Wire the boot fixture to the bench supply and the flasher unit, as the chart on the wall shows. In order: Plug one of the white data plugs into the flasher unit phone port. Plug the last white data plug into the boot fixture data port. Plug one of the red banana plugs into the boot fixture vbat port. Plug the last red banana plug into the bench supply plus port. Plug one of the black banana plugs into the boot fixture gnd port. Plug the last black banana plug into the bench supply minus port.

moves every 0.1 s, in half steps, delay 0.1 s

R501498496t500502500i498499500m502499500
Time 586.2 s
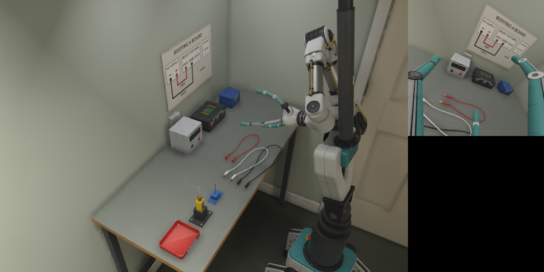C538 R550702543424529558562504579175t500404700i583548700m417548700e614637577

Rt500506500i493496501m507496501
Rt500524505i477487506m523487506
Rt500528506i476486506m524486506
Rt500528504i475486504m525486504
Rt500528502i475486502m525486502
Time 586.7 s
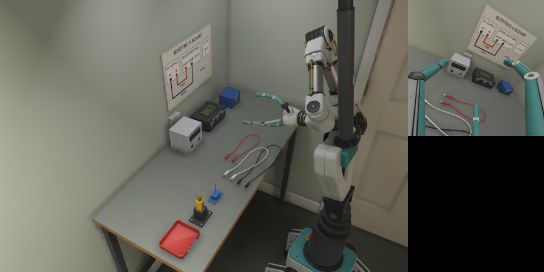C538 R550702543424529558562504579125t500431705i560534705m440534705e614637577

Rt500524500i475486500m525486500
Rt500519499i476486499m524486499
Rt500513497i476486497m524486497
Rt500510497i477486495m523486495
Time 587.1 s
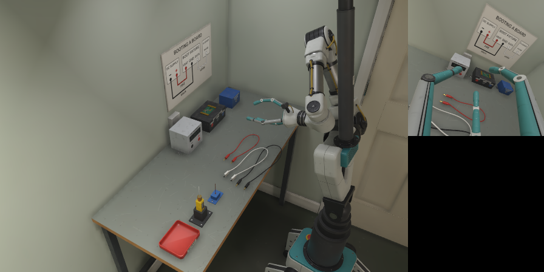C538 R550702543424529558562504579058t500460705i529517705m471517705e614637577

Rt500509496i480489494m520489494
Rt500508496i488493496m512493496
hold
Rt500502499i499499500m501499500
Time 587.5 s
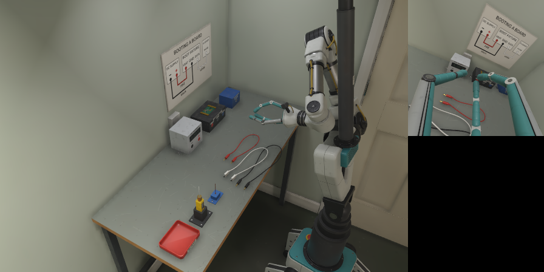C538 R550702543424529558562504579015t500473700i506504699m494504699e614637577

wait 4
R500498494
hold
R500496494
hold
hold
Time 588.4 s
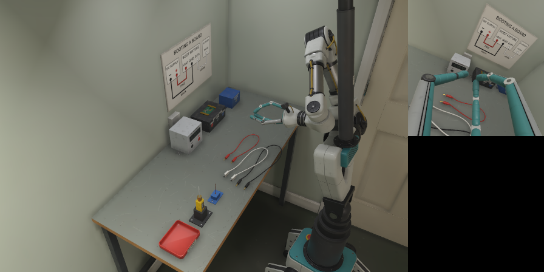C538 R550702542424529558562504579014t500473699i506503700m494503700e614637577

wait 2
R501496496
R501490496e498498506
R504480495e497492507
R504468495502500501500e499484508
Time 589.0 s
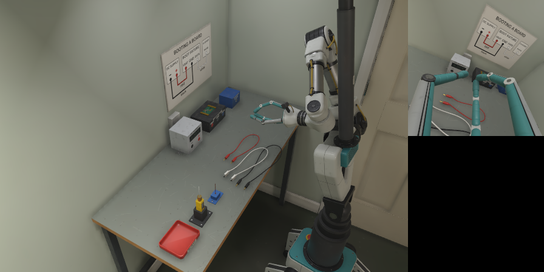C538 R550701542424529558562504579014t500473699i506503700m494503700e614637577

R504458495e503474508
R502450494e508464507
R501440496e514456508
R502432494e518452509
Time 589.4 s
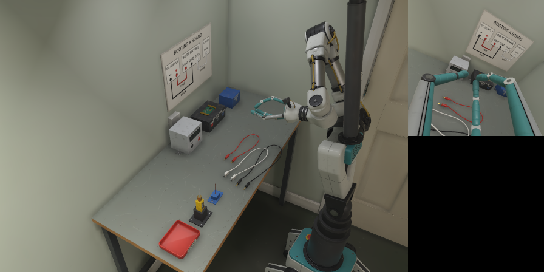C538 R551693542424529559562503579014t500473699i506503700m494503700e615631577

R501424496e521452512
R499430497e519452512
R499432497e518450509
R500438496e515450506
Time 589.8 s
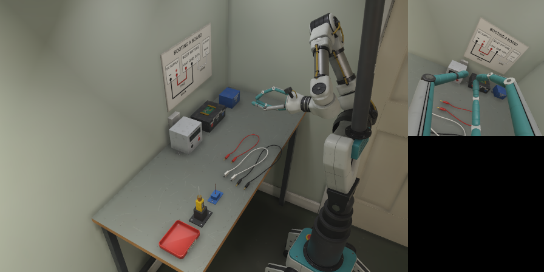C538 R551682542424529559562503578014t500473699i506503700m494503700e618623578

R500438496e515450506
R501440496e515450506
R501442498e513450505
R501442498e512450507
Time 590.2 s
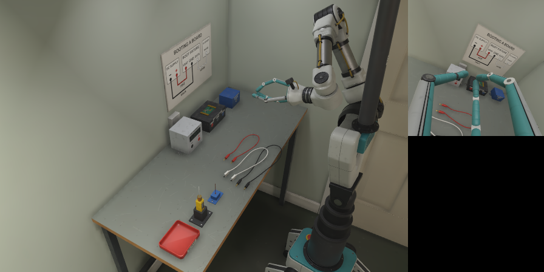C538 R551673542424529559562503579014t500473699i506503700m494503700e621615578

R499442497e511450506
R499440497e511450506
R499442497e509450505
R499442497e506450507
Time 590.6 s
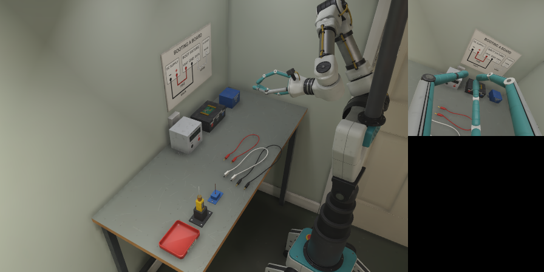C538 R551664542424529559562503578014t500473699i506503700m494503700e622607579

R499442497e506450507
R499438497e508450507
R499440497e506450507
R500444496e504450506
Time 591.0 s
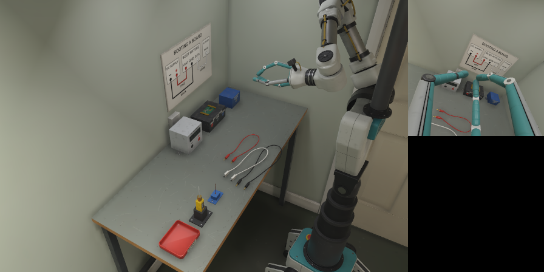C538 R550655542424529559562503579014t500473699i506503700m494503700e623599579

R499442497e504450506
R499444497e502450507
R499442497e502450507
R499444497e502450507
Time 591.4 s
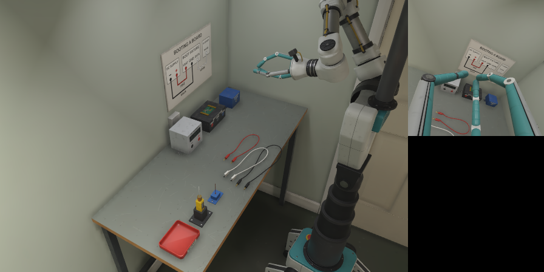C538 R550646542424529558562503579014t500473699i506503700m494503700e623591579

R500442496500500500500e502452507
R501444496e501452509
R501442496e501452509
R501444498e499452508
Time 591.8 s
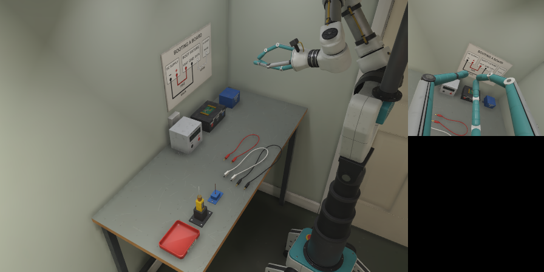C538 R550637542424529558562503579014t500473699i506503700m494503700e623583580

R499442497e499452508
R500444496e497454507
R500446496e495456507
R500448496e495456509
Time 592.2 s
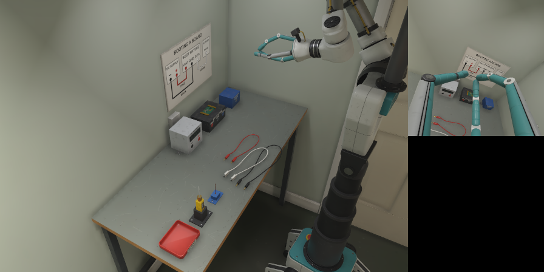C538 R550629542424529558562503579014t500473699i506503700m494503700e622576581

R500450496e493456508
R500454496e489458507
R501462496e489464507
R501474496e490478509
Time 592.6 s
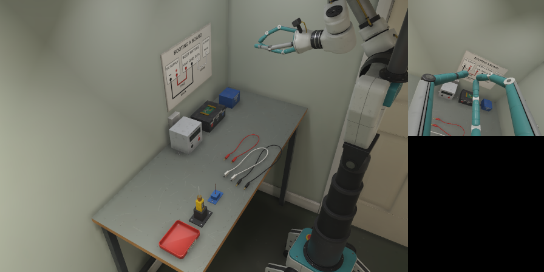C538 R550622542424529558562503579014t500473699i506503700m494503700e620569581

R501484496e493492508
hold
R500494496500500500500
hold
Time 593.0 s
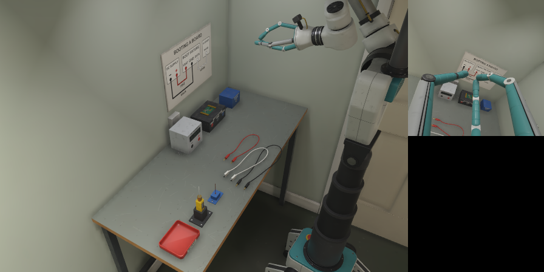C538 R550620543424529558562503579014t500473699i506503700m494503700e619568582

hold
hold
R501498496
B501508500
B503523500
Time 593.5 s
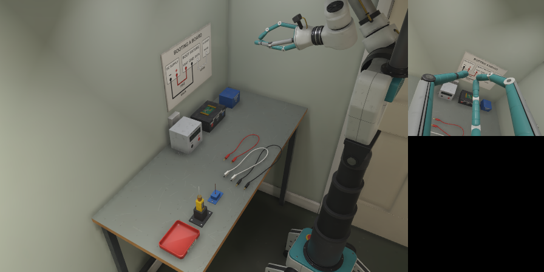C538 R550620543424529558562504579014t500473699i506503700m494503700e619568581

B505538500
B506545500
B505541500
B503528500
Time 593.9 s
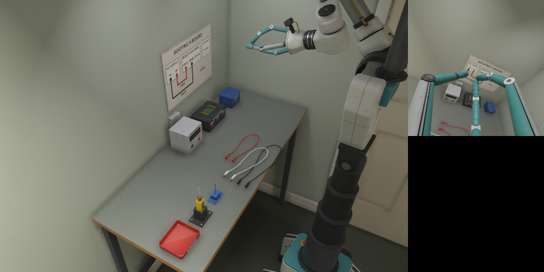C538 R537620529424529558562503579014t500473699i506503700m494503700e605567567

hold
hold
hold
hold
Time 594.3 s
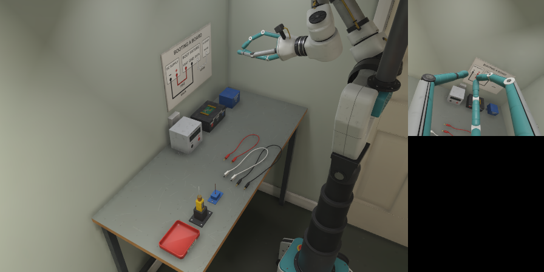C538 R536620528424529559562503578014t500473699i506503700m494503700e607568569

hold
hold
hold
hold
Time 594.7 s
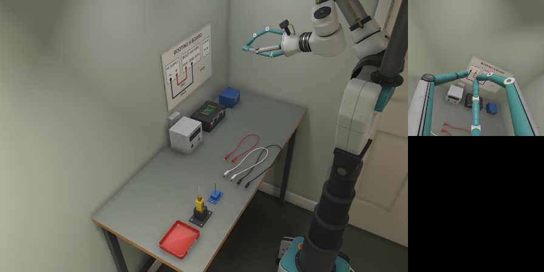C538 R537620529424529558562504579014t500473699i506503700m494503700e605568567

hold
hold
hold
hold
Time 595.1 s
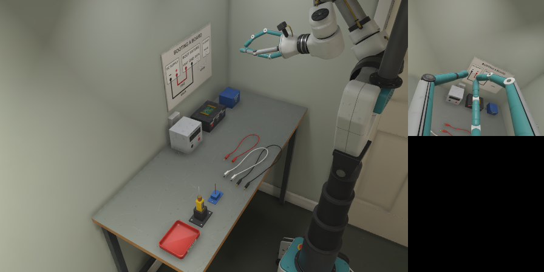C538 R536620528424529558562503579014t500473699i506503700m494503700e605568567

hold
hold
R500500494
R500506494496500499500
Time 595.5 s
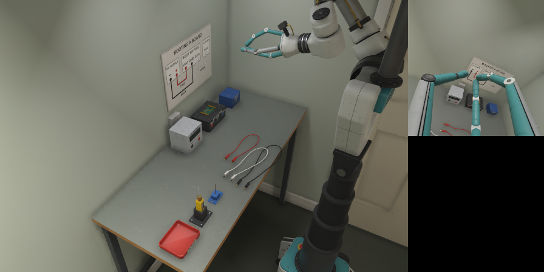C538 R536620528424529558562503579014t500473699i506503700m494503700e606568568

R501516496489500496500e506508517
R503528497479498492500e513512528
R508540497471498491500e520516537
R513552494462498488500e523522547
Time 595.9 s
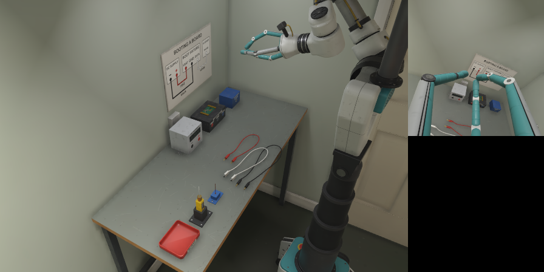C538 R536623528425535556562507578014t500473699i506503700m494503700e606568569

R517564489453498484500e527530557
R524572481441500482500e535536567
R530578473431502480500e541544573
R540580462420504479500e547552580
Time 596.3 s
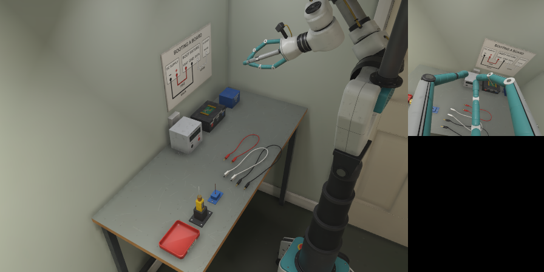C538 R540636525429557541563525574014t500473699i506503700m494503700e611574579

R548574447410508477500e554560584
R556564431398512474500e563566588
R561546418388518473500e571574589
R565524407378524471500e581582591
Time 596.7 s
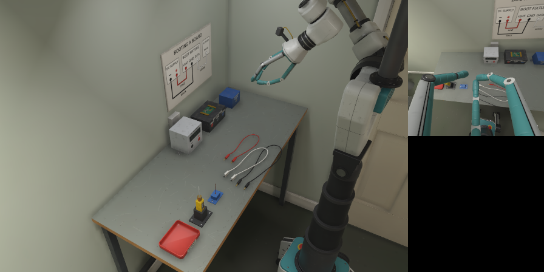C538 R549649514439578510571550550014t500473699i506503700m494503700e619582591

R563494400371530468500e591588588
R555458399363536467500e601594583
R544418406355542465500e608602577
R526382414352544461500e602598564
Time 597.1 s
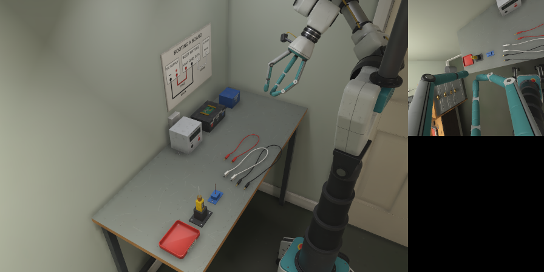C538 R559646496449577462584553496014t500473699i506503700m494503700e633595603

R506352421354538458500e582586548
R478334434362532458500e554568533
R444324455369530461500e528554523
R410324483377532464500e507544515
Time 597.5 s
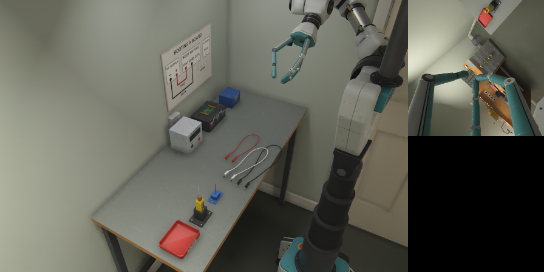C538 R558620483452544424587512452014t500473699i506503700m494503700e642604609

R381336509388536468500e488532508
R361360529399540473500e473524503
R341394547412546473500
R328434565424554469500e453512495
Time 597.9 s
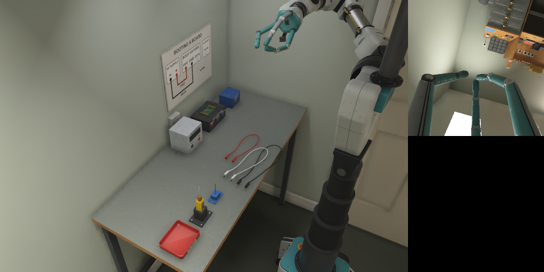C538 R538594485440507420574467442014t500473699i506503700m494503700e638606609

R317482587435562463500e451510494
R316538608447570454500e453508493
R329598626458576446500e456510492
R350656636470578437500e460512493
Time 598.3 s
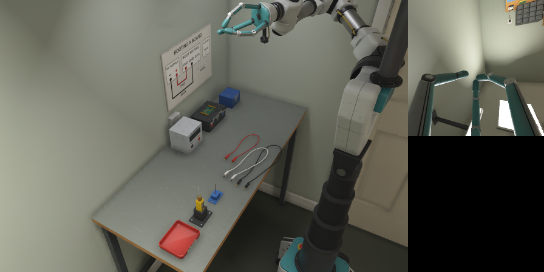C538 R508594503417501444541433438014t500474699i506503700m494503700e630606607

R383702640483578432500e462512492
R420732639493576427500e462512492
R461748633503570424500e465508491
R500748624510564423500e467506490
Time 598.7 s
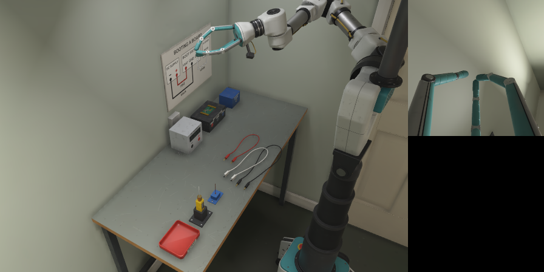C538 R492624525407526474495422438014t500474699i506503700m494503700e625608606

R534740613514556422500e468504488
R563724601518550423500e470502489
R582700589521542427500e472502489
R594674578522536431500e474504490
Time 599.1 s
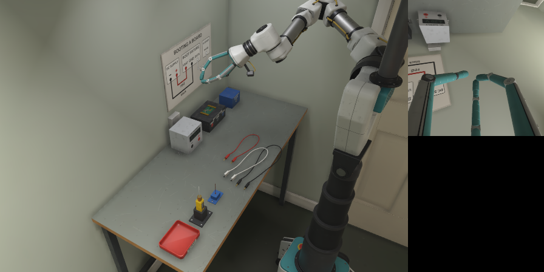C538 R499668548425566506443441443014t500474699i506503700m494503700e619610605

R599646567522530436500e478500492
R597620554519524443500e479502492
R591594543516520451500e485500494
R577572533516514459500e487502495
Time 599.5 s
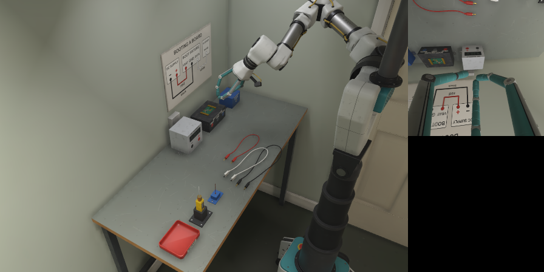C538 R516691559451584523421468448014t500474699i506503700m494503700e616611604

R563552526512512468500
R545534517508508478500
R527518508505504487500
hold
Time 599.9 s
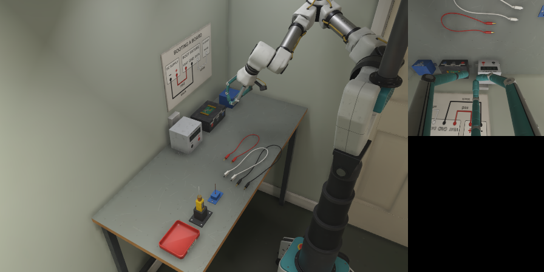C538 R525698563465589530415483451014t500474699i506503700m494503700e614611603

hold
hold
hold
R499502491501492496500
R499508487501480492500
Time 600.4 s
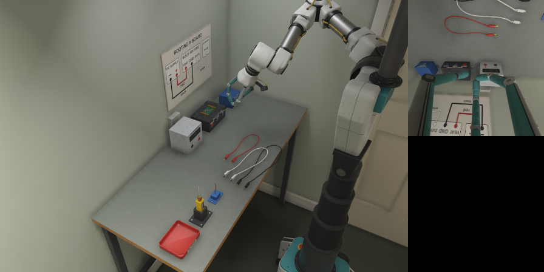C538 R526699563466589530415484450014t500474699i506503700m494503700e614611603

R497516480501468485500
R497522475502460484500
R496524471503454482500
R496526471502452484500
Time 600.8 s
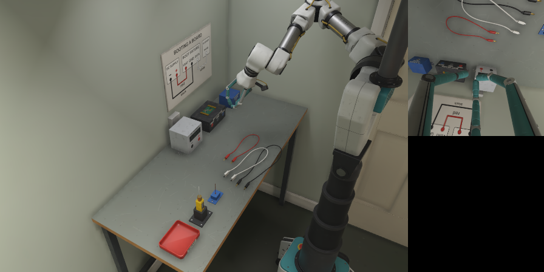C538 R526702560468592525425491435014t500474699i506503700m494503700e613611602

R497528469500452483500
R499530470499450485500
R499530470497450484500e493506497
R496530471499450487500
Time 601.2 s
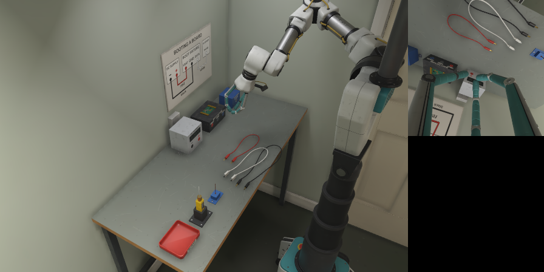C538 R525707555471594516445497417014t500474699i506503700m494503700e611613602

R496532471497450486500
R497534469496450488500
R497536469495450490500
R497536469495450492500
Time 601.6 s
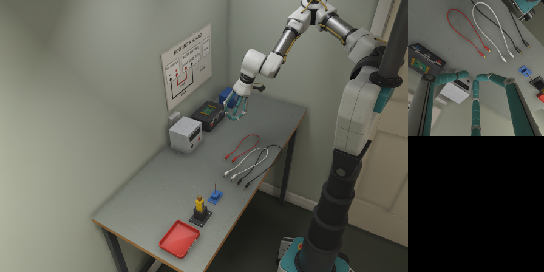C538 R525713550475596507469499405014t500474699i506503700m494503700e609614601

R497538467495450492500
R495540468494448493500
R495542468491448495500
R497544469491448496500e493528502
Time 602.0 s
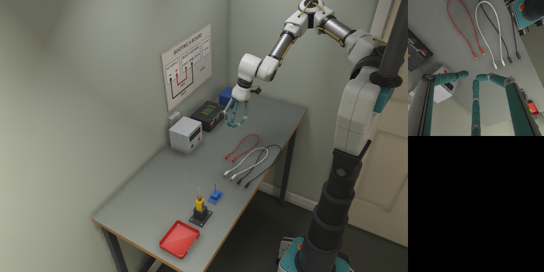C538 R524720545478598497496496400014t500474699i506503700m494503700e607618601

R497544469490450498500e495526502
R497546467489450500500
R496548466489450502500
R496552466489450502500
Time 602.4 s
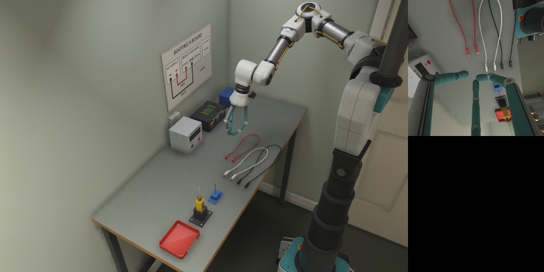C538 R524727540481597486524490403014t500474699i506503700m494503700e606623601

R497554467488450504500
R498556465487450506500
R496558464484452509500
R496560464483452511500
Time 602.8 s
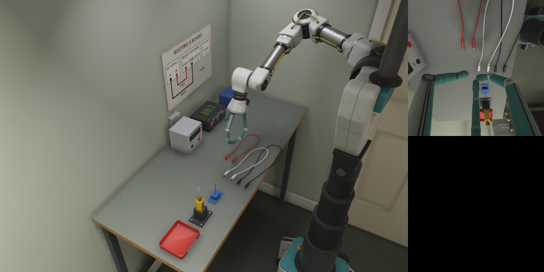C538 R524736534485595474549485414014t500474699i506503700m494503700e604631601

R496564464482454513500
R497566463481454516500e497566497
R498570461480456518500e501570496
R497570463481460521500e504574495
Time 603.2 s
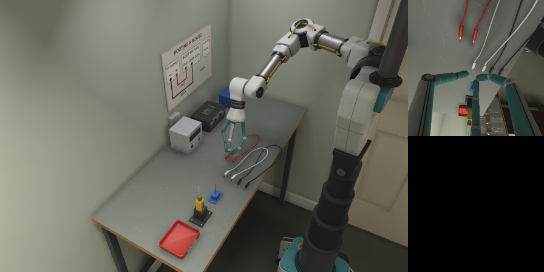C538 R523745528486592463568481429014t500474699i506503700m494503700e603638601

R497564467481466521500e508570497
R499554474485474518500
R500534483
hold
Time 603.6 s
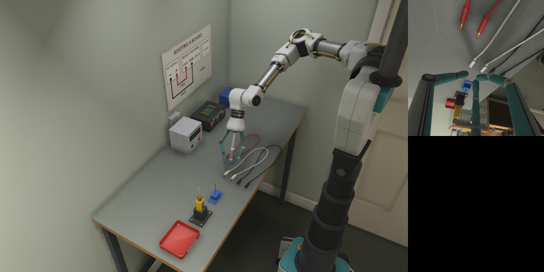C538 R523755523485586451582483445014t500474699i506503700m494503700e604650600

R500504494
R500500496499500502500
hold
hold
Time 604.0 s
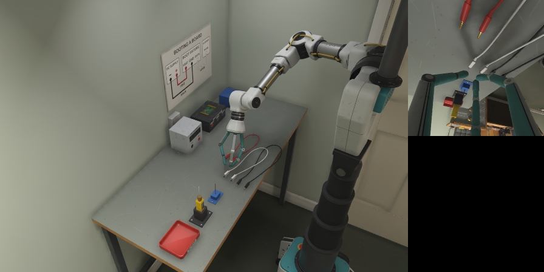C538 R522756522484585450582483446014t500474699i506503700m494503700e604651600

R499522497
R497544497500498500500
R497562497
R496562499
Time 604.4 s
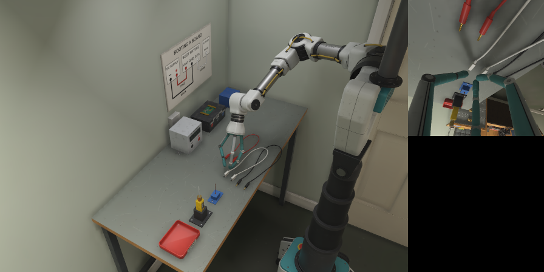C538 R522761522484585449583483446014t500474699i506503700m494503700e604655598

R496550499
R496536500
R498522499
hold
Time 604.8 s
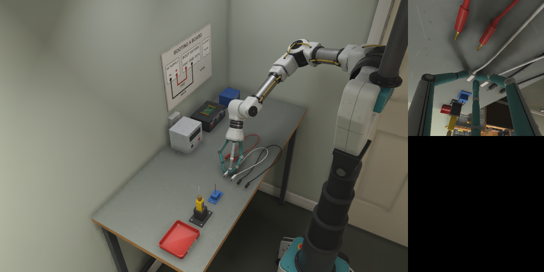C538 R521768523485585449583483447014t500474699i506503700m494503700e603660596

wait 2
Rt500499501
Rt500498501
Rt500504500i496498500m504498500
Rt500505500
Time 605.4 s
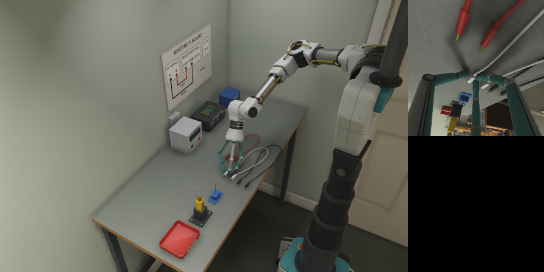C538 R521769523484585449583484447013t500474700i506503700m494503700e603660596

hold
Rt500505500
Rt500505500
Rt500505500
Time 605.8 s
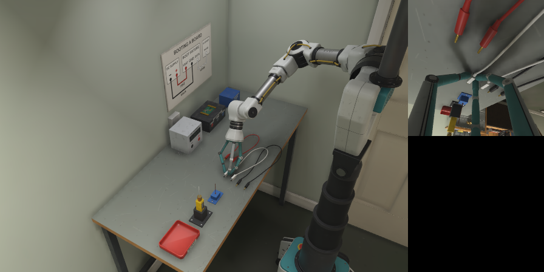C538 R521769523484585449583483447007t500481700i505502701m495502701e603660596

Rt500501499i496498498m504498498
Rt500504498i490495496m510495496
Rt500509497i485492494m515492494
Rt500507498i488494495m512494495
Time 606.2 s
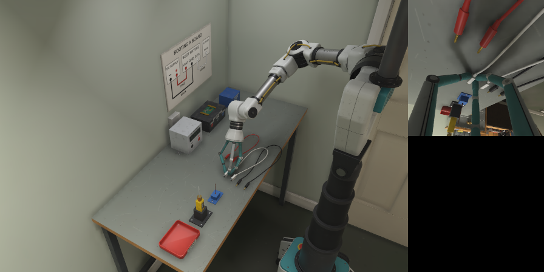C538 R521769523484585449583483447005t500482699i504501700m496501700e603660596

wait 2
R502472505504502501500t500509497i484493493m516492493e503474510
R506450517508506501500t500510497i483492492m517492492
R513440545520512503500
R524450573528520504500t500510497
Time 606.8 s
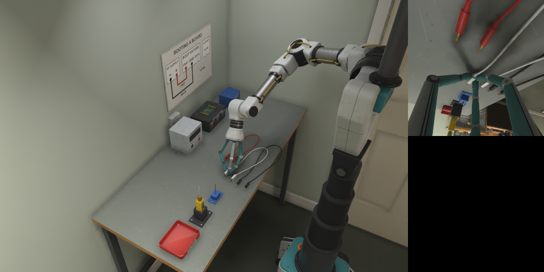C538 R522765524483586452582485445004t500483699i504501700m496501700e604655599

R529462592536524507500
R532470602540528509500
R532472602541528509500
R531476604541530509500
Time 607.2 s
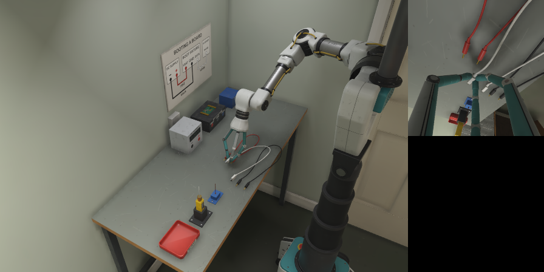C538 R526760540475593471575499433004t500483699i504501700m496501700e613648605

R530478603541530509500
R529482605543530510500
R529484603543530510500
R529486603543528510500
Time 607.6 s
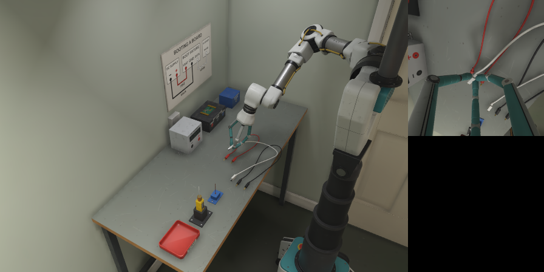C538 R529757557469595494564516425004t500483699i504501700m496501700e619648608

R529488605543528510500
R529492605543528510500
R529496605543530510500e518516503
R527498604541530509500t500511497i482491492m518491492e511518500
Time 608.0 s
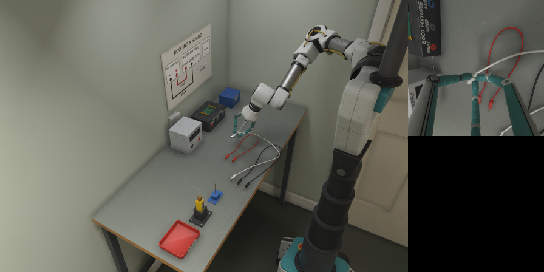C538 R534755578465591524549539422004t500483699i504501700m496501700e626650609

R525498604543530510500t500510497i483492492m517492492e515532499
R526502606543530510500e520548497
R528504607543530510500e517552494
R528508607543530510500
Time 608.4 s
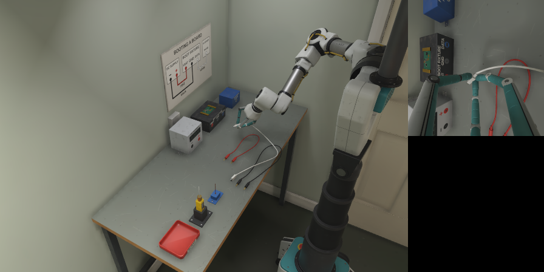C538 R538755596467581549535559427004t500483699i504501700m496501700e628656609

R526510606543528510500t500511497i482491492m518491492
R524512605544528508500t500510497i483492492m517492492e499552485
R526514608544528508500e503560482
R526516608543530510500
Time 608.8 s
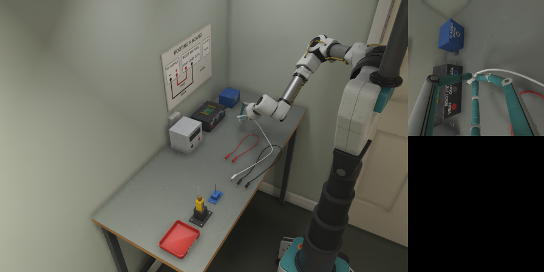C538 R543756615472565570521576438004t500484699i504501700m496501700e628664607

R526520608543530510500t500511497i482491492m518491492
R524520607543530510500
R524524607543528510500t500510497i483492492m517492492
R523526609541528509500
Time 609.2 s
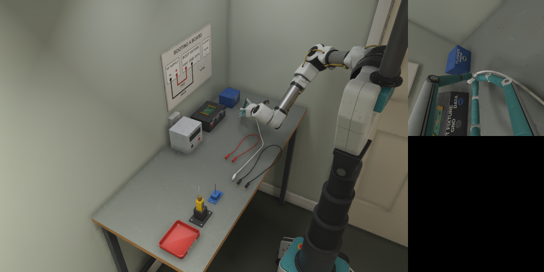C538 R547758634483546587508589454003t500484699i504501700m496501700e625673603

R523528609541528509500
R518530605540526509500
R501532584529520507500t500512496i481490491m519491491
R487534557518512503500t500513496i479489490m521489490e465560446
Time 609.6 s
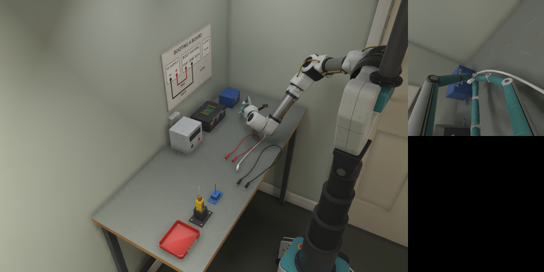C538 R551762652495525597498597475004t500484699i504501700m496501700e619683595

R484524530t500515495i477488489m523488489e478544462
hold
R497504503t500512496i480490490m520490490
Rt500509497i484492492m517492492
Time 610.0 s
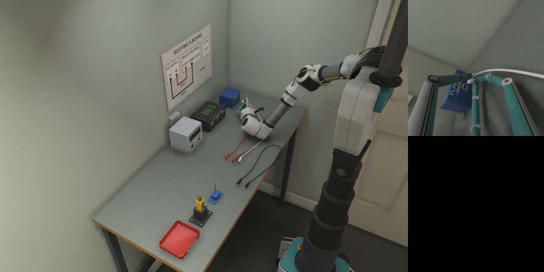C538 R550765658499520598496598480003t500484698i504501700m496501700e616688590

hold
hold
Rt500510497
hold
R501494498
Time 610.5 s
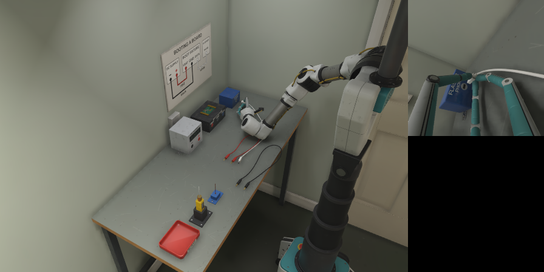C538 R550766658499520598496598480003t500484698i504501700m496501700e616688590

hold
hold
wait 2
R489496502501498496500
R478498507500496494500
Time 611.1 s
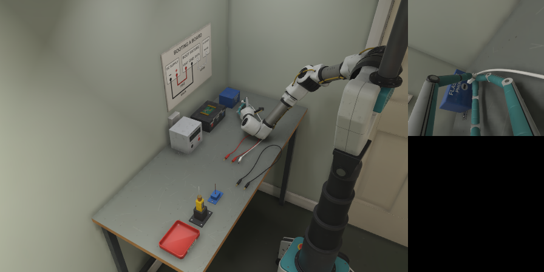C538 R550765658499520598496598480003t500484698i504501700m496501700e617688590

R472498511501496492500
R472498511500496494500
R478496513
R484496513
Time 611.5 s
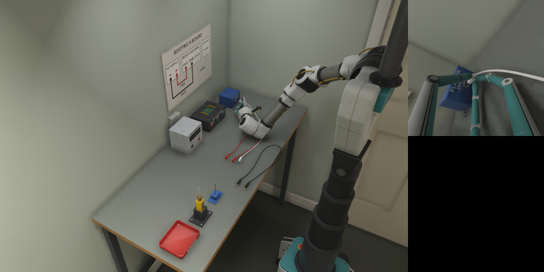C538 R545766660498520598501598480003t500484698i504501700m496501700e613689588

R488496508
hold
hold
Rt500511496i481490491m518490491
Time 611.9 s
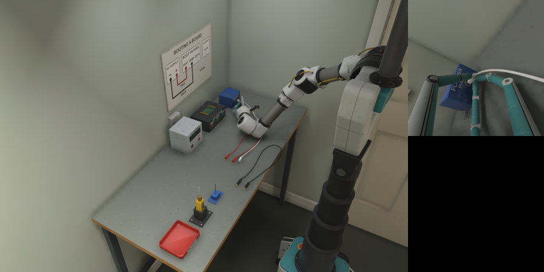C538 R544766662497520598501598480003t500484698i504501700m497501700e612689587

Rt500513496i479489490m520489490
Rt500515496i477488489m522488489
Rt500518494i473486486m526486486
R493496502t500528488i461479476m538479476
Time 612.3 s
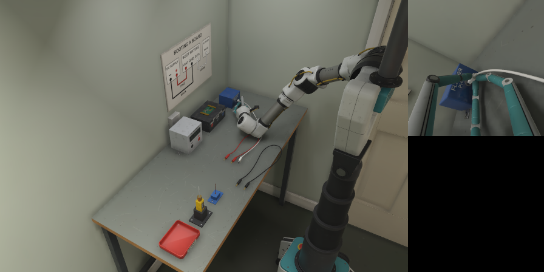C538 R544766662497520598501598480003t500484698i504501700m497501700e612689587

R486496503t500529487i459478474m540478474
R479496505t500529488
R477496504
R480496507
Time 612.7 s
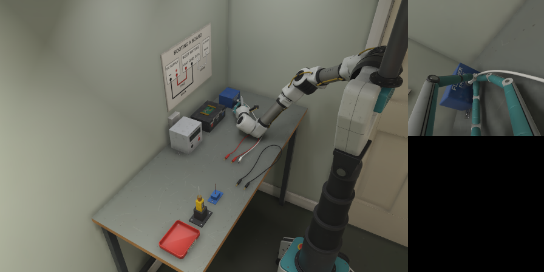C538 R543766662498520598501598480001t500487697i504502700m498502699e611690586

R484498509
R489498511
hold
hold
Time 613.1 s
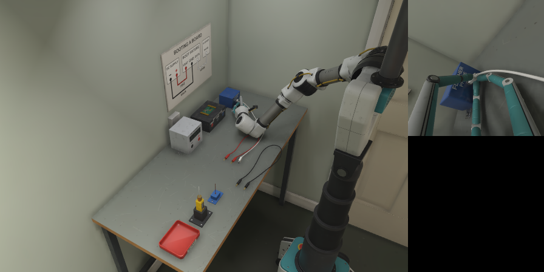C538 R542766663498520598501598480001t500487697i504502700m498502699e610690585

R493496502
R491496501
hold
hold
R496496499
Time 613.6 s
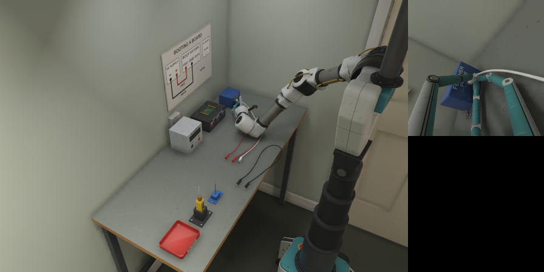C538 R542766663498520598501598480001t500487697i504502700m498502699e610690585

R501496496
R506496496
R509496493
hold
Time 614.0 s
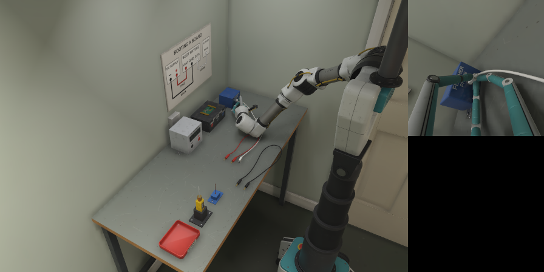C538 R542765663497520598501598480001t500487697i504502700m497502699e611689586

Rt500525490i463479477m536479477
Rt500526489i461478475m538478475
Rt500528489i459477474m540477474
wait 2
Rt500489500i502501500m497501500
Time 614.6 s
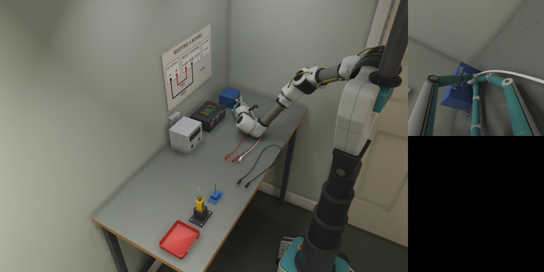C538 R542765663497520598501598480001t500486697i503502700m497502700e612689587

Rt500491499
Rt500492498
Rt500492501m500501500
Rt500496502
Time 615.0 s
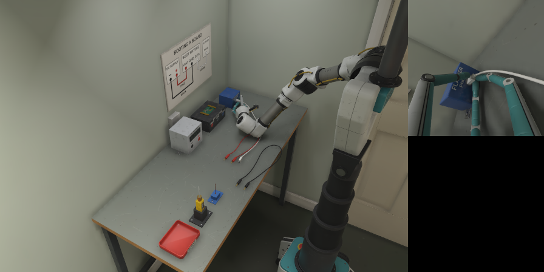C538 R543765662497520598501598480012t500477696i506503700m493503700e612689587

Rt500499502i500500499m502500499
Rt500502501
Rt500501501
Rt500499501m500499500
Rt500499501i499500500
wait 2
R495494473
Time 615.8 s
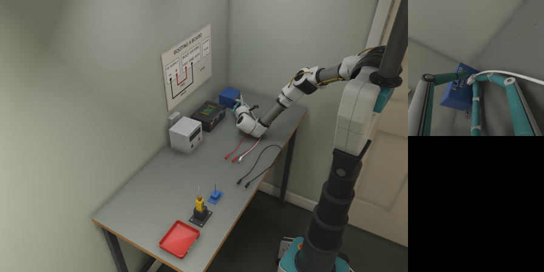C538 R543765662497520598501598480014t500474699i506503699m494503700e612689587

R490490447498498499500m501499500e495492502
R489482421489492496500m502499500
R495470412479484492500m501500500
R500462410469476491500
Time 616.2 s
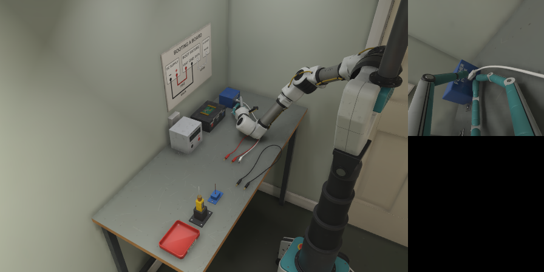C538 R541765656496521598502598479013t500474699i506503699m494503700e612688588

R503458412464472488500
R505456412462472488500
R505458414463470486500
R503460413462470488500e554432550
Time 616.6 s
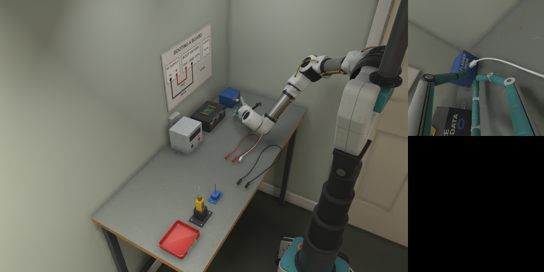C538 R541761643485539591511592463014t500474699i506503699m494503700e621678599

R502462415462470488500
R504466416462470488500
R504468416463470486500
R504470416461470485500
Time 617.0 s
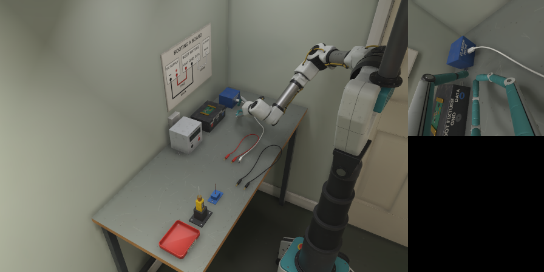C538 R541756627473560575526580446014t500474699i506503699m494503700e631666607

R501472417461470485500
R501474417460470487500
R501478417460470487500
R501478419460470487500
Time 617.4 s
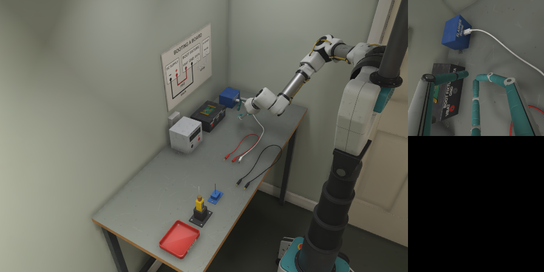C538 R540753613468576556542565436014t500474699i506503699m494503700e637658610

R499482418460470487500
R499484418462470488500
R499486418462470488500
R498488420461470485500
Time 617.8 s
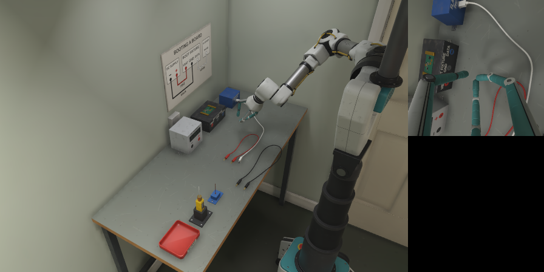C538 R540752599466588533556547432014t500474699i506503699m494503700e641653612

R498490420460470487500e500458506
R498494420461470485500e494464504
R498496420460470487500e489470502
R496498419460470487500e483478500
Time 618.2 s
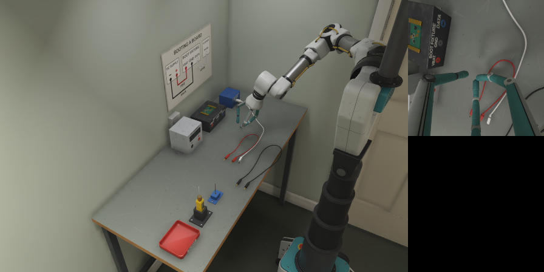C538 R540751585469595509570529435014t500474699i506503699m494503700e639647613

R496500419460470487500e471478498
R496504419461470485500e465486495
R496506419463470486500e458492493
R495510417460470487500
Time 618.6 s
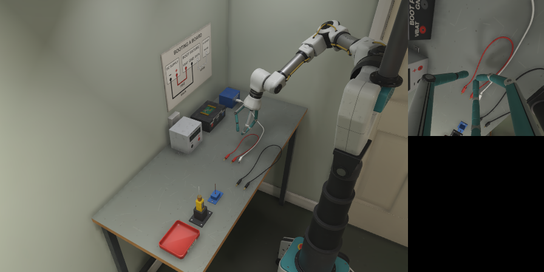C538 R540752573476596487580512442014t500474699i506503699m494503700e636645613

R495510417460470487500
R495514417460470487500
R495514421462470488500
R496514430467474490500
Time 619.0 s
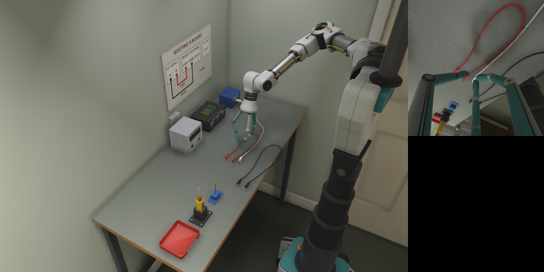C538 R540754558488591461590493457014t500474699i506503699m494503700e626648610

R496510443473480492500
R497506463
R500502478
hold
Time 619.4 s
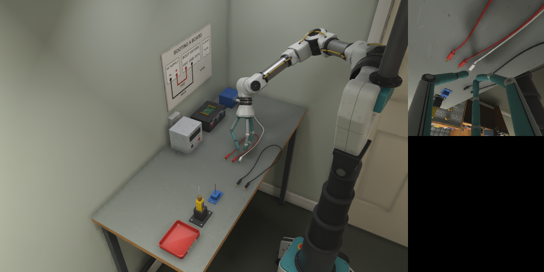C538 R540756549496586448593484468014t500474699i506503699m494503700e622652608

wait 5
R503500499
hold
hold
R501526492
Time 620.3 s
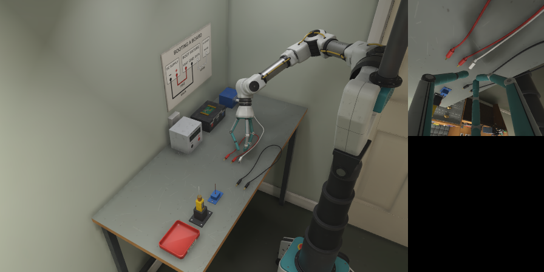C538 R540756548497585447593484468014t500474699i506503699m494503700e622653608

R499552487e487528489
R499566485501502498500e480536484
R498562489e482532485
R496548494
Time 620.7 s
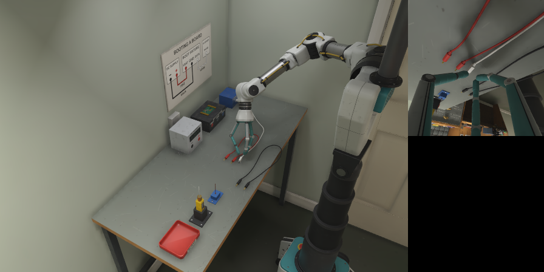C538 R540763547497585447593483468014t500474699i506503699m494503700e619657606

R494532498
R494518500
R496508499
Rt500499500
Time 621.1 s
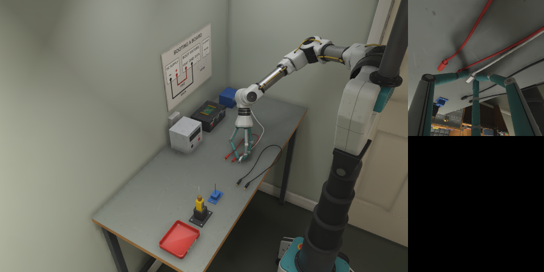C538 R539769547497585447593483468013t500475699i506503699m494503700e618660604

Rt500496501
Rt500494502
R501500498500500500500t500492503
Rt500490503
Rt500488503
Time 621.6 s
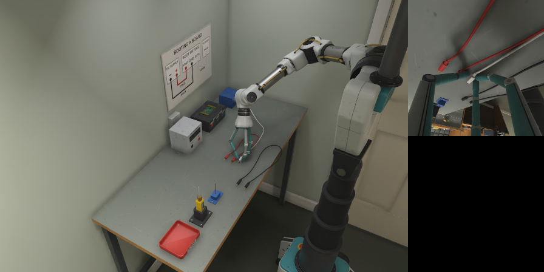C538 R539769547497585447593484468013t500475700i506503699m494503700e618660604

Rt500488502
Rt500488501
hold
Rt500491500
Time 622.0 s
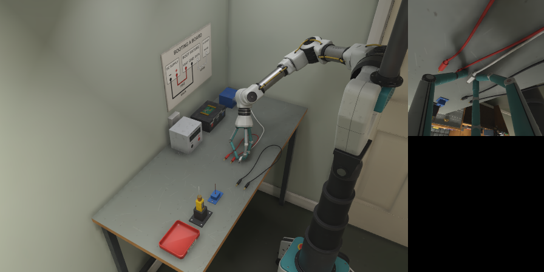C538 R539768547496585447593484468016t500471700i506503699m494503700e618660604

Rt500495500
Rt500506500i496498500m504498500
Rt500505500
hold
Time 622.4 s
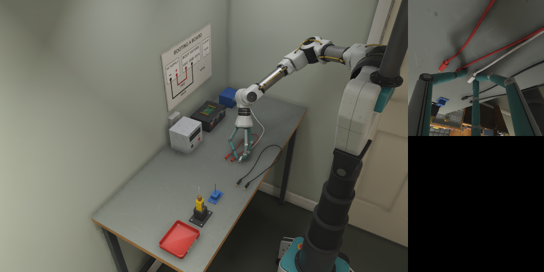C538 R538769547496585447593484468014t500472700i505503700m495503700e618660604

Rt500505500m503499499
hold
Rt500504500
Rt500505500
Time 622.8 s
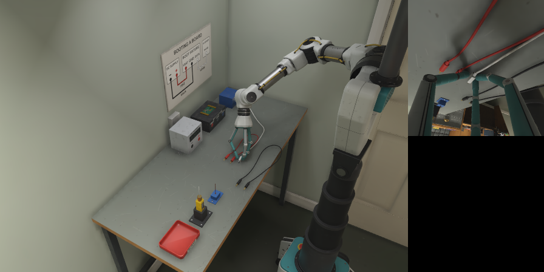C538 R538769547496585447593484468010t500477699i505502700m495502701e618660604

hold
Rt500504500
Rt500501500m504499499
Rt500504499i492496497m509496496
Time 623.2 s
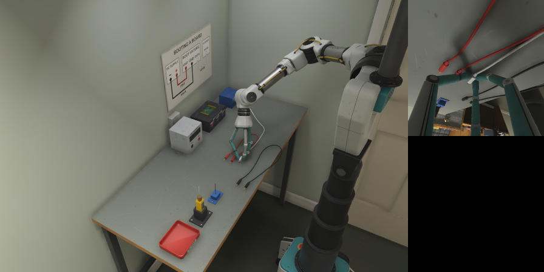C538 R539769547497585447593484468007t500482699i505502700m495502701e618660604

Rt500508497i486493494m514493493
Rt500510497i485492493m516492493
Rt500506498i488495495m512494495
hold
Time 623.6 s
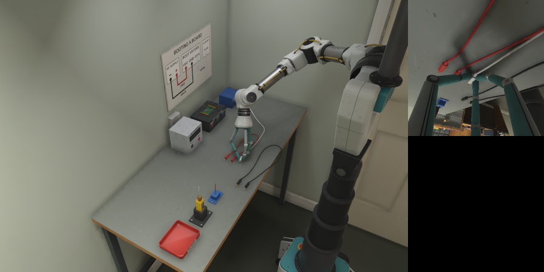C538 R539769547497585447593483468004t500483699i504501700m496501700e618660604

hold
R500474500502502501500t500507498i486494494m514493494
R500452506506504502500t500509497i484493493m516492493
R500442522517512506500t500510497m517492492
R502450535527520508500e535442526
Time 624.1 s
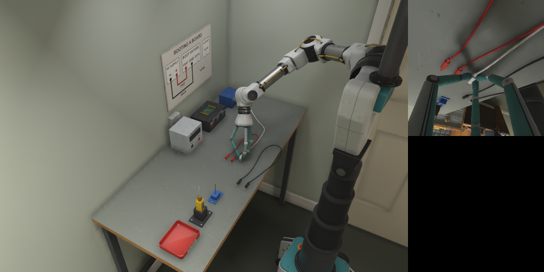C538 R538764548495586450593485465004t500483698i504501700m496501700e620657606

R503462544534528511500e540442526
R501468548536530512500i484492492e539452521
R499472547537532514500e536462518
R499476547537532514500e536480513
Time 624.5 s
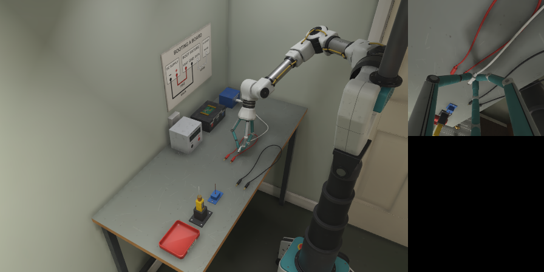C538 R538760558484594469587498450004t500483698i504501699m496501700e625648610

R498478546539532515500
R498480546539532515500
R498482546539532515500
R497484548539532515500
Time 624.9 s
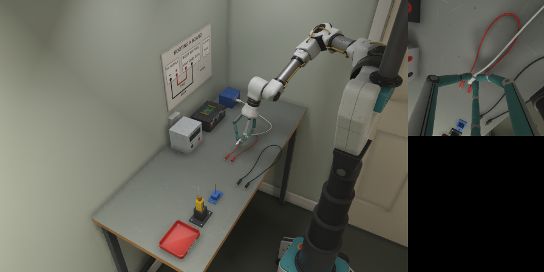C538 R537757567473596493576516438004t500483698i504501699m496501700e630648611

R496486550539532515500
R494490549539532515500
R494492549539532515500
R495496547539532515500
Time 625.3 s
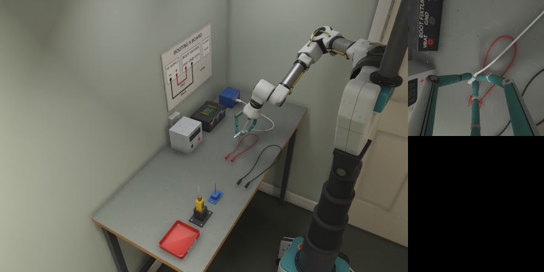C538 R536755577467593518563536431004t500483698i504501699m496501700e630652610

R495498547542532514500
R494500549542532514500
R494502549542532514500
R494504549539532515500
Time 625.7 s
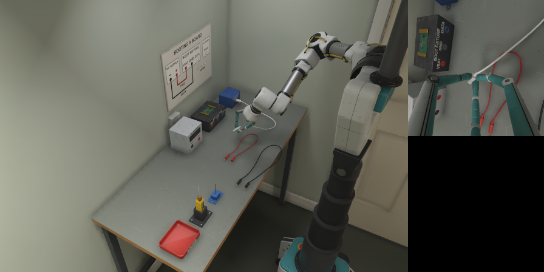C538 R535755586466585540550552431004t500483698i504501699m496501700e626657608

R494506551539532515500
R494508551540532513500
R492510550540532513500
R492512550540532513500
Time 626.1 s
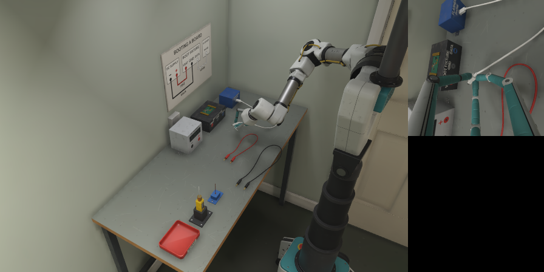C538 R534756597470570565531571437004t500483698i504501699m496501700e618665603

R492514550542532514500
R491516552542532514500e447550452
R491518552542532514500
R491520552540532513500
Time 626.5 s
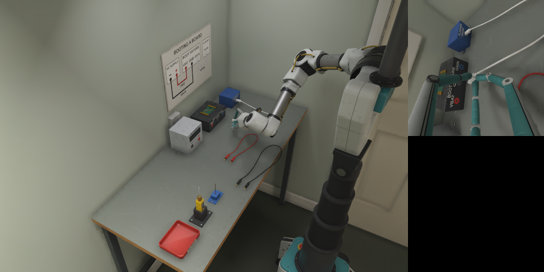C538 R533757607479552583516585451004t500483698i504501699m496501700e610673595

R491524552540532513500
R490524554539530515500
R488528553537530514500
R487530553536528513500t500510497i483492492m518491492
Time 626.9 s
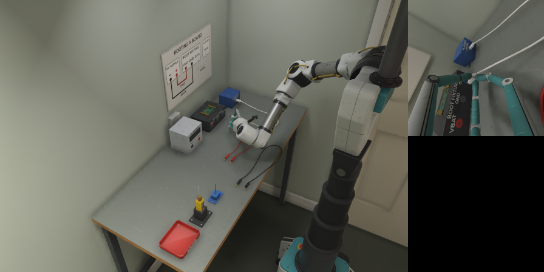C538 R533760617491532594502595468004t500483698i504501699m496501700e602683585

R479532543527520508500
R475532533518512504500t500512496i481491491m520490490
R477524521t500513496i479490490m522489490
Rt500514495i478489489m523488489
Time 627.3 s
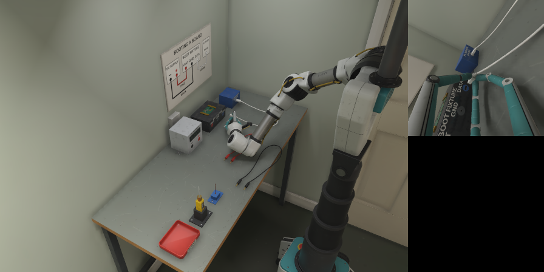C538 R530764623499520598497598480003t500484698i504501699m496501700e597690575

Rt500511496i481491491m520490490
Rt500509498i484493493m516492493
hold
hold
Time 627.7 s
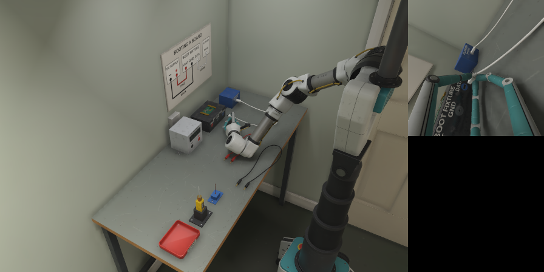C538 R529766624500520598496598480004t500483698i504501699m496501700e596692572

Rt500509497
hold
hold
R500494496
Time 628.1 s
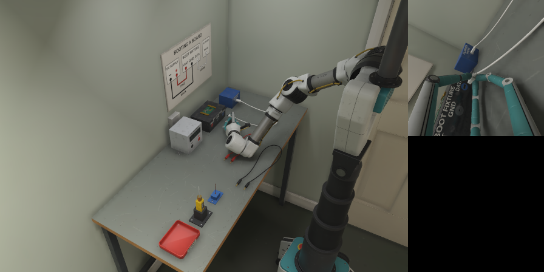C538 R529766624499520598496598480004t500483698i504501699m496501700e596692572

hold
hold
R501496498
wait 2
R489498502
R478500507501500503500
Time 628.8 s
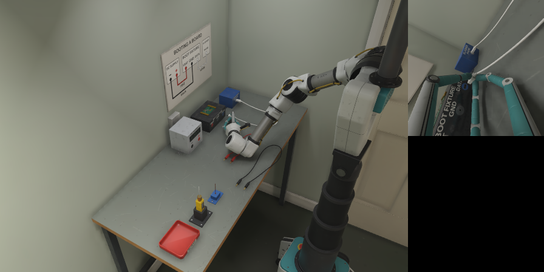C538 R529765624499520598496598480004t500483698i504501699m496501700e596691572

R470500510e488514470
R474500514e492516471
R477498515e494514476
R484498513
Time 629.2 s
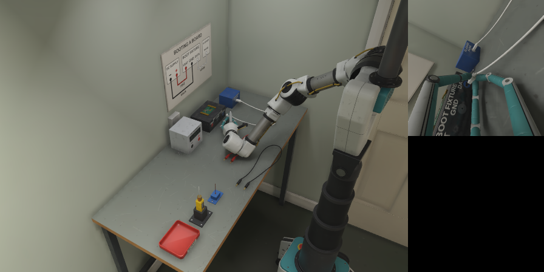C538 R525766626499519598495598481004t500483698i504501699m496501700e594693567

R490498509
hold
hold
Rt500511497i482491492m519490491
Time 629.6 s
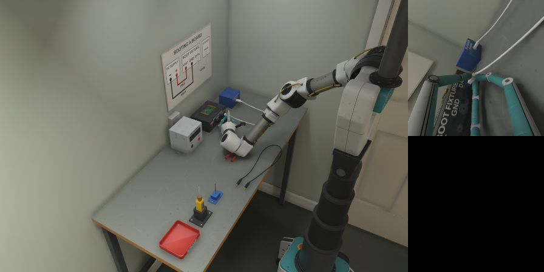C538 R523766628499519598495598481004t500483698i504501699m497501700e594694566

Rt500513496i480490490m521489490
Rt500514495i478489489m522488489
R498496499t500518494i473487486m526486486
R493496502t500528489i462480477m538479476
R486496503t500529488i460479475m540478474
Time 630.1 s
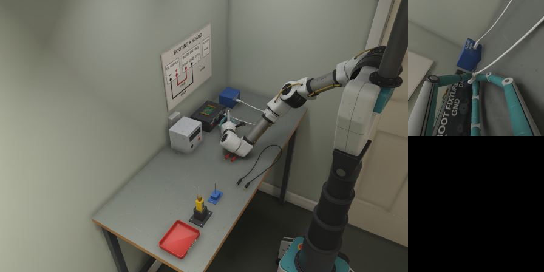C538 R523766628499519598495598481003t500484698i504501699m497501700e594694566

R480496503
R477496504i459479474
R480496507
R486498510
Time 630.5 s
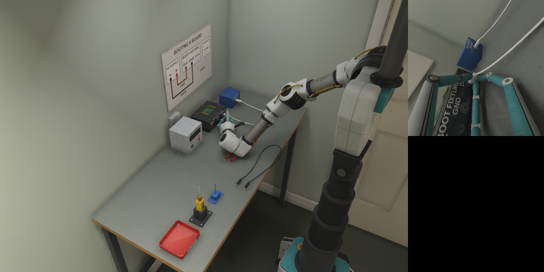C538 R522766628500519598495598481001t500486697i505501699m498501699e592695563

R489498511i459478474
R495498507
R493496506
R492496503
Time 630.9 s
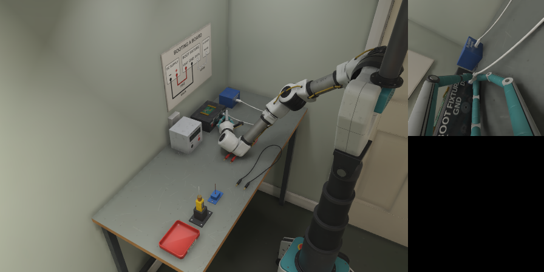C538 R521766629500519598495598481001t500486697i505501699m498501699e592695563

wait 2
R496496500
R501496498
R506496496
R508496495
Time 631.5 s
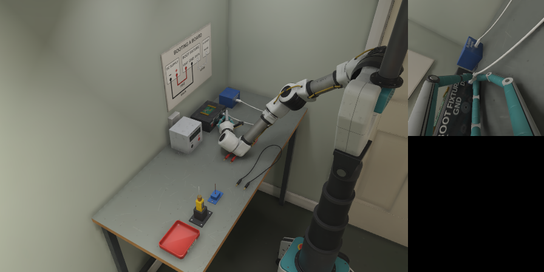C538 R521766629499519598495598481001t500486697i505501699m498501699e593695564

R508496495
Rt500525490i463480477m536479477
Rt500520493i468483482m531482482
Rt500523491i465481479m535480479
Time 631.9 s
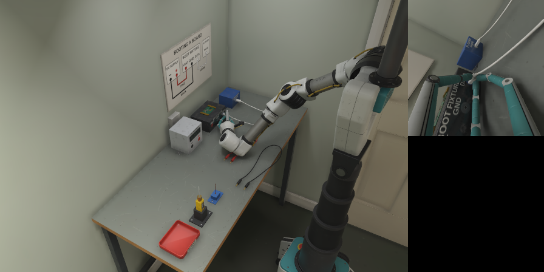C538 R521766629499519598495598480001t500485697i504501699m498501700e593694565

Rt500526489i461479476m538478475
Rt500528488i460478474m540477473
Rt500497499i491496495m510495494
Rt500488500i502502500m497502500
Rt500488500
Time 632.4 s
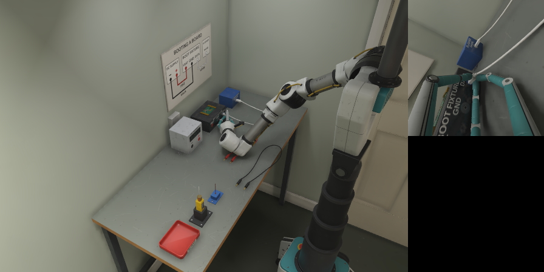C538 R522766629499520598495598480006t500481697i505501699m496501699e593694566

R504496495t500488501
Rt500498501
Rt500501502
hold
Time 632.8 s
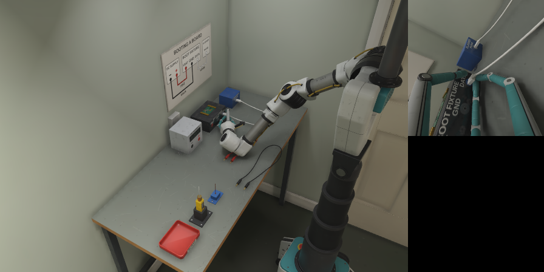C538 R522766628499519598495598481015t500472698i506503699m494503700e593694566

hold
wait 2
R494496472
R489492449498500499500
R490484430491492496500
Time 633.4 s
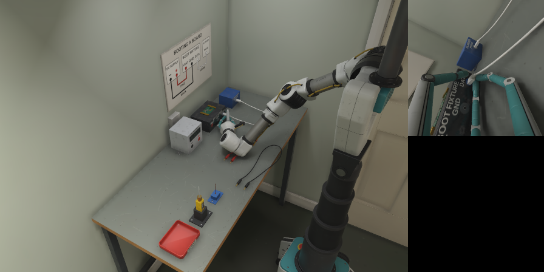C538 R522766627499519598495598481014t500473699i506503699m494503700e593694565

R496472430481484493500
R505462436471476491500e535440601
R510456440466472489500
R511454442463470490500
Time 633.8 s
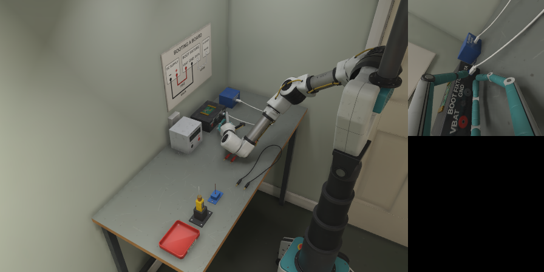C538 R520763616491530595501595470014t500473699i506503699m494503700e597687577

R511456442464468488500
R510458444463468490500
R510462444464468488500
R509466443464470488500
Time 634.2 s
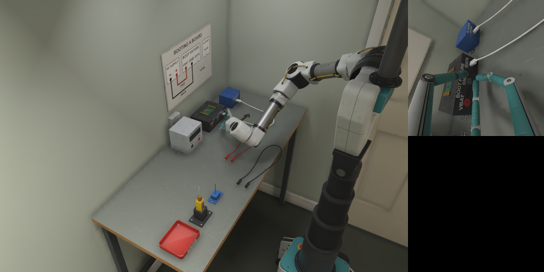C538 R521758607478549584513587453014t500473699i506503699m494503700e605678590

R509468443464470488500
R508472445463468490500
R508474445463468490500
R507476447463468490500
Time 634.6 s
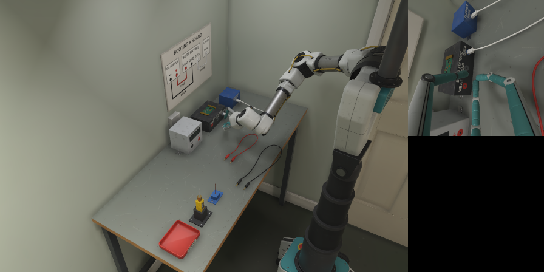C538 R522755597468566568527575440014t500473699i506503699m494503700e613670598

R508478445462468488500
R507480447462468488500e544450536
R505482446462468488500
R505486446463468490500
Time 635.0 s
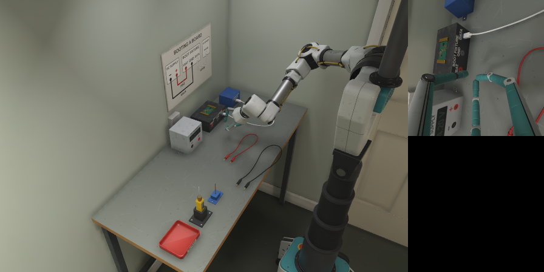C538 R522753588463580547542560432014t500473699i506503699m494503700e619663604

R505490446461468490500
R505492448461468490500
R505494448462468488500
R505496448464468488500
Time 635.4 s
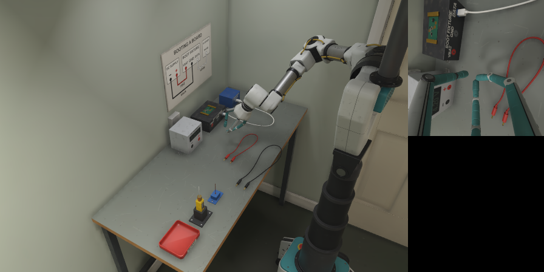C538 R523752578461589523557543430014t500473699i506503699m494503700e624658607

R505498448464468488500
R503502448461468490500
R502504449461468490500
R500508449461468490500
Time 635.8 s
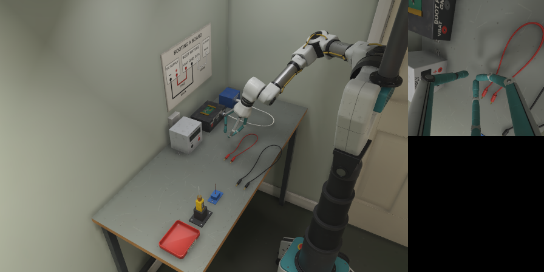C538 R524753570465594502570528434014t500473699i506503699m494503700e626654609

R500508449463468490500
R500512449463468490500
R500514449464470488500
R500514455469474491500
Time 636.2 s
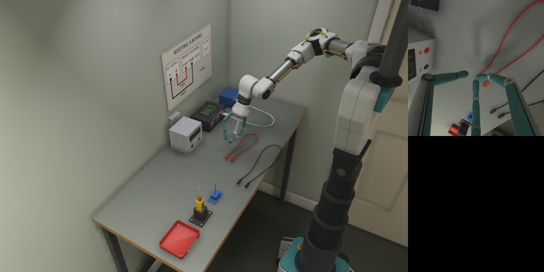C538 R524755560473593474583509445014t500473699i506503699m494503700e623652608

R499510463475480493500
R501506475484486496500
hold
hold
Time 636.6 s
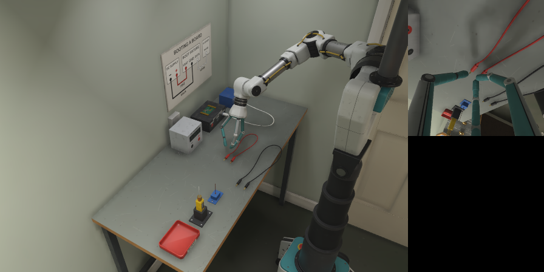C538 R525757554480589459588499453014t500473699i506503699m494503700e620654607

hold
R501498496
hold
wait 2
R498506493508500495500e477490493
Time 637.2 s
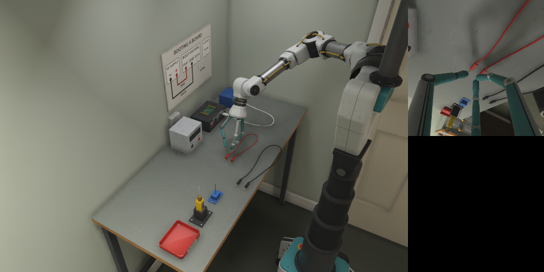C538 R525757553480589459589498454014t500473699i506503699m494503700e620654607

R497518490518500487500
R494530487527500480500
R493538485534500479500
R492542486531502480500
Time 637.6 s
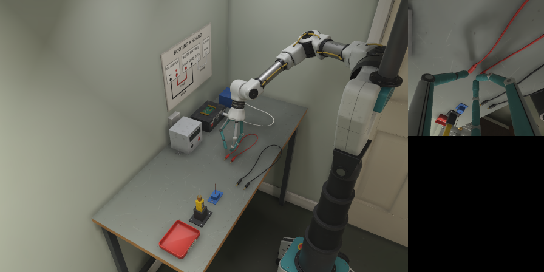C538 R525761553488594469589496454014t500473699i506503699m494503700e611652603

R493542489527500485500
R496540494517502489500
R497536497
hold
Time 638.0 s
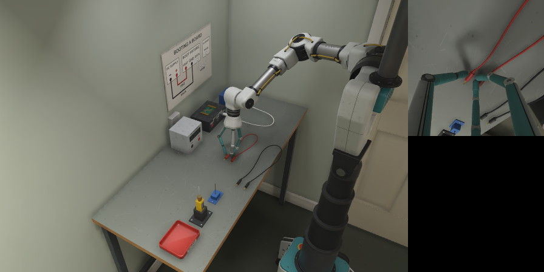C538 R524768553495598480588495453014t500473699i506503699m494503700e603654598

hold
R501502498
Rt500500501
hold
Rt500499501
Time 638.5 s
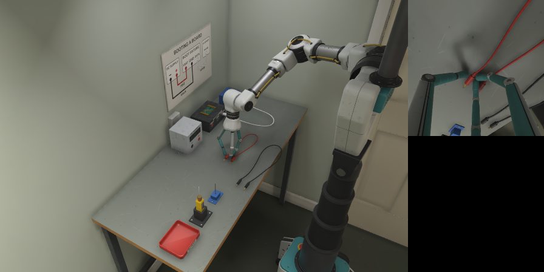C538 R524769553495598480588495453014t500474700i506503699m494503700e603655598

Rt500503500i498499500m503498500
Rt500506500i496498500m504498500
hold
Rt500505500
Rt500505500
Rt500501500
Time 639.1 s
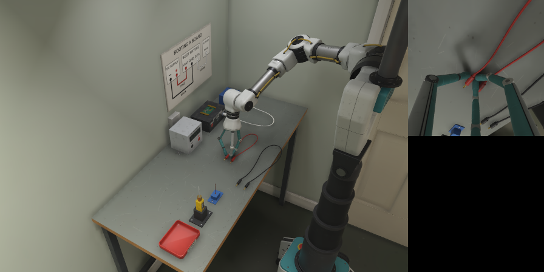C538 R524769553495598480588495453008t500480700i505502700m495502701e603655598

R501502496t500504498i493497497m508496496
Rt500508497i488494495m513493494
Rt500512496i484492493m517491492
R501496498t500512496i482491492m519490491
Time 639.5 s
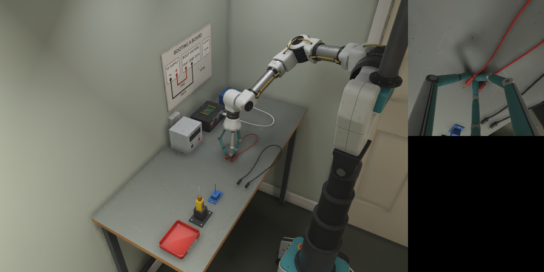C538 R524769553495598480588495453006t500481699i504501699m496501700e603655598

R500474500500502500500t500515495i479489490m522488489
R499452504500506500500i478489489m523488488
R498440516500520500500t500509497i484492493m517491492e516460519
R498444529501534498500e521466519
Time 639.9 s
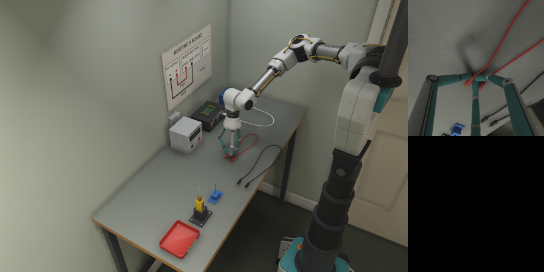C538 R524766553495598480587495451004t500483698i504501699m496501700e604652599

R497454542501546498500e526470521
R495460547501550498500
R495466547501552498500
R495468547501552498500
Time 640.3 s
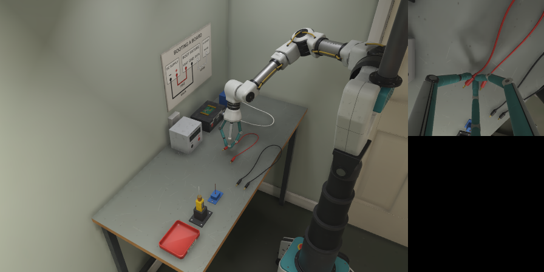C538 R523759560491598482573494432005t500482698i504501699m496501700e608648602

R495472547501552498500
R495478547501554498500
R495482547501554498500
R495486547501554498500
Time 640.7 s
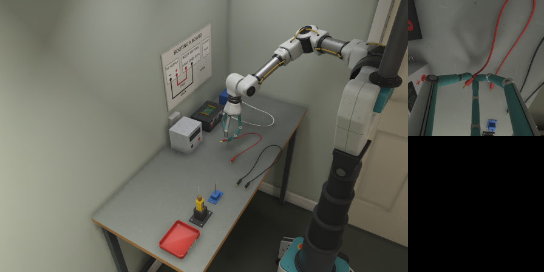C538 R522755568487598485551494414005t500482698i504501699m496501700e612646605

R495490547501552498500
R495494547501552498500e511494506
R495498547503552499500e511500504
R494500549503554499500e509502504
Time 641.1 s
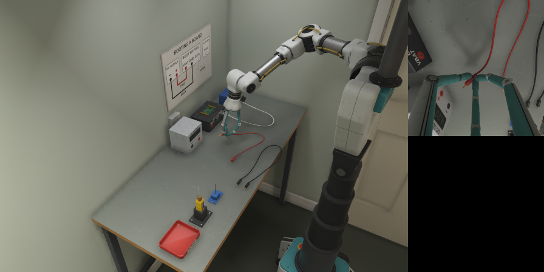C538 R521754576485598489524493403005t500482698i504501699m496501700e614646606

R495504547503554499500e506504502
R495510547501554498500
R495514547501554498500
R495518547501552498500
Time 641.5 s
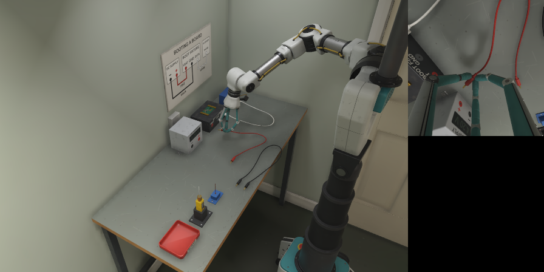C538 R520755585483598495495494400005t500482698i504501699m496501700e615647606

R493520547501552498500
R491522546502548501500
R481526540502538501500
R475530533
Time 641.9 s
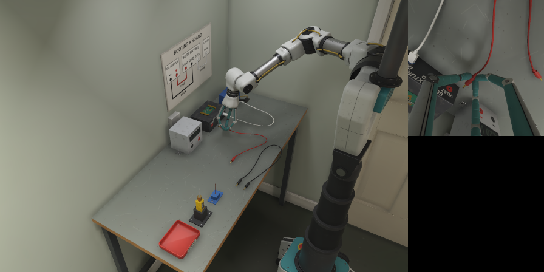C538 R519758593483599500468494406005t500482698i504501699m496501700e614650605

R475522521502512501500
hold
hold
R499498497500500500500
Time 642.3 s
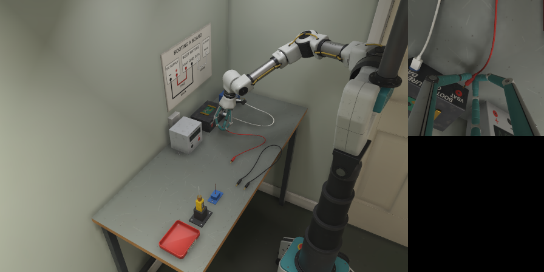C538 R515762597483599501461494408005t500482698i504501699m496501700e611652603

hold
hold
hold
R490496505500494500500
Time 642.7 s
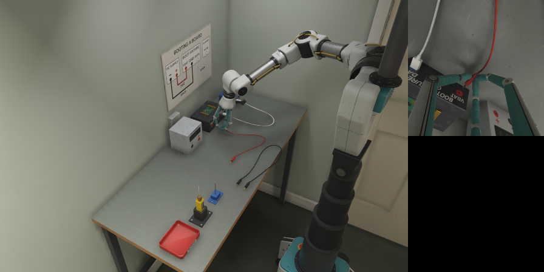C538 R515762597483599501461494408005t500482698i504501699m496501700e611652603

R478496513500490500500
R470498517
R473498515
R482498508
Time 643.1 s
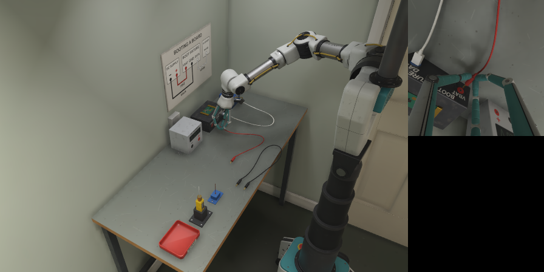C538 R512762599484599500464494407005t500482698i504501699m496501700e608653601

hold
hold
hold
hold
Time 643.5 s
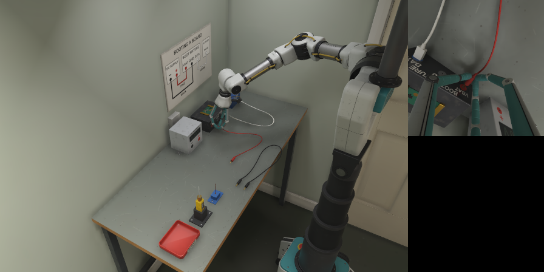C538 R510762600483599500465494407005t500482698i504501699m496501700e607653601

R496496500t500511497i483491492m519490491
R492496503t500512497i482491492
R488496504e488498491
R487496506t500513496i481490491m520489490e482498491
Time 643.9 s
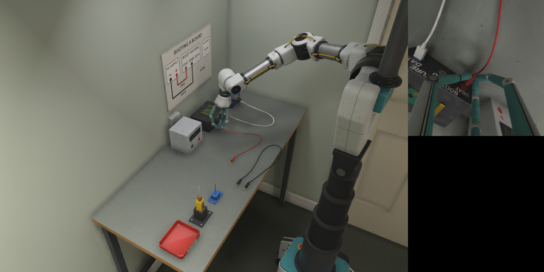C538 R510762600484599500465494407004t500483698i504501700m496501700e606653600

R488496504t500514496i478489489m522488489
Rt500516494i475487487m524486487
Rt500517494m526486486
Ri474487487
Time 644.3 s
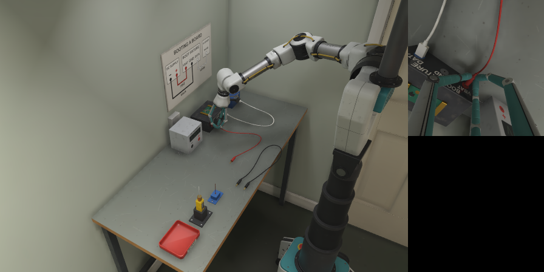C538 R508762601484599500465494407004t500483698i504501700m497501700e605653600

R496496499
hold
Rt500493500i501502500m498502500
hold
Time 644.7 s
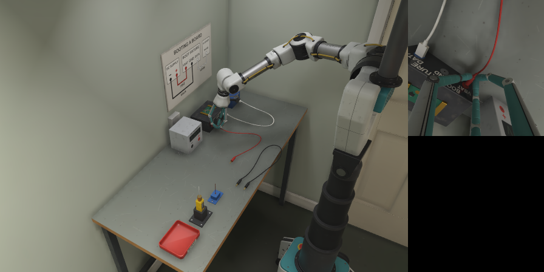C538 R508762601484599500465494407004t500484698i504501700m497502700e604653599

hold
Rt500494500
Rt500498501i498500499
Rt500499501i499500499
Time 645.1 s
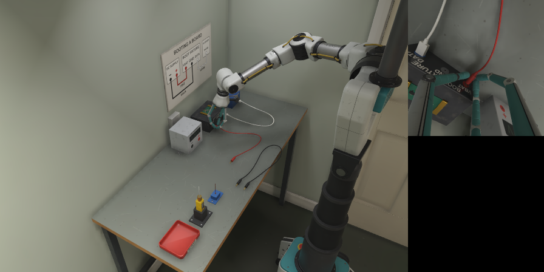C538 R508762601483599500465494407013t500475698i506503700m494504700e604653599

Rt500500501
Rt500499501
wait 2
R505500493505506510500
R508502490509512522500
R513506488511516532500
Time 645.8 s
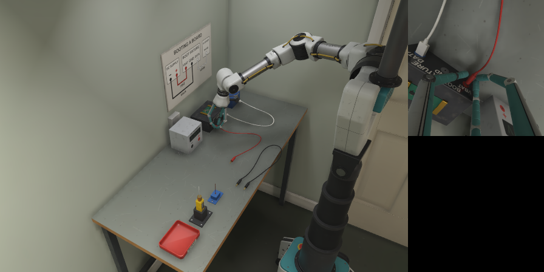C538 R508762601481598501464494407014t500474699i506503699m494504700e607653601

R514504486513518535500
R511502489509514527500
R507500492
R503498497
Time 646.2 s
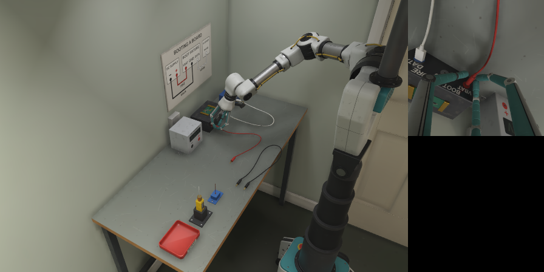C538 R509763600466594510457494410014t500474699i506503699m494504700e616656605

hold
hold
hold
Rt500503500i498499500m503498499
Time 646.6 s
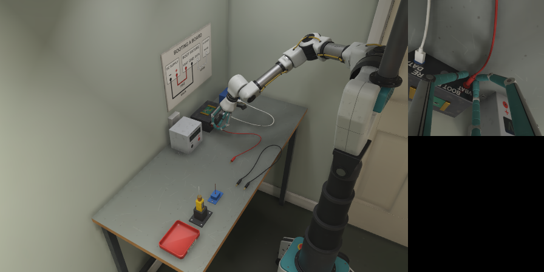C538 R509763601465593510456493410014t500474699i506503699m494504700e617656605

Rt500505500i496498500m504498499
Rt500505500
Rt500505500m503498500
Rt500505500
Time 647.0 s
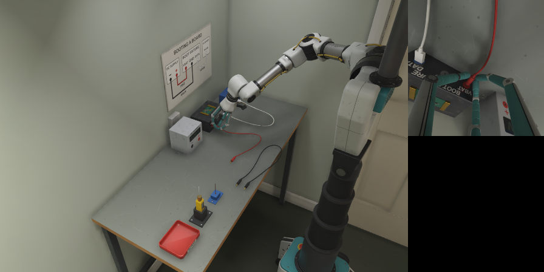C538 R509763601465593510456493410008t500480699i505502700m495503700e617656605

Rt500505500m502499499
Rt500505498i491495496m509495496
Rt500515494i478488489m522487488
R499498497t500525489i466481480m534481480
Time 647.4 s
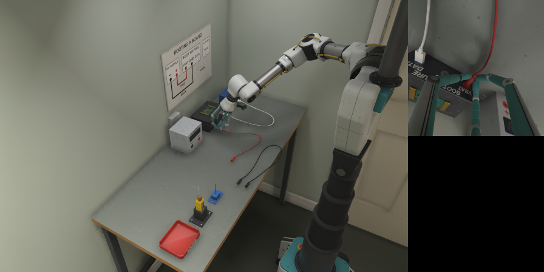C538 R509763601465593510456493410005t500483699i504501700m495502700e617656605

R493496502t500527489i464480478m537479478
R485494505
R479494509m535479478
R474492514
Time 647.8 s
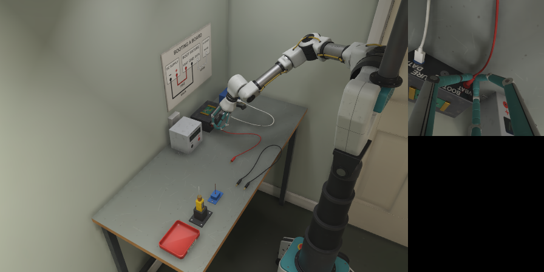C538 R508763601465593510456493411003t500485697i505501700m498502699e616656605

hold
R477492510t500524491
Rm533479479
R486494503
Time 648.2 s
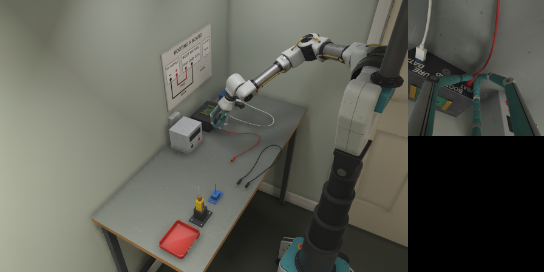C538 R507763602466593510455493411003t500485697i506501700m499503699e614656604

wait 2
R491496501
R497496497
R505498493
R508500490
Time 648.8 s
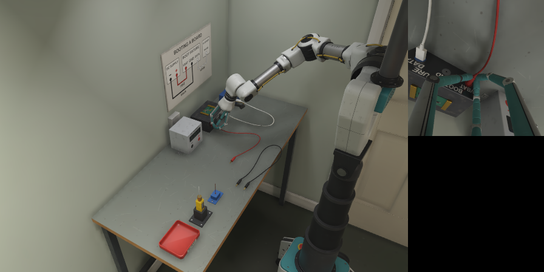C538 R507763602465593510455493411003t500485697i505501700m498502699e615656604

hold
hold
hold
R505498493
hold
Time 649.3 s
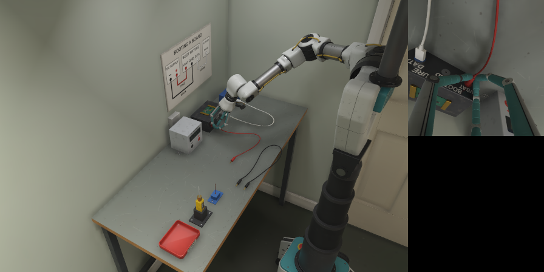C538 R507763602465593511456493411003t500485697i504501699m497502699e616656605

hold
Rt500490500i501502500m497501500
hold
Rt500491499
Rt500494500
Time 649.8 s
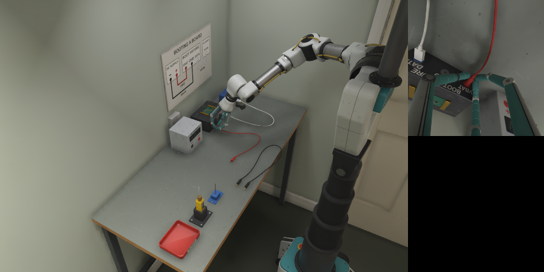C538 R508763601465593510456493410011t500476697i505502700m494503700e616656605

Rt500498502
Rt500500502
Rt500501502
hold
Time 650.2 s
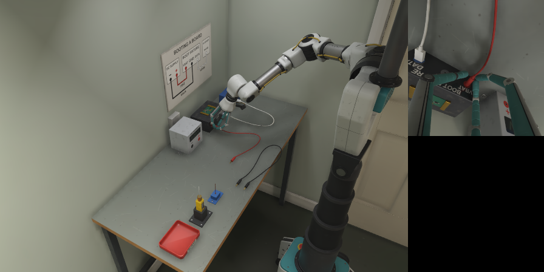C538 R508763601465593510456493410014t500474699i506503700m494503700e616656605

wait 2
R504474491500498500500e504480506
R509452482500494500500
R516442468501480503500
R524450453501466503500
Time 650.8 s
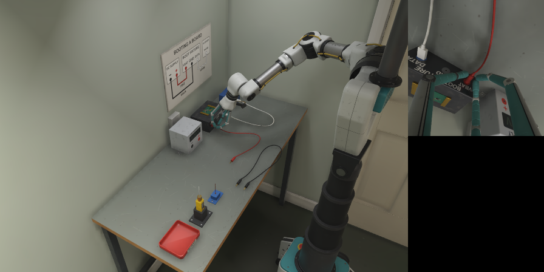C538 R509758599464593509459493409014t500474699i506503700m494503700e618653606

R529464445501456503500
R531470441500452504500
R531476439499450504500
R531478439499448504500
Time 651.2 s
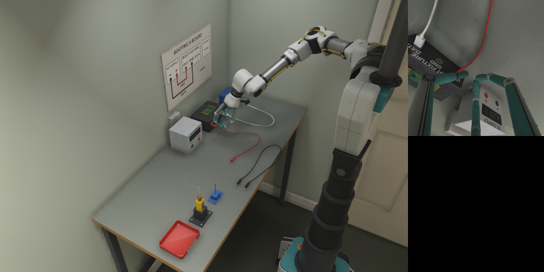C538 R513753590461592501482493402014t500474699i506503700m494503700e624649609

R529480440500448504500
R530484439500448504500
R529488440500448504500e512474507
R529490440500448504500e507476505
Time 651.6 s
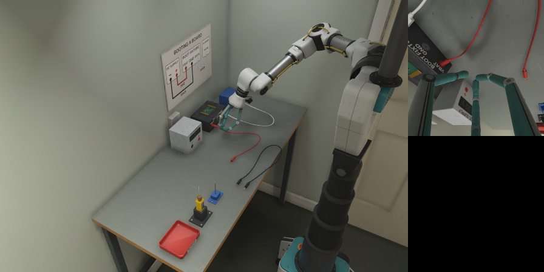C538 R518750580460591490511493401014t500474699i506503700m494503700e627646610

R529494440500448504500
R528498438500450504500
R529502440501450503500
R530504439501450503500
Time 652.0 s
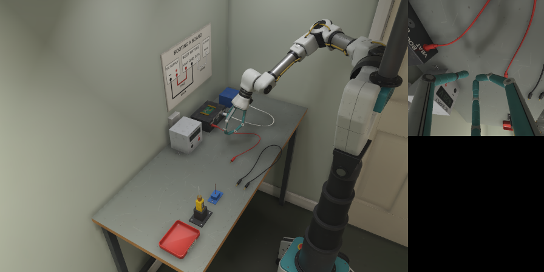C538 R522750571462590479538494407014t500474699i506503700m494503700e628643611

R528506438501448503500
R528510438500448504500
R528514438499448504500
R527516440499448504500
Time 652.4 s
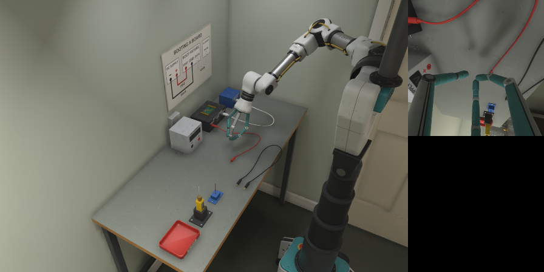C538 R527752561468590470562496422014t500474699i506503700m494503700e626642610

R527520440500448504500
R524520441500450504500
R522520446501458503500e478508492
R518516458501466503500e479506492
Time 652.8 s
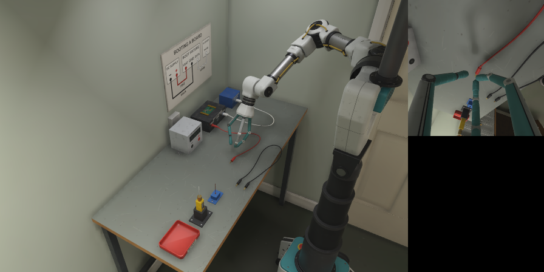C538 R531755552475589462581498441014t500474699i506503700m494503700e623644609

R512510473
hold
R503500493500496500500
hold
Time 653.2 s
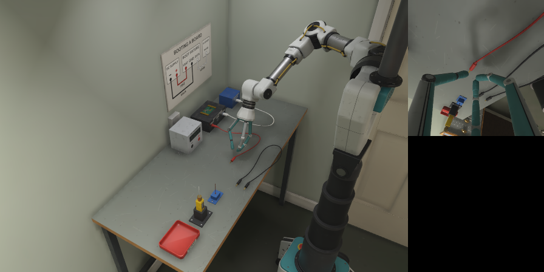C538 R533757548478589460586498448014t500474699i506503700m494503700e621644609

hold
hold
R498508495508498495500
R495518492518494487500
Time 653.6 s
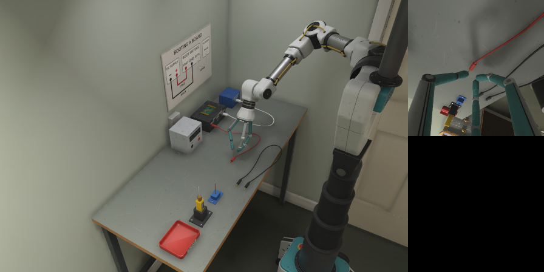C538 R533757548478589460586498449014t500474699i506503700m494503700e620644608

R490530488527492480500
R485538484532490478500
R486542486531492480500
R489542489526492482500
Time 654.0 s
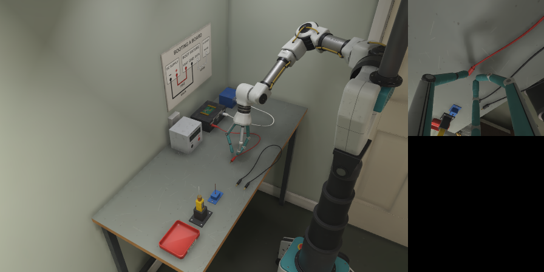C538 R532762548489595471588496452014t500474699i506503700m494503700e611643604

R491540495e446510467
R495536496e469512480
R498524499505500498500e486508491
hold
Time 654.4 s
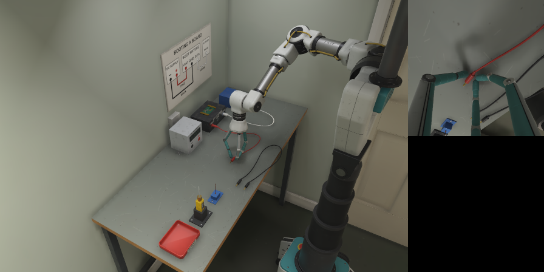C538 R531769548496598480589494454014t500474699i506503700m494503700e600645598

R501502498502500501500
Rt500498501
hold
Rt500496501
Rt500503500i497499500m503499500
Rt500505500m504498500
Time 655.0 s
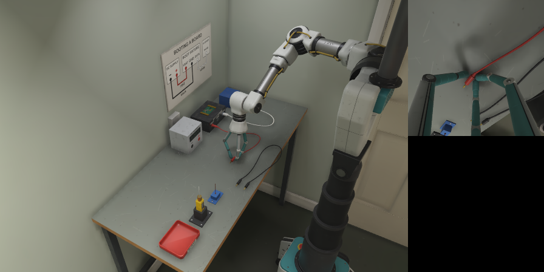C538 R531769548495598480589495454013t500474700i506503700m494503700e600645598

hold
Rt500505500
Rt500505500
Rt500505500
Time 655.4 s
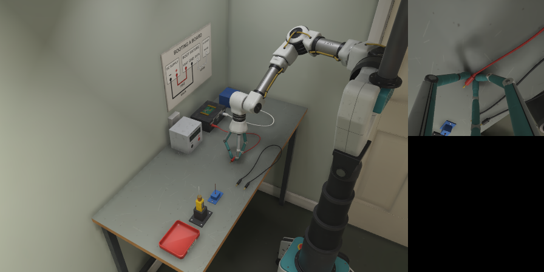C538 R531769548495598480589495454008t500480700i505502700m495502701e600645598

Rt500502499i496498498m506498497
Rt500505498i490495496m511494495
Rt500509497i486492494m516491493
R501496498t500513496i482490492m519490491
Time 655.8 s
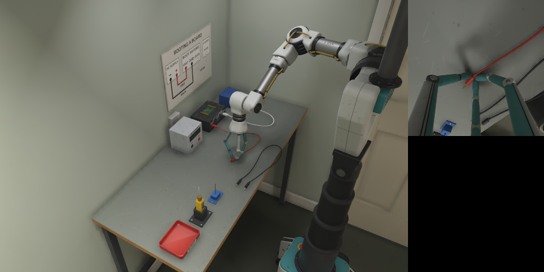C538 R531769548495598480589495454006t500481699i504502700m495502700e600645598

R499474497500502500500t500515495i479489490m522488489
R496452500500508500500t500513496i482491491m520490491
R487440506500520500500t500509497i485492493m517492492
R479444511501534498500t500509497
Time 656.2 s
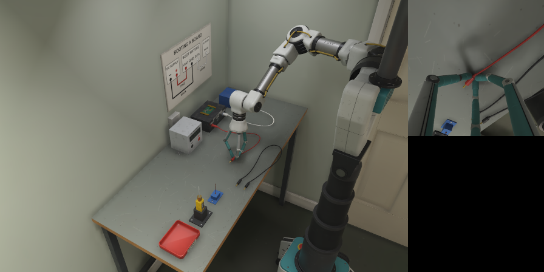C538 R530766548495598480588495452004t500483698i504501699m496501700e601642599

R470454517501544498500
R465460519501550498500e500480500
R465466519501552498500
R465470519501552498500
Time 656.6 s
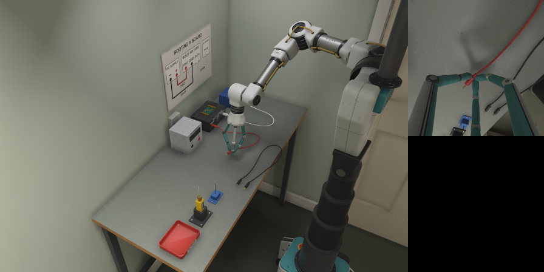C538 R526759551491598482574494433005t500482698i504501699m496501700e602639600

R466476517501552498500
R466478517500554500500
R465480519500554500500
R467484520500554500500e491496496
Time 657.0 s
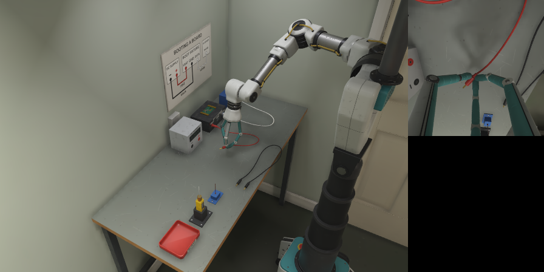C538 R521755554488598485555494417005t500482698i504501699m496501700e601638599

R465490519501552498500
R466494517501552498500
R465496519503552499500
R465500519503554499500
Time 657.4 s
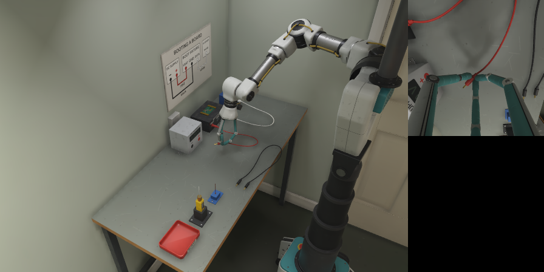C538 R514754558485598489526493404005t500482698i504501699m496501700e599638598

R466506517501554498500
R463510518500554500500
R464514516500552500500
R466518517502552501500e475520480
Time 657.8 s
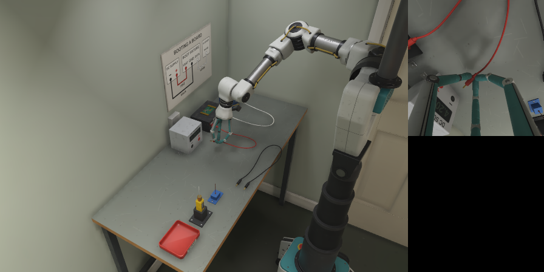C538 R508755562483598494497494400005t500482698i504501699m496501700e596641596

R466520517503552499500e474520477
R465522519503548499500e471520474
R463528518501536498500e470528472
R461528519500522500500e472530472
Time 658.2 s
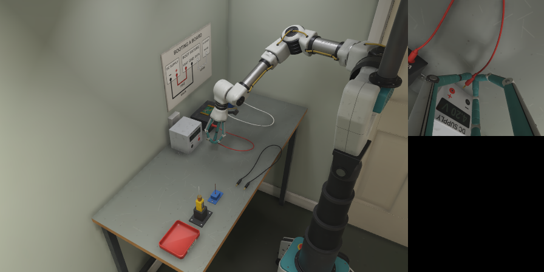C538 R503758565483599500470495405005t500482698i504501699m496501700e591644592

R469522514
hold
hold
R500498500
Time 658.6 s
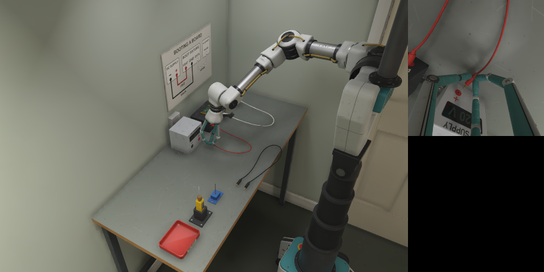C538 R498762568483599500463494407005t500482698i504501699m496501700e589647589

hold
hold
hold
R488498504
R476498512
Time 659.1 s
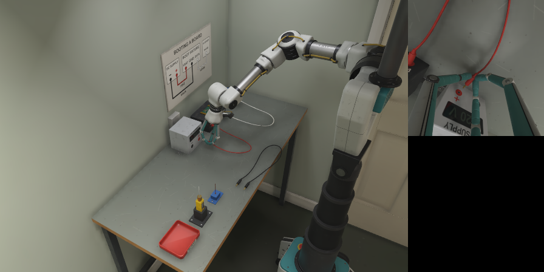C538 R498762568483599501464494407005t500482698i504501699m496501700e589647589

R469498514
R472498513
R481498506
hold
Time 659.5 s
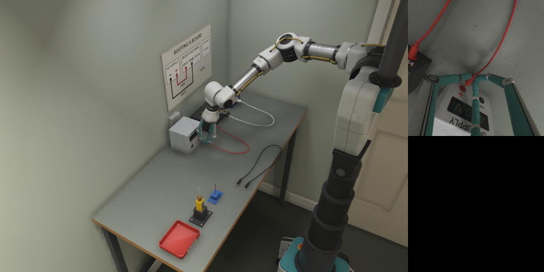C538 R494762571483599500464494407005t500482698i504501699m496501700e587648587

hold
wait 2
R496496500t500511497i483491492m518490492
R492496503i482491492
R487496506m519490491
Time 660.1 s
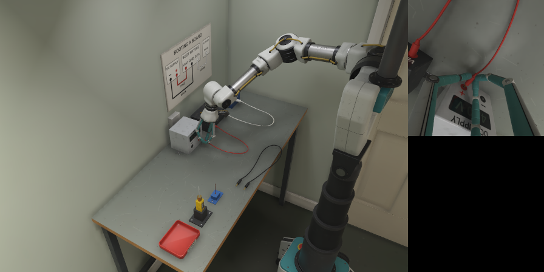C538 R493762571483599501464494407005t500482698i504501699m496501700e586649586

R485496505t500513496i481490491m520490490
R487496506t500515495i478489489m522488489
Rt500516494i476488487m524487487
Rt500517494i474487487m524486487
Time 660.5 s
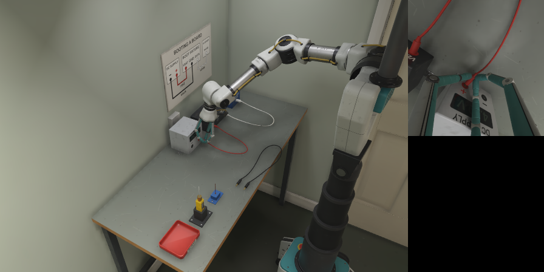C538 R492762572483598501464494407004t500483698i505501700m497501700e585649585

hold
Rt500516495
R495496502499502497500
Rm525485486
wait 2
Rt500493500i501502500m500500501
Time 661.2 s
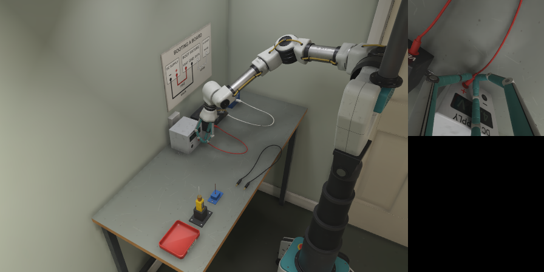C538 R492762572482598501464494407003t500483698i505501700m497501700e585649585

Rm500500501
Rt500494499m500500499
Rt500495500
Rt500499500i497501499m497498498
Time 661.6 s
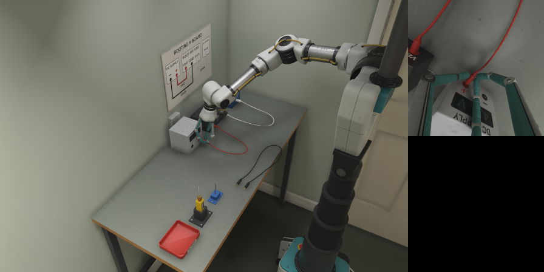C538 R491762572482598501464494407011t500476697i509503700m499502700e585649585

Rm495497499
Rt500502500m494497499
Rm492497500
Rm491498501
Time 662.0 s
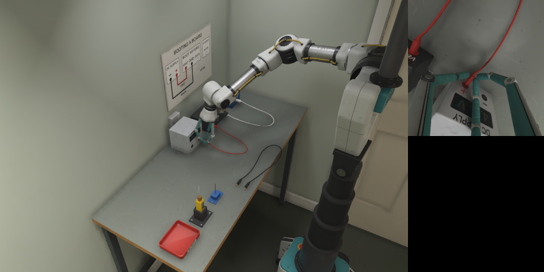C538 R492762572482598501464494407010t500477698i508504700m499500698e586649585

Rm490499503
Rm492499503
Rm494500503
Rm496500502
R495496502m497501501
R497496503501502498500m499500499
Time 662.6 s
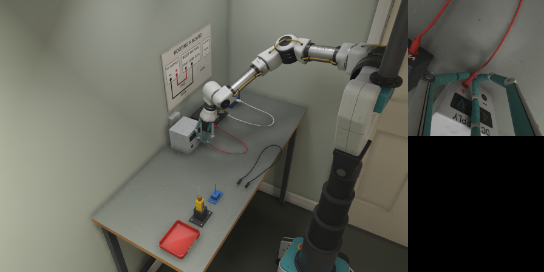C538 R491762572482598501464494407011t500477698i507504700m496502701e586649585

R499500497503506508500m498501499
R503502493508512518500m497501499e520492520
R509504488511516528500m496501499e533494532
R514504486510516531500m499500498e537502533
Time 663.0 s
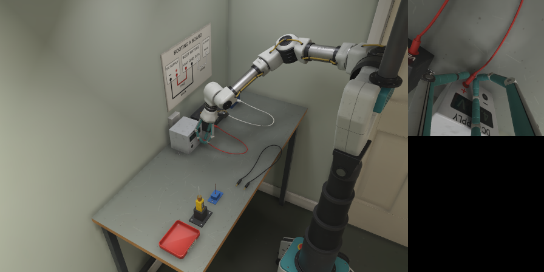C538 R491762572476597505461495408012t500477698i507504700m495502700e588648588

R518504487506512524500t500499501m501500499e532510527
R514502492t500498501
hold
Rt500498501
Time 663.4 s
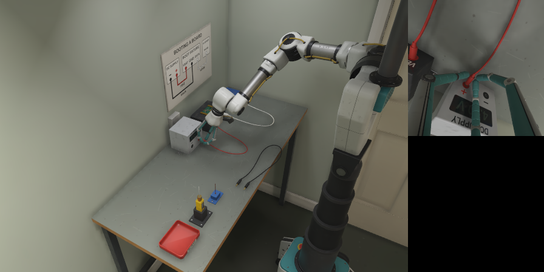C538 R492763571465593510456493410013t500475698i506504700m494503699e592649591

hold
Rm500501500
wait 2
Rt500505500i496498500m504498500
hold
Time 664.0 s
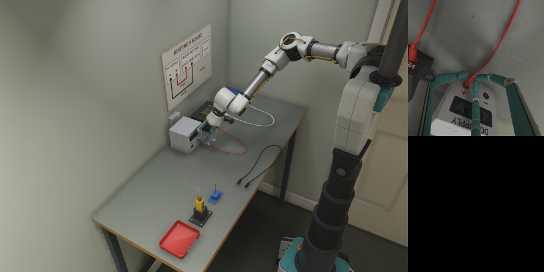C538 R492763572465593510456493410014t500474699i506504700m494503699e592649591

Rt500505500
Rt500504500
Rt500505500i497499499
Rt500501500i496498499
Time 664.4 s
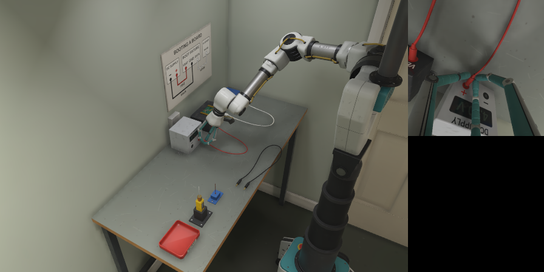C538 R492763572465593510456493410008t500480700i505502701m495502700e592649591

Rt500510496i483491492m516491492
Rt500521492i471484484m529484484
R499496497t500527488i463480477m537480477
R496496500t500526490i464481478m536480478
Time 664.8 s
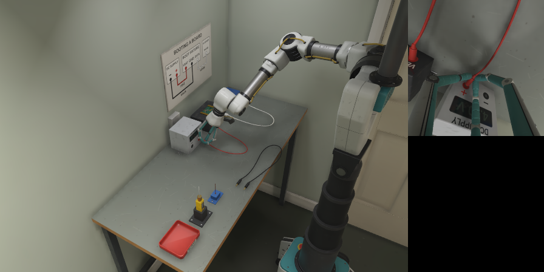C538 R492763572465593510456493410003t500484698i503500699m496502699e592649591

R490494503
R485494507
R481492510501500503500
R476494512
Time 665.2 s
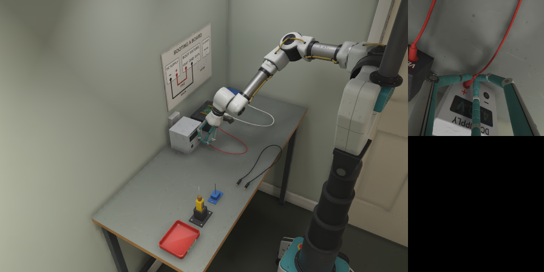C538 R491763572466593510456493410003t500484697i504501700m497502699e592649591

R474494512
R477494510
hold
hold
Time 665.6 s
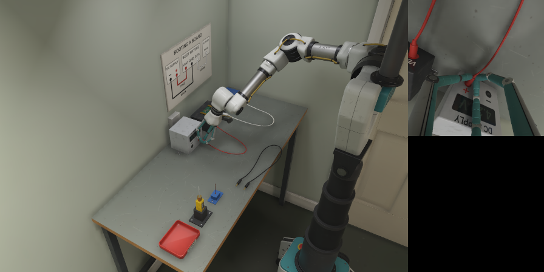C538 R490763573465593510456493411003t500484697i505501700m498502699e591650590

hold
R490494503
R496496499
R504496495
R507498492
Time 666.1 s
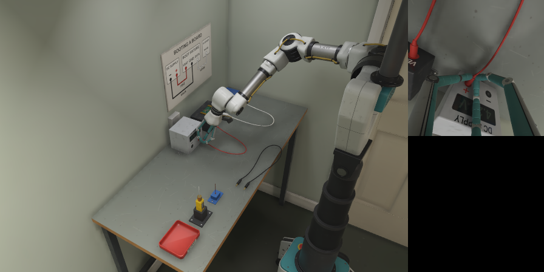C538 R490763573465593510456493411003t500484697i505500700m498502699e591650591

R508498490
hold
Rt500517494i472486485m523484487
Rt500519493i470485483m525482485
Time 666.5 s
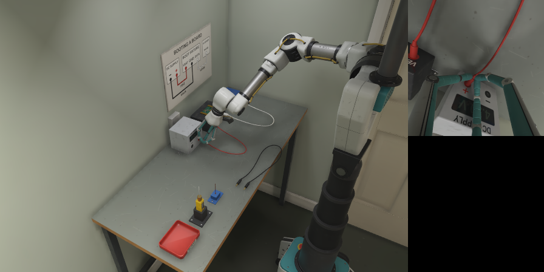C538 R491763573464593510456493411003t500484697i504499700m500503698e592650591

Rt500522492i466484481m528480483
Rt500525491i463482478m532479480
Rt500495499i494500497m501497499
Rt500490500i501504500m495501502
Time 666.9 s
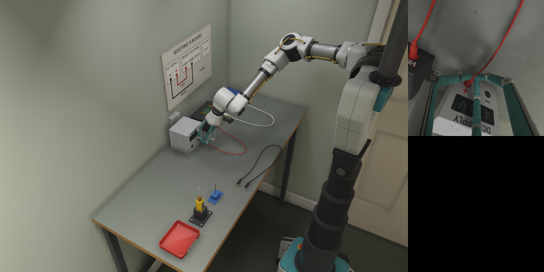C538 R491763572464593510456493410004t500482697i504499700m499503698e592650591

R504498495t500491499
Rt500490500m498500500
Rt500498502i500502500
Rt500501502
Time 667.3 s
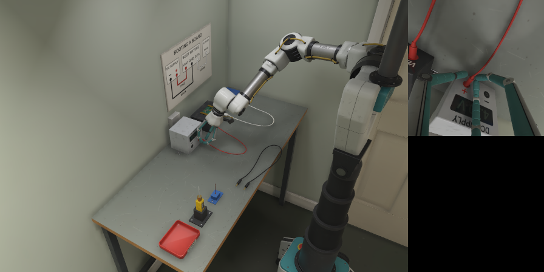C538 R491763572464593510456493410016t500470697i506502700m494504700e593650591

Rt500503502
hold
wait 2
R506472489499498502500
R514450480498496506500e521472523
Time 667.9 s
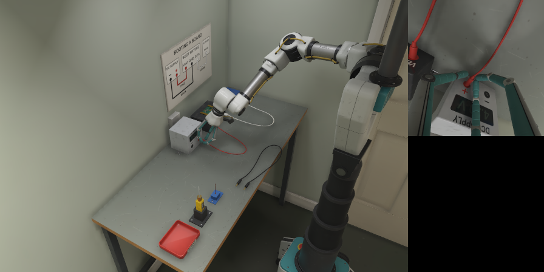C538 R491763572464593510456493410014t500473699i506503700m494503699e593650592

R528442466490492515500e548476542
R541450454484490526500
R552464447474490535500
R556472442468490539500
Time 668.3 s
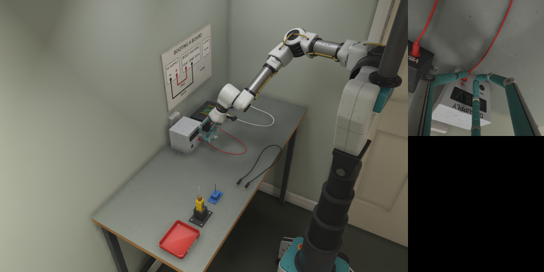C538 R495755567456590504460485409014t500473699i506503700m494503699e603648599

R557478440466494540500
R555480439464496540500
R555482440462498539500
R555486440462500539500
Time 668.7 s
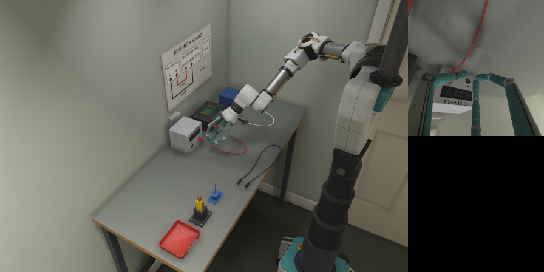C538 R502751557438578487469461413014t500473699i506503700m494503699e624661606

R558490436460500538500
R559496435460502538500
R560498433460504538500
R560504431461506536500e643642426
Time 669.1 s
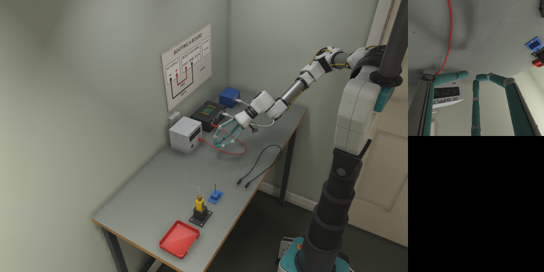C538 R510748546424560473479438424014t500473699i506503700m494503699e645681603

R560508433459508534500
R556514436457508529500
R552516443454506525500
R547518449453502523500
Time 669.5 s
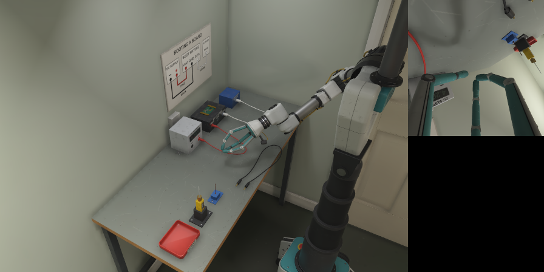C538 R517747536416541466487422438014t500473699i506503700m494503699e660697592

R544522450454494521500
R545524449458484521500
R542522450473472522500
R537520454488462521500
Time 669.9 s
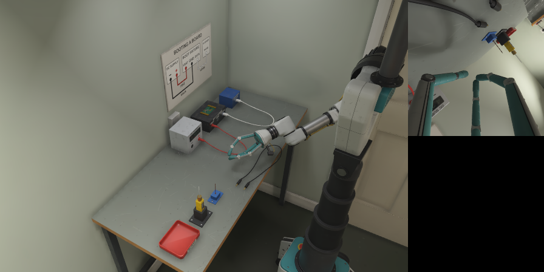C538 R525750526413520454500408461014t500473699i506503700m494503699e673711574

R529516464503456520500
R522514470514454520500
R517510477521456519500
R516508480525456520500
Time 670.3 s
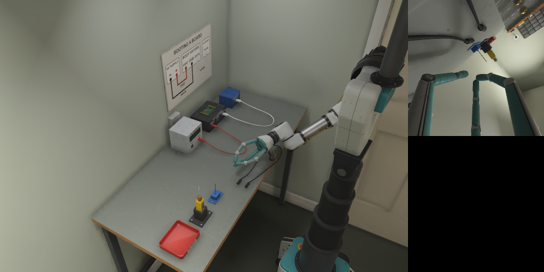C538 R530752520422511438516408464014t500473699i506503700m494503699e669710577

R513506483527458519500
R509506486530458518500
R505504487532460516500
R505502487534462517500
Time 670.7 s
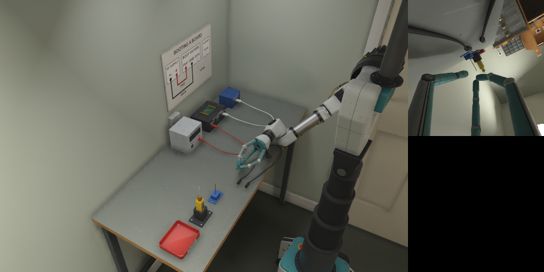C538 R533753516439514422537418456014t500473699i506503700m494503699e657705585

R504500489534462517500
R504498489537464516500
R502498488537464514500
R502498488540468513500
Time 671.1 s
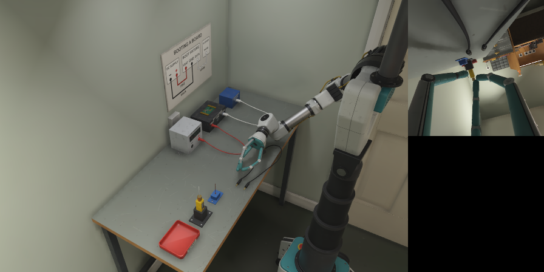C538 R535754514454524415553431451014t500473699i506503700m494503699e648699590

R502496490543470512500
R502494490546474509500
R501492492548476508500
R501492492548476508500
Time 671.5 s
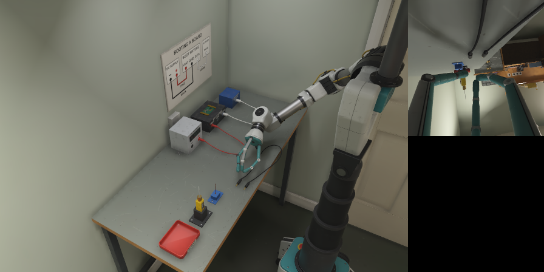C538 R536755513465541416565446446014t500473699i506503700m494503699e641691596

R501492492548478508500
R500492489548478508500
R500492487548478508500
R500494487548478508500
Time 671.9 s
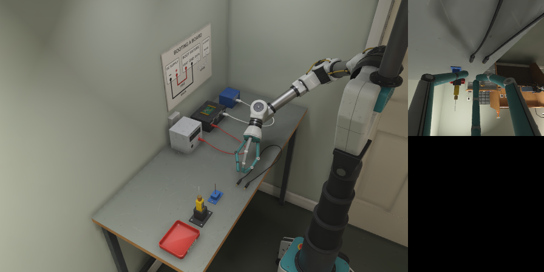C538 R536756512472561426574464443014t500473699i506503700m494503699e631680601

R503494486548476508500
R503494486548476508500
R503494486548478508500
R502496488547480507500
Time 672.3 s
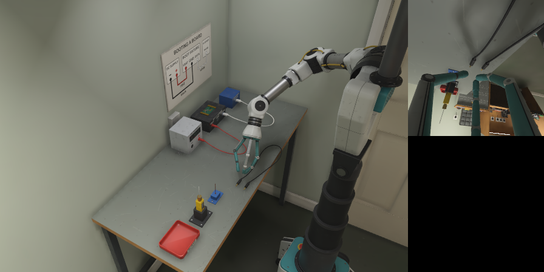C538 R537756512477575438581480445014t500473699i506503700m494503699e622670603

R502496490540482507500
R501496492535486505500
R502498494523490502500
hold
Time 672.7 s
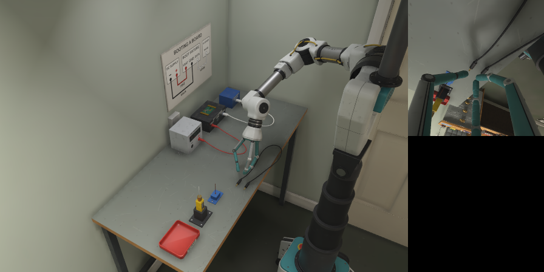C538 R537757511479587456587496451014t500473699i506503700m494503699e609657601

R501498496
hold
hold
hold
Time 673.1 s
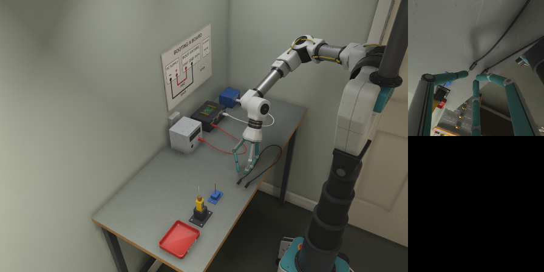C538 R537757511480589459588498452014t500473699i506503700m494503699e607656600

hold
hold
R501500496
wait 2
R498508495508498495500
R495518492517496489500
R490530488528494483500
R487538484534494479500
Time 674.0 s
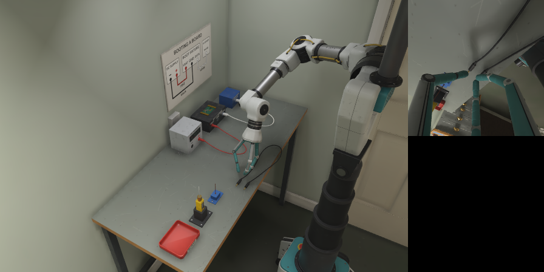C538 R537759511483591463588497453014t500473699i506503700m494503699e601655597

R489542485533496480500
R492544488528496483500
R493540495
R496534500
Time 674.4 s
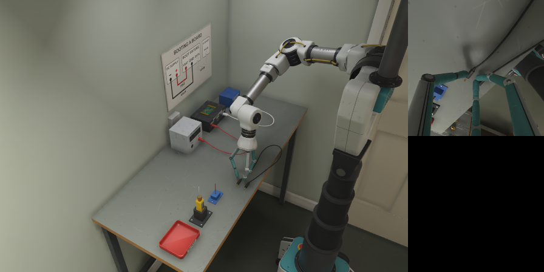C538 R536765510493597476589495455014t500473699i506503700m494503699e591655589

R499524502
hold
hold
hold
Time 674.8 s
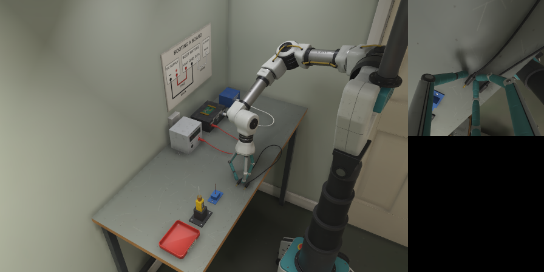C538 R536769511495598480589495455014t500473699i505503700m494503699e588657586

Rt500502500i497499500m502499500
Rt500504500i497498500m504498500
hold
Rt500504501
Rt500504500
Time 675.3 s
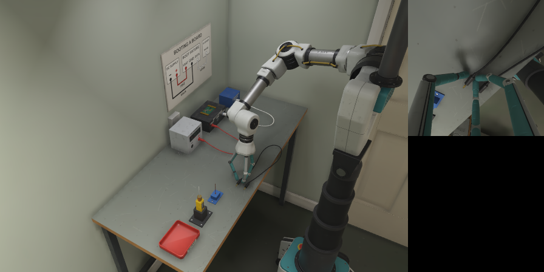C538 R536769511495598480589495455010t500477699i504502700m494502700e588657586

Rt500504500
Rt500505500
Rt500505500
R501498496t500503499i493497497m507497497
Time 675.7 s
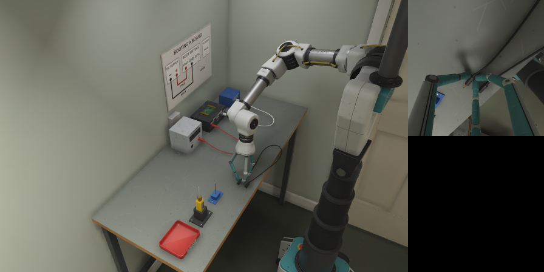C538 R536769511495598480589495455008t500480700i504502700m494502700e588657586

R502478501501502498500t500508497i486492494m515492494
R500456511501506498500t500514494i479488489m522488489e510468519
R496442539500520500500t500510497i484492493m517491493e522456532
R494446568500532500500
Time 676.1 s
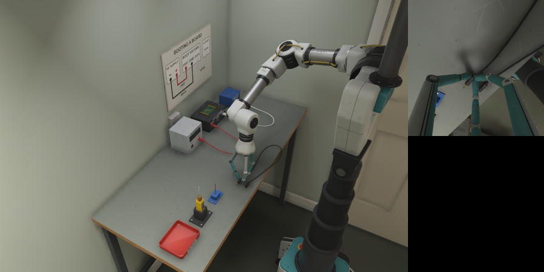C538 R536766512495598481588495454004t500483698i504501699m496501700e589653588

R493456592501544498500i484492493
R491462603501548498500t500510497m517492492
R492468606501550498500
R492470606501550498500
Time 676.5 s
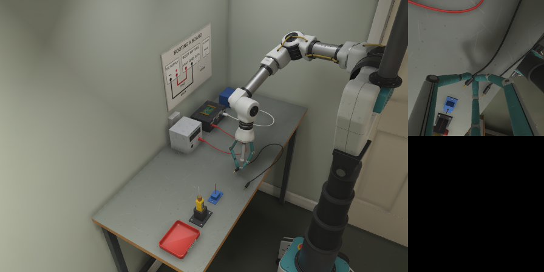C538 R534759526491598482576495435005t500482699i504501700m496501700e598647596

R493474604501550498500
R491478603501550498500
R490480605500550500500
R490484605500550500500
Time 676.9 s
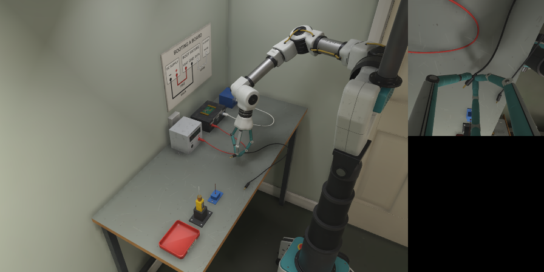C538 R533755543488598485555494417005t500482698i504501700m496501700e607645602

R490488605502550501500
R490490605503550499500e543486523
R491494603503550499500e538488519
R490496605501550498500e533496515
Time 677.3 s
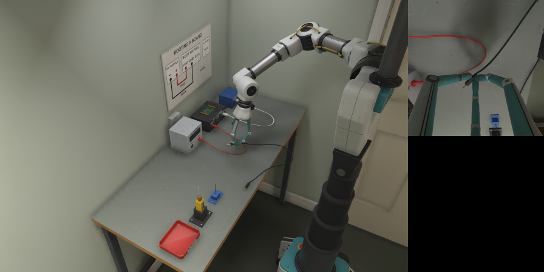C538 R531754558485598488534494406005t500482698i504501700m496501700e612644605

R491500603501550498500e527498512
R490504605501550498500
R490508605503550499500
R490508605502550501500
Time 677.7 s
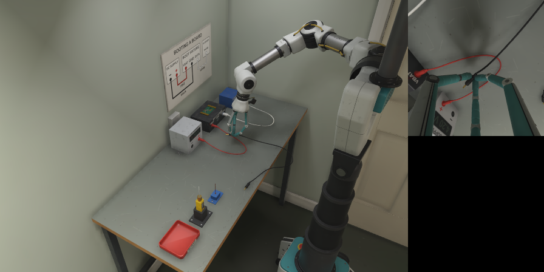C538 R529754578483598493504494400005t500482698i504501700m496501700e617643607

R490512605502550501500
R491516603502550501500
R489520603501548498500
R487524598501546498500
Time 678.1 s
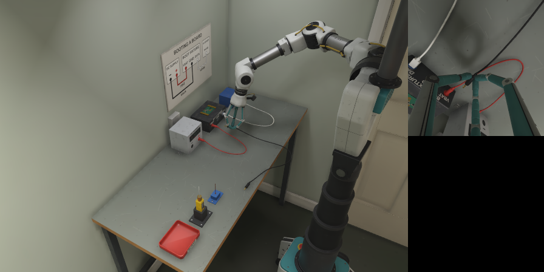C538 R527756595482598499477495403005t500482698i504501700m496501700e619645608

R479528580500534500500
R472528556502522501500
R475518531
hold
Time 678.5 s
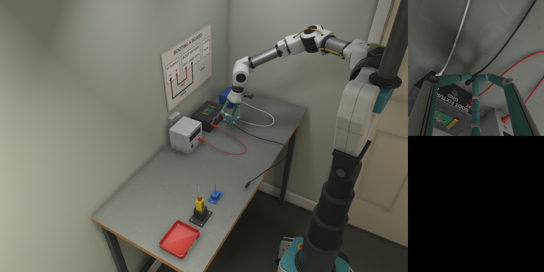C538 R524761608483599501460494409005t500482698i504501700m496501700e616649606

hold
hold
hold
hold
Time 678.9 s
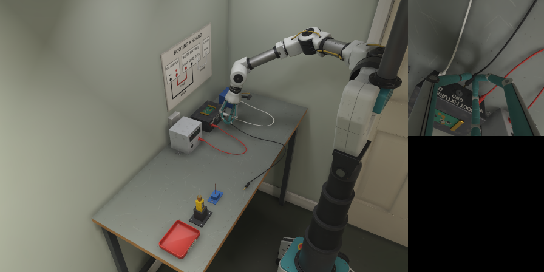C538 R523762609483598502459495409005t500482698i504501700m496501700e615650606

R492498503500494500500
R484498509500490500500
R479498511498490499500
R477498510498492499500
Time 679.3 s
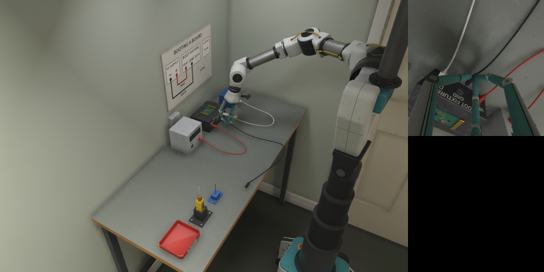C538 R521762611483599501462495408005t500482698i504501700m496501700e614651605

R479498509
R483496506
R490498505
R494498500502500501500
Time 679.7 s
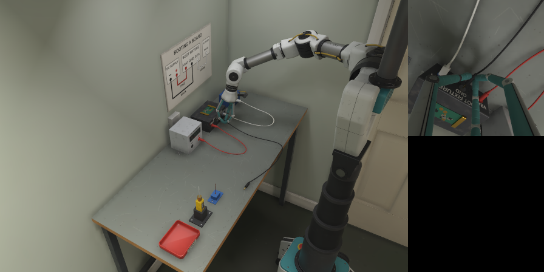C538 R518762612483599500464494407005t500482698i504501700m496501700e611652603

R498498499
hold
hold
hold
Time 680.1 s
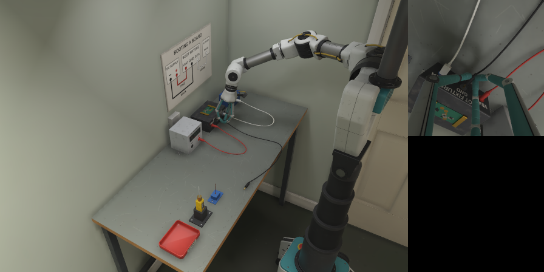C538 R518762613483599501464494407005t500482698i504501700m496501700e611652603

R496496499t500511497i483491492m518491492
R491496501i482491491m519491491
R488496504
R485496505t500512496i480490490m520490490
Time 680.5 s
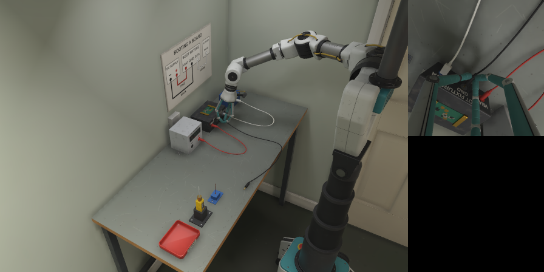C538 R517762613483599501464495407004t500483698i504501700m496501700e610653603

Rt500514495i478489489m522488489
Rt500516495i475487488m524487488
Rt500517495i474487487m525486487
hold
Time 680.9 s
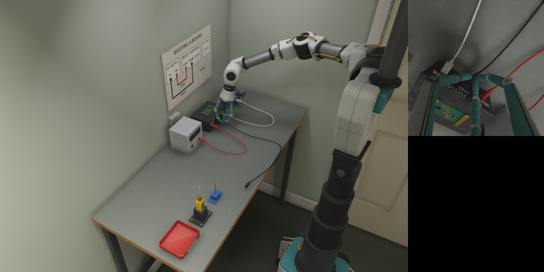C538 R516762614483599501464495407004t500483698i504501700m497501700e609653602

hold
R496496499t500493500i501502500m498502500
Rt500494499
Ri501502500
Rt500495500
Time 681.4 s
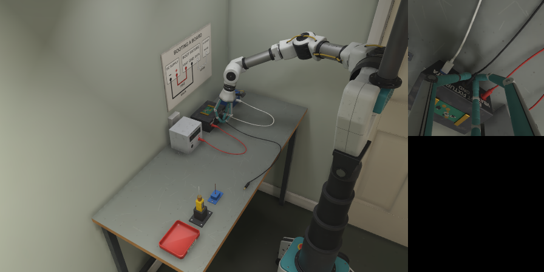C538 R515762614483599501464495407010t500478697i506503700m495503700e609653602

Rt500498501i499500499
Ri498500499
Rt500500501i499500499
Rt500499501
Rt500498501
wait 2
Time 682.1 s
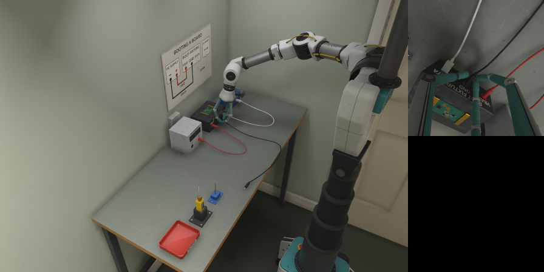C538 R515762614483599501464494407014t500474699i506503699m494503700e609653602

R505500493505506510500
R506502489509510521500
R511506487512516530500
R514504486511516534500
R512502492507512526500
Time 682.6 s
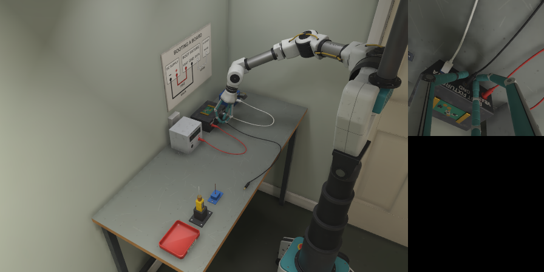C538 R516763614473596507459495409014t500474699i506503699m494503700e616651606

R508500495
R505498498
hold
hold
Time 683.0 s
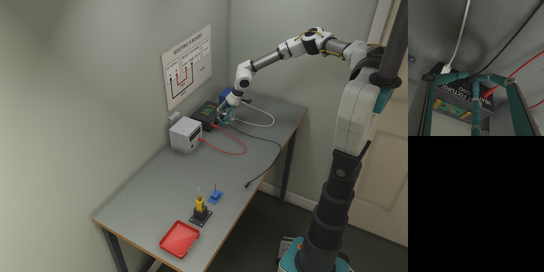C538 R516763613465593510456493410014t500474699i506503699m494503700e619650607

hold
Rt500505500i497498500m504498499
hold
Rt500505500i497498500m504498500
Rt500505500i497499500
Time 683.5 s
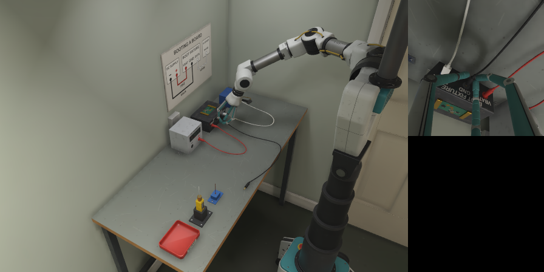C538 R516763613465593510456493410009t500478699i505502700m495503700e619650607

Rm501500499
Rt500501500i498500499m503499499
Rt500510497i485492493m516491493
Rt500520492i473485485m529483485
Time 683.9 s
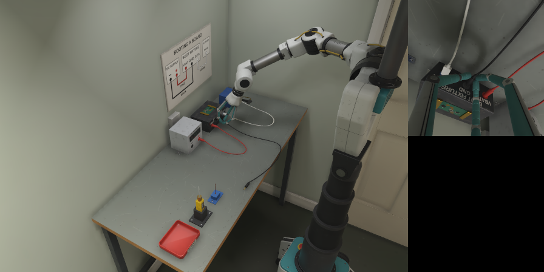C538 R516763613465593510456493410008t500481700i505502700m495503700e619650607

R499496497t500528488i464480478m537479477
R493496502
R485494505t500525490
R478492509t500521492i468483482m532480481
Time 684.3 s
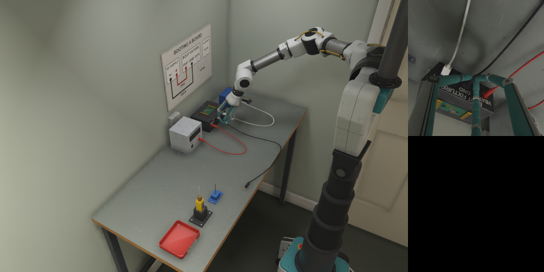C538 R516763614465593510456493410003t500485697i504501699m497503700e619651607

R474492512t500523491i466481480m534479479
R475492510t500525490i464481478m535478478
hold
Rt500525491
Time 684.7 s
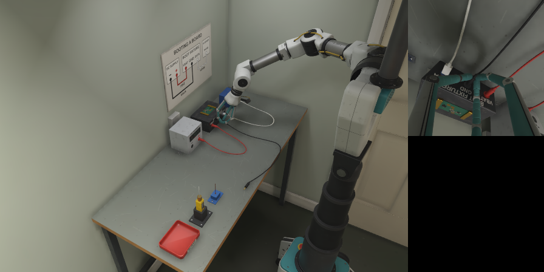C538 R515763615466593510456493410003t500484697i506501699m499503699e617652606

Rt500524491
R486494503
hold
Ri462481478
R492494499
R497494497
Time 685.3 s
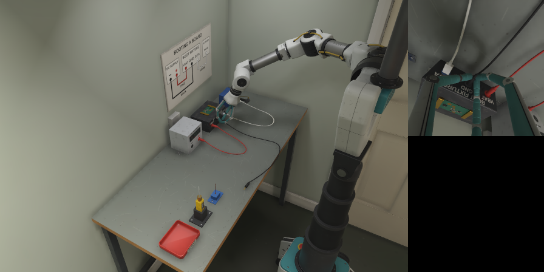C538 R515763615466593510456493411003t500484697i506501699m499503699e617652606

R505494493
R508494490
R508496490
Ri464481479
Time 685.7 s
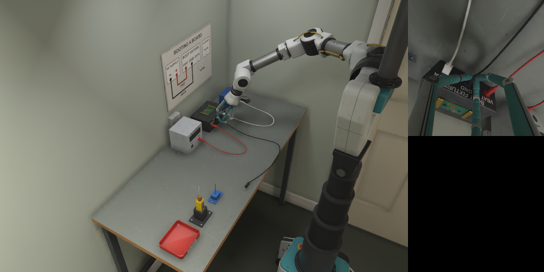C538 R515763614465593510456493410003t500484697i504500699m498502700e618651607

Rt500525491
hold
Rt500526490
hold
Rt500495499i497500498m504497497
Rt500490500i502503501m497501500
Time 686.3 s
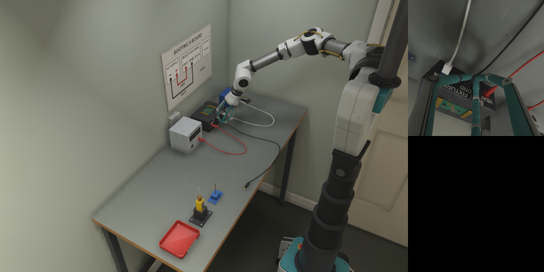C538 R515763614464593510456493410004t500483697i504500699m496502700e619651607

Rt500490500
Rt500491501
Rt500498502i500501500
Rt500501502
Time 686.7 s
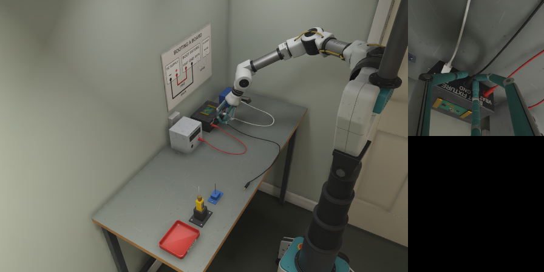C538 R516763614465593510456493410016t500471698i506503700m494503700e619651607

hold
hold
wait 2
R505472487502498501500
R511450472502494501500
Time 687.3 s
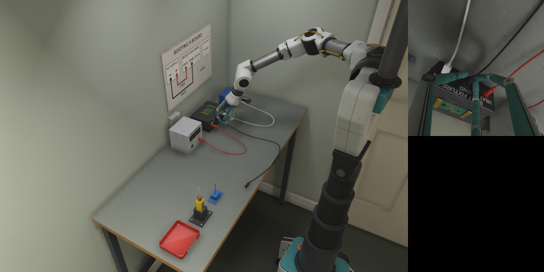C538 R516763614465593510456493410014t500473699i506503700m494503700e619650607

R520438441501480503500
R529446411501466503500e539464517
R536456387499456502500e539470515
R536464377501452503500e532476512
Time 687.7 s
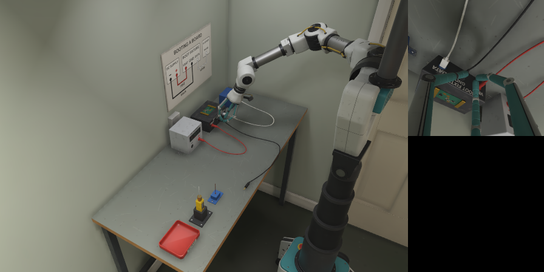C538 R518755605462592507467493406014t500473699i506503700m494503700e624644610

R537470373499450502500e526482510
R535474372500448504500
R537476373499448504500
R535480372500448504500
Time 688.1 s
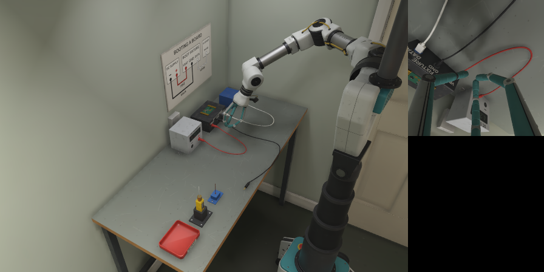C538 R524750585460592497493493400014t500473699i506503700m494503700e628641611

R535486372499448504500
R535490372500448504500
R535496372499448504500
R535498372500448504500e483508494
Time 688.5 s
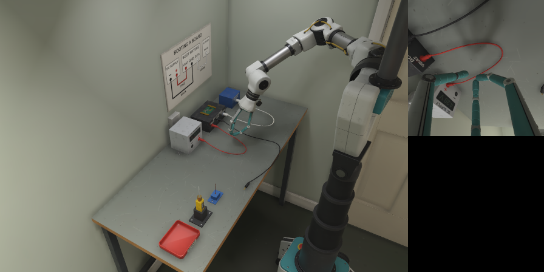C538 R529748567460591487518494402014t500473699i506503700m494503700e628641611

R535502372500450504500e476510491
R534506372500450504500e468512488
R534512372499448504500e463516486
R534514372499448502500e457520484
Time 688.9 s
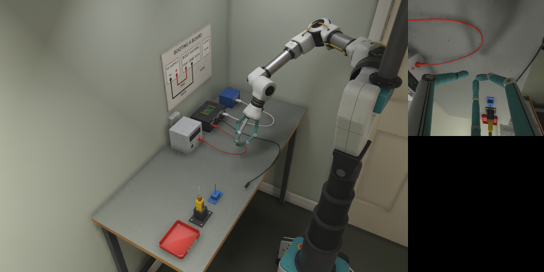C538 R534749547463590477544495410014t500473699i506503700m494503700e624642610

R535518372501448503500e452526480
R534522372500448504500e447528476
R534526372500450504500e442528472
R531528377500452504500
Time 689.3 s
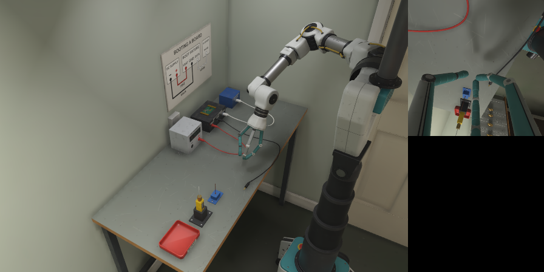C538 R540752524470589467570497429014t500473699i506503700m494503700e613647605

R528526393500458504500
R522522414499466502500
R516514446499478502500
R509506471
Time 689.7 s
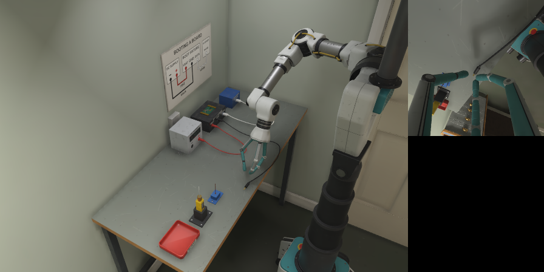C538 R545756508477589461584498446014t500473699i506503700m494503700e605651600

hold
hold
hold
hold
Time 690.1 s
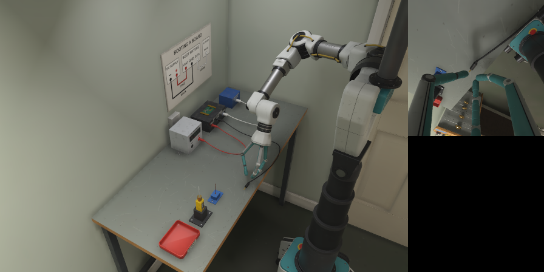C538 R545757505478589460586498449014t500473699i506503700m494503700e605651600

R498506495508498495500
R496516494518494487500
R491530490527492480500
R489538489533490476500
R490542488532490478500
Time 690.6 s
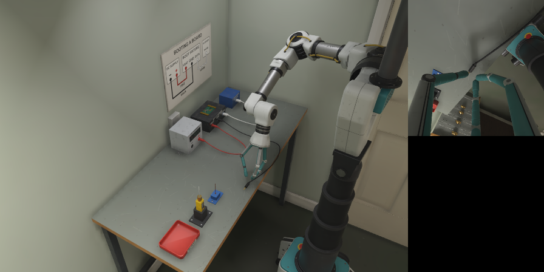C538 R545759506483592465587497451014t500473699i506503700m494503700e599651597

R493544491528492483500e431502440
R495540496e456508458
R496536499
R497524501
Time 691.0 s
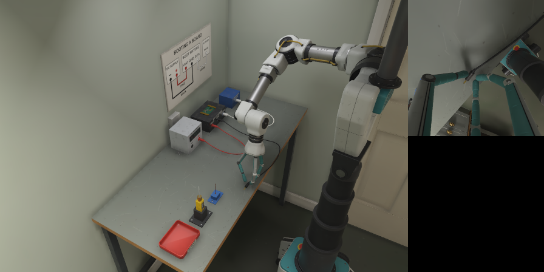C538 R544767505495598479589495454014t500473699i506503700m494503700e586651586

hold
R501504498500498500500
hold
Rt500498501
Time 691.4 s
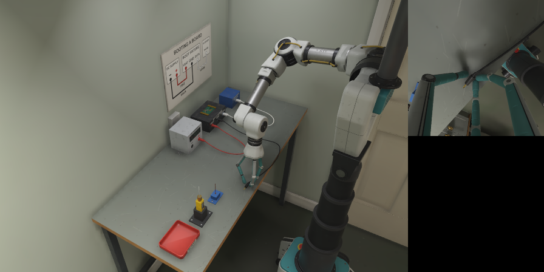C538 R544769506495598480589495454013t500474699i506503700m494503700e586652585

Ri500501499
Rt500502500i497498500m504499500
Rt500505500m504498500
hold
Rt500505500
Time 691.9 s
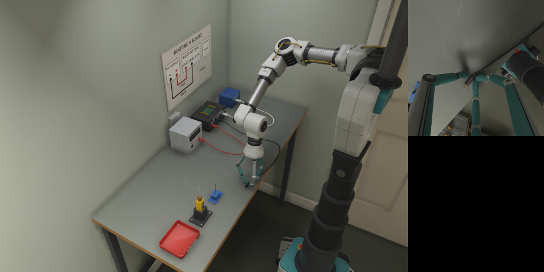C538 R544769506495598480589495455010t500477699i505502700m494502701e586652585

Rt500504500
Rt500505500
Rt500501500
Rt500503499i493496497m509496496
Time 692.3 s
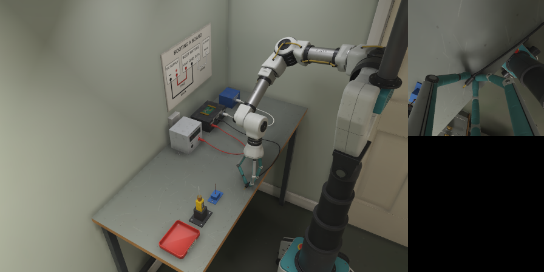C538 R544769506495598480589495455008t500480700i504502700m494502701e586652585

Rt500507497i488493494m514493493
R501498498t500512496i482491492m520490491
R497476501500504500500t500515495i479489490m523488489
R492452505500508500500i479489490m523488489
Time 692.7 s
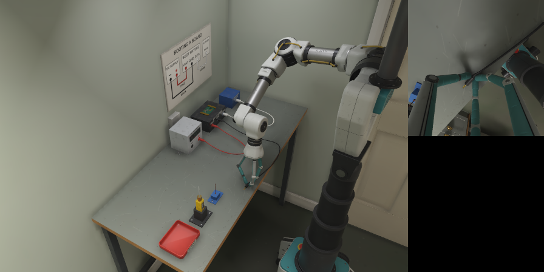C538 R544770506495598480589495455005t500482698i504501699m496501700e586652585

R476440519500522500500t500509497i485492493m517492492
R461444535501534498500t500509498
R448454547501546498500
R442462553501552498500
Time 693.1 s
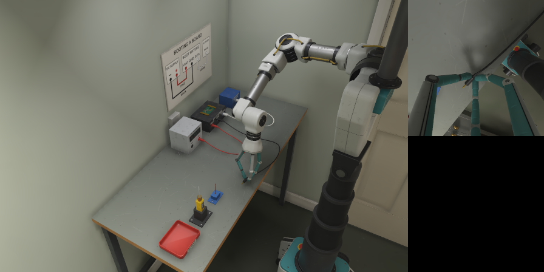C538 R540761509493598481583495445005t500482698i504501699m496501700e588647588

R439466554501552498500e510476512
R440470552500554500500
R437474553500554500500
R439478554500554500500
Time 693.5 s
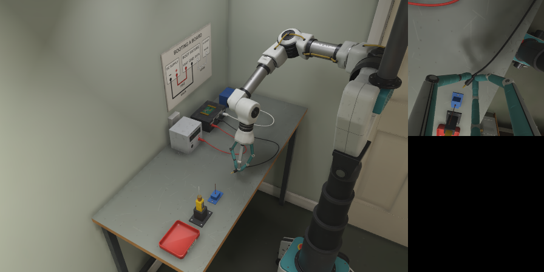C538 R530757518489598484564494423005t500482699i504501699m496501700e589643590

R439482554501552498500
R439486554503552499500
R438490551502552501500
R438494551502554501500
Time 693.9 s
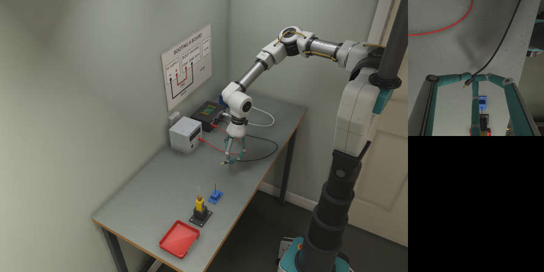C538 R520754528486598487540494408005t500482699i504501699m496501700e589642590

R440498552500554500500
R440502552500554500500
R439506554500552500500
R438508551502552501500
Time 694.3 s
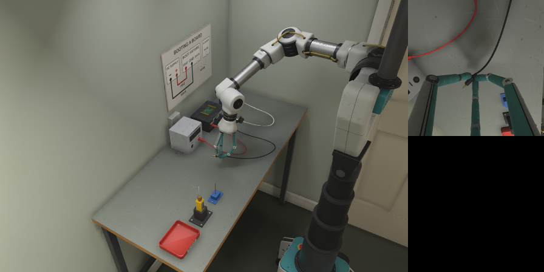C538 R512754535483598491515494401005t500482699i504501699m496501700e588643589

R437512553503552499500
R437516553503554499500e475516471
R440520552502554501500e470518467
R440524550502550501500
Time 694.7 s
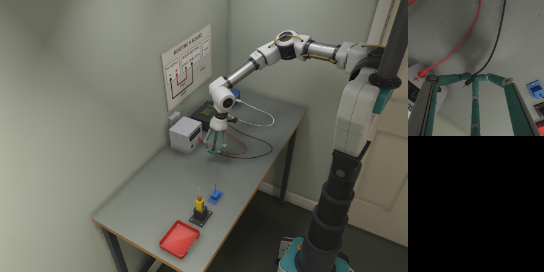C538 R500756546482598498483494402005t500482699i504501699m496501700e584646584

R443528543502538501500
R450528537
R464522523499512502500
hold
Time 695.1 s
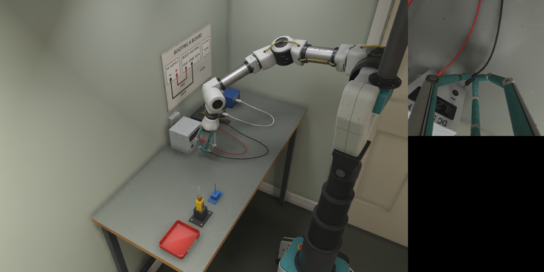C538 R492760552483598501464495407005t500482699i504501699m496501700e580650580

hold
R501498498502500501500
R501498498
hold
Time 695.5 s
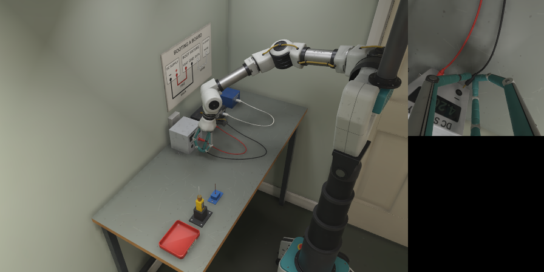C538 R490762554482598501462494408005t500482699i504501699m496501700e580652578

hold
R488498504498498499500
R477498510
R469498514499498497500
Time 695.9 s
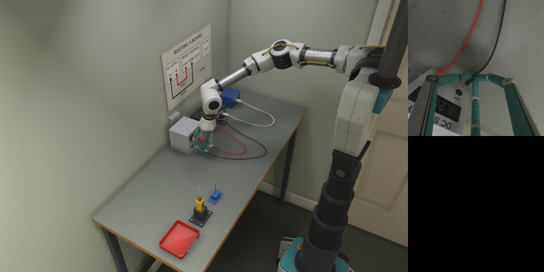C538 R489762555482598501463495407005t500482699i504501699m496501700e579653577

R472498513
R480496507
hold
hold
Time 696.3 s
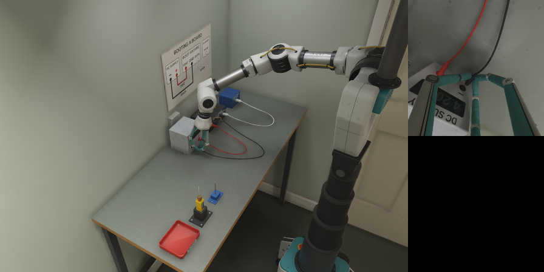C538 R485762557483599501463495407005t500482699i504501699m496501700e577655574

R501498498
hold
hold
R496498500t500511496i483492492m519491491
R492498503
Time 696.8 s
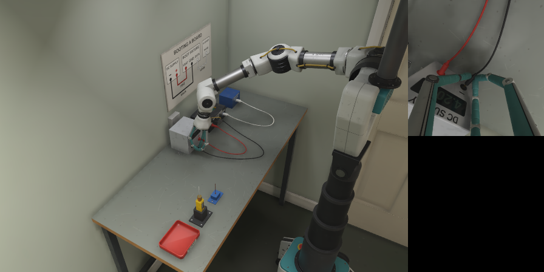C538 R485762557483599501463495407005t500482698i504501699m496501700e577655574

R488498504i482491492
R487496506t500512496i481490491m520489490
R488496504t500513496i478489490m522488489
Rt500515495i476487488m525487487
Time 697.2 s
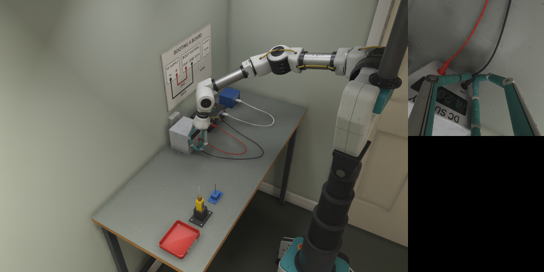C538 R484762558484599501463495407004t500483698i504501699m497501700e576656573

Rt500516495i475487487m525486487
hold
hold
Rt500493500i501502500m500500499
Rt500494499m500500499
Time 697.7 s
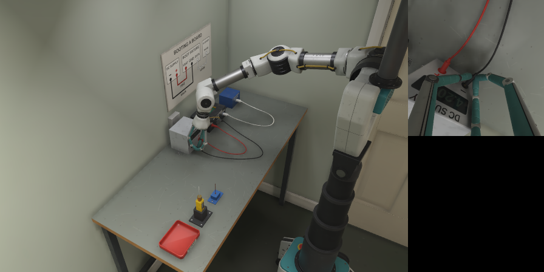C538 R483762558483598501464495407004t500483698i505501699m497501700e576656573

Rt500495499
Rt500495500
Rt500498500m498499500
Rt500500501m496498501
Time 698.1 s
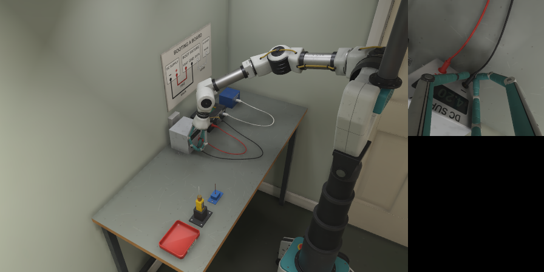C538 R483762558482598501464494407011t500475697i508502700m498502699e577655573

Rm495498501
Rm495497501
Rm495497500
Rm495498500
hold
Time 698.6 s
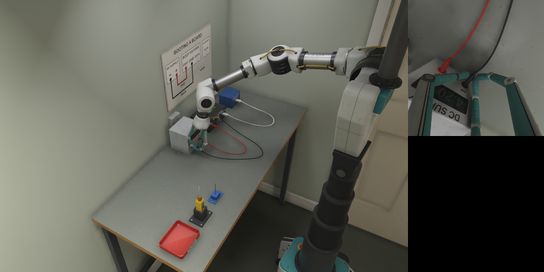C538 R483762558482598501464495407011t500476698i508503700m497500700e576655573

Rm495500500
hold
Rm495501500
R496496500500502500500m495502500
R499498497503506508500m495503500
R503500493508512518500
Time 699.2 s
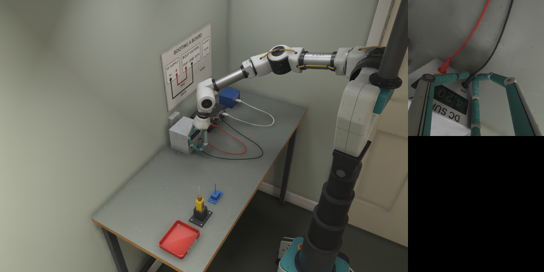C538 R483763558480598502464494407011t500476698i507503700m497501699e577655574

R508502490511516528500m496502501
R513504488510516530500m499500501
R516504491506512524500t500499500m502499500
R513502494t500498501
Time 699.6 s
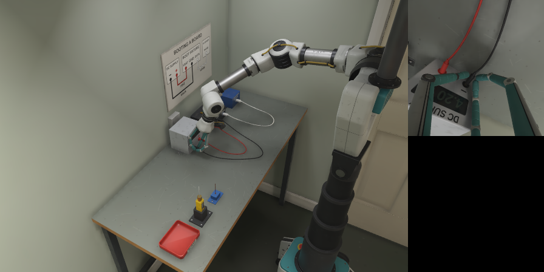C538 R483763557467594509457494410012t500476698i506503699m494503700e579650578

Rm501500499
hold
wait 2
Rt500501501i498499500m503499500
Rt500504501i496498500m504499500
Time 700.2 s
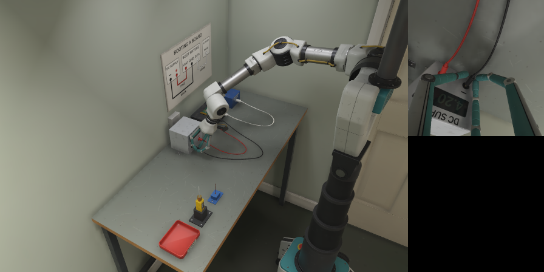C538 R484763558465593510456493410013t500474699i506503699m494503699e580649579

hold
Rt500506500
Rt500506499m503499499
Rt500506499
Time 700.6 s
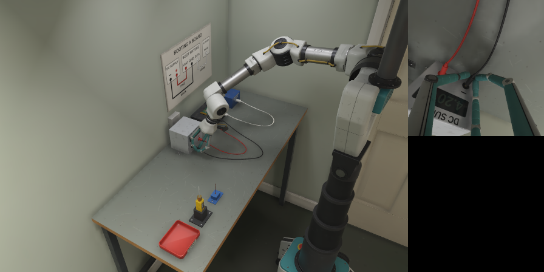C538 R484763558465593510456493410008t500479700i505502700m495502700e580649580

Rt500506498i490495496m510495496
Rt500516494i477488488m523487488
Rt500526490i466481480m534480480
R496496500t500527489i464480478m537479478
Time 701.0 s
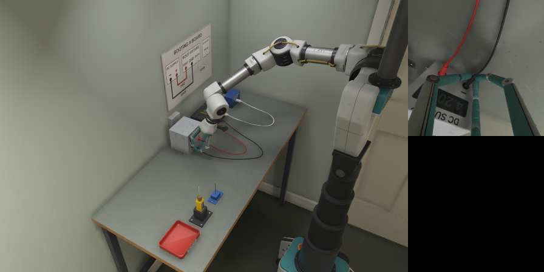C538 R484763558465593510456493410004t500483699i504501699m496502700e580649579

R490494503
R485492505
R482494508
R479494511
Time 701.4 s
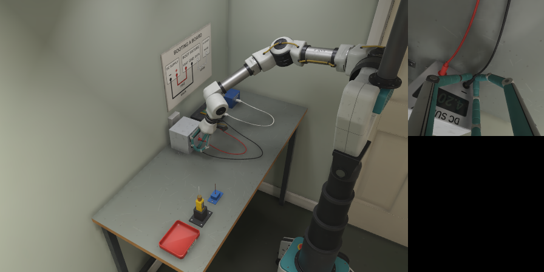C538 R483763558465593510456493411003t500484698i504501699m497502700e580649579

R475494514
R476494512
hold
hold
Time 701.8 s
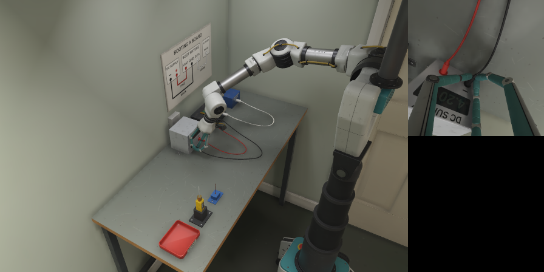C538 R482763559466593510456493411003t500484698i505500700m499502699e579651578

hold
R493496502
R498496499
R504496495
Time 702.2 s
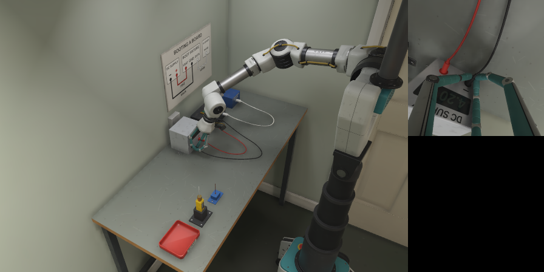C538 R482763559466593510456493411003t500483698i505500700m498502699e579651578

R509496493
hold
R507498492
hold
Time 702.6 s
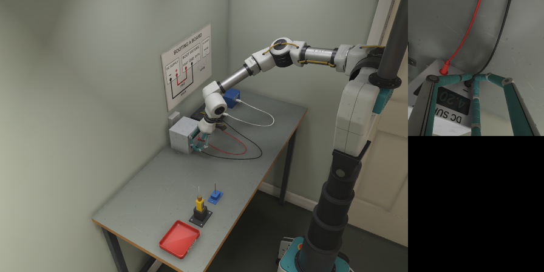C538 R482763559465593510456493411003t500483698i504500699m497502700e580650579

hold
hold
Rt500490500i502503500m497501500
hold
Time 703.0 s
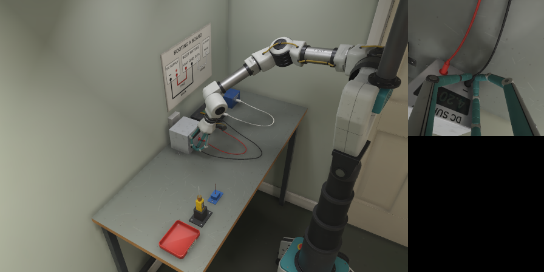C538 R482763559464593510456493410004t500482698i504500699m496502700e580649579

Rt500491499
Rt500494500
Rt500499501
Rt500501502
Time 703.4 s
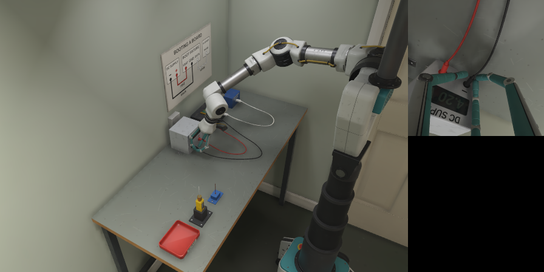C538 R483763558465593510456493410015t500472698i506503700m494503700e580649579

hold
hold
hold
R507472492t500507500i511507500m489507499
R516444487t500501500i516510500m484510499
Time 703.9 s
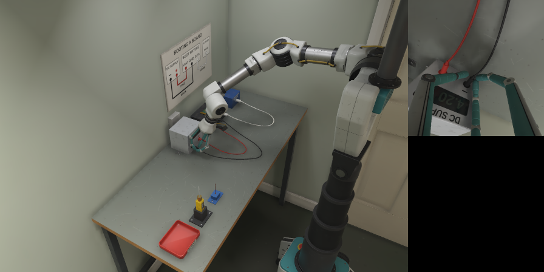C538 R483763558465593510456493410016t500475699i508504699m492504700e580649579

R535416481t500494500i519511500m481511500e518430530
R558402477t500491500i512507500m488507500e526410538
R575398477m494504500
R582398475
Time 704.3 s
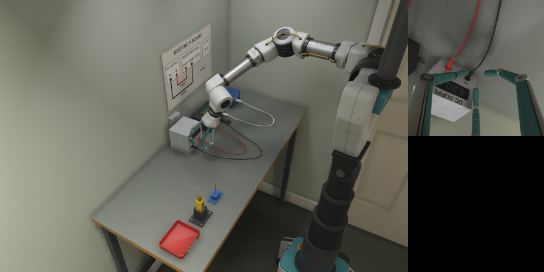C538 R490749555464593510456493410048t500469699i527515700m473515699e584636585

R574410479
R560426482
R539452487501500498500
hold
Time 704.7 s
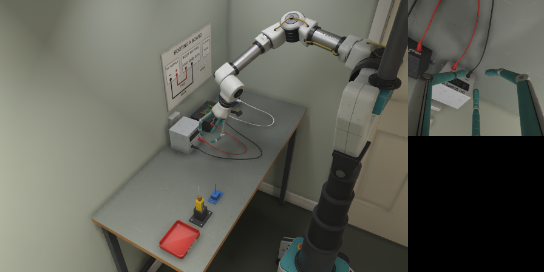C538 R500737553464593510456493410049t500469699i527515700m473516699e590625590

hold
hold
hold
hold
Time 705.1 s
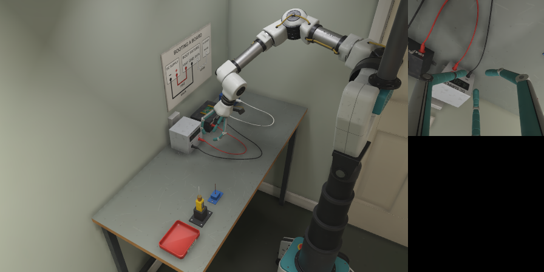C538 R501736553465593510456493410049t500469699i527515700m473516699e590624590

hold
hold
hold
hold
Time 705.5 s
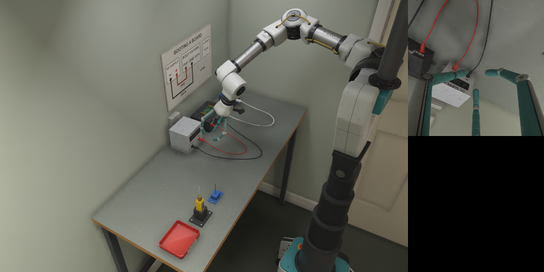C538 R501736553465593510456493410049t500469699i527515700m473516699e590624590

hold
hold
hold
hold
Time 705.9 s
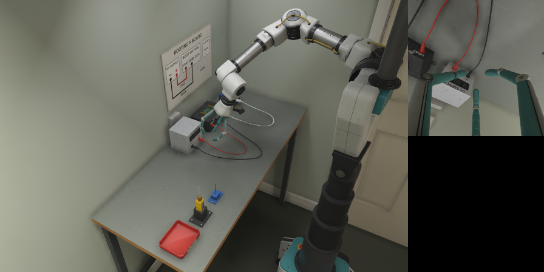C538 R501736553465593510456493410049t500469699i527515700m473516699e590624590

done
